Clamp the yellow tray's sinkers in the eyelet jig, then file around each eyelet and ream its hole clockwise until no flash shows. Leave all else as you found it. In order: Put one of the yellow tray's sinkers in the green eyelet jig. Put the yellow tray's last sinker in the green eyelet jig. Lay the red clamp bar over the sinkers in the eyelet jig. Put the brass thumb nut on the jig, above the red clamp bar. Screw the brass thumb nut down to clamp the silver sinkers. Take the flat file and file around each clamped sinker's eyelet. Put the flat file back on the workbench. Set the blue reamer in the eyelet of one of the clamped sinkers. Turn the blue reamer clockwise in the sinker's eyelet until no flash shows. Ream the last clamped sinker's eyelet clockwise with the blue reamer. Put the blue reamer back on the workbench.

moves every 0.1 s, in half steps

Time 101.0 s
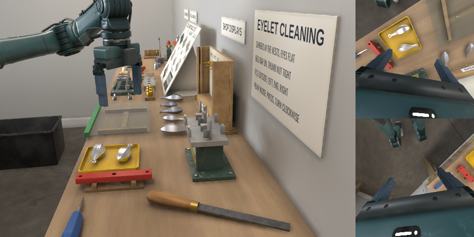C519 R394540372500600499556501583110e361494306 L465555450500600499556500583110e419524505

hold
B502501503
B506504513
B511507525
B517511538
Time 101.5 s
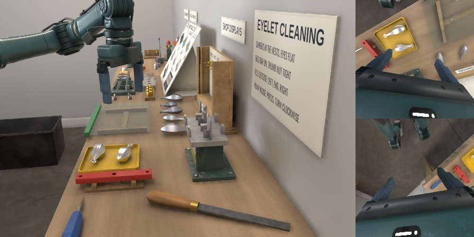C519 R397540375500600499553501585110e368494307 L466555455500600500553500585110e418524508

B522514549
B525517558
B528520565
B531522570
B532523573
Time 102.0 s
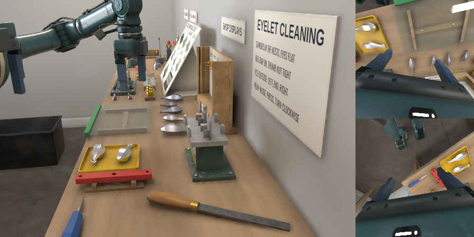C519 R422540395500600499530501596110e406494319 L468555490500600499530500595110e410524527

B532523575
B532523575
B531522571
B528520564
B525517558
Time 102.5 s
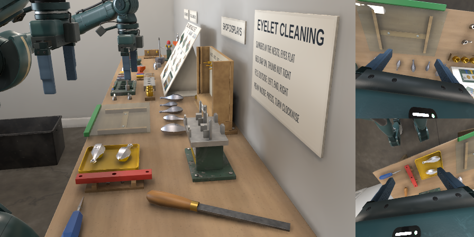C519 R442540422500600499503501600110e447494346 L461555526501600499503501600110e394524547

B521514549
B517511538
B512507526
B506504514
hold
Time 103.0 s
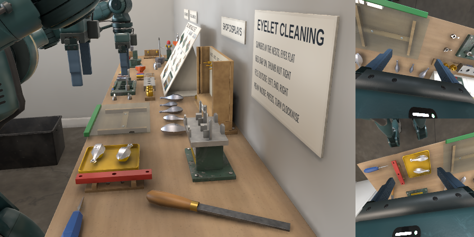C519 R448540434500600499492501600110e463494362 L455555540500600500492500600110e385524554

hold
hold
hold
hold
hold
R506510502500516500495
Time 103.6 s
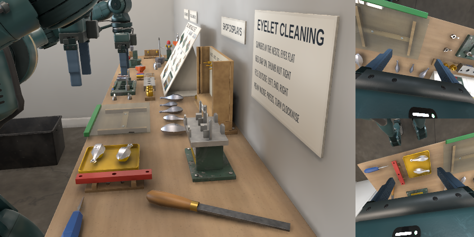C519 R447540434500600499494501600109e463494362 L455555540500600500493500600110e385524554

R514522505500532500486
R520532507500548500500
R525540510500562500491
R526542511502568501500
R526544511502568501490
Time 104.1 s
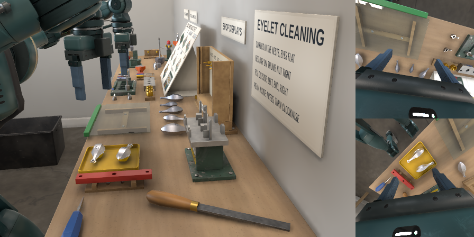C519 R454550436500600500546501589083e464495362 L455555540500600500493500600110e385524554

R528544509500568500500
R528544509500568500490e500500507
R526544511500568500500
R526544511500570500491
R528544509501570498500
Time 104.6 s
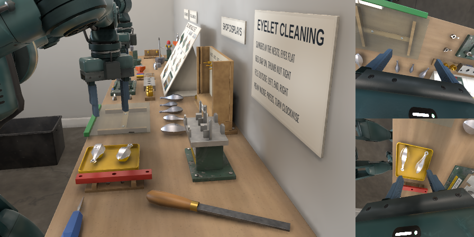C519 R460561439499600499588501548060e465497365 L455555540500600500493500600110e385524554

R528542509501568498491
R526542511500568500500
R525540510500564500496
R520534507500550500500
R514522505502532501500
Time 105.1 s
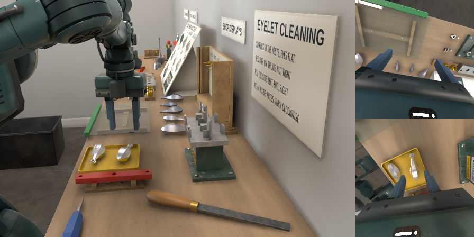C519 R467573441500600500599500489047e466500368 L455555540500600500493500600110e385524554

R508510503501516498500
R502502501501506498500
hold
hold
R497520498499498502494
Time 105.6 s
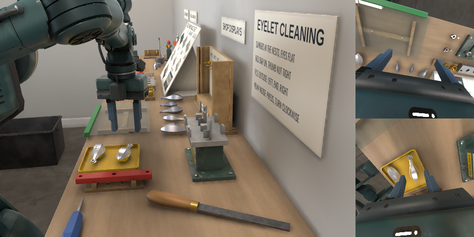C519 R468574441500600500599500484047e466500368 L455555540500600500493500600110e385524554

R492540497499498502492e503510507
R492548497500498500500e504514508
R496544499
R498540499
R500534500
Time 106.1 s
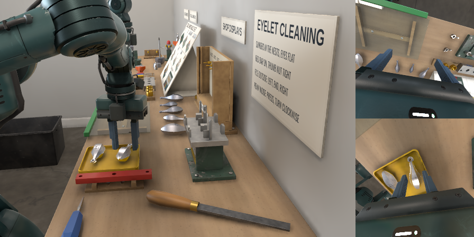C519 R466586441500600500599500485039e467505370 L455555540500600500493500600110e385524554

R500518500
R500508500
hold
hold
R500500500500500500461
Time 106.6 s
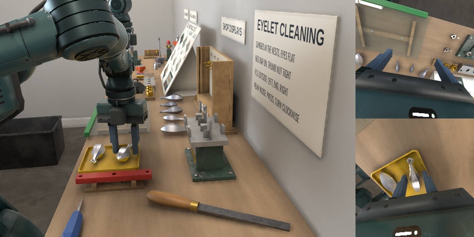C519 R466588441500600500599500485039e468506370 L455555540500600500493500600110e385524554

hold
hold
hold
hold
hold
R500476500
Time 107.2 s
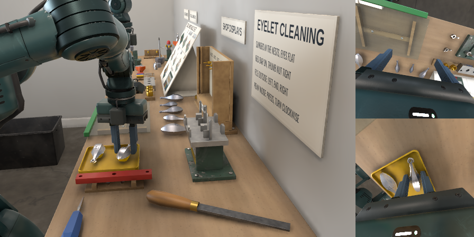C519 R466588441500600500599500485030e468506370 L455555540500600500493500600110e385524554

R501452498500498500500
R508440496500488500500
R518436491500476500500
R533444484500464500500
R542454478500452500500
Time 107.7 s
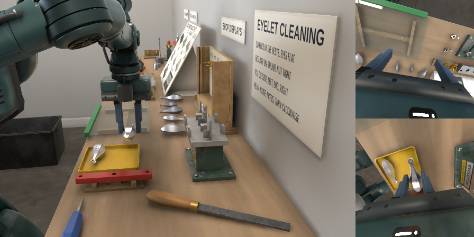C519 R472573438500600500600500507030e466501366 L455555540500600500493500600110e385524554

R550458474501442498500
R555456473501434498500
R559454471500430497500e499498477
R558454470498430499500e498496482
R558452470500428500500e499500484
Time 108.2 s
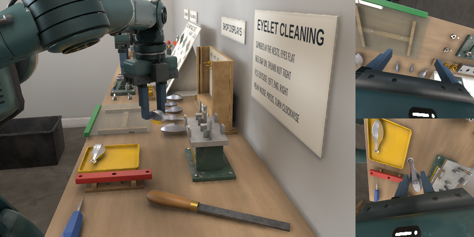C519 R487561430499600500577500564030e466502358 L455555540501600500493500600110e385524554

R558454470500430500500e499502487
R557456471501430498500e500500493
R557454471501430498500
R557456471500432497500
R553462473500436497500
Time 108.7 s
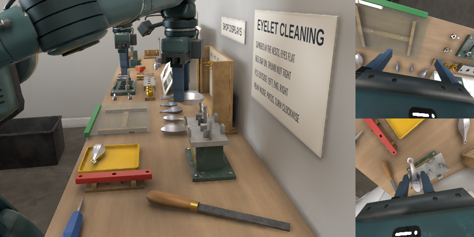C519 R503549422499600500522500598030e467502357 L455555540500600500493500600110e385524554

R542476478500448500500
R533494484500460500500
R524522490498472499500
R515546493500482497500
R507552497
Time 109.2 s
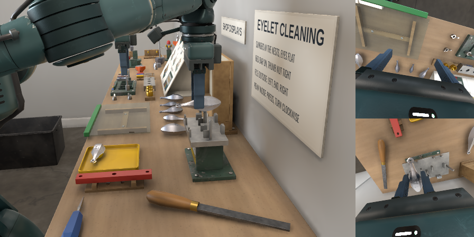C519 R510554419499600500493500600030e468506357 L455555540500600500493500600110e385524554

R501542498500498500500
R500522500
hold
hold
R497498500
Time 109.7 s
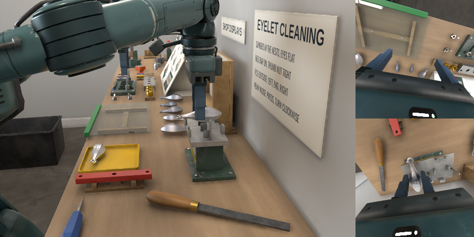C519 R510558419499600500493500600030e469509357 L455555540500600500493500600110e385524554

hold
hold
R498508499501498498500
R496516499
R496518499
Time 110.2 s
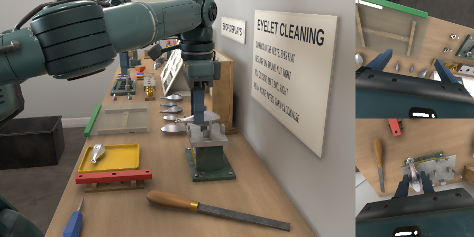C519 R509560419499600500492500600030e469510356 L455555540500600500493500600110e385524554

R497514500500498500500
R499512502
R500514500
R500516500
R500514500
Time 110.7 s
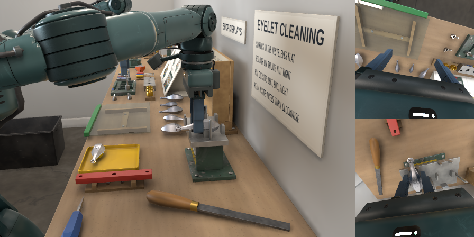C519 R509566419499600500491500600030e469512355 L455555540500600500493500600110e385524554

R501508498
R503502500
R503502500
hold
hold
R501504498500500500512 L499504477500490500496
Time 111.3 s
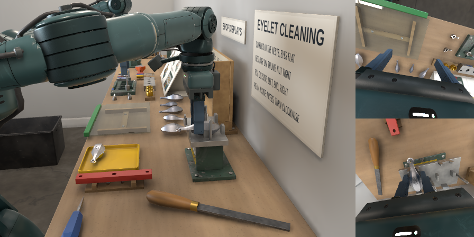C519 R509566419500600500491500600030e469512355 L455555540501600500493500600110e385524554

R501502498 L497510449500478500489
R501484498 L496514422500468500500
R499464494 L496516404500460500493e523484499
R489458480 L493518395500456500500
R479466461e488476455 L492520392500454500492
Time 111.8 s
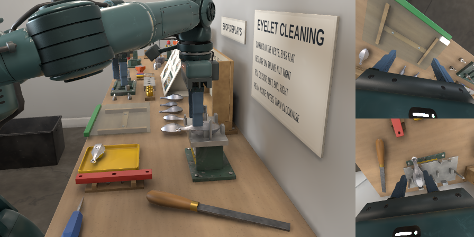C519 R508559416500600500491500600042e468510353 L453559515500600501458499591088e389520553

R466478440e482480429 L494518393498454499500
R457488421500500500500 L494520393497454500493e554458486
R453492414 L492520392497454500500
R453492414500500500500 L494518393500454500493
R451492412 L494518393500454500500
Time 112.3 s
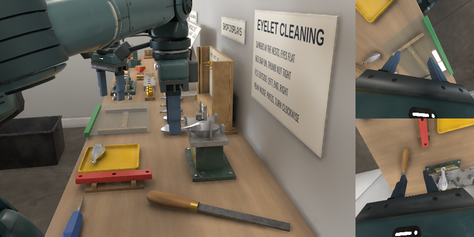C519 R496556394500600501491500600042e461507330 L452565486500600501423499564070e406506548

R451492410 L495520392498454499493
R452492411e447502419 L495520392498454499500e589444432
R451492412 L495518392498454499492e588444420
R451492412 L495518392498454499500e585452410
R453492414 L496520394497456500495e577462403
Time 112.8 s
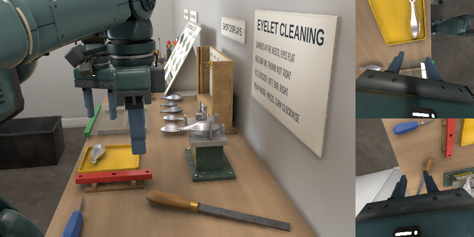C519 R482554370500600501491499600042e446509308 L450570457500600501403500526050e430492528

R455492415 L495518402497458500500
R457492421 L496516414498464499500e540454397
R466494440 L497520437498474499500e508428391
R477496460 L500522461498484499500e487428403
R489498480 L503514485498492499500e487460445
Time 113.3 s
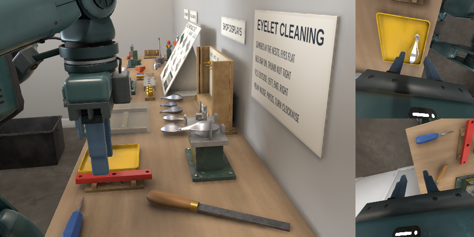C519 R473552353500600501491499600042e429514295 L449576439500600500400500501049e438477500

R498500496498500499500 L504504498500498500497e494488484
hold
R500500500
hold
hold
hold
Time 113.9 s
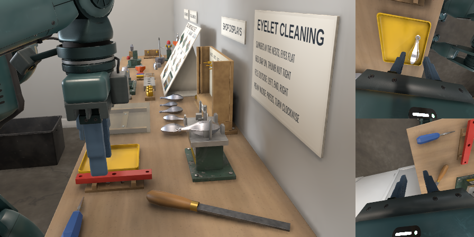C519 R473552353500600500491500600042e429515294 L449576439500600500400500500046e437475498

L500516500498500499495e500494486
L500532500498500499493e503490468
L500538500e504490456
L500538500e505492455
L500530500e505496462
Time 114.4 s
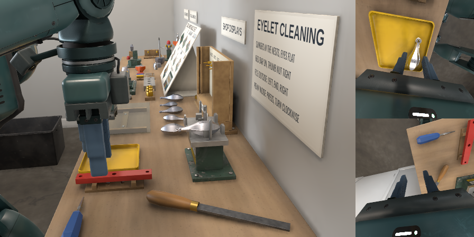C519 R473552353500600500491500600042e429515294 L449583439500600500400500501039e438473489

L500520500e502496472
L500512500
hold
hold
L500500500500500500461
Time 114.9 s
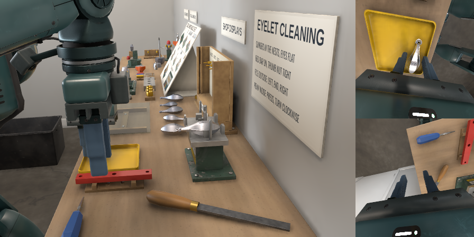C519 R473552353500600500491500600042e429515294 L449587439500600500400500501039e439473485

hold
hold
hold
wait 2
L500478500
L502454501
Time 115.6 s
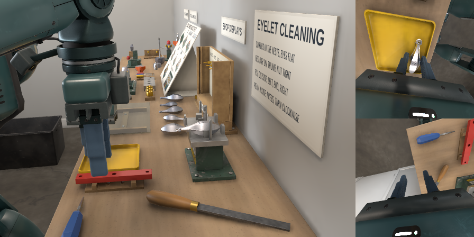C519 R473552353500600500491500600042e429515294 L449585439500600500400500501031e438473487

L514440500500510500500
L533436498500522500500
L557446498500540500500
L577456498500556500500
L590460497500564500500e527536521
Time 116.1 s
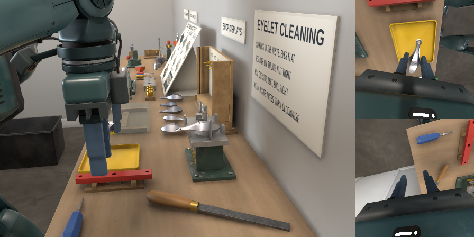C519 R473552353500600500491500600042e429515294 L461570439500600499404500529031e437476499

L597456497500570500500e529536511
L597454497500572500500e530538502
L597456497500570500500e532536493
L597454497500572500500e533534481
L596456496498570499500e531532473
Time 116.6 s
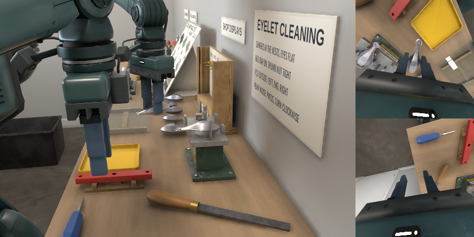C519 R473552353500600500491500600042e429515294 L485559438498600499437499578031e446486498

R500500500 L591458495498566499500e531532466
L582466498500558500500e527528461
L566484500501548498500e524526463
L548504497501538498500e519528472
L526522498501520498500e513520485
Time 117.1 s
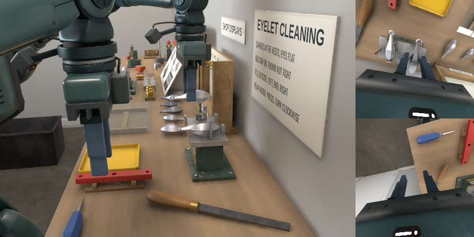C519 R473552353500600500491500600042e429515294 L506552438498600500487500599031e454495489

L510532500498506499500e507512497
L502522501e502506504
L500506500e500502503
L500498500501500498500
hold
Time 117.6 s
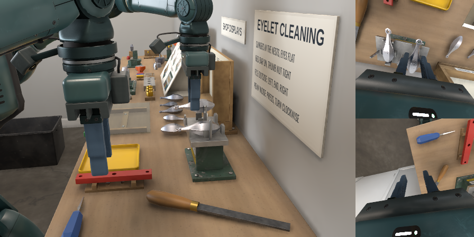C519 R473552353500600500491500600042e429515294 L509557438498600500493500600031e455496489

L498498499
L494508501
L492516501500500497500
L493518503
L497514500
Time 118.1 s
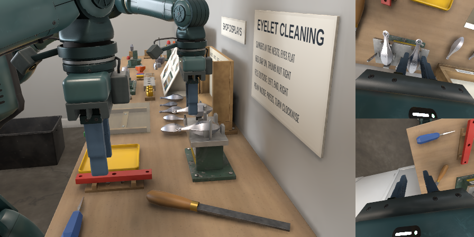C519 R473552353500600500491500600042e429515294 L507560438500600500493500600031e454497490

L500516500
L500520500
L502514501
L503504502
L503500500
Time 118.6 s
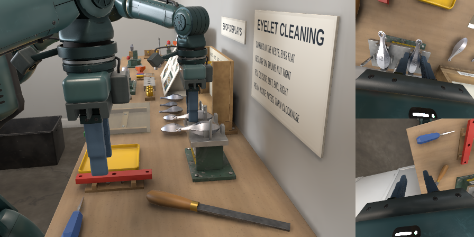C519 R473552353500600500491500600042e429515294 L508564438500600500493500600031e455499491

hold
hold
R497506518 L500502500500500500512
R494514540 L500498500
R491524565 L499482502
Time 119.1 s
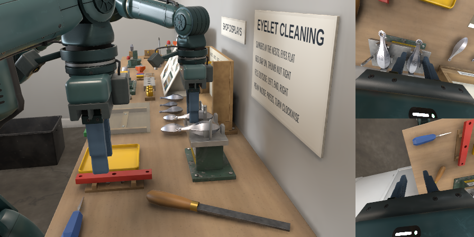C519 R473554359500600500491500600042e431514296 L508564438500600500493500600043e455499491

R487530581500502500500 L498464503
R486532590e557482544 L487460518
R488532591502500501503e558482550 L472468537
R488532591e561486560 L456480557e465472564
R487532589500502500500 L444490570e458474578
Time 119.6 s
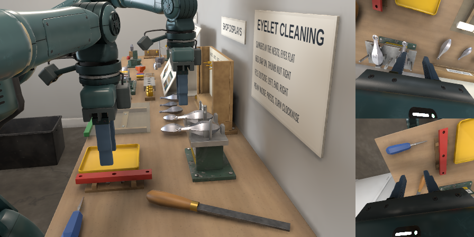C519 R469563383500600500491500600045e447510309 L501555448500600500493500600043e450493499

R486532590 L439492577e451482585
R486532590 L438492579e446490584
R489532582 L438494579e444496580
R490530571502500501500 L438492579e438500579
R492528550 L438492579e433504575
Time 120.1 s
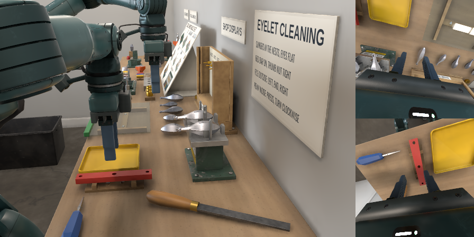C519 R466571404500600500492500600045e461509329 L485554467500600500493500600043e435491522

R495524528 L438494579
R499514512 L438494579
R500504503 L439494577
L440492575
L442492572
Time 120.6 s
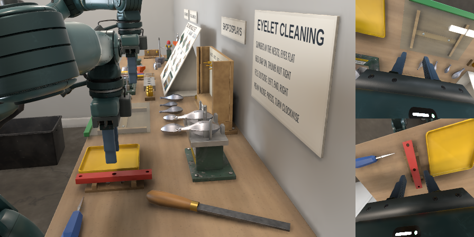C519 R465575407500600500492500600045e463511333 L467552490501600499493501600043e414497541

L457494555e443526533
L471498538
L486498520
hold
hold
hold
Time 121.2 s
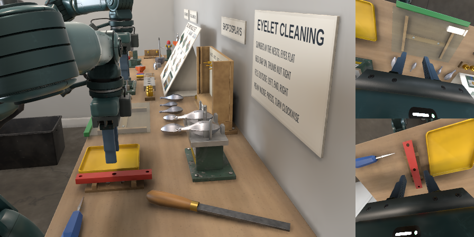C519 R465575407500600500492500600045e463511332 L461551498500600500493500600043e405502547

R498518499500500500495
R500538497500500500492
R500546497
R500544500
R500538500
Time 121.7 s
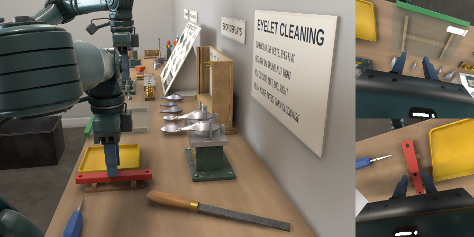C519 R465583407500600500492500600037e464515333 L461551498500600500492500600043e405502547

R500528500
R500516500
R500506500
hold
R500500500498500499463
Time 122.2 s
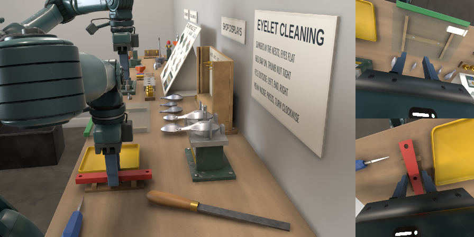C519 R465588407500600500492500600037e465518333 L461551498500600500492500600043e405502547

hold
R500500500500500500500
hold
hold
hold
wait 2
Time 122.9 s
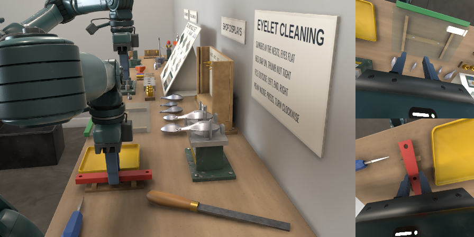C519 R465588407500600500492500600024e465517333 L461551498500600500492500600043e405502547

R500478500
R500450500
R500424500
R503408502500504500500
R514414508500516500500e489452505
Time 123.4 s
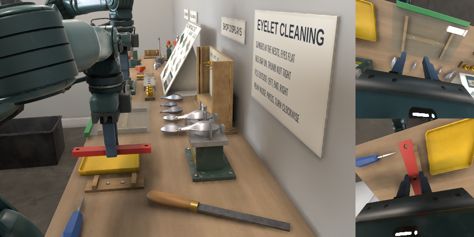C519 R466570407500600500495500600024e463510332 L461551498500600500492500600043e405502547

R524434514500528500500
R537452521500540500500
R544468524500550500500
R553474529500560500500
R559478531500566500500
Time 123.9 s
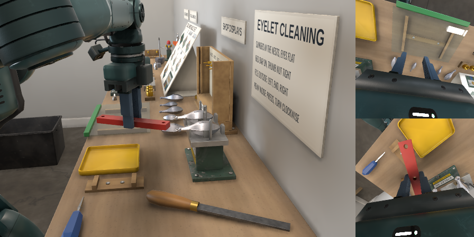C519 R478559414500600499540501592024e463503339 L461551498500600500492500600043e405502547

R560478532500568500500
R560478532501568498500
R560478532501566498500e503482548
R560480532500568500500e502482553
R559480531500566500500
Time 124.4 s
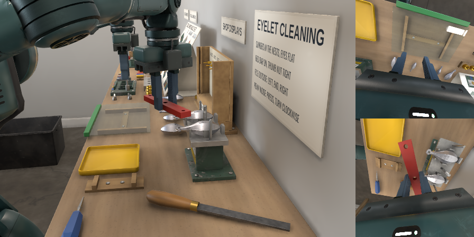C519 R495554423500600499588501548024e465499352 L461551498500600500492500600043e405502547

R557480530500562500500
R548486526500554500500
R535494520498542499500
R524506512498526499500
R514516508501514498500
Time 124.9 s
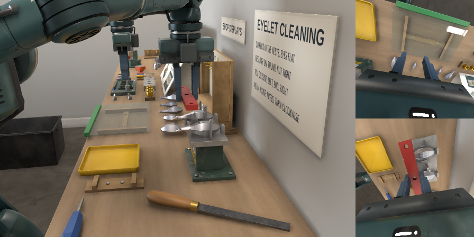C519 R505552428500600498599500510024e466499365 L461551498500600500493500600043e405502547

R508514503501508498500
hold
hold
hold
R519500501
R536500501502498501500
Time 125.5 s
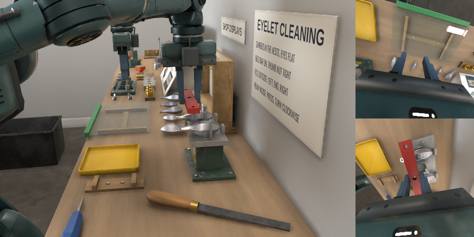C519 R507554428500600498600500508024e466501366 L461551498500600500492500600043e405502547

R538504502500498503500
R533504501
R520506502
R509508501
R503510500
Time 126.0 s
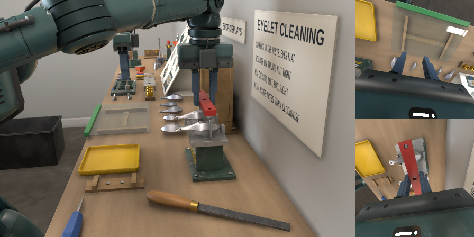C519 R514555429499600499600501509024e467504371 L461551498500600500492500600043e405502547

R501512498
R500516500
R500518500
R500520500
R500518500
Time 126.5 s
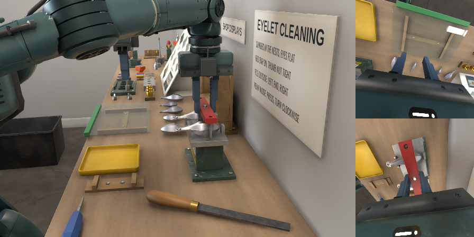C519 R514560429499600499600501509024e468506371 L461551498500600500492500600043e405502547

R500512500
R500506500
hold
hold
R500500500500500500518 L505502511499514504500
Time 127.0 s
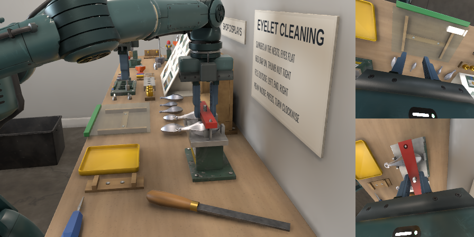C519 R514562429499600499600501509024e468507371 L461551498500600500492500600043e405502547

R499498502 L510504524500530510500
R499480502 L515508535501546513500
R497456498 L518508544503560517500
R493440485 L521508551505564518500e524494490
R485440470 L522508552507566517500
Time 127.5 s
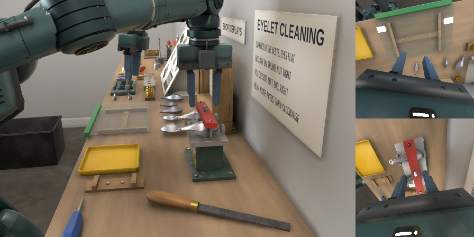C519 R514554428499600499600501509042e467503370 L465553508488599505537500593043e409503546

R470462445 L522508552510566517500
R459488423 L524508553513566516500
R454500412e482482390 L526506554515568513500
R451504410e475488392 L526506554515568510500
R451506410500500500500e470494396 L527508555516566509500e505496496
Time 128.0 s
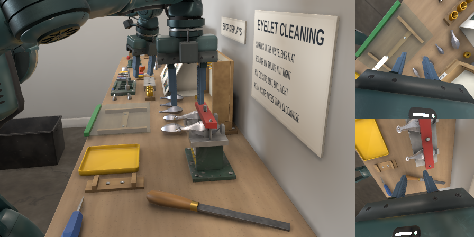C519 R503549408500600499600500509042e463497345 L472555522484595526585500553043e415503543

R452506408 L530508555517566507500e501498498
R450506407 L531506553518566505500e492504504
R451506410 L529506552519566504500e483508510
R451506410500500500500 L532508552520568499500e477516516
R452506408 L535506548519566497500e470534523
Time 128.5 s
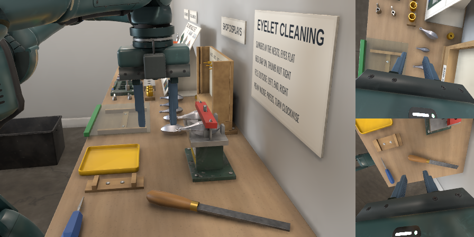C519 R489550383500600500600500509042e451499318 L481557537503588547600500493043e412504545

R452506408 L535506548518566495500e462548527
R451506410 L535508548518566495497e453552528
R451504412 L536506547518566491500
R456504416 L535506544515566489500
R465504434500500500500 L535506541514562488500
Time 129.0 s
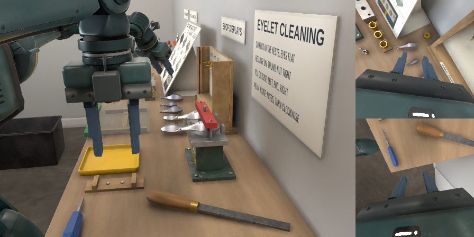C519 R476552359500600500600500509042e432507298 L490559550540578548577500436040e399517552

R478504458 L534508536511556488500
R489502478 L530512531510548490500
L528514527507538490500
L532524525503530492500
L534534524502526494500
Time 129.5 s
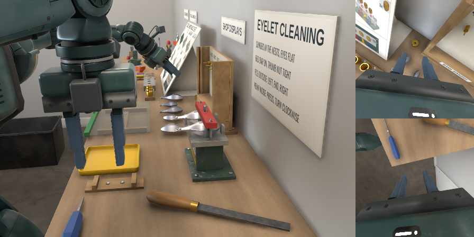C519 R473552353500600500600499509042e427510294 L499562559564570532545500411040e390524554

L538542519503516495500
L537542516
L532538513
L525532510e528506498
L513518506e514506498
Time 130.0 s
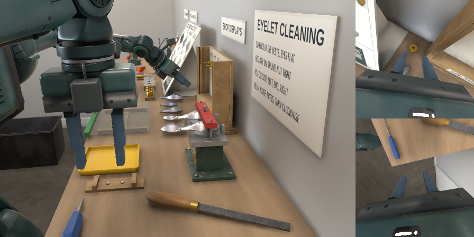C519 R473552353500600500600500509042e427510295 L508573563568568528538500408040e397524553

hold
L501496498498502499500
hold
L500500500500500500500
hold
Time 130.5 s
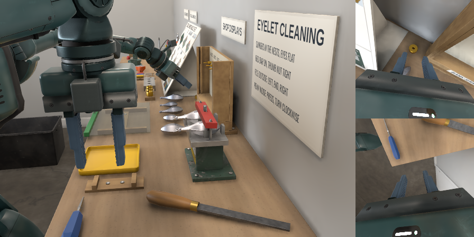C519 R473552353500600500600500509042e427510295 L509574564568568528538500407040e397524553

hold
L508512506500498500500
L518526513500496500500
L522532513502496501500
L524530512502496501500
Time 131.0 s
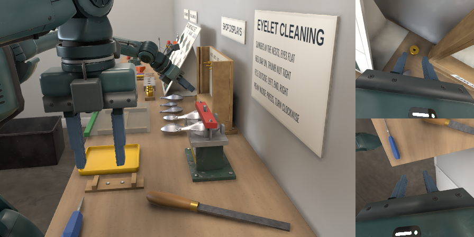C519 R473552353500600500600500509042e427510295 L512578566567568529540500408040e402524552

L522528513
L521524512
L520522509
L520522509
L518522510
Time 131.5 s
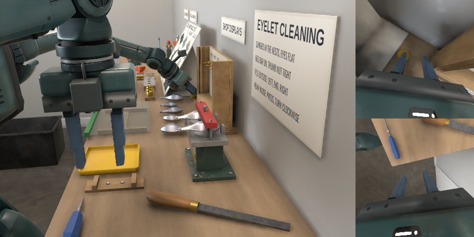C519 R473552353500600500600500509042e427510295 L518584568567568530541500409040e410524550

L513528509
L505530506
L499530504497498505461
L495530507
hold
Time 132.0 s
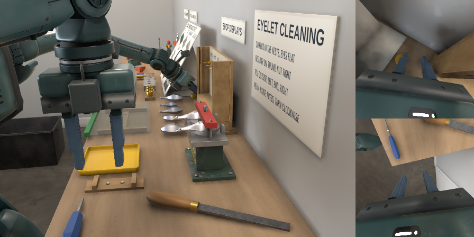C519 R473552353500600500600500509042e427510295 L521584569568566531541501409031e413524549

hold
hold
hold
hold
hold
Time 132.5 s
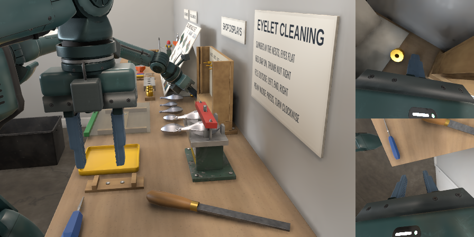C519 R473552353500600500600500509042e427510295 L520588570566568530541500409000e413525549

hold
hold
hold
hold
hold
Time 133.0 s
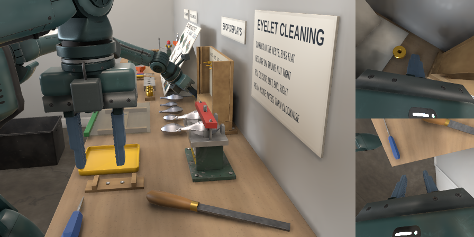C519 R473552353500600500600500509042e427510295 L520587570566569530541500409000e413525549

hold
L487488494
L475476490500500500510
L472472495501492498500
L474474502503482495521
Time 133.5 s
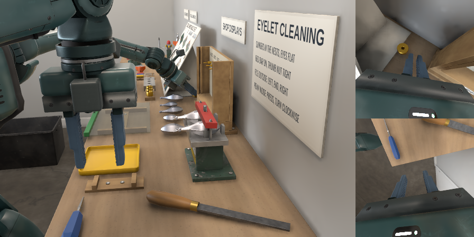C519 R473552353500600500600500509042e427510295 L515583568566568534545500411015e408524550

L482482509505472493500
L490490518505466493518
L494498523505466493500
L496500524505468493507
L501506520503478495500
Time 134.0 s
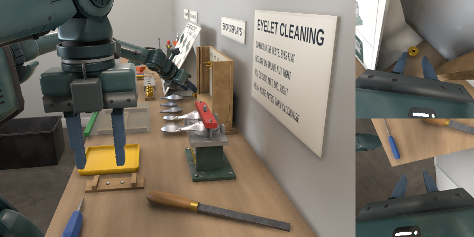C519 R473552353500600500600500509042e427510295 L513581574557562555569500428039e410525550

L507512515501490498500
L506510509
hold
L500500500
hold
L500502500
L505506506
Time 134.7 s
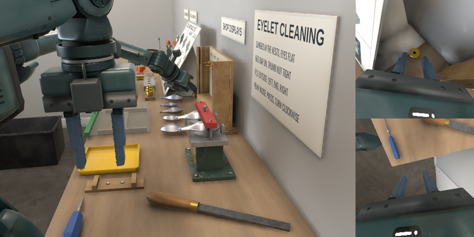C519 R473552353500600500600500509042e427510295 L514582575555562556571500430039e412525549

L509512511
L512516514
L512516514
L512514511500500497500
L508512510e513500495
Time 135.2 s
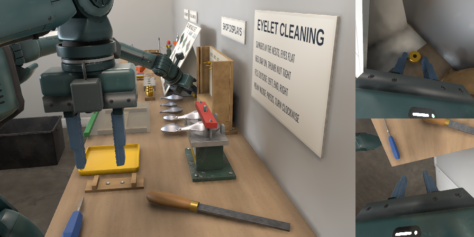C519 R473552353500600500600500509042e427510295 L517586578556562556571500430039e416526548

L507506507500500500500
L505502503
hold
hold
L500502500500500500461
hold
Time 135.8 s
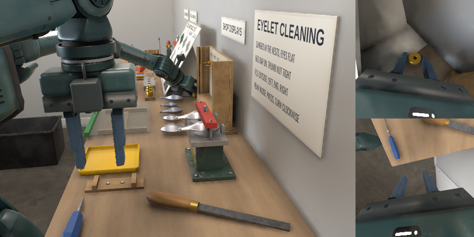C519 R473552353500600500600500509042e427510295 L518587580556561556571500430038e417526547

hold
hold
hold
hold
L493490493
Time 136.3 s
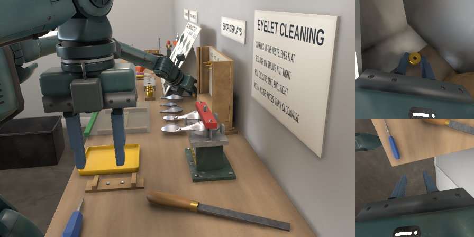C519 R473552353500600500600500509042e427510295 L518587580556561556571500430031e417526547

L484480484
L479470481
L479468478
L473468476
L465462473
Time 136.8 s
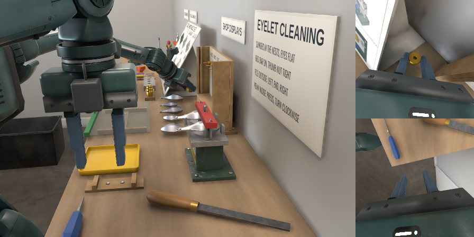C519 R473552353500600500600500509042e427510295 L511579573556561556571500430031e410524550

L457454467
L450450463
L447448461
L450448460
L454448451500502500500
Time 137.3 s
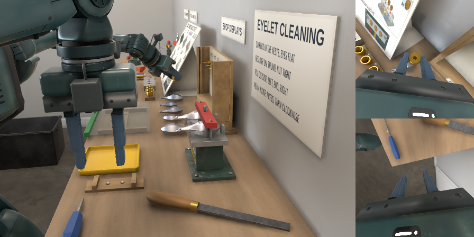C519 R473552353500600500600500509042e427510295 L497565562556561556571500429031e396524553

L466454440500506500500
L482464424500510500500
L496472407500514500500
L506476397500518500500e532478493
L509478392499520502500
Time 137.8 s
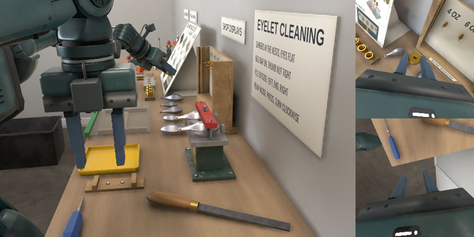C519 R473552353500600500600500509042e427510295 L494556539563561549561500421031e396522553

L511478393500520500500
L511480393500518500500
L512480392500518500500
L512478392500520500500e559464475
L511478393500520500500e559462471
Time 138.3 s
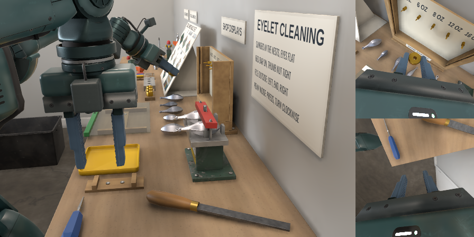C519 R473552353500600500600500509042e427510295 L497550509570561537546500411031e411514548

L509478392500520500500e560462466
L511480390499520502500
L512480392497518500500
L516482394498516499500
L519486396500514500500
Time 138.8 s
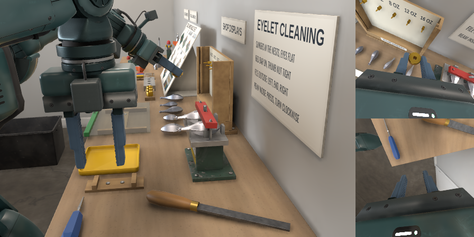C519 R473552353500600500600500509042e427510295 L501545479575561524531500405031e428505536

L523492394500510500500e570472427
L527496395e570474417
L529498399500502500500e565480411
L531500400e558490409
L532500398e552494405
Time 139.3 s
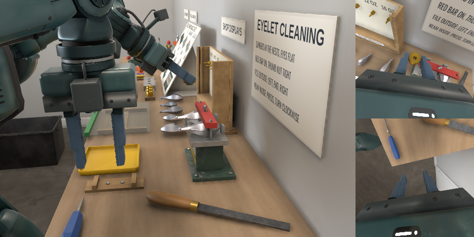C519 R473552353500600500600500509042e427510295 L509544450576562521527500404031e447499513

L532500398e544496402
L530500409501502498500
L525504422
L515514450
L507522476
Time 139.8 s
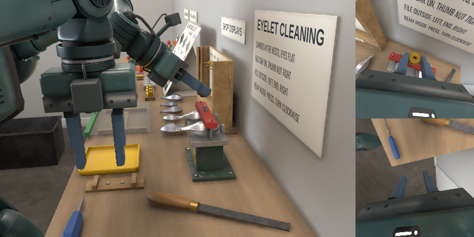C519 R473552353500600500600500509042e427510295 L515546430576562521527500404031e456500491

L503518492
L501506498498500499500
hold
L499498502
L500500503
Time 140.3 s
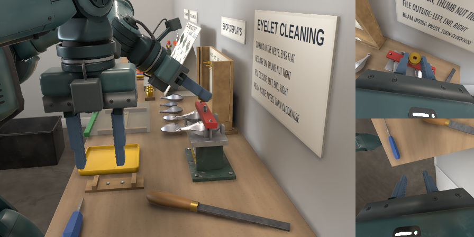C519 R473552353500600500600500509042e427510295 L515548429576561521527499404031e456502490

L500506503
L499512504502500501500
L499514504
L499514502
L500514500
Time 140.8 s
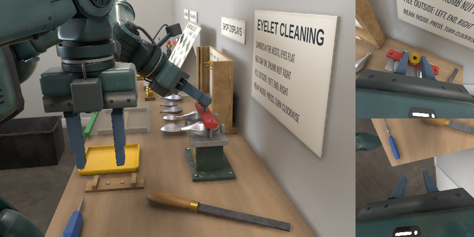C519 R473552353500600500600500509042e427510295 L515551430576561521527500404031e457503490

L500514500
L500512500
hold
L499502502
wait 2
L499502502500500500511
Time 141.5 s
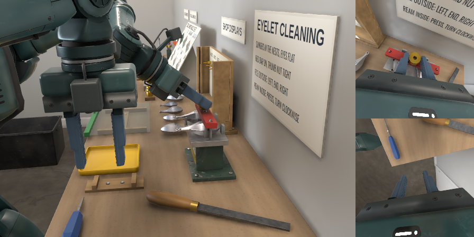C519 R473552353500600500600500509042e427510295 L515553430576561521526500404031e457504490

hold
hold
hold
L500500500491492499500
L500500500474478499500
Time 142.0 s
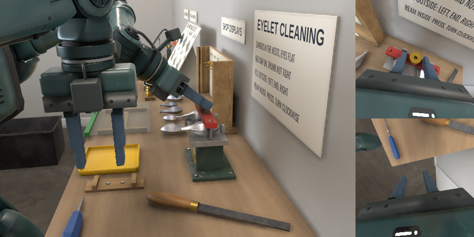C519 R473552353500600500600500509042e427510295 L515553430576562521531494405042e457504490

L500500500454462500500
L500502500438446498500
L500502500431436498500e505526506
L500500500431432498500
L501500498431430498500
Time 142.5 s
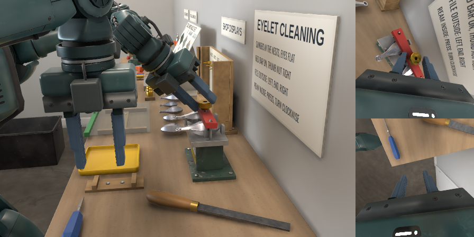C519 R473552353500600500600500509042e427510295 L515553430565574519572448454042e459511492

L501502498432428499500
L500502500437426500500
L500502500438422501500
L498500499441420500500e503520495
L500500500443418502500
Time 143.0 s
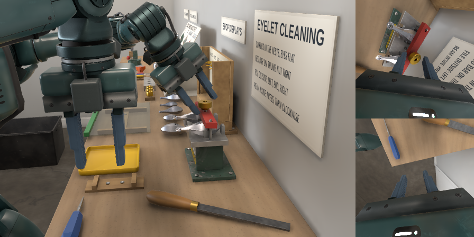C519 R473552353500600500600500509042e427510295 L515553430552584515572447544042e460520491

L500502500446418504500
L500502500451416505500
L500502500453414504500
L500502497456414504500
L500502500458410505500e503510485
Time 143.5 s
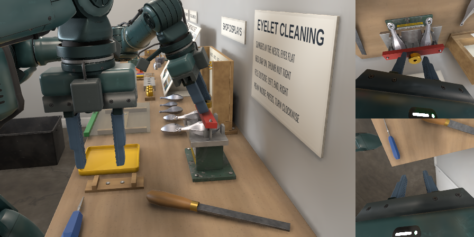C519 R473552353500600500600500509042e427510295 L515554430537592511511484598042e462526488

L500500500461410507500e500490493
L500500500463408508500
L500502500467408509500e499486494
L500502500470406508500
L500498500474406509500e500490490
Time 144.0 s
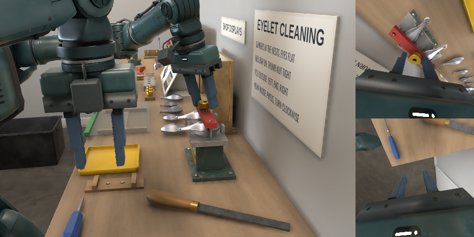C519 R473552353500600500600500509042e427510295 L515554430521597506431511571042e462524485

L498502499476404513500e500488486
L500500500479404512500
L500500500482404512500
L500502500486404512500
L500502500491412513500e500498483
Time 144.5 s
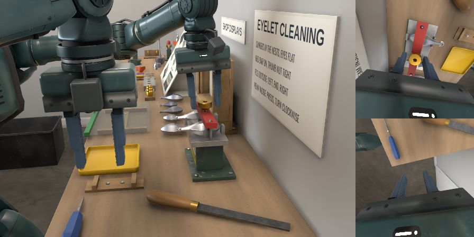C519 R473552353500600500600500509042e427510295 L515555430505600501401505487042e462524480

L500502500495432511500
L500500500495456507460
L500500500498480503460
L500500500500496500460
hold
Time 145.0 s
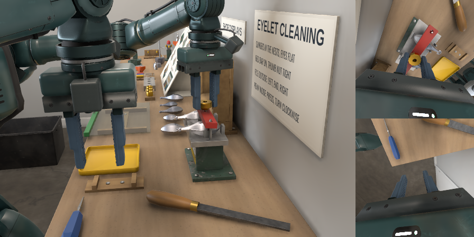C519 R473552353500600500600500509042e427510295 L514555429499600500408499460031e462523478

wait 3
L502502501
hold
hold
L502502501501546498500
L502502501501590498500
L502502501501606498500
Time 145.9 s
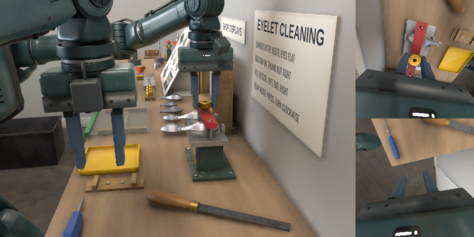C519 R473552353500600500600500509042e427510295 L514555429500600500400500503030e462523478

L502502501501606498500e500494503
L502502501500608500500
L502502501500606500500
L502502501500606500500
L502502501500606500500e500492503
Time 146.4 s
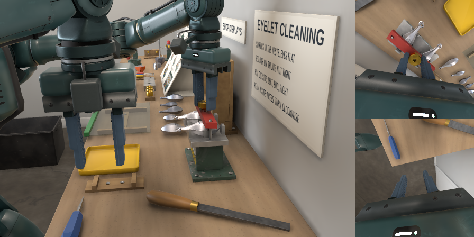C519 R473552353500600500600500509042e427510295 L514555429500600500449500586030e462523479

L503502500500606500500
L503502500500608500500
L503502500500608500500
L503502500502606501500
L503502500502608501500e498490499
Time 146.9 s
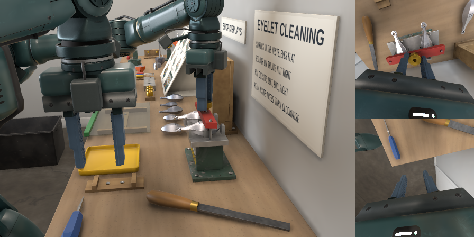C519 R473552353500600500600500509042e427510295 L514555430500600500547500588030e462522479

L503502500500608500500
L503502500500606500500
L503502500500606500500
L503502500500608500500
L503502500500606500500
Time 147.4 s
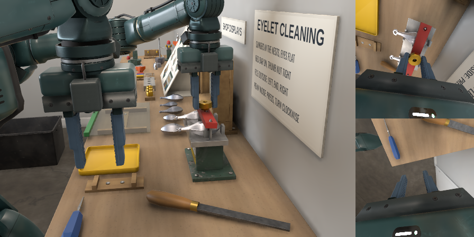C519 R473552353500600500600500509042e427510295 L514555430500600500600500507030e462521479

L503502500500608500500e499496502
L503502500500608500500
L503502500500608500500
L503502500502606501500
L503502500502606501500e498492499
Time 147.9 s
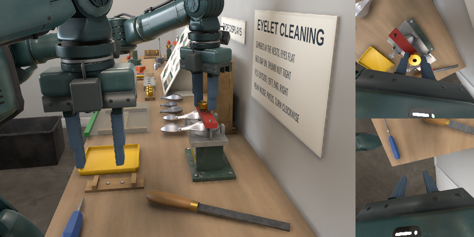C519 R473552353500600500600500509042e427510295 L514555430500600500558500419030e462520479

L503502500500608500500
L502502501500608500500
L502502501502606501500
L502502501502606501500
L502502501502600501500
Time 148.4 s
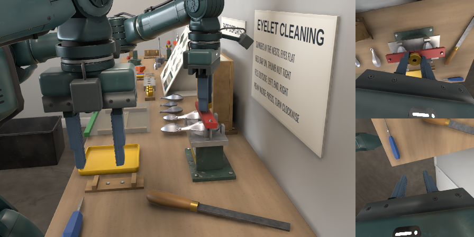C519 R473552353500600500600500509042e427510295 L514555429500600499462499408030e462520480

L502502501500562500500
L502502501500522500500
hold
hold
L502502501501498498510
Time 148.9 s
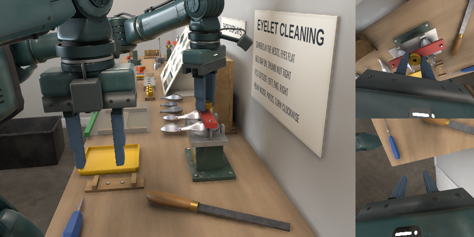C519 R473552353500600500600500509042e427510295 L514555429500600499445500416030e462520480

L502502501501498498508
hold
hold
L498500499500492500500
L500500500500454500500e500494500
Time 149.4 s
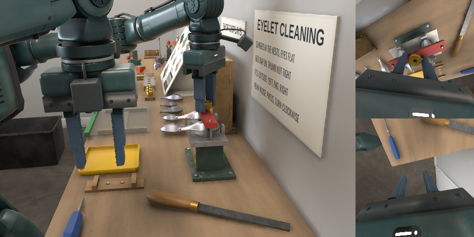C519 R473552353500600500600500509042e427510295 L515556430500600500452500412038e462520480

L500500500500414500500
L500498500500396500500
L500500500500392500500
L500500500498390499500e502496501
L500500500498392499500
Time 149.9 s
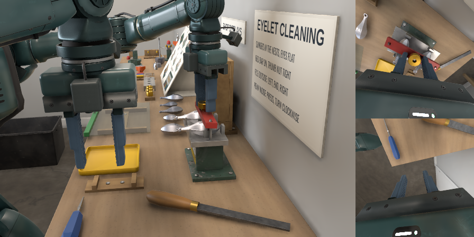C519 R473552353500600500600500509042e427510295 L515555430500600500546500411038e462520480

L500500500500392500500
L500502500500392500500
L500500500500392500500
L500500500500390500500e498500499
L498500499500392500500
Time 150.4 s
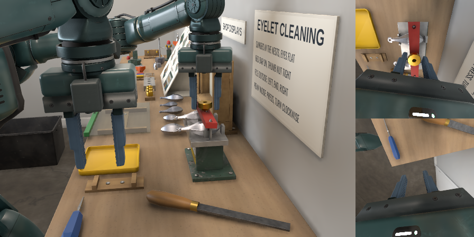C519 R473552353500600500600500509042e427510295 L515556430500600500600500494038e462520479

L500498500501392498500
L500498500501392498500
L500502500498390499500e500502503
L500502500498390499500
L500500500500392500500
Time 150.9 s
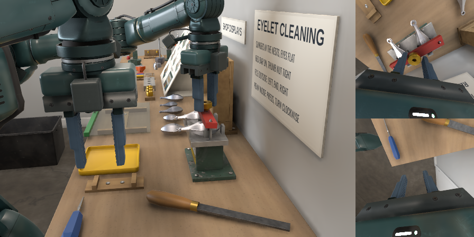C519 R473552353500600500600500509042e427510295 L515555430500600500565500576038e462521479

L500500500500392500500
L500500500498390499500e500500503
L500500500498390499500
L500500500500390500500
L500502500500392500500
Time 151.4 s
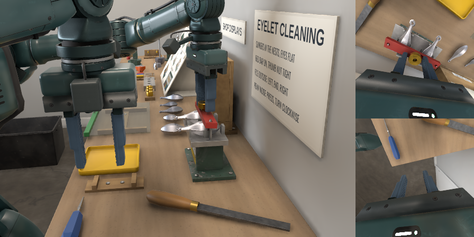C519 R473552353500600500600500509042e427510295 L515555430500600500468500595038e462522479

L500500500500392500500e499498502
L500498500500392500500
L500498500498390499500
L500502500498392499500
L500500500501392498500
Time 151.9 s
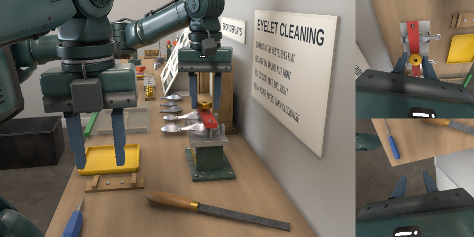C519 R473552353500600500600500509042e427510295 L515555430500600500402500522038e462523479

L500500500500392500500e501498498
L500500500500400500462
L500500500500436500500
hold
hold
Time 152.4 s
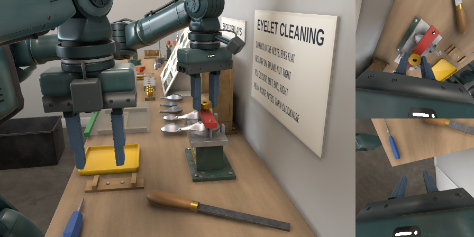C519 R473552353500600500600500509042e427510294 L514555430499600500411499454031e462523478

L503502500501508498500
L503502500500546500500
L503502500500588500500
L503502500500606500500
L503502500500610500500
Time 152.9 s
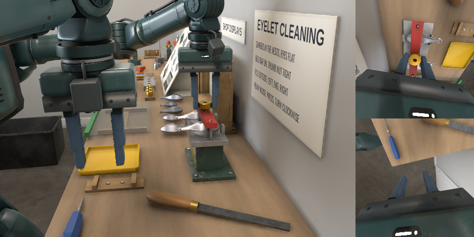C519 R473552353500600500600500509042e427510294 L514555430500600500401500516031e462523478

L503502500500612500500
L503502500500612500500e500488503
L503502500500610500500
L503502500502612501500
L503502500502610501500
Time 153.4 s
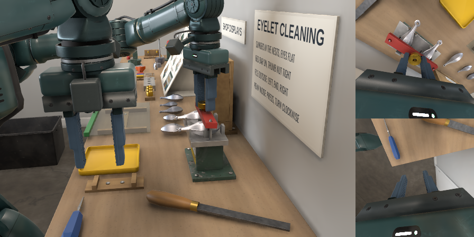C519 R473552353500600500600500509042e427510294 L514555430500600500463500593031e462522479

L502502501502612501500
L502502501502610501500
L502502501502610501500
L502502501502612501500e498492499
L502502501502610501500
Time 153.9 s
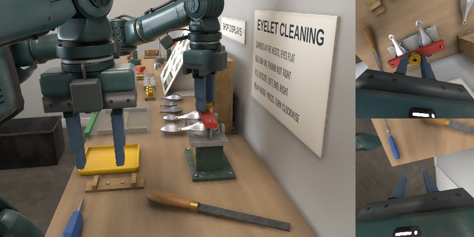C519 R473552353500600500600500509042e427510295 L514555429500600500561500579031e462521479

L502502501502610501500
L502502501500608500500
L502502501500608500500
L502502501502608501500e499490502
L502502501500608500500
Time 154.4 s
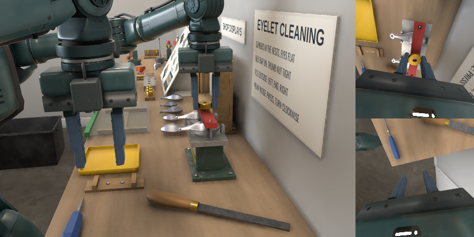C519 R473552353500600500600500509042e427510295 L514555429500600500599500489031e462520479

L502502501500610500500
L502502501502610501500
L502502501502608501500
L502502501502608501500
L502502501502608501500
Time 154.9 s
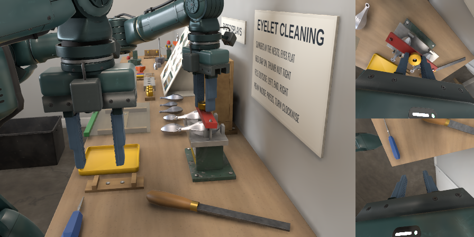C519 R473552353500600500600500509042e427510295 L514555429500600500542500409031e462520480

L502502501502608501500e498492499
L502502501502610501500
L503502500502610501500
L503502500500602500500
L503502500501564498500
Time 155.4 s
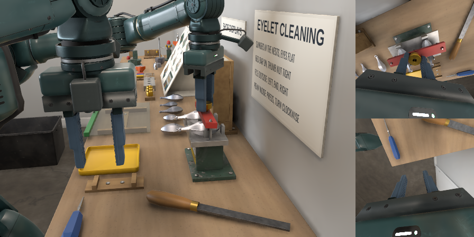C519 R473552353500600500600500509042e427510295 L514555430500600500449500414031e462520480

hold
hold
hold
L503502500500500500510
L503502500500500500508
hold
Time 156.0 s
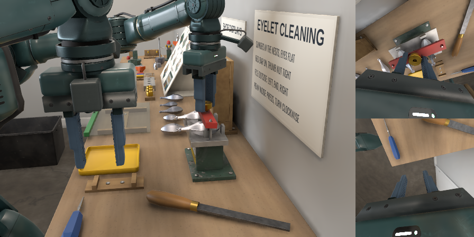C519 R473552353500600500600500509042e427510295 L515556430499600500445499416036e462520479

L500500500
L500498500501476498500
L500500500501432498500
L500500500498402499500e499498504
L500500500498392499500
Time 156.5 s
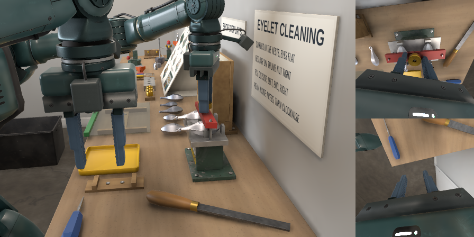C519 R473552353500600500600500509042e427511295 L515556429500600500476500403039e462520480

L500498500500390500500
L498500499500390500500
L500502500500392500500e499498502
L500500500500392500500
L500498500500392500500
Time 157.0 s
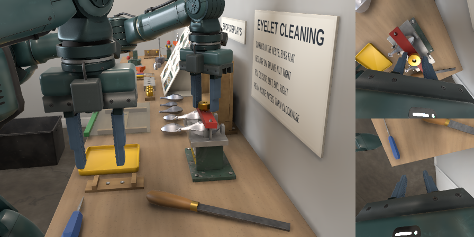C519 R473552353500600500600500509042e427511295 L515556430500600500578500438039e462520479

L500500500500392500500
L500502500501392498500
L500500500501392498500e499500502
L500500500498392499500
L500500500498392499500
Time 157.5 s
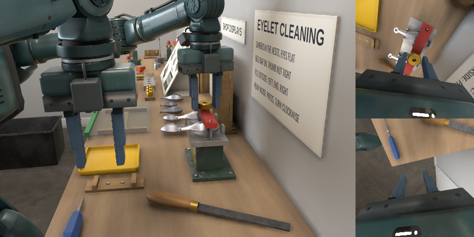C519 R473552353500600500600500509042e427510295 L515556429500600500597500525039e462521479

L500500500500392500500
L500500500500390500500e499496502
L500500500500390500500
L500500500498392499500
L500502500498392499500
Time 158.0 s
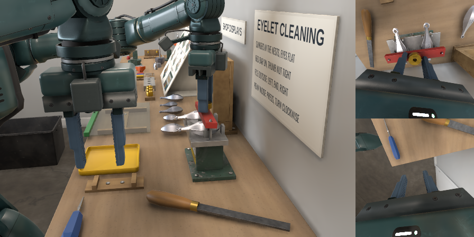C519 R473552353500600500600500509042e427510294 L515556429500600500529500596039e462521479

L502500501500392500500
L500500500500392500500e500500497
L500500500500392500500
L500498500500392500500
L498498499500392500500
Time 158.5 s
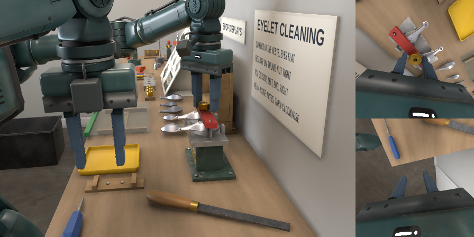C519 R473552353500600500600500509042e427510295 L515556430499600500425500567039e462522478

L498500499500392497500e502504501
L500502500500392497500
L502500501500392500500
L500500500500392500500e500502497
Re498496499 L498500499500416500462
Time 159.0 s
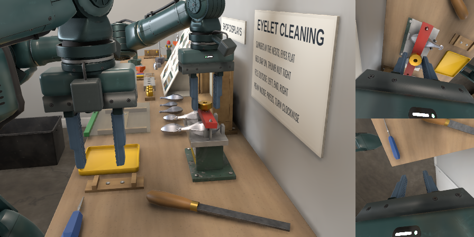C519 R473552353500600500600500509042e427511295 L515556429500600500404500471039e462524478

L500500500500460500500
hold
hold
hold
hold
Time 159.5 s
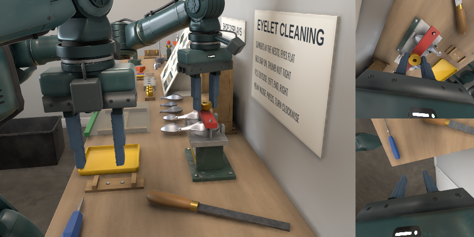C519 R473552353500600500600500509042e427510295 L514555429499600500411499454031e462523478

L502502501500524500500
L502502501500568500500
L502502501500600500500
L502502501500608500500
L502502501500608500500
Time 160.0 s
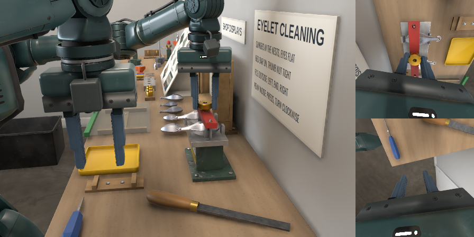C519 R473552353500600500600500509042e427510295 L514555429500600500404500527031e462523478

L502502501500610500500e500492503
L502502501500608500500
L502502501502610501500
L502502501502610501500
L502502501502608501500e500492500
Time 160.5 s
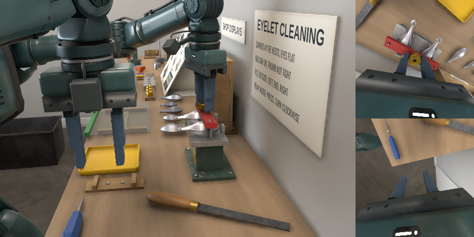C519 R473552353500600500600500509042e427510295 L514555429500600500463500593031e462522479

L502502501502610501500
L503502500502610501500
L503502500502608501500
L503502500502608501500
L503502500500608500500e499492502
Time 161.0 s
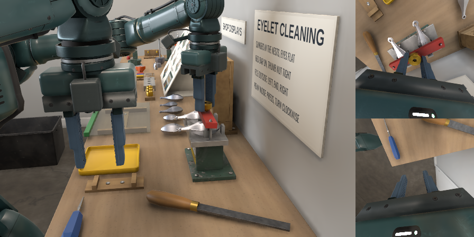C519 R473552353500600500600500509042e427510295 L514556430500600500569500572031e462522479

L503502500500610500500
L503502500500608500500
L503502500500608500500
L503502500500610500500
L503502500500608500500
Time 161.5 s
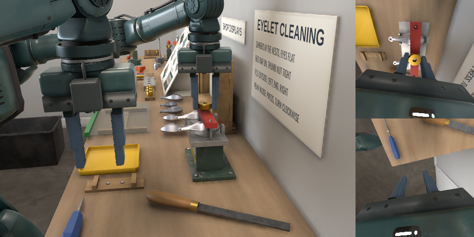C519 R473552353500600500600500509042e427510295 L514556430500600500598500478031e462521479

L503502500500608500500e499492502
L503502500502608501500
L503502500502610501500
L503502500502608501500
L502502501502610501500
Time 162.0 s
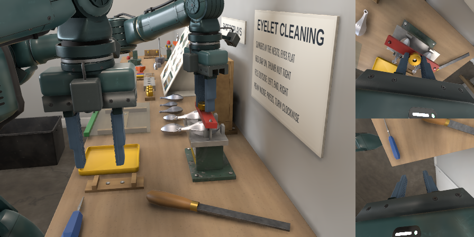C519 R473552353500600500600500509042e427511295 L514556429500600500532500405031e462520480

L502502501502610501500e499494502
L502502501502610501500
L502502501500608500500
L502502501500584500500
L502502501500538500500
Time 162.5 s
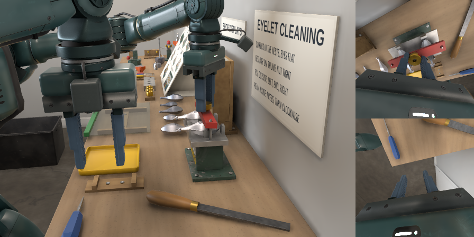C519 R473552353500600500600500509042e427510295 L514556429500600499447500415030e462520480

L502502501500510500500
hold
hold
L502502501500498500510
L502502501500498500508
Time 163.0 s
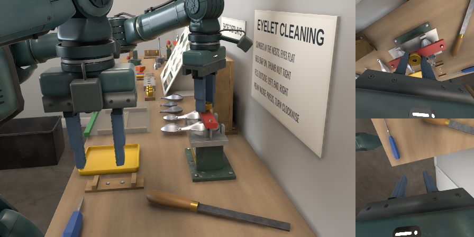C519 R473552353500600500600500509042e427510295 L515556430500600500446500416037e462520480

hold
hold
L500500500500476500500
L500500500500432500500
L498500499500402500500e500496500
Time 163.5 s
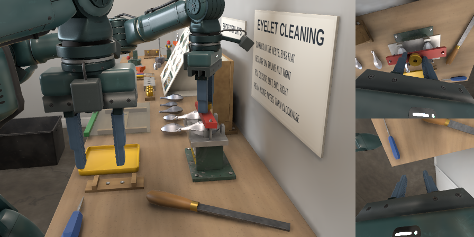C519 R473552353500600500600500509042e427510295 L515556430500600500476500403039e462520480

L498500499501392498500
L500498500501390498500
L501500498500390500500
L500500500500392500500
L500500500498392499500e500498503
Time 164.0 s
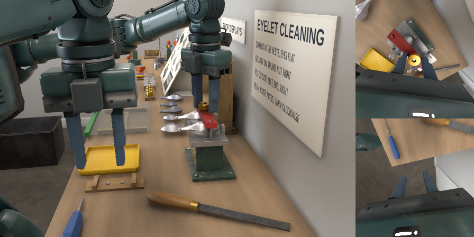C519 R473552353500600500600500509042e427510295 L515556429500600500563500422039e462521479

L500500500498390499500
L500500500500392500500
L500500500500392500500
L500500500500392500500e499496502
L499500502500392500500
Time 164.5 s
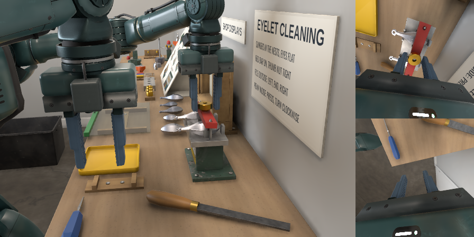C519 R473552353500600500600500509042e427510295 L515556429500600500597500525039e462521479

L502500501500392500500
L500500500500392500500
L500500500500392500500
L500500500500392497500
L500500500500392497500e499500504
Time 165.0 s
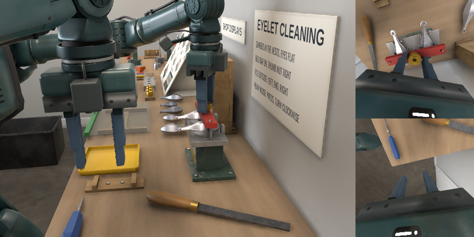C519 R473552353500600500600500509042e427510295 L515556430500600500529500596039e462522479

L500500500500392500500
L500500500500392500500
L500500500498392499500
L500500500498392499500e500498503
L500500500500390500500
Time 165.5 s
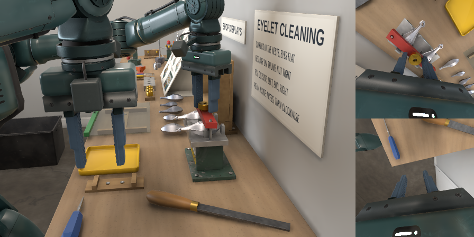C519 R473552353500600500600500509042e427510295 L515556430500600500432500574039e462522479

L500500500500392500500
L500502500498394499500
L500500500498394499500
L500500500500390500500
L498500499500392500500e501498498
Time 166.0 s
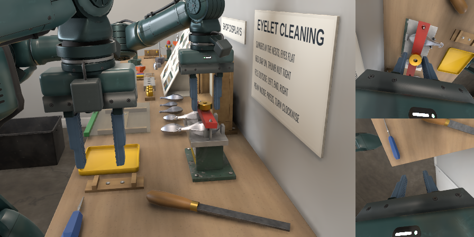C519 R473552353500600500600500509042e427510295 L515556430500600500402500481039e462524478

L500500500500416500462
L500498500500460500500
L500500500500490500500
L503500500
L503500500501526498500
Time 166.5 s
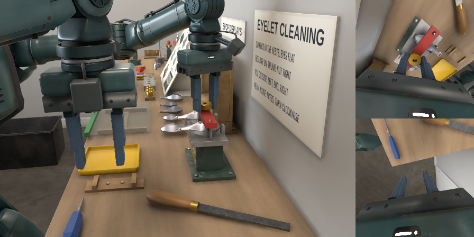C519 R473552353500600500600500509042e427510295 L514556430499600500410499456031e462523478

L503500500500570500500
L503500500500598500500
L503500500500608500500
L503500500500610500500
L503500500500610500500e500494500
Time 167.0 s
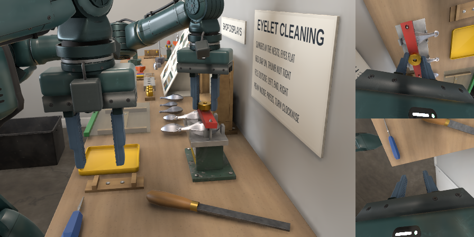C519 R473552353500600500600500509042e427510295 L514556430500600500411500545031e462523479

L503500500500612500500
L503500500500612500500
L503500500502612501500e498488503
L502500501502610501500
L502500501502610501500
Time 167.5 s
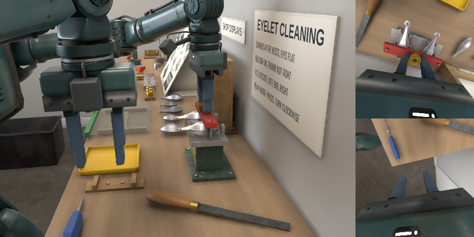C519 R473552353500600500600500509042e427509295 L514556429500600500493500600031e462522480

L502500501502610501500
L502500501502610501500
L502500501502612501500
L502500501502610501500
L502500501500610500500e499494502
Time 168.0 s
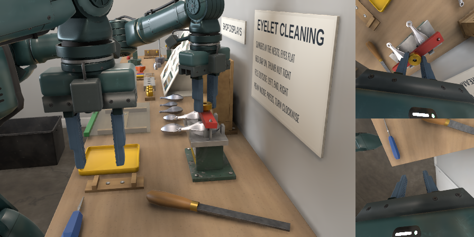C519 R473552353500600500600500509042e427510294 L514556429500600500582500557031e462522479

L502500501500610500500
L502500501500610500500
L502500501500610500500
L502500501500608500500e502490501
L502500501502608501500
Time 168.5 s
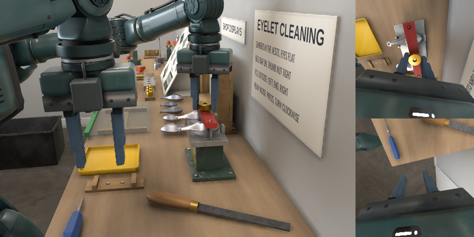C519 R473552353500600500600500509042e427510295 L514556429500600500595500469031e462520480

L502500501502608501500
L502500501502608501500
L502500501502610501500
L502500501502610501500
L502500501502610501500
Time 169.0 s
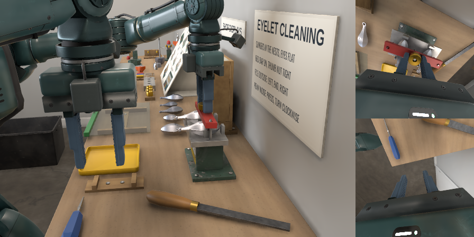C519 R473552353500600500600500509042e427510295 L514556429500600499512499401031e462521480

L503500500502608501500e497492498
L503500500500608500500
L503500500501586498500
L503500500501542498500
hold
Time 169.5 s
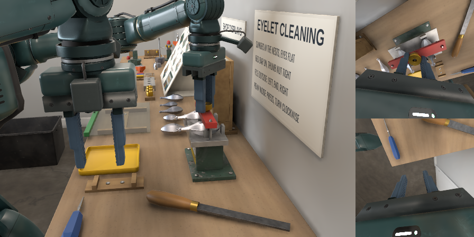C519 R473552353500600500600500509042e427510295 L514556429500600500446499416031e462520480

L503500500501502498500
hold
hold
L503500500501500498510
L503500500501500498508
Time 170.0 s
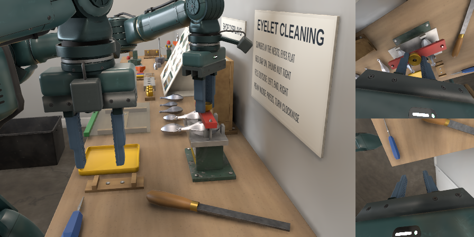C519 R473552353500600500600500509042e427510295 L515556430500600500446500416036e462520480

hold
L500500500
L500500500500476500500
L500500500500432500500
L500500500500402500500
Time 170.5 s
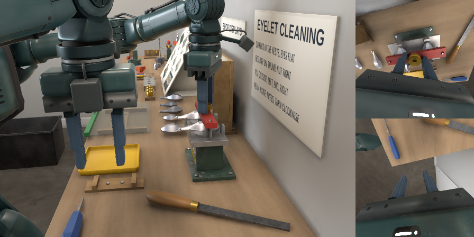C519 R473552353500600500600500509042e427510295 L515556429500600500476500403039e462520479

L500500500498394499500e500498503
L500500500498392499500
L499500502500394500500
L500502500500392500500
L500500500500392500500e499496502
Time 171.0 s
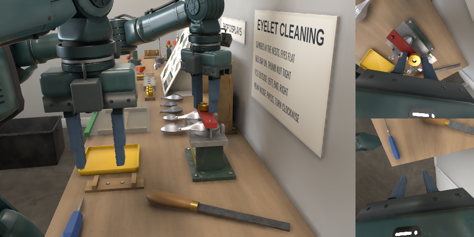C519 R473552353500600500600500509042e427510295 L515556430500600500562500422039e462521480

L500500500500392500500
L500500500500394500500
L500500500500394500500
L500500500500392500500
L500500500500394500500e498502499
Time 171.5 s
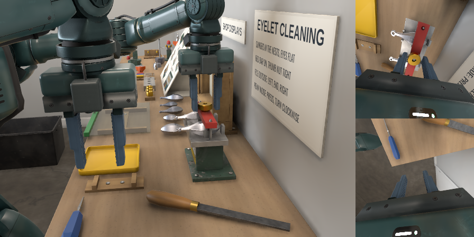C519 R473552353500600500600500509042e427510295 L515556430500600500597500522039e462521479

L500500500500392500500
L500500500501392498500
L500500500501392498500e499500502
L500500500498394499500
L500500500498394499500
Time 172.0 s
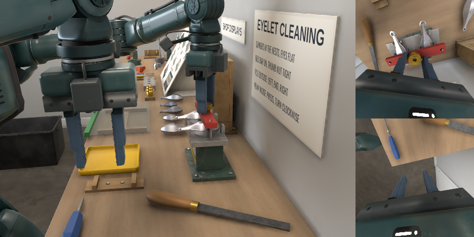C519 R473552353500600500600500509042e427510295 L515556430500600500532500595039e462521479

L500502500500418500462
L500500500500460500500
hold
hold
L500500500500524500500
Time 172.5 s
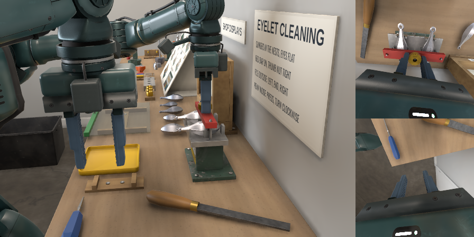C519 R473552353500600500600500509042e427510295 L515556429500600500508500600031e462522479

L500500500500566500500e500490503
L500500500500596500500
L499500502502606501500
L499500502502606501500
L500500503502606501500
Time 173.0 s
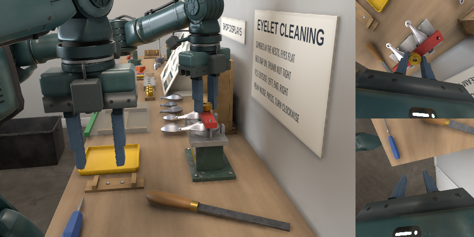C519 R473552353500600500600500509042e427510295 L515556429500600500583500555031e462521480

L500500503502608501500
L500500503502606501500
L500500503502606501500e500490500
L502500504502608501500
L502500504502606501500
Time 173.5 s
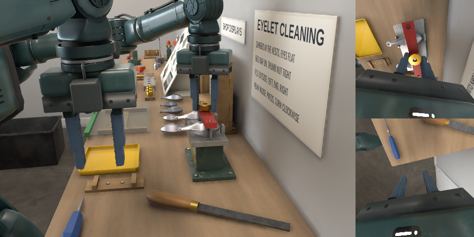C519 R473552353500600500600500509042e427510295 L514556429500600499591499459031e462521480

L503500502502606501500
L503500502502610501500
L501500498500612500500
L500500500500610500500e500490503
L500500500502612501500
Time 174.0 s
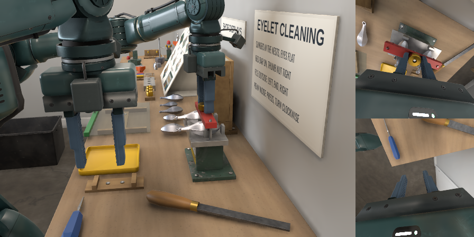C519 R473552353500600500600500509042e427510295 L515556430500600499514499401032e462520480

L500500500502588501500
L500500500500542500500
hold
L499500502
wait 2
R506506509500516500500 L499500502502502501513
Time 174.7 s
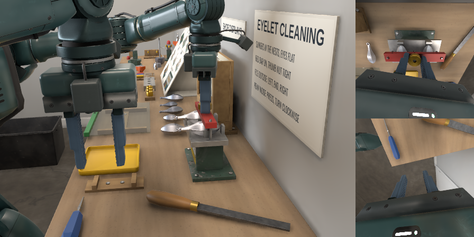C519 R473552353500600500600500509042e427510294 L515556429500600499486499401031e462520480

R515514520500536500503 L499496502
R522522532500554500500 L499480502
R527528538502566501500 L498462503
R529530539502570501500 L486460517
R527530541500572500500e536484532 L473470535e491474552
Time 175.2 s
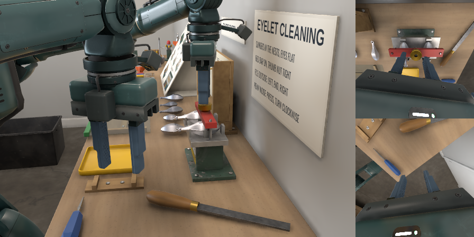C519 R479558361500600500591500459045e435507300 L513550431500600500485500401044e461517481

R528530544500574500500e535482534 L458484556e481468587
R527528541500574500500e535488534 L444498570e476484605
R527528541502572501503e536492535 L439504577e469492608
R527530541502572501500e535492537 L438506579e461490602
R527530541500574500500 L437506580e455496596
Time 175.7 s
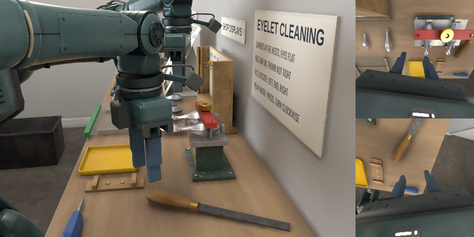C519 R487567373499600500543500410048e446504310 L499548450501600500485500401044e454511507

R527530541500572500500 L437506580e452506591
R527528541500572500500 L437504580
R527528538501568498500 L437504580
R522524532501556498503 L437504580
R517520524500544500500 L438504579
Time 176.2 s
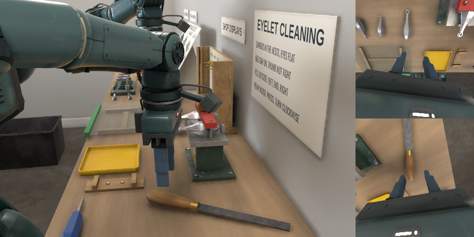C519 R494574383500600500482500402048e454503321 L482550472501600500485500401044e439514530

R513522516500532500500 L438504579
R508524510502520501500 L438504579499500502500
R504516505500510500500 L439504577e415510555
L442504572
L457502555
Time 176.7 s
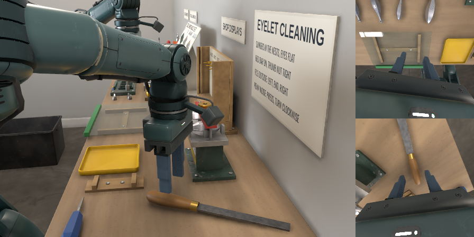C519 R496579386500600499464499407051e457505324 L465551493501600499485500401044e417518546

L472502537
R500500500 L487500518
hold
hold
hold
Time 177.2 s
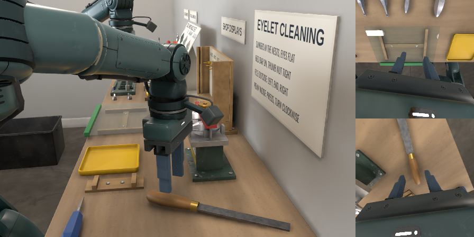C519 R496579386500600499465499406051e457505324 L461551498500600500485500401044e411520549

hold
R500516500502500501494
R500534500503500500491
R500544500
R500542500
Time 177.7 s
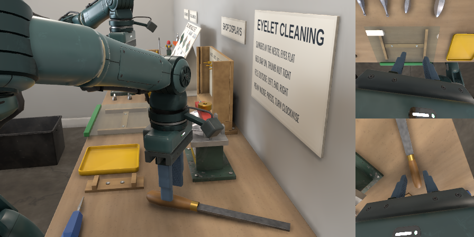C519 R496585386500600501465501406042e458508324 L461551498500600500485500401044e411520549

R499534502
R500524500
R500514500
hold
R500502500
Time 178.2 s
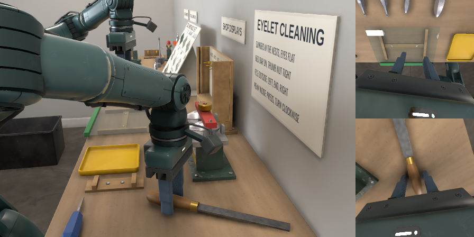C519 R495591386500600501465501406042e459510325 L461551498500600500485500401044e411520549

R500500500500498500460
R500500500500498500460
R500500500500500500460
hold
hold
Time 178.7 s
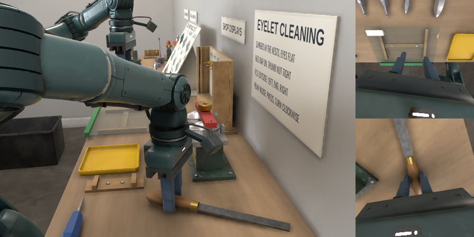C519 R495591386500600501465501406025e459510325 L461551498500600500485500401044e411520549

hold
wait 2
R500476500
R498446499
R498416499e483458496
R500398500
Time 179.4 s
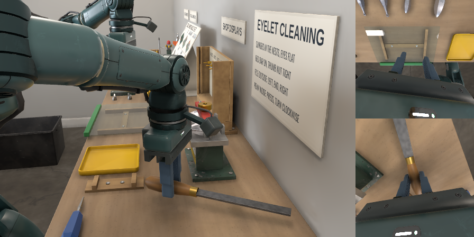C519 R495580386500600501465501406025e457506323 L461551498500600500485500401044e411520549

R500388500
R497388500
R499392502500498500500
R499398502499494502500
R498420506500484503500
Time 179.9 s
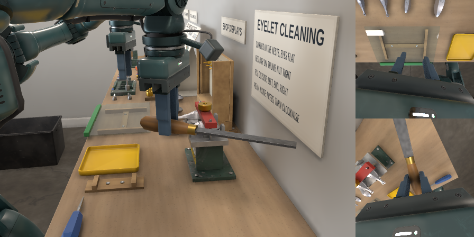C519 R495551386500600500467500406025e452495324 L461551498500600500485500401044e411520549

R498444513501472506500
R499462516501462508500
R499472519501456508500e512494525
R497480518500452510500e512494528
R496482519499448512500
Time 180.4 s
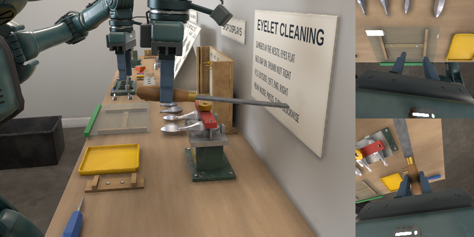C519 R495540390491600500503500400025e454492330 L461551498500600500485500401044e411520549

R498486520498448510500
R499488519496448509500
R497490518496446509500
R497492518496446509500
R499492519494446508500e505484545
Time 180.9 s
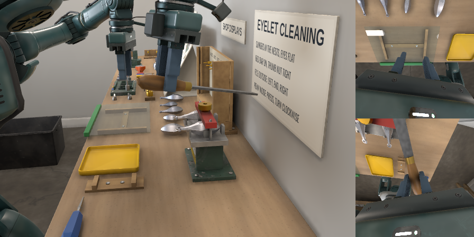C519 R494537395483598490551500414025e459493341 L461551498500600500485500401044e411520549

R500492517493448507500e496468548
R500490517493448507500e493466549
R500490517491448506500e490468549
R502490518492448504500e487468550
R503490517491448503500e488476545
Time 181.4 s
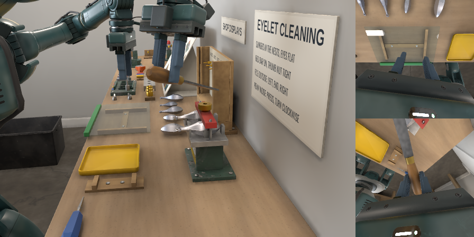C519 R494534400485595474586500450025e457484354 L461551498500600500485500401044e411520549

R503490517491448503500e487478542
R503492517489446502500e488480538
R503492517489448502500e493488531
R505490518489448502500e494494525
R506490519488448499500e491488523
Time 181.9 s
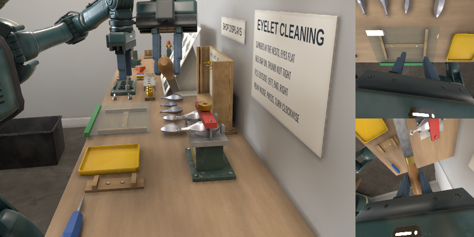C519 R496532405499592460600500497025e455480364 L461551498500600500485500401044e411520549

R506490519490446498500e481478523
R505490521490446498500e480478518
R505490521489448495500e486484510
R507490522489448495500e489488502
R508490523492448494500e490490498
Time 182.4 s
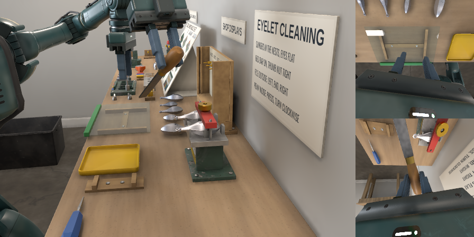C519 R497529410523586456588500547025e451476368 L461551498500600500485500401044e411520549

R507490525493448493500e490488493
R507488525491448491500
R507490525491446491500
R506492526494446491500
R506492526495448489500
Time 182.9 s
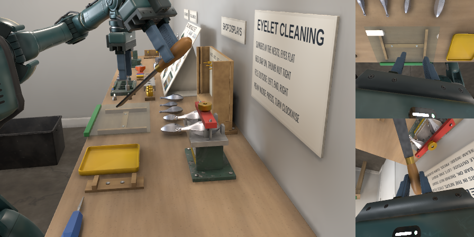C519 R499527417550581468554500584025e448473364 L461551498500600500485500401044e411520549

R506494526495450489500
R504498525497454491500
R504500522499458492500
R503504519499462492500
R502510518499464492500
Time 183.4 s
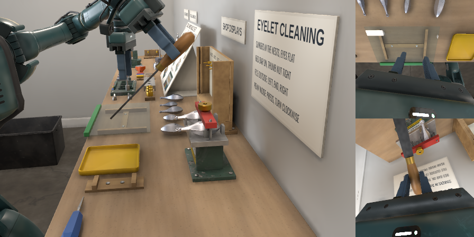C519 R501527424566575491514500599025e449474356 L461551498500600500485500401044e411520549

R501522520500466493500
R502536518500470493500
R502556511501482496500
R500568503
R500564500
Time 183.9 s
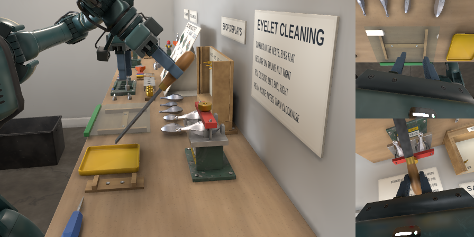C519 R501539428570571506492500600025e453479353 L461551498500600500485500401044e411520549

R500548500
R498526499
R498508499
hold
hold
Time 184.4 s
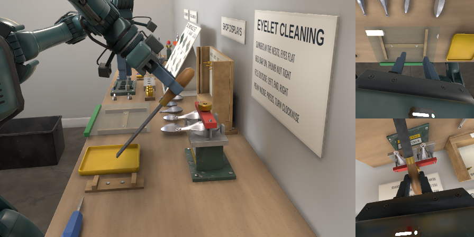C519 R501546428570572506492499600025e455481354 L461551498500600500485500401044e411520549

R518486510
R537474521500502500500
R554462531502502501500
R567452537504502501500
R573448541506502499500
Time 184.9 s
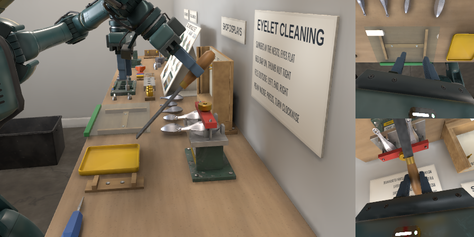C519 R514537435569572506494498600025e456483359 L461551498500600500485500401044e411520549

R573450541504502498500
R567454537503502500500
R557464530503502500500
R548488519
R538510509498498499500
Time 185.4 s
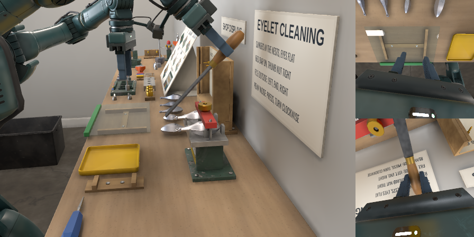C519 R531529443569572506496496600025e459487371 L461551498500600500485500401044e411520549

R522514503487488498500
R504508501475478497500
R493506500480482498500
R486512495488490496500
R476526493
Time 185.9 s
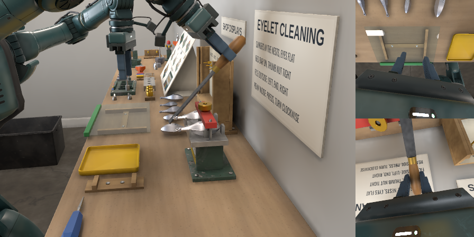C519 R530533444570571505485508599025e460489373 L461551498500600500485500401044e411520549

R465538490
R455550491494496501500
R451554490
R464542492
R480524493494500501500
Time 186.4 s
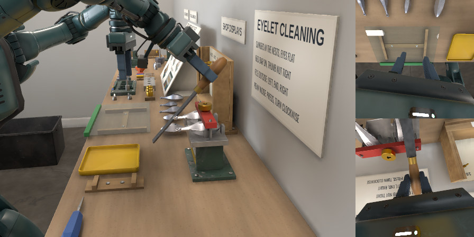C519 R520544443570571506484508598025e460488369 L461551498500600500485500401044e411520549

R492510494503506502500
R495500494512512501500e497494498
R492478497512510501500e491484496
R492458497
R504458483
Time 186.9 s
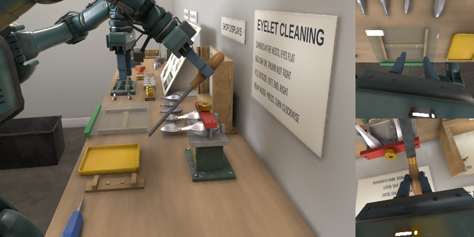C519 R519539442570571506490502599025e458486368 L461551498500600500485500401044e411520549

R518466467
R534464448
R542458437
R542458437
R539468447
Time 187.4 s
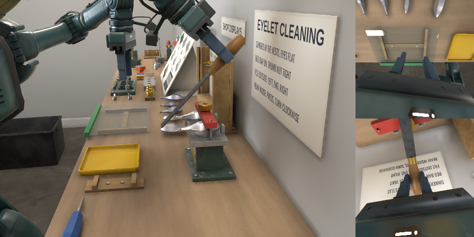C519 R527530428569572506490502599025e458485357 L461551498500600500485500401044e411520549

R539492469
R532512488
R518514498492494497500
R503508500485488497500
R493506500488490499500
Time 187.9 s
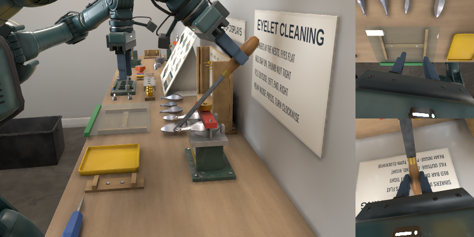C519 R533531424570571505486507599025e459487355 L461551498500600500485500401044e411520549

R488512496491494499500
R477526494493494500500
R464540492
R452554491
R451556490
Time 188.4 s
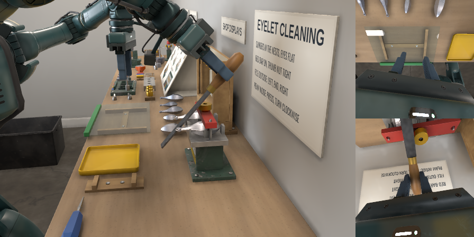C519 R525540424570571506484508598025e459487352 L461551498500600500485500401044e411520549

R462542491
R480524491494500501500
R493512493503508502500e497496500
R496502495510512502500
R494476498509510501500
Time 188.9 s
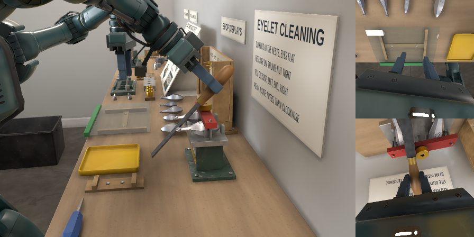C519 R521544423570572505489503599024e458487351 L461551498500600500485500401044e411520549

R491460499
R493470500503500500500
R497488500
R500498500500500500500
hold
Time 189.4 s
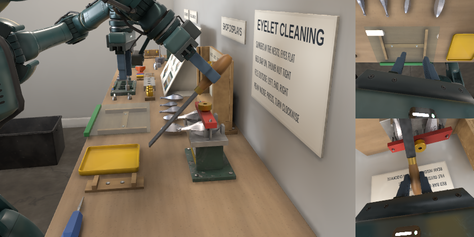C519 R520539423570572505490502600024e457485350 L461551498500600500485500401044e411520549

R500500497500502500500
R508502479504514505500
R516504455506528512500
R519508435512542518500
R517510419512550521500
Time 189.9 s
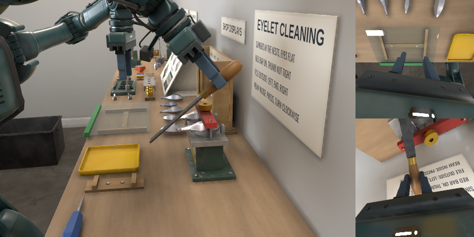C519 R523540412562578494516496599024e457486348 L461551498500600500485500401044e411520549

R511512415512552521500
R500514417514554522500
R490516417514556522500e494504474
R480516420512554521500
R469516425512554521500
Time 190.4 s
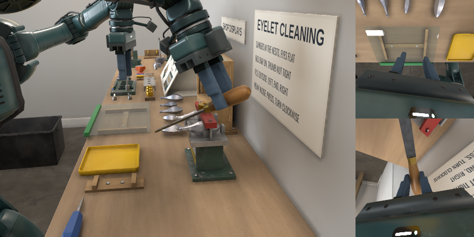C519 R520545389537590478564492577024e456488341 L461551498500600500485500401044e411520549

R460518431514554522500
R454518436513552524500
R448516445513550524500
R449516457512544518500
R457518467509536516500
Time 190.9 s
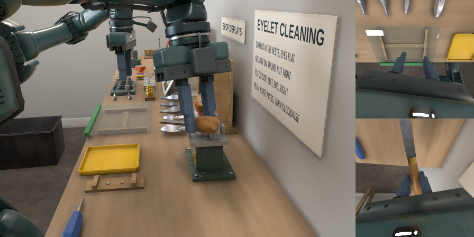C519 R507550374509597479592500539024e453491330 L461551498500600500485500401044e411520549

R471524475505524511500
R483532483504518505500e495508482
R492522490503522500500e495502489
R498506496502530494500e497496498
R500500503501532491500
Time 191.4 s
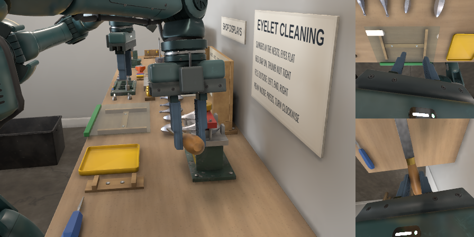C519 R504555371503598480599500516024e452493326 L461551498500600500485500401044e411520549

R501500506501532491500
R500502510502522494500
R500502517501512496500
R500506534
R498512552
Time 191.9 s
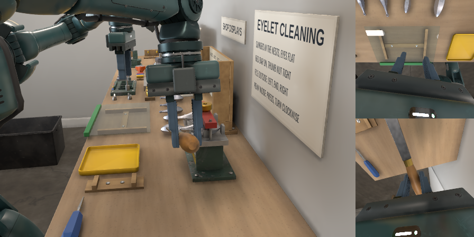C519 R503556375504598480600498506024e453492328 L461551498500600500485500401044e411520549

R495518567
R493518573
R496512555
R501506530501504498500
R505502511502494501500e501496508
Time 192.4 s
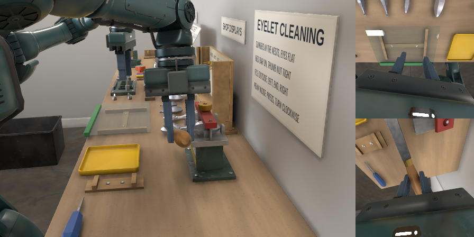C519 R501560389503598480600498506024e458493338 L461551498500600500485500401044e411520549

R506496502500484503500
R503476492500486503500
R501460488
R503458502
R505472518
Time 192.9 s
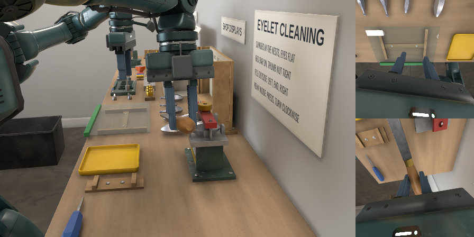C519 R502552389503598481599499513024e457490337 L461551498500600500485500401044e411520549

R505496518
R504520505
R503520500501510496500
R500508503501518496500
R499500509501516496500
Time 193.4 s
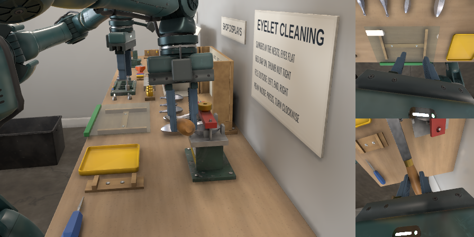C519 R502555390503598480600498508024e458491340 L461551498500600500485500401044e411520549

R500504517
R499508533502510497500
R496512551
R495516567e513498555
R495518574
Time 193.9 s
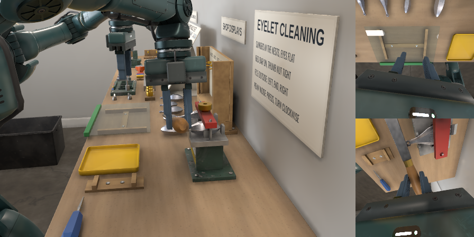C519 R499558403503598480600498505024e460491348 L461551498500600500485500401044e411520549

R497514554
R502506528501504498500
R505502511502494501500
R505496503500486503500
R503478492499488502500
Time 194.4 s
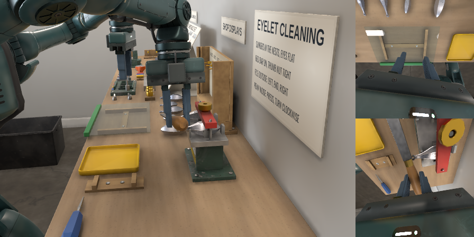C519 R499559408503598481599499512024e462492354 L461551498500600500485500401044e411520549

R502462487500494500500
R500470490
R500490497
hold
hold
R523490499496484495500
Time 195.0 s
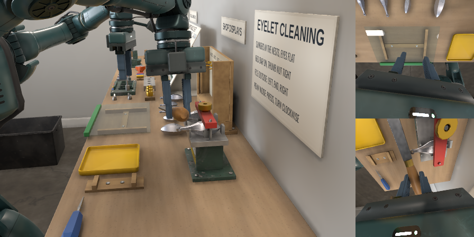C519 R500554406504598481599499513024e461490352 L461551498500600500485500401044e411520549

R547480499491468489500
R564470506487456484500
R574464513487446481500
R573460521485442480500
R565460529483442479500e494488530
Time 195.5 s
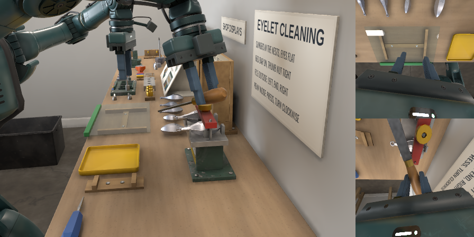C519 R515547408524594476587491549024e461490359 L461551498500600500485500401044e411520549

R556456539484442477500e492486529
R547456545486442478500e492488521
R539458549486442478500
R528460554485442480500
R516462557485442480500
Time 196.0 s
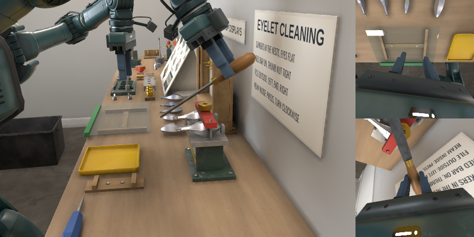C519 R529535421555582486540489591024e459487365 L461551498500600500485500401044e411520549

R508464559485444480500
R499472553487452481500
R498482545489460485500
R508498530492472490500
R516512519499484494500
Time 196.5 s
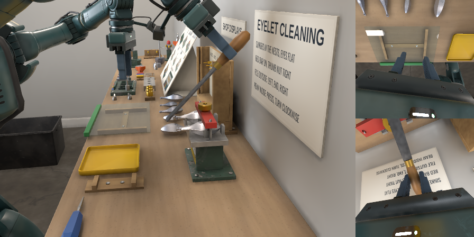C519 R530529435569572504498497600024e458486365 L461551498500600500485500401044e411520549

R511514508507500497500
R502508501514510500500
R494506498512510501500
R487512501509508501500
R476526503
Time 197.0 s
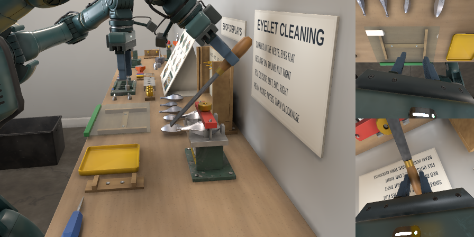C519 R531532435570571506500492600024e459487364 L461551498500600500485500401044e411520549

R463538504
R452550503506504502500
R448554501
R462540503
R479520502503502502500e497494500
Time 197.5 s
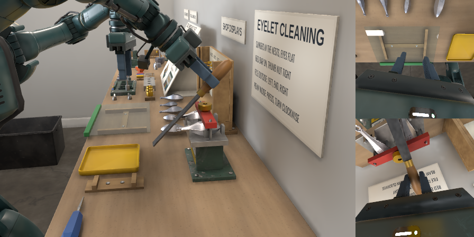C519 R520545434570571506500491600024e459487361 L461551498500600500485500401044e411520549

R489508505494496501500
R495498504488488499500
R494478501490490500500
R493458495496496499500
R503458482
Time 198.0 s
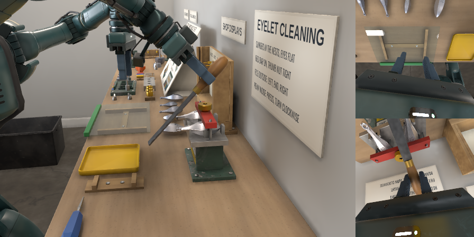C519 R518541434570572506494498600024e458484361 L461551498500600500485500401044e411520549

R518466467
R534466448
R543458435
R542458437
R538468449
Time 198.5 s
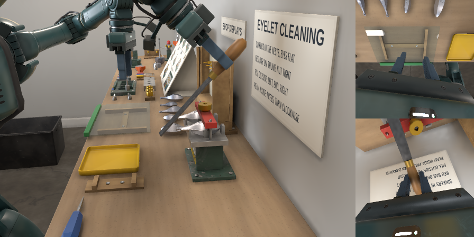C519 R527531421569572506494497600024e456484350 L461551498500600500485500401044e411520549

R537490467
R534512487
R518514498507508500500
R502508501514512500500
R492506501512510501500
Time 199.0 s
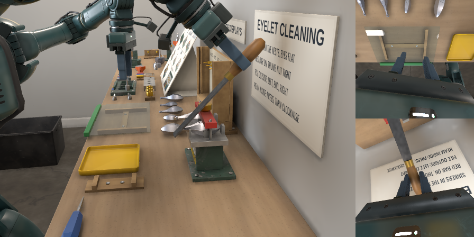C519 R534531416570571506499493600024e457486348 L461551498500600500485500401044e411520549

R486512502509506501500
R476524503
R465538498e494496488
R455550495
R452554496
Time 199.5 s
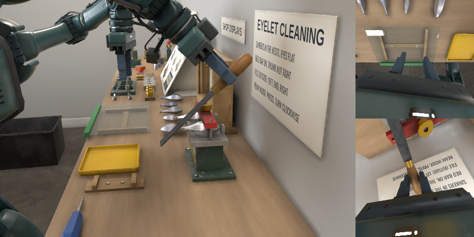C519 R527538416570571507502489599024e456486345 L461551498500600500485500401044e411520549

R465542498
R482520497497500500500
R493508500490494500500
R497498500484486499500
R496476499488488499500
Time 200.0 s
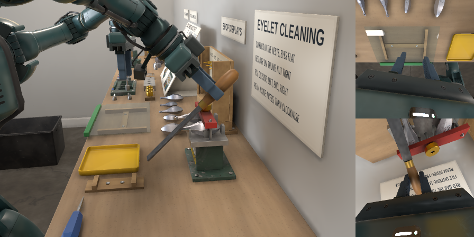C519 R521545415570571506496496600024e456486344 L461551498500600500485500401044e411520549

R490460500
R493468500
hold
hold
hold
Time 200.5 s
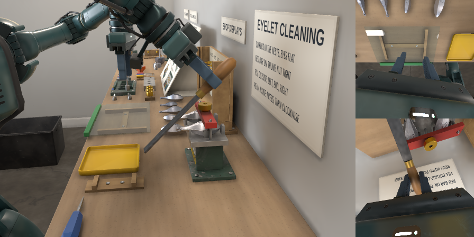C519 R520540415569572506494497600024e455484344 L461551498500600500485500401044e411520549

R494500491500514507500
R489504485499528516500
R483506479500542524500
R478508472503552531500
R475506470509556533500e503498527
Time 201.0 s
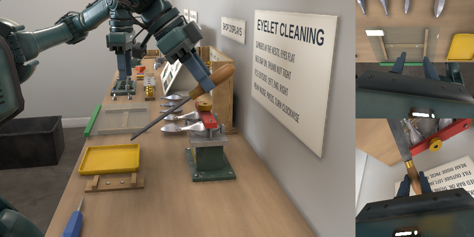C519 R516541410555583487525498597024e456483350 L461551498500600500485500401044e411520549

R473506472512558532500e505500518
R472506473514558529500e508506510
R474506474518558527500e507510497
R474504474520560524500
R476504476520560521500
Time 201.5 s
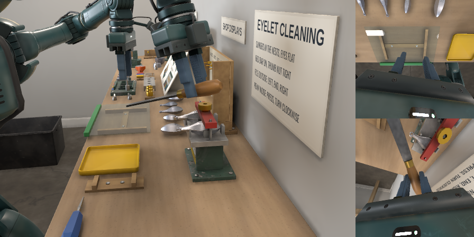C519 R509543403520596480573499568024e457485351 L461551498500600500485500401044e411520549

R476506476520562517500
R477506477519562511500
R478506475517562507500
R478506475515566506500e485496463
R478506475512566504500e482490466
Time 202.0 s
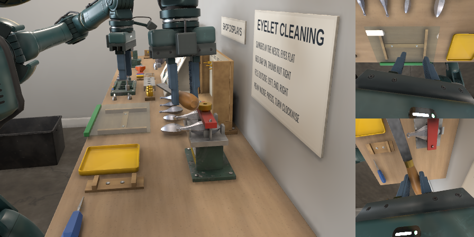C519 R502545396502600491599500513024e455486342 L461551498500600500485500401044e411520549

R479506473509566501500e481492465
R478508472506566499500e480492466
R478510472504566501500e478490468
R479508473504568501500
R481508472503568500500
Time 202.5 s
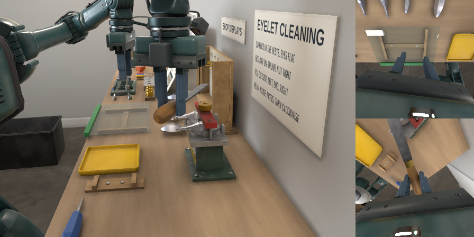C519 R496547389498600497587500451024e450484332 L461551498500600500485500401044e411520549

R482512473504566498500
R483516476504566498500
R487526481501568498500e491510474
R494536488501568498500e503524478
R504556498500566500500e516528491
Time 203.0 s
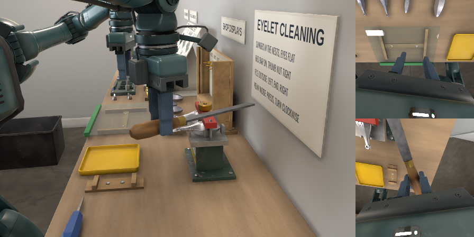C519 R492554383500600500541500409024e446485325 L461551498500600500485500401044e411520549

R508572506500566500500e526534501 L500500500
R510580510500568500500e530536506
R512580511501566498500e530540506
R510574510501560498500e529540508
R507562507500550500500
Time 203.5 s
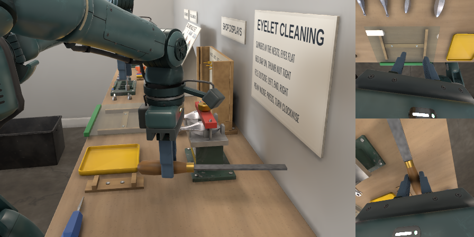C519 R495575385501600500481500402024e454496326 L461551498500600500485500401044e411520549

R507550505500532500500
R503538502500514500500
R500520500
hold
hold
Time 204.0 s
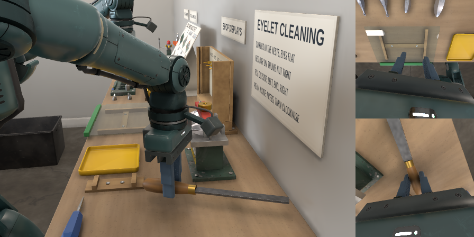C519 R496583386500600499466500406024e457499328 L461551498500600500485500401044e411520549

hold
R500498500501502498500
R500488500501500498500
R498470499500494500500
R497452498500480500500
R493438493498462499500
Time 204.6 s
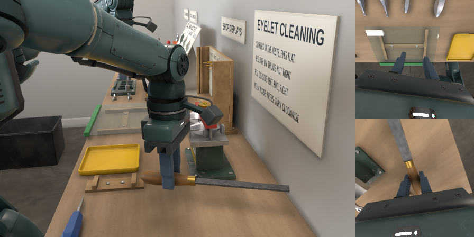C519 R495577386501600500472500404024e455497327 L461551498500600500485500401044e411520549

R490430490498448499500
R488422489499440502500
R488418489499434502500
R488418489500432500500
R491430496499432502500e485484494
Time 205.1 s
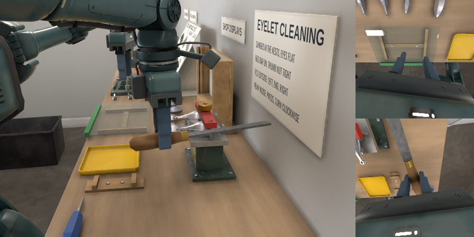C519 R492556383500600500529500404024e449493321 L461551498500600500485500401044e411520549

R498448503499432502500e497488508
R502466514496432502500e509494516
R503480519496432502500e515500520
R507486525496430502500e517502524
R509490526496432502500e518502527
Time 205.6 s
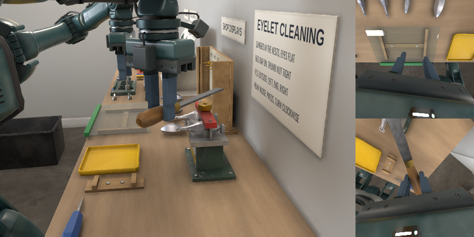C519 R493547386498600497577500436024e451491326 L461551498500600500485500401044e411520549

R511490527497432500500e517502529
R511492527496432499500e517502529
R510492524493434500500e517502529
R510492524491434499500e515500530
R510494524490434498500e513498531
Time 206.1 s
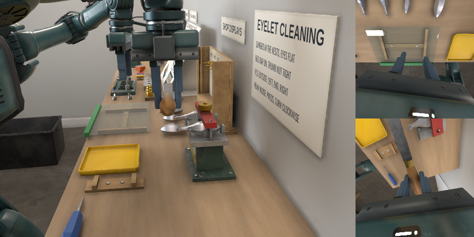C519 R496545393501600491600499502024e456492334 L461551498500600500485500401044e411520549

R508496523486434495500e511498530
R508498523484434491500e508494527
R510500521482434490500e505492528
R510500521481438489500
R510500521479438485500
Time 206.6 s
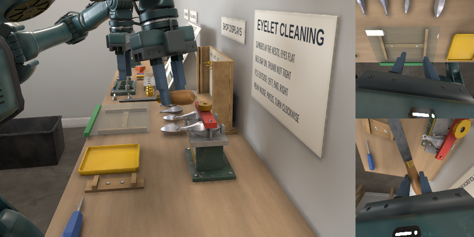C519 R498545400517597480580498560024e458491342 L461551498500600500485500401044e411520549

R510500521479440481500
R510502521480440476500
R510502521482440473500
R508502523486442471500
R509502526490442469500e490494479
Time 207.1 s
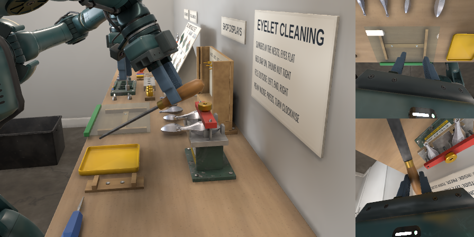C519 R501545405547586481538500592024e457489342 L461551498500600500485500401044e411520549

R509502526493444468500e489498473
R507500525498450472500e492504470
R503500519499464480500
R502500511501478488500
hold
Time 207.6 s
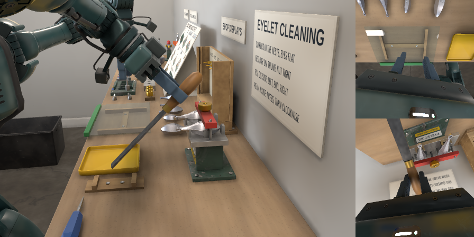C519 R503546412570571505493500600024e456490336 L461551498500600500485500401044e411520549

R499500502500498500500
hold
hold
R516488501
R535476505
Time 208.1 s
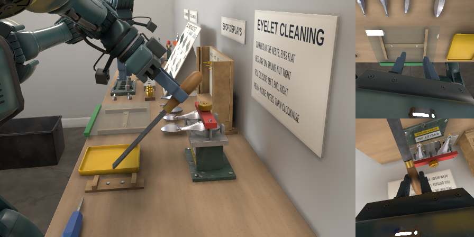C519 R503546412570571506492500600024e456490336 L461551498500600500485500401044e411520549

R554462511501502498500
R567454515
R575448515503502500500
R576448514
R565458511
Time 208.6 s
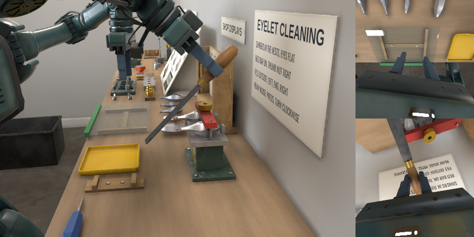C519 R520534415570571505494499600024e458489342 L461551498500600500485500401044e411520549

R554472511501500498500
R541494507
R532510503503502500500
R518512503510508500500
R503508502516514501500
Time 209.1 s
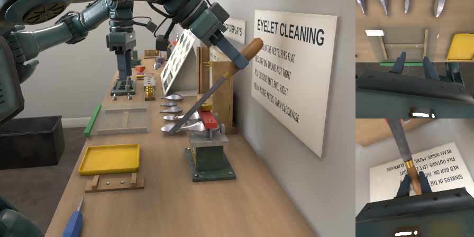C519 R533531417571571506497495600024e460492346 L461551498500600500485500401044e411520549

R493506500513512502500
R487510498507506500500
R477526498
R463540496
R453552497e496502485
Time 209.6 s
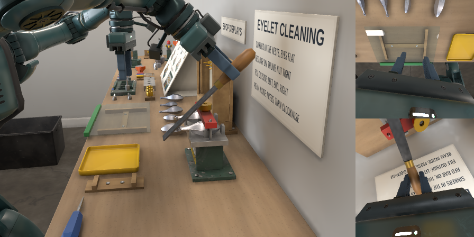C519 R528537417571570507502488599024e460493344 L461551498500600500485500401044e411520549

R449556496
R463540496
R482520497497500500500
R494506498490492500500
R497498500483484500500
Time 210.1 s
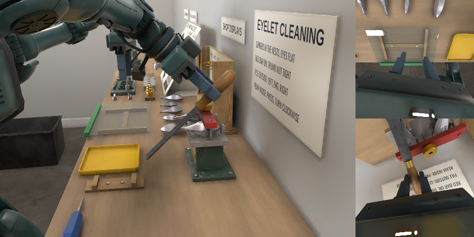C519 R520546416571570506500492600024e460494342 L461551498500600500485500401044e411520549

R496476499487488498500
R494456498
R507452500
R528454502
R545448505
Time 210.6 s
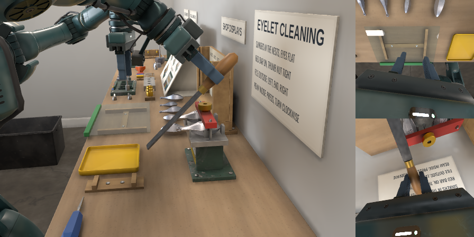C519 R522536416571570506494497600024e458490342 L461551498500600500485500401044e411520549

R551448504
R547474503
R537504504
R520512502507508500500
R506508502516514501500
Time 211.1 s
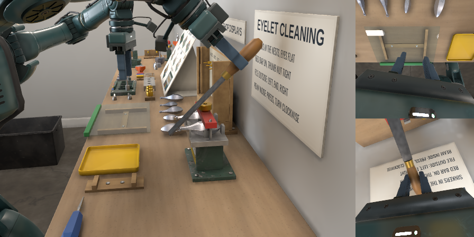C519 R533532417571571505497495600024e460491347 L461551498500600500485500401044e411520549

R494506501514512500500
R488512499507506500500
R475526497
R463540496
R453550497e498502486
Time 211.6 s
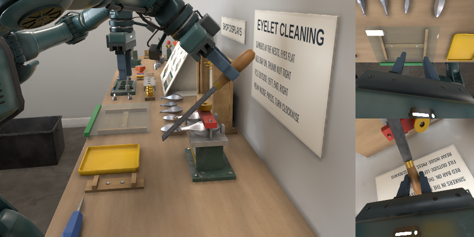C519 R527538417571570506503488599024e460493344 L461551498500600500485500401044e411520549

R451554497e498502486
R463540496
R481522496497498500500
R494508498490492500500
R497498500483486500500
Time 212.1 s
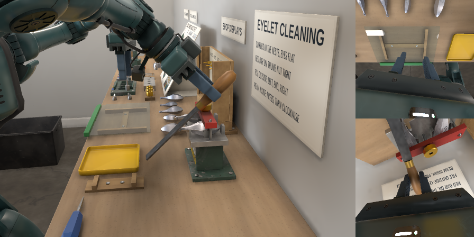C519 R520546416571570506501490600024e460493342 L461551498500600500485500401044e411520549

R494476501487488498500
R488460499494494498500
R476476493
R463502486
R450516485497498500500
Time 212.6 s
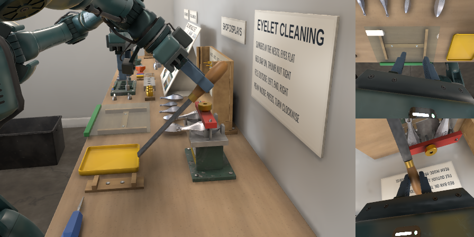C519 R514542415571570506494498600024e457490340 L461551498500600500485500401044e411520549

R439520482
R448518483497498500500
R464514489
R482508495
hold
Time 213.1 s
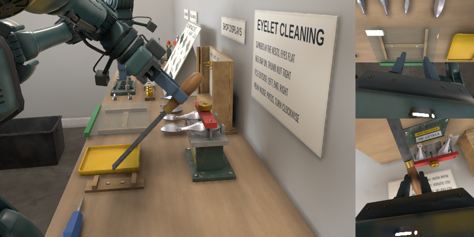C519 R503546411571571506492500600024e455490335 L461551498500600500485500401044e411520549

hold
R517488504
R536476508
R555464512501502498500e501492516
R569454516e504492522
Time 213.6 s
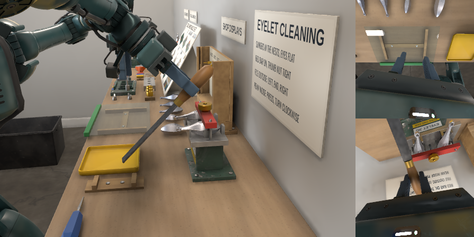C519 R510542413571570505493500600024e456489337 L461551498500600500485500401044e411520549

R575450518503500500500e506496526
R576450517503500500500
R567458512
R556472510501502498500
R546492508
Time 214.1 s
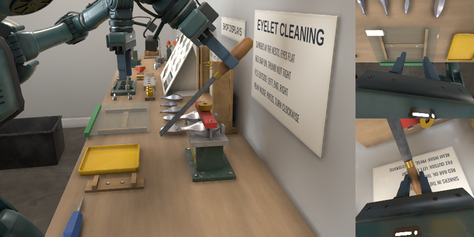C519 R528531416571570506494498600024e458489345 L461551498500600500485500401044e411520549

R534512504503502500500
R516514501510506500500
R502506501514512500500
R493506500512512501500
R488512499
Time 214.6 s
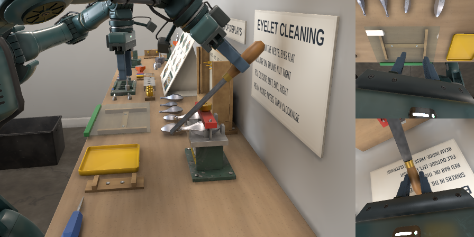C519 R533533417571570506501490600024e460492347 L461551498500600500485500401044e411520549

R475528497503502500500
R461542497
R451554497
R449558496
R461544497499500502500
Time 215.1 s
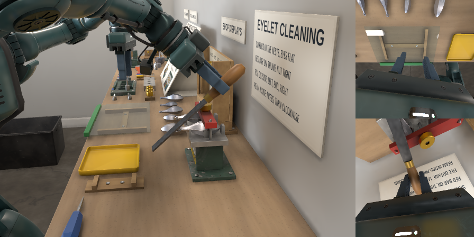C519 R522545417572570507502489599024e460494342 L461551498500600500485500401044e411520549

R480522498497500500500
R494508498490492500500
R498498499484486499500
R496476499488488499500
R487460498
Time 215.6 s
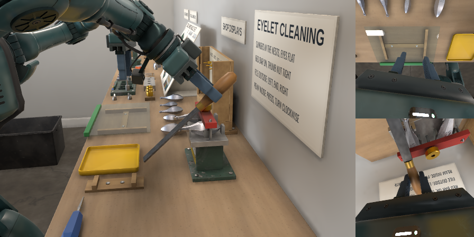C519 R520546416571570506494497600024e460493342 L461551498500600500485500401044e411520549

R475472494498498499500
R461500490e488484486
R448512483497500500500
R438516481497498500500
R445514484497498500500
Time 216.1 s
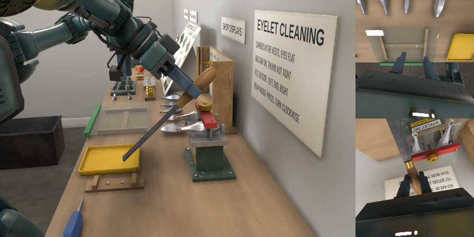C519 R508545413571570506493499600024e456489337 L461551498500600500485500401044e411520549

R464510489
R482504495
hold
hold
hold
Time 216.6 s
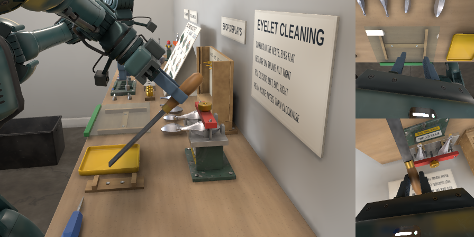C519 R503546411571570505493500600024e455489336 L461551498500600500485500401044e411520549

R517490504500500497500
R536476508501500496500
R557462513501500496500
R570454515502500494500
R576450517503500492500
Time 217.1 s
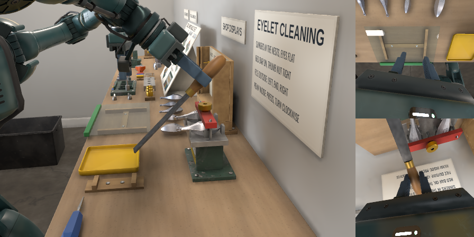C519 R516537414574567506493499600024e456489339 L461551498500600500485500401044e411520549

R575452515503500492500
R567458512500500493500
R556470510499500494500
R543492508501500496500e507502522
R534512504504502498500
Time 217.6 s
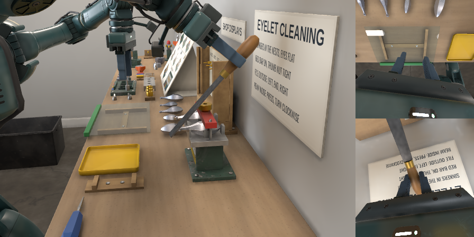C519 R532531417577564506493499600024e459489345 L461551498500600500485500401044e411520549

R518514503510508500500
R502508501514514500500
R493504500512512501500
R486512502510508502500
R473528503
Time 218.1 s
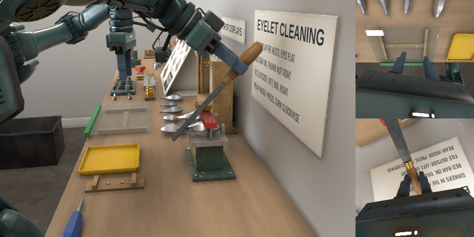C519 R532534416577563505500493600024e460491346 L461551498500600500485500401044e411520549

R459542503
R447554502
R446560501
R459546503
R478522504504502501500
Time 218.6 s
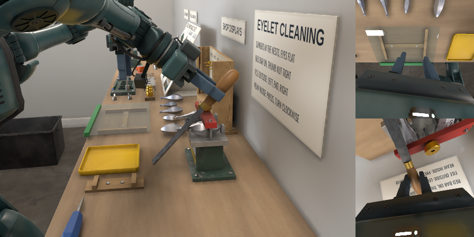C519 R521547416577563505500492600024e460493343 L461551498500600500485500401044e411520549

R488508504497494500500
R492498504490490500500
R493476500490492500500
R488460496494496501500
R477474494498498503500
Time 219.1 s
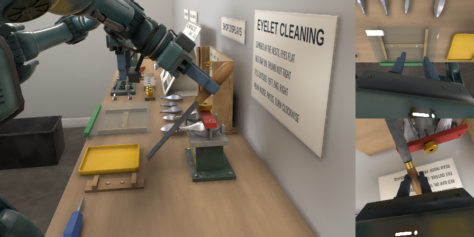C519 R518542416577564506494497600024e458491342 L461551498500600500485500401044e411520549

R466496489497498505500
R453510484497498508500
R444512483496498509500
R453510484497498508500e487488484
R468506490498498506500
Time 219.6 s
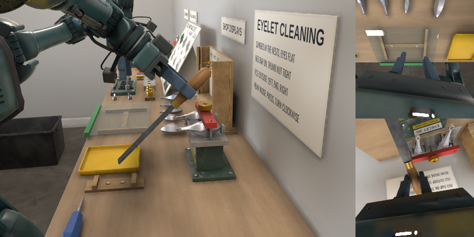C519 R506544412572569506492500600024e455488337 L461551498500600500485500401044e411520549

R485504494
hold
hold
hold
R497500493500514507500
R493500485500530517500
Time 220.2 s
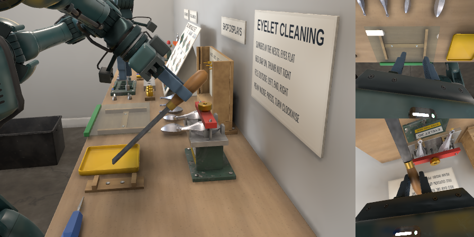C519 R505545411570572503497500600024e455488337 L461551498500600500485500401044e411520549

R492498480503544524500
R490498476504554529500
R488500472509560533500
R487500474513560531500
R486498475515560527500
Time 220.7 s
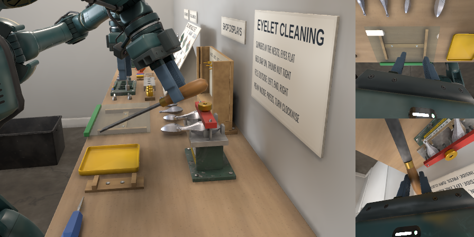C519 R502544404543588479546499589024e457487344 L461551498500600500485500401044e411520549

R486498478516560526500
R486500478518562523500e501504498
R487500476519564518500
R487498476518564513500
R489500478518564510500
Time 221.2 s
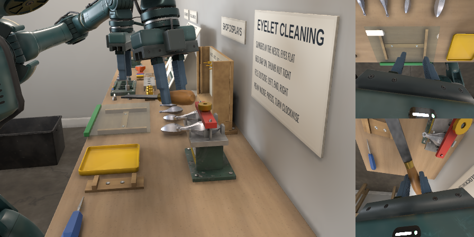C519 R498544398512597479588500547024e458489342 L461551498500600500485500401044e411520549

R489502478515566506500
R489504478514566505500
R489504478510566502500e488498472
R488506475507568500500e485494473
R489506473506568499500e485494473
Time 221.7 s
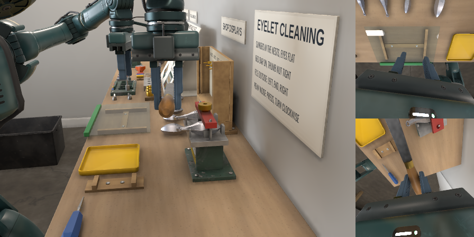C519 R495546391498599488599500485024e455490335 L461551498500600500485500401044e411520549

R488508475503568500500
R488508475503568500500
R491508474503570500500
R492512477503568500500
R492520480500568500500e487498481
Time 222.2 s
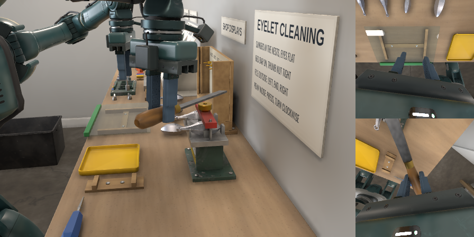C519 R492549384493600494569500428024e451490327 L461551498500600500485500401044e411520549

R498530486500568500500e490500486
R503544492500568500500e499506492
R510564500502570501500e508514499
R515576506502570501500e517520507
R518580510500568503500e521522512
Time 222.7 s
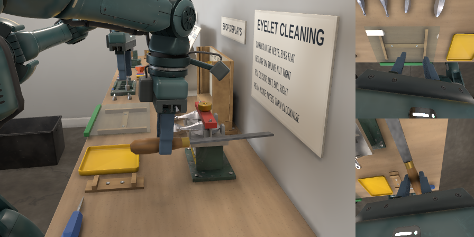C519 R493563383490600499511500401024e452492326 L461551498500600500485500401044e411520549

R516582511499568502500e523532509
R513574509500562500500e522542500
R513566506500550500500
R509558504500532500500
R505554503500516500500e513530499
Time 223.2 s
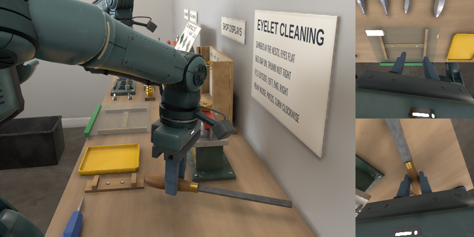C519 R497583385490599504461500408024e458501328 L461551498500600500485500401044e411520549

R502544501e509532494
R501530498e506526495
R500516500501500498500
R500506500
hold
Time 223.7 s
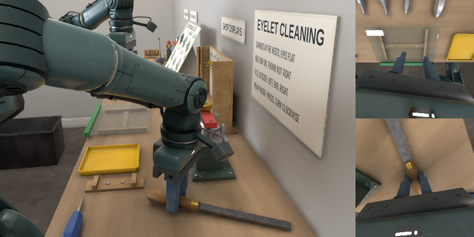C519 R497591385491599505459500409024e460507327 L461551498500600500485500401044e411520549

hold
R500500500500500500518
hold
hold
hold
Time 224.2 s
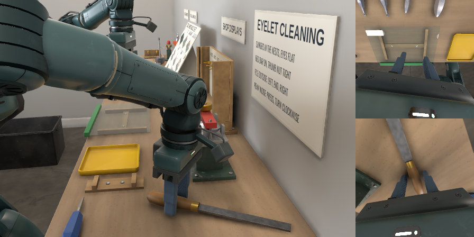C519 R497591385491599505459500409042e460507327 L461551498500600500485500401044e411520549

R500496500
R498478499
R496460499498496499500
R488462496498484496500
R480474491497470491500
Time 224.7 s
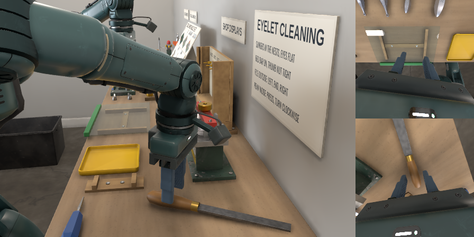C519 R495584385493600503466500406042e458504326 L461551498500600500485500401044e411520549

R471486485496456485500
R463492484495444482503
R458492483497438481500
R458492483500434478500
R457492485505434479500e455500446
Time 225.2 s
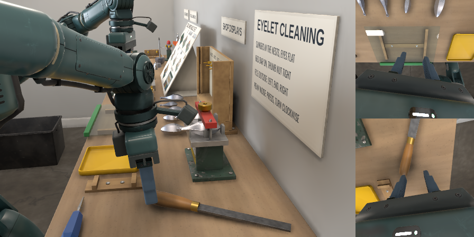C519 R485581380510599503522500402045e450502316 L461551498500600500485500401044e411520549

R454494485507432480500
R453492487507434480500
R455492488510436482503
R455492488513434485500
R452492488515432486500
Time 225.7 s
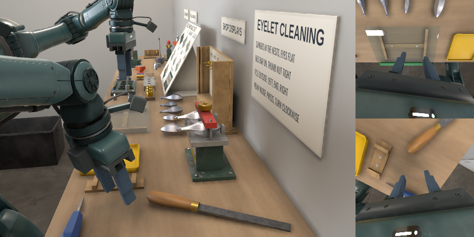C519 R472579377519595523576500435048e433509299 L461551498500600500485500401044e411520549

R449492489516434487500
R449492489518434488500
R451492490518436491500
R452492491516440494500
R459494493514450498500
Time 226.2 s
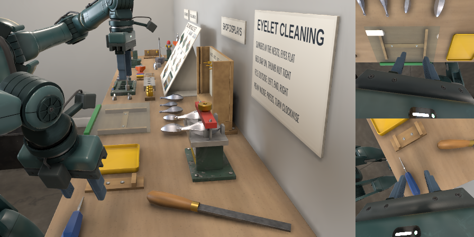C519 R458576374506588547599500488048e413523287 L461551498500600500485500401044e411520549

R467498494513460499503
R477506494508472499500
R485512494506480499500
R492510497
hold
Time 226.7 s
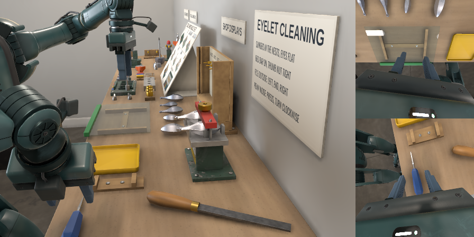C519 R453578373497585553600499507051e408527286 L461551498500600500485500401044e411520549

hold
hold
R500500500500498500500
hold
hold
R499518502499500502493
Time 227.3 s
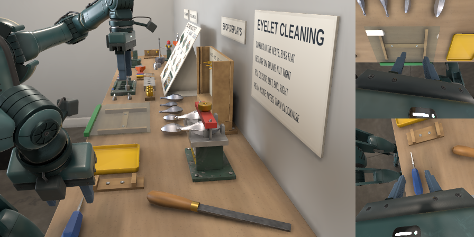C519 R453578373496585553600500508050e408527286 L461551498500600500485500401044e411520549

R497534500499500502491
R497542500
R500540500500498500500
R500532500
R500524500
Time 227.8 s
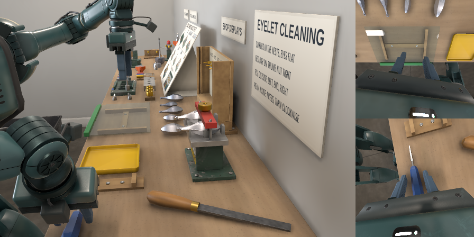C519 R453588373495585553600500509042e410527286 L461551498500600500485500401044e411520549

R500514500
hold
hold
R500500500500500500460
R500500500500500500460
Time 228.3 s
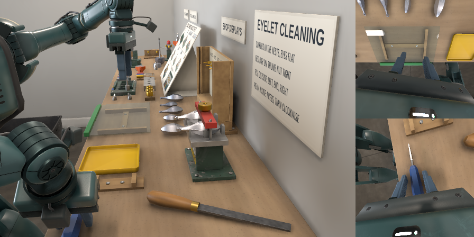C519 R453589373495585553600500509039e410527286 L461551498500600500485500401044e411520549

R500500500500500500461
hold
hold
hold
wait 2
R500476500
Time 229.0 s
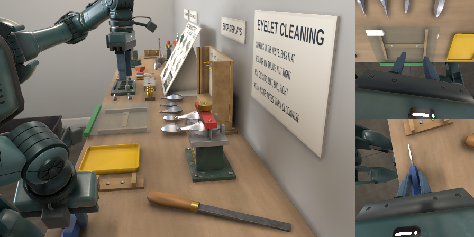C519 R453589373495585553600500509023e410527286 L461551498500600500485500401044e411520549

R502450501
R505438506493492500500
R511438515484482499500
R520450524476472496500
R527462528471466492500
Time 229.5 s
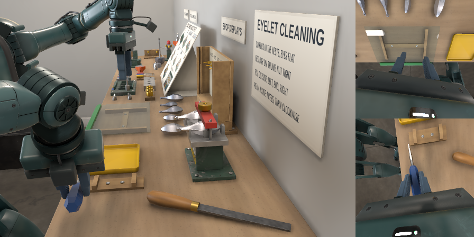C519 R456575376491590542598500521023e420519290 L461551498500600500485500401044e411520549

R531468529466462489500
R534470531463458486500
R538468534465456483500
R541466536466456479500
R541466536468458475500
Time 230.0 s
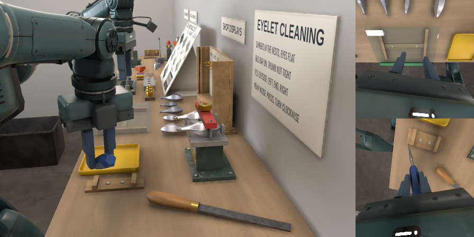C519 R466566385495600507582501557023e445501310 L461551498500600500485500401044e411520549

R543466537471456472500
R544466535473456472500
R545464536475458470500
R546462539477458467500
R546464539481458465500
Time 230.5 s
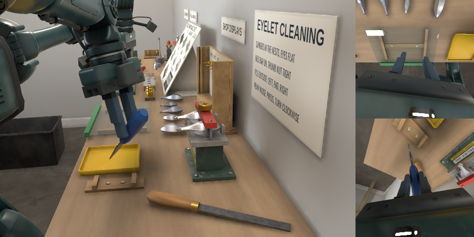C519 R478556395525596484552501586023e453490330 L461551498500600500485500401044e411520549

R546462542485456463500
R546462542486456464500
R545460544490456462500
R546460546493456461500e492480514
R543460547497458462500
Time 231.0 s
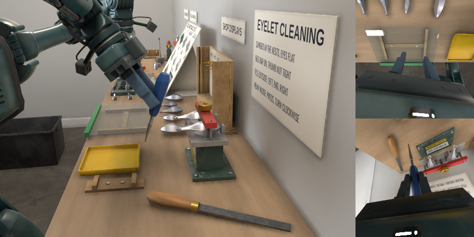C519 R491546407562578493512500599023e453484338 L461551498500600500485500401044e411520549

R541460546499460463500
R536468540501466467500
R529478532504472473500
R520496524504480481500
R513508516502486487500
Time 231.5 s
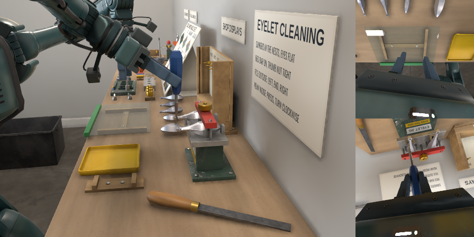C519 R500539417580558515482500598023e453485337 L461551498500600500485500401044e411520549

R506508509
hold
hold
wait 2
R498508499500500503500
R498516499
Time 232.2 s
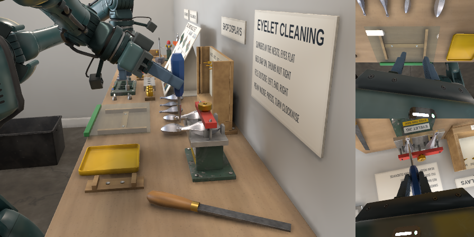C519 R500541418581557518479500598023e454486337 L461551498500600500485500401044e411520549

R500516500500500503500
R500514500
R500520500
R500526500
R500522500
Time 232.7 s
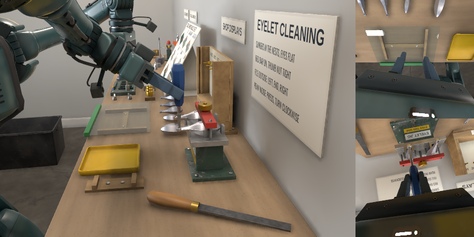C519 R501545418580558518479499598023e456489338 L461551498500600500485500401044e411520549

R500514500
R500508500
hold
hold
R500504500499500502517
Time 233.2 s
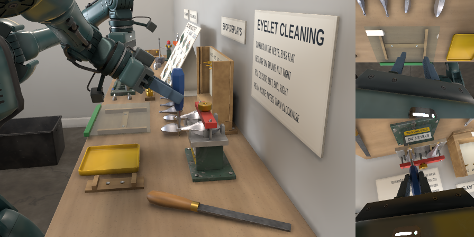C519 R500548419580557518478499598023e456489338 L461551498500600500485500401044e411520549

hold
hold
hold
hold
hold
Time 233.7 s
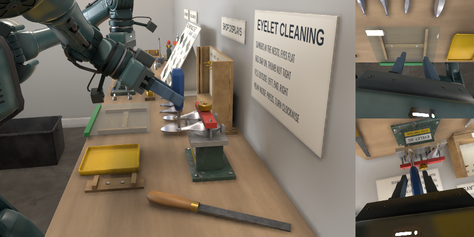C519 R500548418580558518478500598040e457490338 L461551498500600500485500401044e411520549

R501498498498504506500
R501494498496512519500
R500492500495518531500
R499490502496522541500
R497488500496526548500
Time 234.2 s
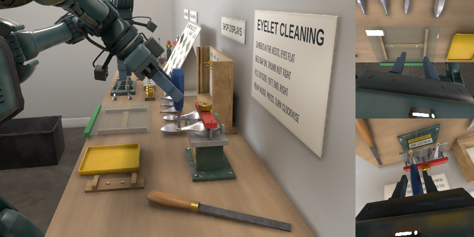C519 R501546418564577504494500600040e456487342 L461551498500600500485500401044e411520549

R497488500499526550500
R497490500502526550500
R497490500505528549500
R499488502507528549500
R500488500508526547500
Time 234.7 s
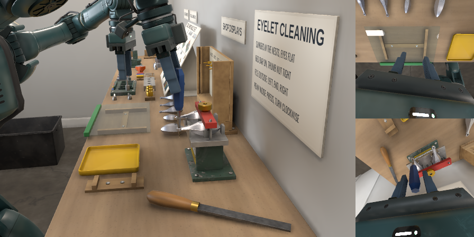C519 R500543418522598496520499598040e460490350 L461551498500600500485500401044e411520549

R500490500510522541500
R498492499509518533500e509512516
R500494500505512521500
hold
hold
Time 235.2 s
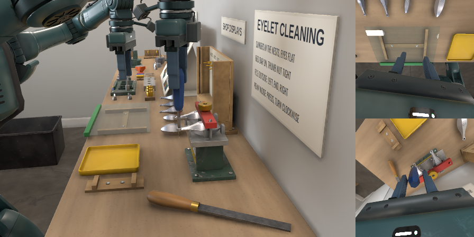C519 R500541419500600500532500595040e462493354 L461551498500600500485500401044e411520549

hold
hold
R500500497
R498500496500500500460
hold
R500500500
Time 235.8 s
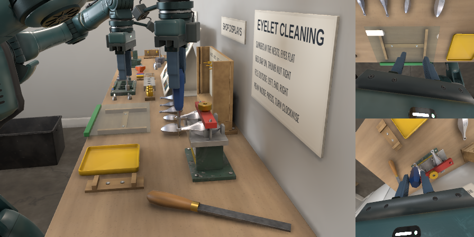C519 R500541418500600500532500595029e462493353 L461551498500600500485500401044e411520549

hold
hold
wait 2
R500504500
R500506500500508500500
R500508500500544500500
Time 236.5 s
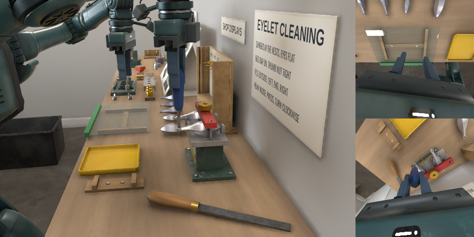C519 R500541418500600500538500593023e462493353 L461551498500600500485500401044e411520549

R502508501500580500500
R503508500500600503500
R503508500500604503500e489480505
R500506500500606500500
R500506500500606500500
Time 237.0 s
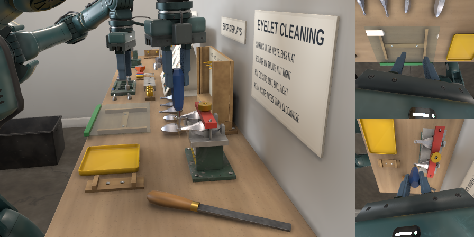C519 R500541418501600500596499526023e460488354 L461551498500600500485500401044e411520549

R503506500499604502500
R503506500499604502500
R501508498499604502500e486478510
R501508498499604502500
R501508498499604502500
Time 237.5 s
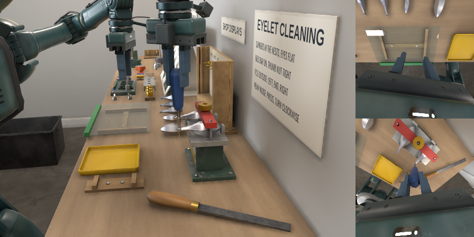C519 R500541418500600500577500436023e457483356 L461551498500600500485500401044e411520549

R501508498499604502500
R500508500499602502500
R500508500499604502500e483476517
R500508500499604502500e481476521
R500508500500604503500e486484517
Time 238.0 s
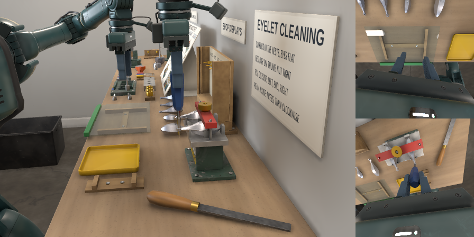C519 R500541418501600500493500400023e453478360 L461551498500600500485500401044e411520549

R500508500500606503500e494494508
R500508500500606503500e502500501
R500508500500604503500e500500503
R500508500500604503500e503504500
R500508500500604503500e502502501
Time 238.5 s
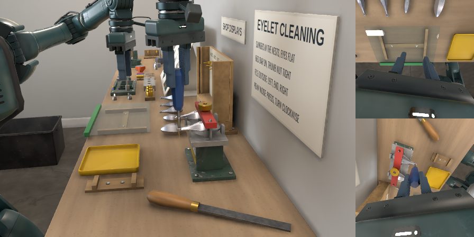C519 R500541418501600500414501449023e452477361 L461551498500600500485500401044e411520549

R498508499500604503500e502502501
R498508499500608503500
R500506500500598503500
R500504500500562503500
R500502500500524503512
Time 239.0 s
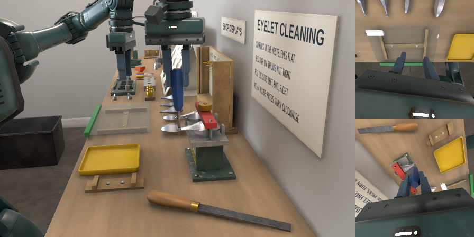C519 R500541418501600500402501521024e450475363 L461551498500600500485500401044e411520549

hold
hold
R499498502500502500500
R500498500500494500500
R500500500500458500500
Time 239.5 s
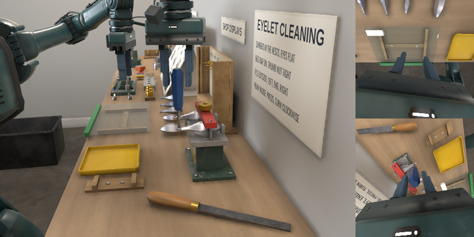C519 R500541418500600500401500516035e450475363 L461551498500600500485500401044e411520549

R500500500500422500500
R501500498500404500500
R501500498501400498500
R498502499500398497500
R498500499500398497500
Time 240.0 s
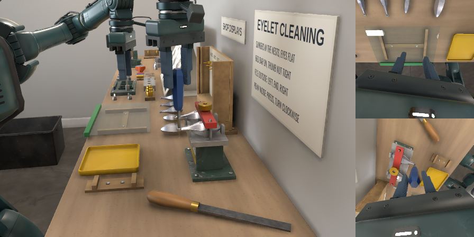C519 R500541418500600500427500431035e454480358 L461551498500600500485500401044e411520549

R500500500498402499500e511516491
R500500500500402500500
R500500500500400500500
R501500498501400498500
R501500498500400497500
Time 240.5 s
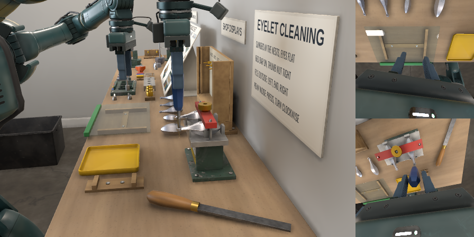C519 R500541418500600500513500401035e458486355 L461551498500600500485500401044e411520549

R500500500500400497500e509514494
R500502500498400499500
R500500500500400500500
R500500500500400500500
R500500500501400498500
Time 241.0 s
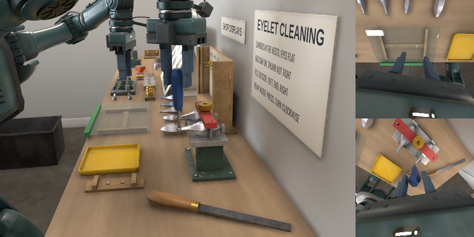C519 R500541418500600500588500453035e461491354 L461551498500600500485500401044e411520549

R500502500500400497500e507512497
R500500500500400497500
R500500500500400500500
R500500500500400500500
R500500500498402499500
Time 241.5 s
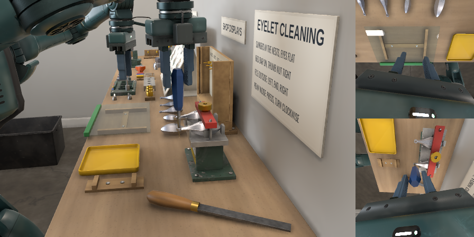C519 R500541418500600500589500545035e463495353 L461551498500600500485500401044e411520549

R500500500498406499500
R500502500500442500500e501504498
hold
R500498500500498500500
R500498500500500500465
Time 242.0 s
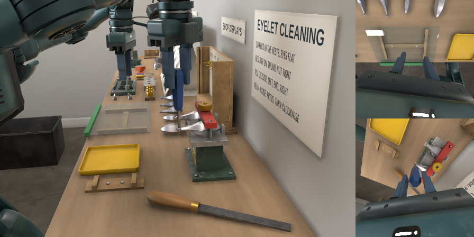C519 R500541418500600500568500573034e464497353 L461551498500600500485500401044e411520549

R500500500
hold
hold
hold
hold
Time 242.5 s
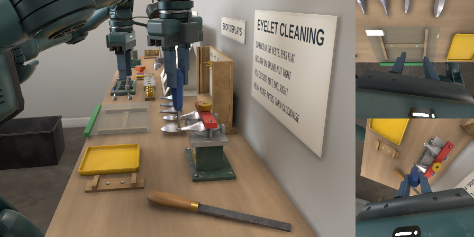C519 R500541418500600500568500573023e464497353 L461551498500600500485500401044e411520549

hold
hold
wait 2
R500506500
R500508500500508500500
R500508500500546500500
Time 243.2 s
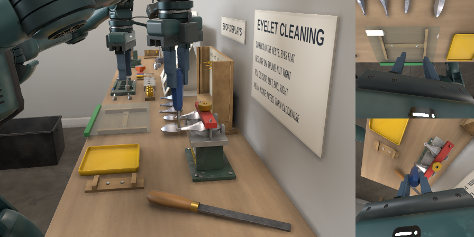C519 R500541418501600500570500572023e464497352 L461551498500600500485500401044e411520549

R500508500500586503500
R501508498500604503500
R500508500499612502500
R500508500499612502500e491480503
R501508498499612502500e489478505
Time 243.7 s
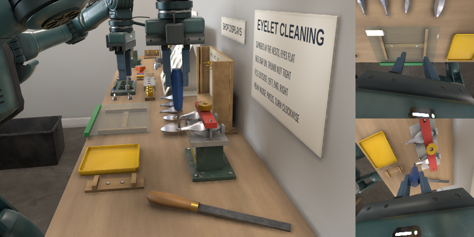C519 R500541418500600500599500488023e462493353 L461551498500600500485500401044e411520549

R503508500499610502500e491482506
R503508500499610502500e491482506
R501508498499612502500
R501508498499612502500
R501508498497612500500
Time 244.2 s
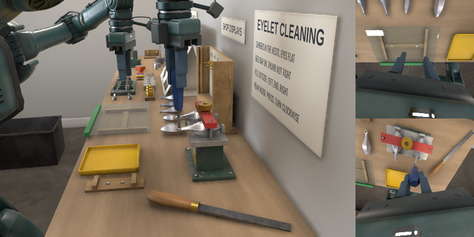C519 R500541418500600501542501409023e459488354 L461551498500600500485500401044e411520549

R501508498498614503500
R501508498498612503500e485478514
R501508498498614503500e484476516
R501508498498612503500e486478517
R500508497498612503500
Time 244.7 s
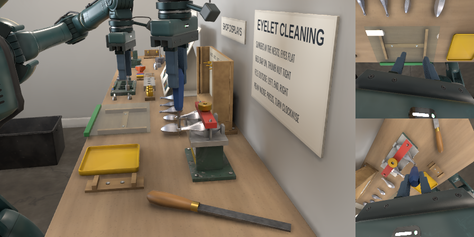C519 R500541418501600501444501417023e456482357 L461551498500600500485500401044e411520549

R498506499498614503500
R498502499498612503500
R498498499500612503500
R500492500500604503500
R499478502500564503500
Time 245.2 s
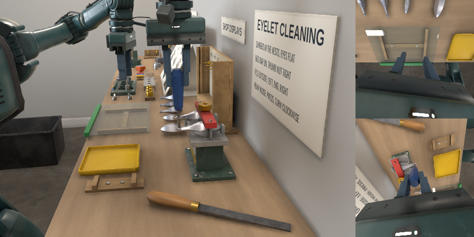C519 R500541418500600500400500504023e451476361 L461551498500600500485500401044e411520549

R499464502
R499456502501498498500
R497468500498484499500
R499486504498470499500
R501496508500456500500
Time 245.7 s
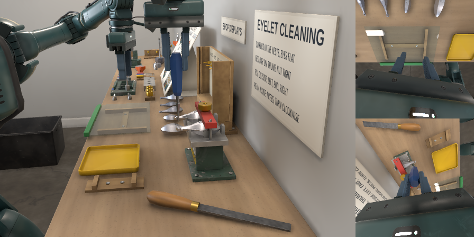C519 R500533418500600500400500503023e450475362 L461551498500600500485500401044e411520549

R499498512500436500500
R498500513500414500500e513514502
R499500516501402498500e513516502
R499500519501396498500e515520503
R499500519500392497500
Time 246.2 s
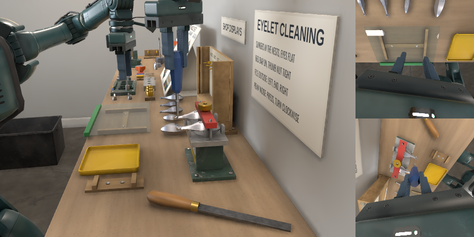C519 R499533423500600500429500430023e454479363 L461551498500600500485500401044e411520549

R497500518500394497500
R497500518501394498500
R497500518500392500500
R499500519500392497500
R499500519500392497500
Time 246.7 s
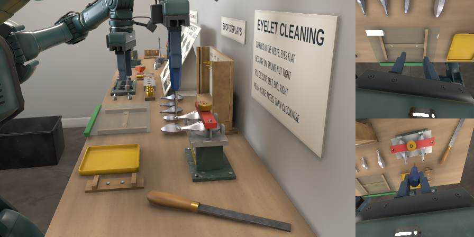C519 R499533428500600500523500403023e458485365 L461551498500600500485500401044e411520549

R497500518500392497500e510514514
R498500520501392498500e509514516
R498500520500390500500e509516516
R497502518500392500500e509516516
R497500518501394498500
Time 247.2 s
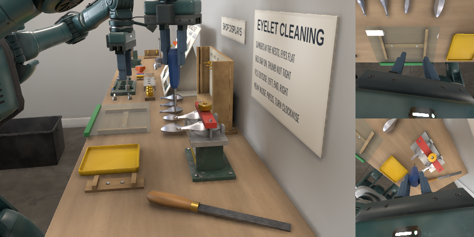C519 R498533433500600500595500469023e461490369 L461551498500600500485500401044e411520549

R499500516501400498500
R500500514500420497500
R499500512498438499500
R498502506500456500500
R499504504500472500500
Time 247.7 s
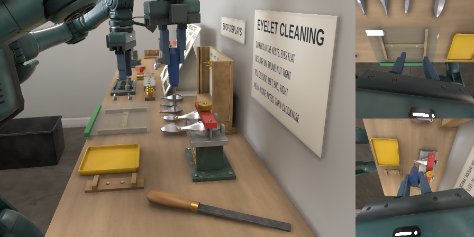C519 R498533437500600500593500538023e462493372 L461551498500600500485500401044e411520549

R500504503500484500500
hold
hold
hold
R501506498
R503512500501500498500
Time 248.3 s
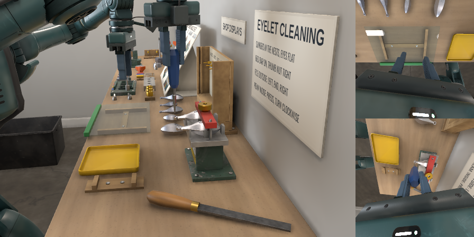C519 R498534437500600500590500544023e462494372 L461551498500600500485500401044e411520549

R503514500
R500512500
R500512500
R500516500
R498520499
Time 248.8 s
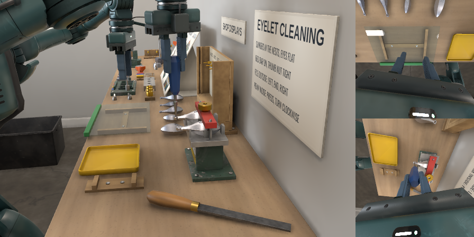C519 R498538437500600500590499544023e463495371 L461551498500600500485500401044e411520549

R498520499
R500516500
R500512500
hold
hold
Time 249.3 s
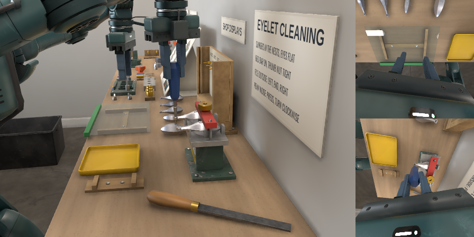C519 R498541437501600501590499544023e464496370 L461551498500600500485500401044e411520549

hold
R500506500499506502500
R500506500499542502500
R500506500499580502500
R500506500499596502500e492484504
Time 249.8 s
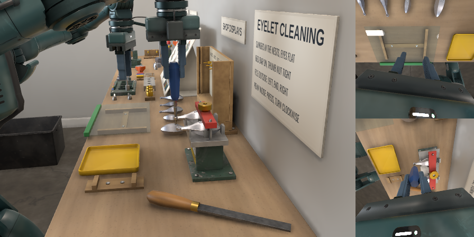C519 R498541437501600501600499507023e464495370 L461551498500600500485500401044e411520549

R500506500499600502500
R500506500499602502500
R500506500499602502500
R500506500500602503500
R500506500500602503500
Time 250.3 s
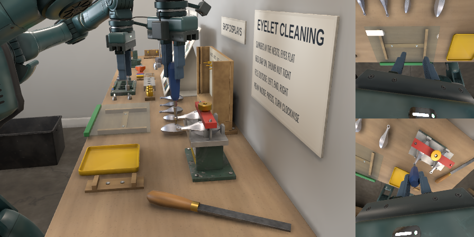C519 R498541437501600501564500423023e462491370 L461551498500600500485500401044e411520549

R502506501498602503500
R502506501498602503500e488482511
R500506500499604502500
R500506500499602502500
R500506500499604502500
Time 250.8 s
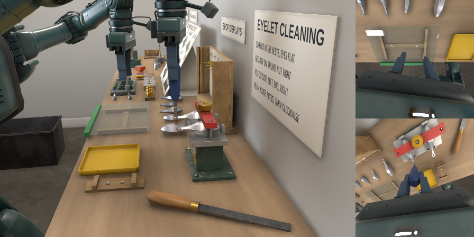C519 R498541437500600501477501403023e459487372 L461551498500600500485500401044e411520549

R500506500499604502500
R500506500499602502500
R500506500500604503500
R500506500499602504500
R500506500498602503500e483482517
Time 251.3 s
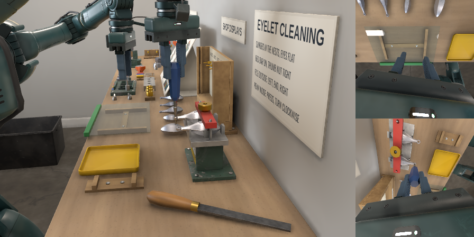C519 R498541437500600501408500462023e456483374 L461551498500600500485500401044e411520549

R500506500498604503500
R500506500499594502500
R500502500499558502500
R500500500499524502512
hold
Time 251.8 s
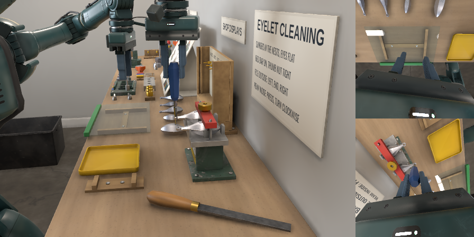C519 R498541437500600500401500516029e453480377 L461551498500600500485500401044e411520549

hold
hold
R500500500500492500500
R500500500501456498500
R500500500501416498500
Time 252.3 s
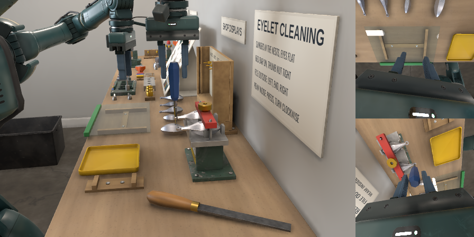C519 R498541437500600500400500493035e453480376 L461551498500600500485500401044e411520549

R498500499501398498500
R500500500500394497500
R500500500500394497500
R500500500498394499500
R501500498498394499500e511516495
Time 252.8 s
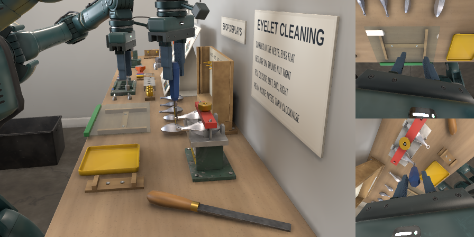C519 R498541437500600500453500412035e458485373 L461551498500600500485500401044e411520549

R500500500501396498500
R500500500501394498500
R500500500501392498500
R500500500500394497500
R500500500500394497500e507512497
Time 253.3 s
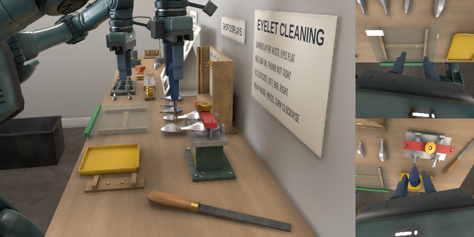C519 R498541437500600500549500413035e461490371 L461551498500600500485500401044e411520549

R500500500498394499500
R501500498500394500500
R500502500501394498500
R500500500501396498500
R500500500500394497500
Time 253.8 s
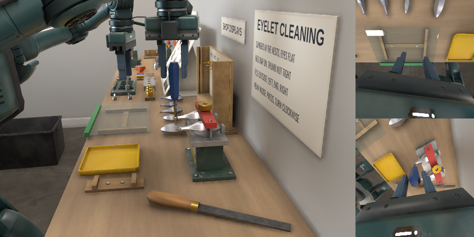C519 R498541437500600500600500494035e463494370 L461551498500600500485500401044e411520549

R500500500500394497500e506508499
R500500500500392500500
R500500500500394500500
R500502500500394497500
R500500500500396497500
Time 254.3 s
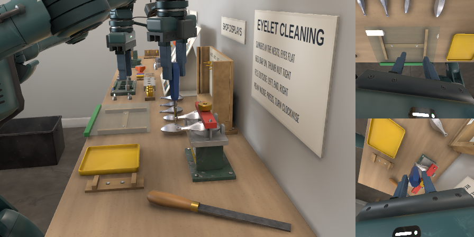C519 R498541437501600500558500582035e465498370 L461551498500600500485500401044e411520549

R500500500501394498500
R500500500500394500500
R500502500498396499500e500506500
R500500500500402497500
R500498500501440498500
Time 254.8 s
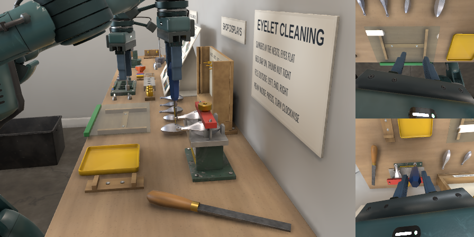C519 R498541437500600500474500597035e466500370 L461551498500600500485500401044e411520549

R500500500500476500500
hold
R500500500500500500465
R500500500
hold
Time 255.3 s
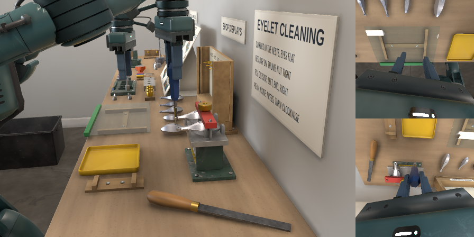C519 R498541437500600501464500593024e466501370 L461551498500600500485500401044e411520549

hold
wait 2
R500504500
R500506500500508500500
R500508500499546502500
R500508500500584503500
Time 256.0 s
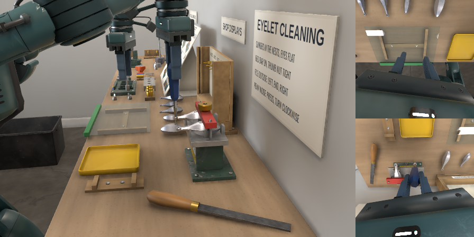C519 R498541437501600500478500598023e466501370 L461551498500600500485500401044e411520549

R500508500500602503500
R502508501500608503500
R502508501500610503500
R502506501499608502500
R503508500499610502500e493484500
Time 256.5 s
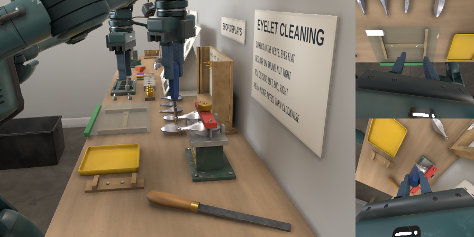C519 R498541437500600501568499573023e465498370 L461551498500600500485500401044e411520549

R503508500499610502500
R503506500499608502500
R503508500499608502500
R501508498499606502500
R501508498497608500500
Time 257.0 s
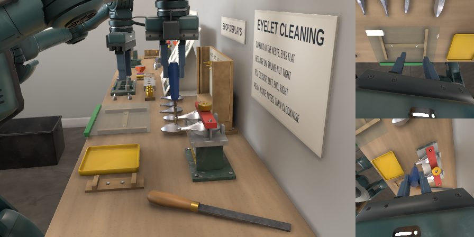C519 R498541437500600501598500483023e463494370 L461551498500600500485500401044e411520549

R501508498497608500500
R501508498499606502500e489480505
R501508498499608502500
R501508498498610503500
R501508498498608503500
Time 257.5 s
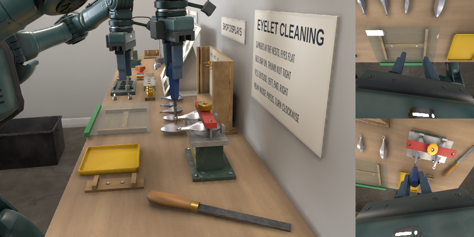C519 R498541437501600501539501408023e460490371 L461551498500600500485500401044e411520549

R501508498498608503500
R501508498498606503500
R500506497498608503500
R498506499498608503500
R498504499498608503500
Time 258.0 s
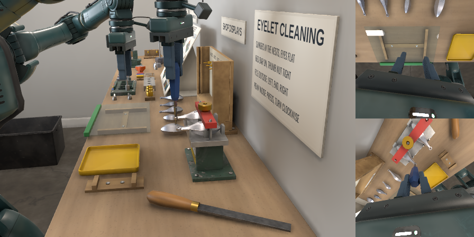C519 R498541437501600501443501418023e457485372 L461551498500600500485500401044e411520549

R498504499499608504500e484480516
R498502499499600504517
R498502499499566504500
hold
hold
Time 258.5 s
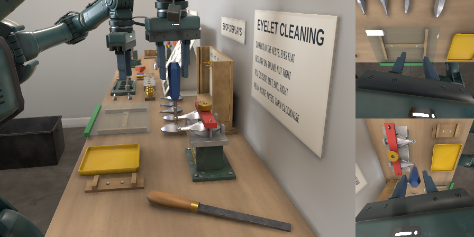C519 R498541437500600501404500472040e455482375 L461551498500600500485500401044e411520549

R500500500500494500500
R500500500498458499500
R500500500498420499500
R500500500501402498500
R500500500501400498500
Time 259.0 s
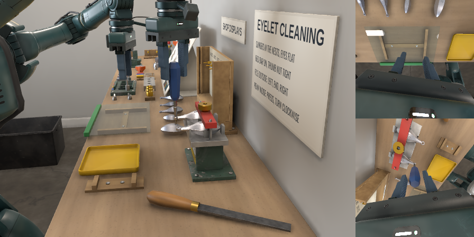C519 R498541437500600500429500429040e457485374 L461551498500600500485500401044e411520549

R501502498500400497500
R501500498500400497500
R500500500498400499500
R500500500500400497500
R500502500501400498500e506510495
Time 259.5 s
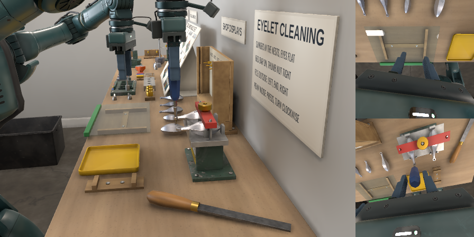C519 R498541437500600500517500401040e460489372 L461551498500600500485500401044e411520549

R500500500501400498500
R500500500500400500500
R501500498498400499500
R500500500500400497500
R500500500501398498500
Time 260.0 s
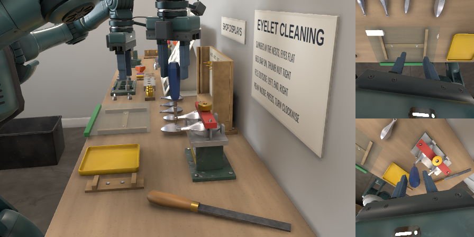C519 R498541437500600500590500456040e462493371 L461551498500600500485500401044e411520549

R500500500501400498500
R500502500501400498500
R500500500498400499500
R500500500498400499500e503508500
R500500500501400498500
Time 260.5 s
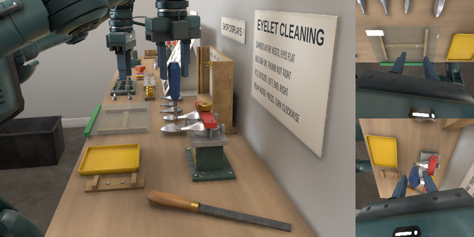C519 R498541437500600500588500548040e464497370 L461551498500600500485500401044e411520549

R500500500501400498500
R500502500500400497500
R500502500498406496500
R500502500495434487500
R500506500494466474500
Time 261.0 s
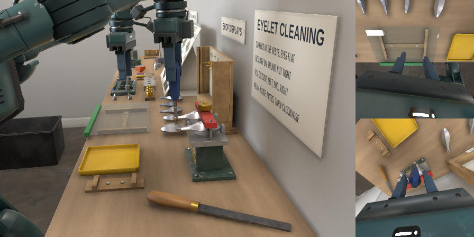C519 R498541437502600500526500597040e465499369 L461551498500600500485500401044e411520549

R500508500494476459500
R501510498493478451500e489472470
R501510498497476449500e487470469
R502512501498474450500e490478469
R502510501501476450500
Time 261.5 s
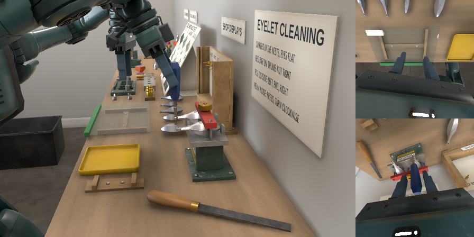C519 R498544437547588501499499600040e463493361 L461551498500600500485500401044e411520549

R500510500504476449500
R501512498505474450500
R503512500507476451500
R502508501507480459500
R500504500506484470500
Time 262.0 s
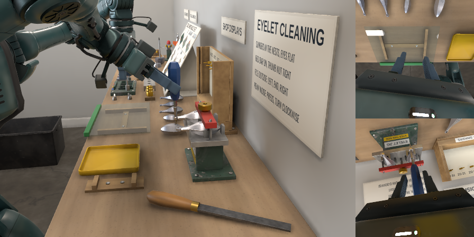C519 R499547437578559520476500597040e462492354 L461551498500600500485500401044e411520549

R500502500504492483500
R500502500502498494460
R502500501500500500500
hold
R500500500
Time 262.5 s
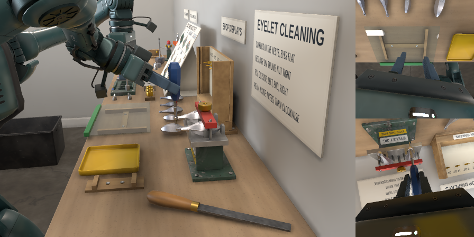C519 R499547437581553524472500596023e462493353 L461551498500600500485500401044e411520549

hold
R500500500
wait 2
R500492500
R500482500
R498470499
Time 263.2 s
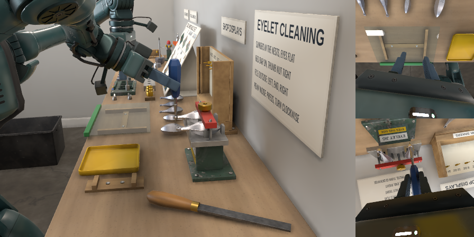C519 R499545437581553524472500596022e462492353 L461551498500600500485500401044e411520549

R498466499
R498462496500502503500
R492464490498506506500
R483490471496518517500
R474518453494532525500
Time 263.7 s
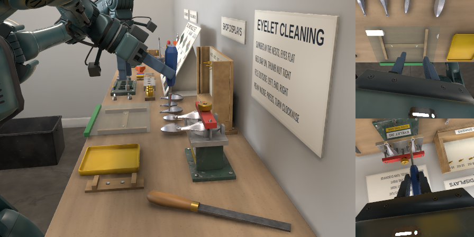C519 R497538434579558518478500598022e459488351 L461551498500600500485500401044e411520549

R467534443494540533500
R462540439496542537500
R460540438501544537500
R460538438504544537500
R457540439507542539500
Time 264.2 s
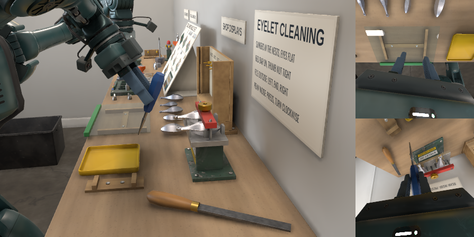C519 R485549415553584488523500597022e460489349 L461551498500600500485500401044e411520549

R458538441510542538500
R457538443512544535500
R457536446515544535500e494524445
R457536446518544534500
R459534447522544532500
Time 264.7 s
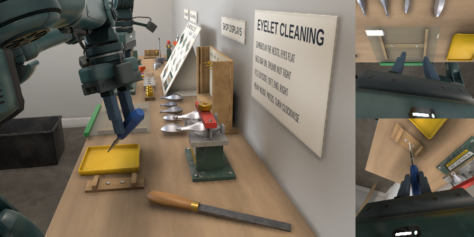C519 R473559400516598486560501580022e459497335 L461551498500600500485500401044e411520549

R459534450524542529500
R459532450525542527500
R461532451526544526500
R463532452530544523500
R464532453532542520500
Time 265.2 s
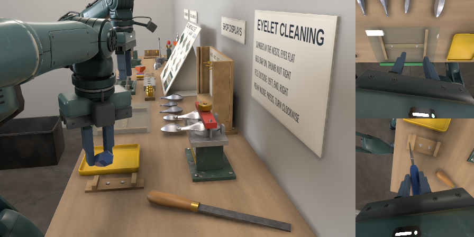C519 R462569387491599512587502549022e448510310 L461551498500600500485500401044e411520549

R467530453532542517500
R469528457531542515500
R471528458532540510500
R475528463529534508500
R482528470523526506500
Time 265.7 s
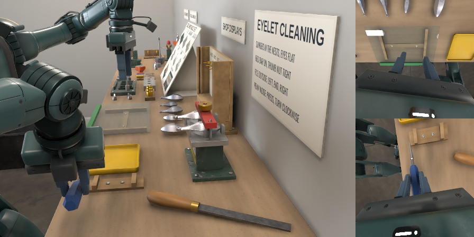C519 R454577376491590544599503515022e420525289 L461551498500600500485500401044e411520549

R489532480515518503500
R496534488507510500500
R499522494
R498508499500500500500
hold
hold
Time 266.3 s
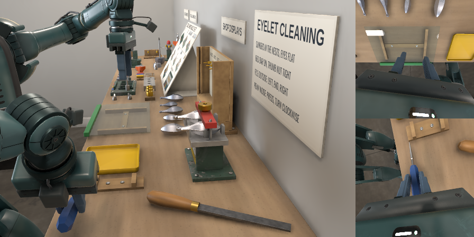C519 R453582373493587549600503509022e411528287 L461551498500600500485500401044e411520549

R501514498501496498500
R501530498502494497500
R501532498502496497500
R501524498
R501514498
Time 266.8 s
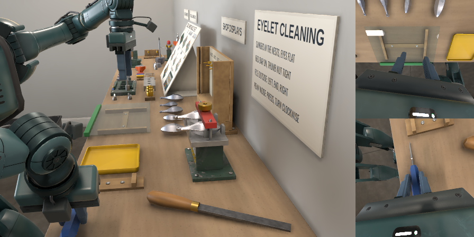C519 R453588373493586550599501512022e411529287 L461551498500600500485500401044e411520549

R500506500
R500502500
hold
hold
R500500500500498500520
hold
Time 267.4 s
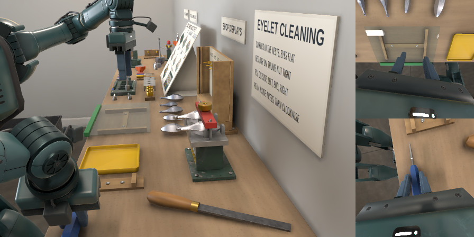C519 R453589373493586550599501512027e412529287 L461551498500600500485500401044e411520549

hold
hold
hold
hold
R500490500
R499470502
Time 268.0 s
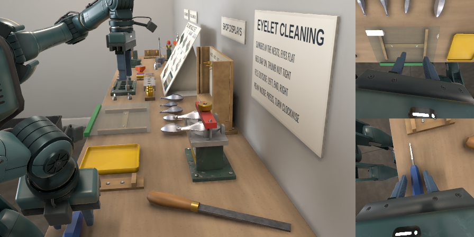C519 R453588373493586550599501513042e411529287 L461551498500600500485500401044e411520549

R500450497500500500505
R500438490
R500428478500500500518
R501422467
R501430464500500500514
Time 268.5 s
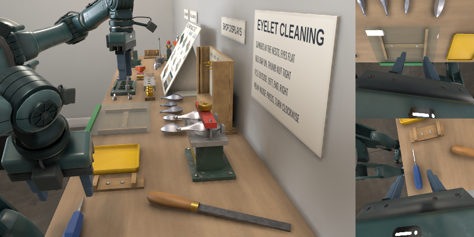C519 R453571369494587550599500512064e406527286 L461551498500600500485500401044e411520549

R501448471
R501468484
R502488494
hold
hold
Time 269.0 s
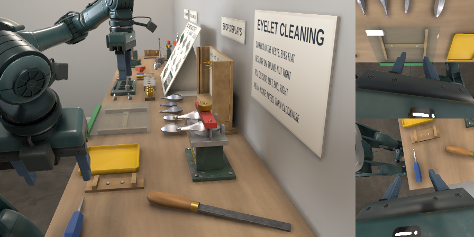C519 R454563364493587550599500512070e404527285 L461551498500600500485500401044e411520549

hold
hold
hold
hold
hold
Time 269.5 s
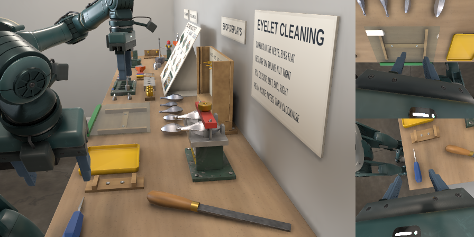C519 R454563364493587550599500512070e404527285 L461551498500600500485500401044e411520549

hold
hold
hold
hold
hold
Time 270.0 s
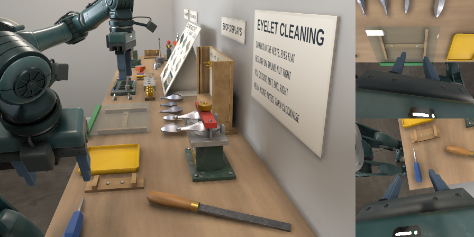C519 R454563364493587550599500512070e404527285 L461551498500600500485500401044e411520549

done
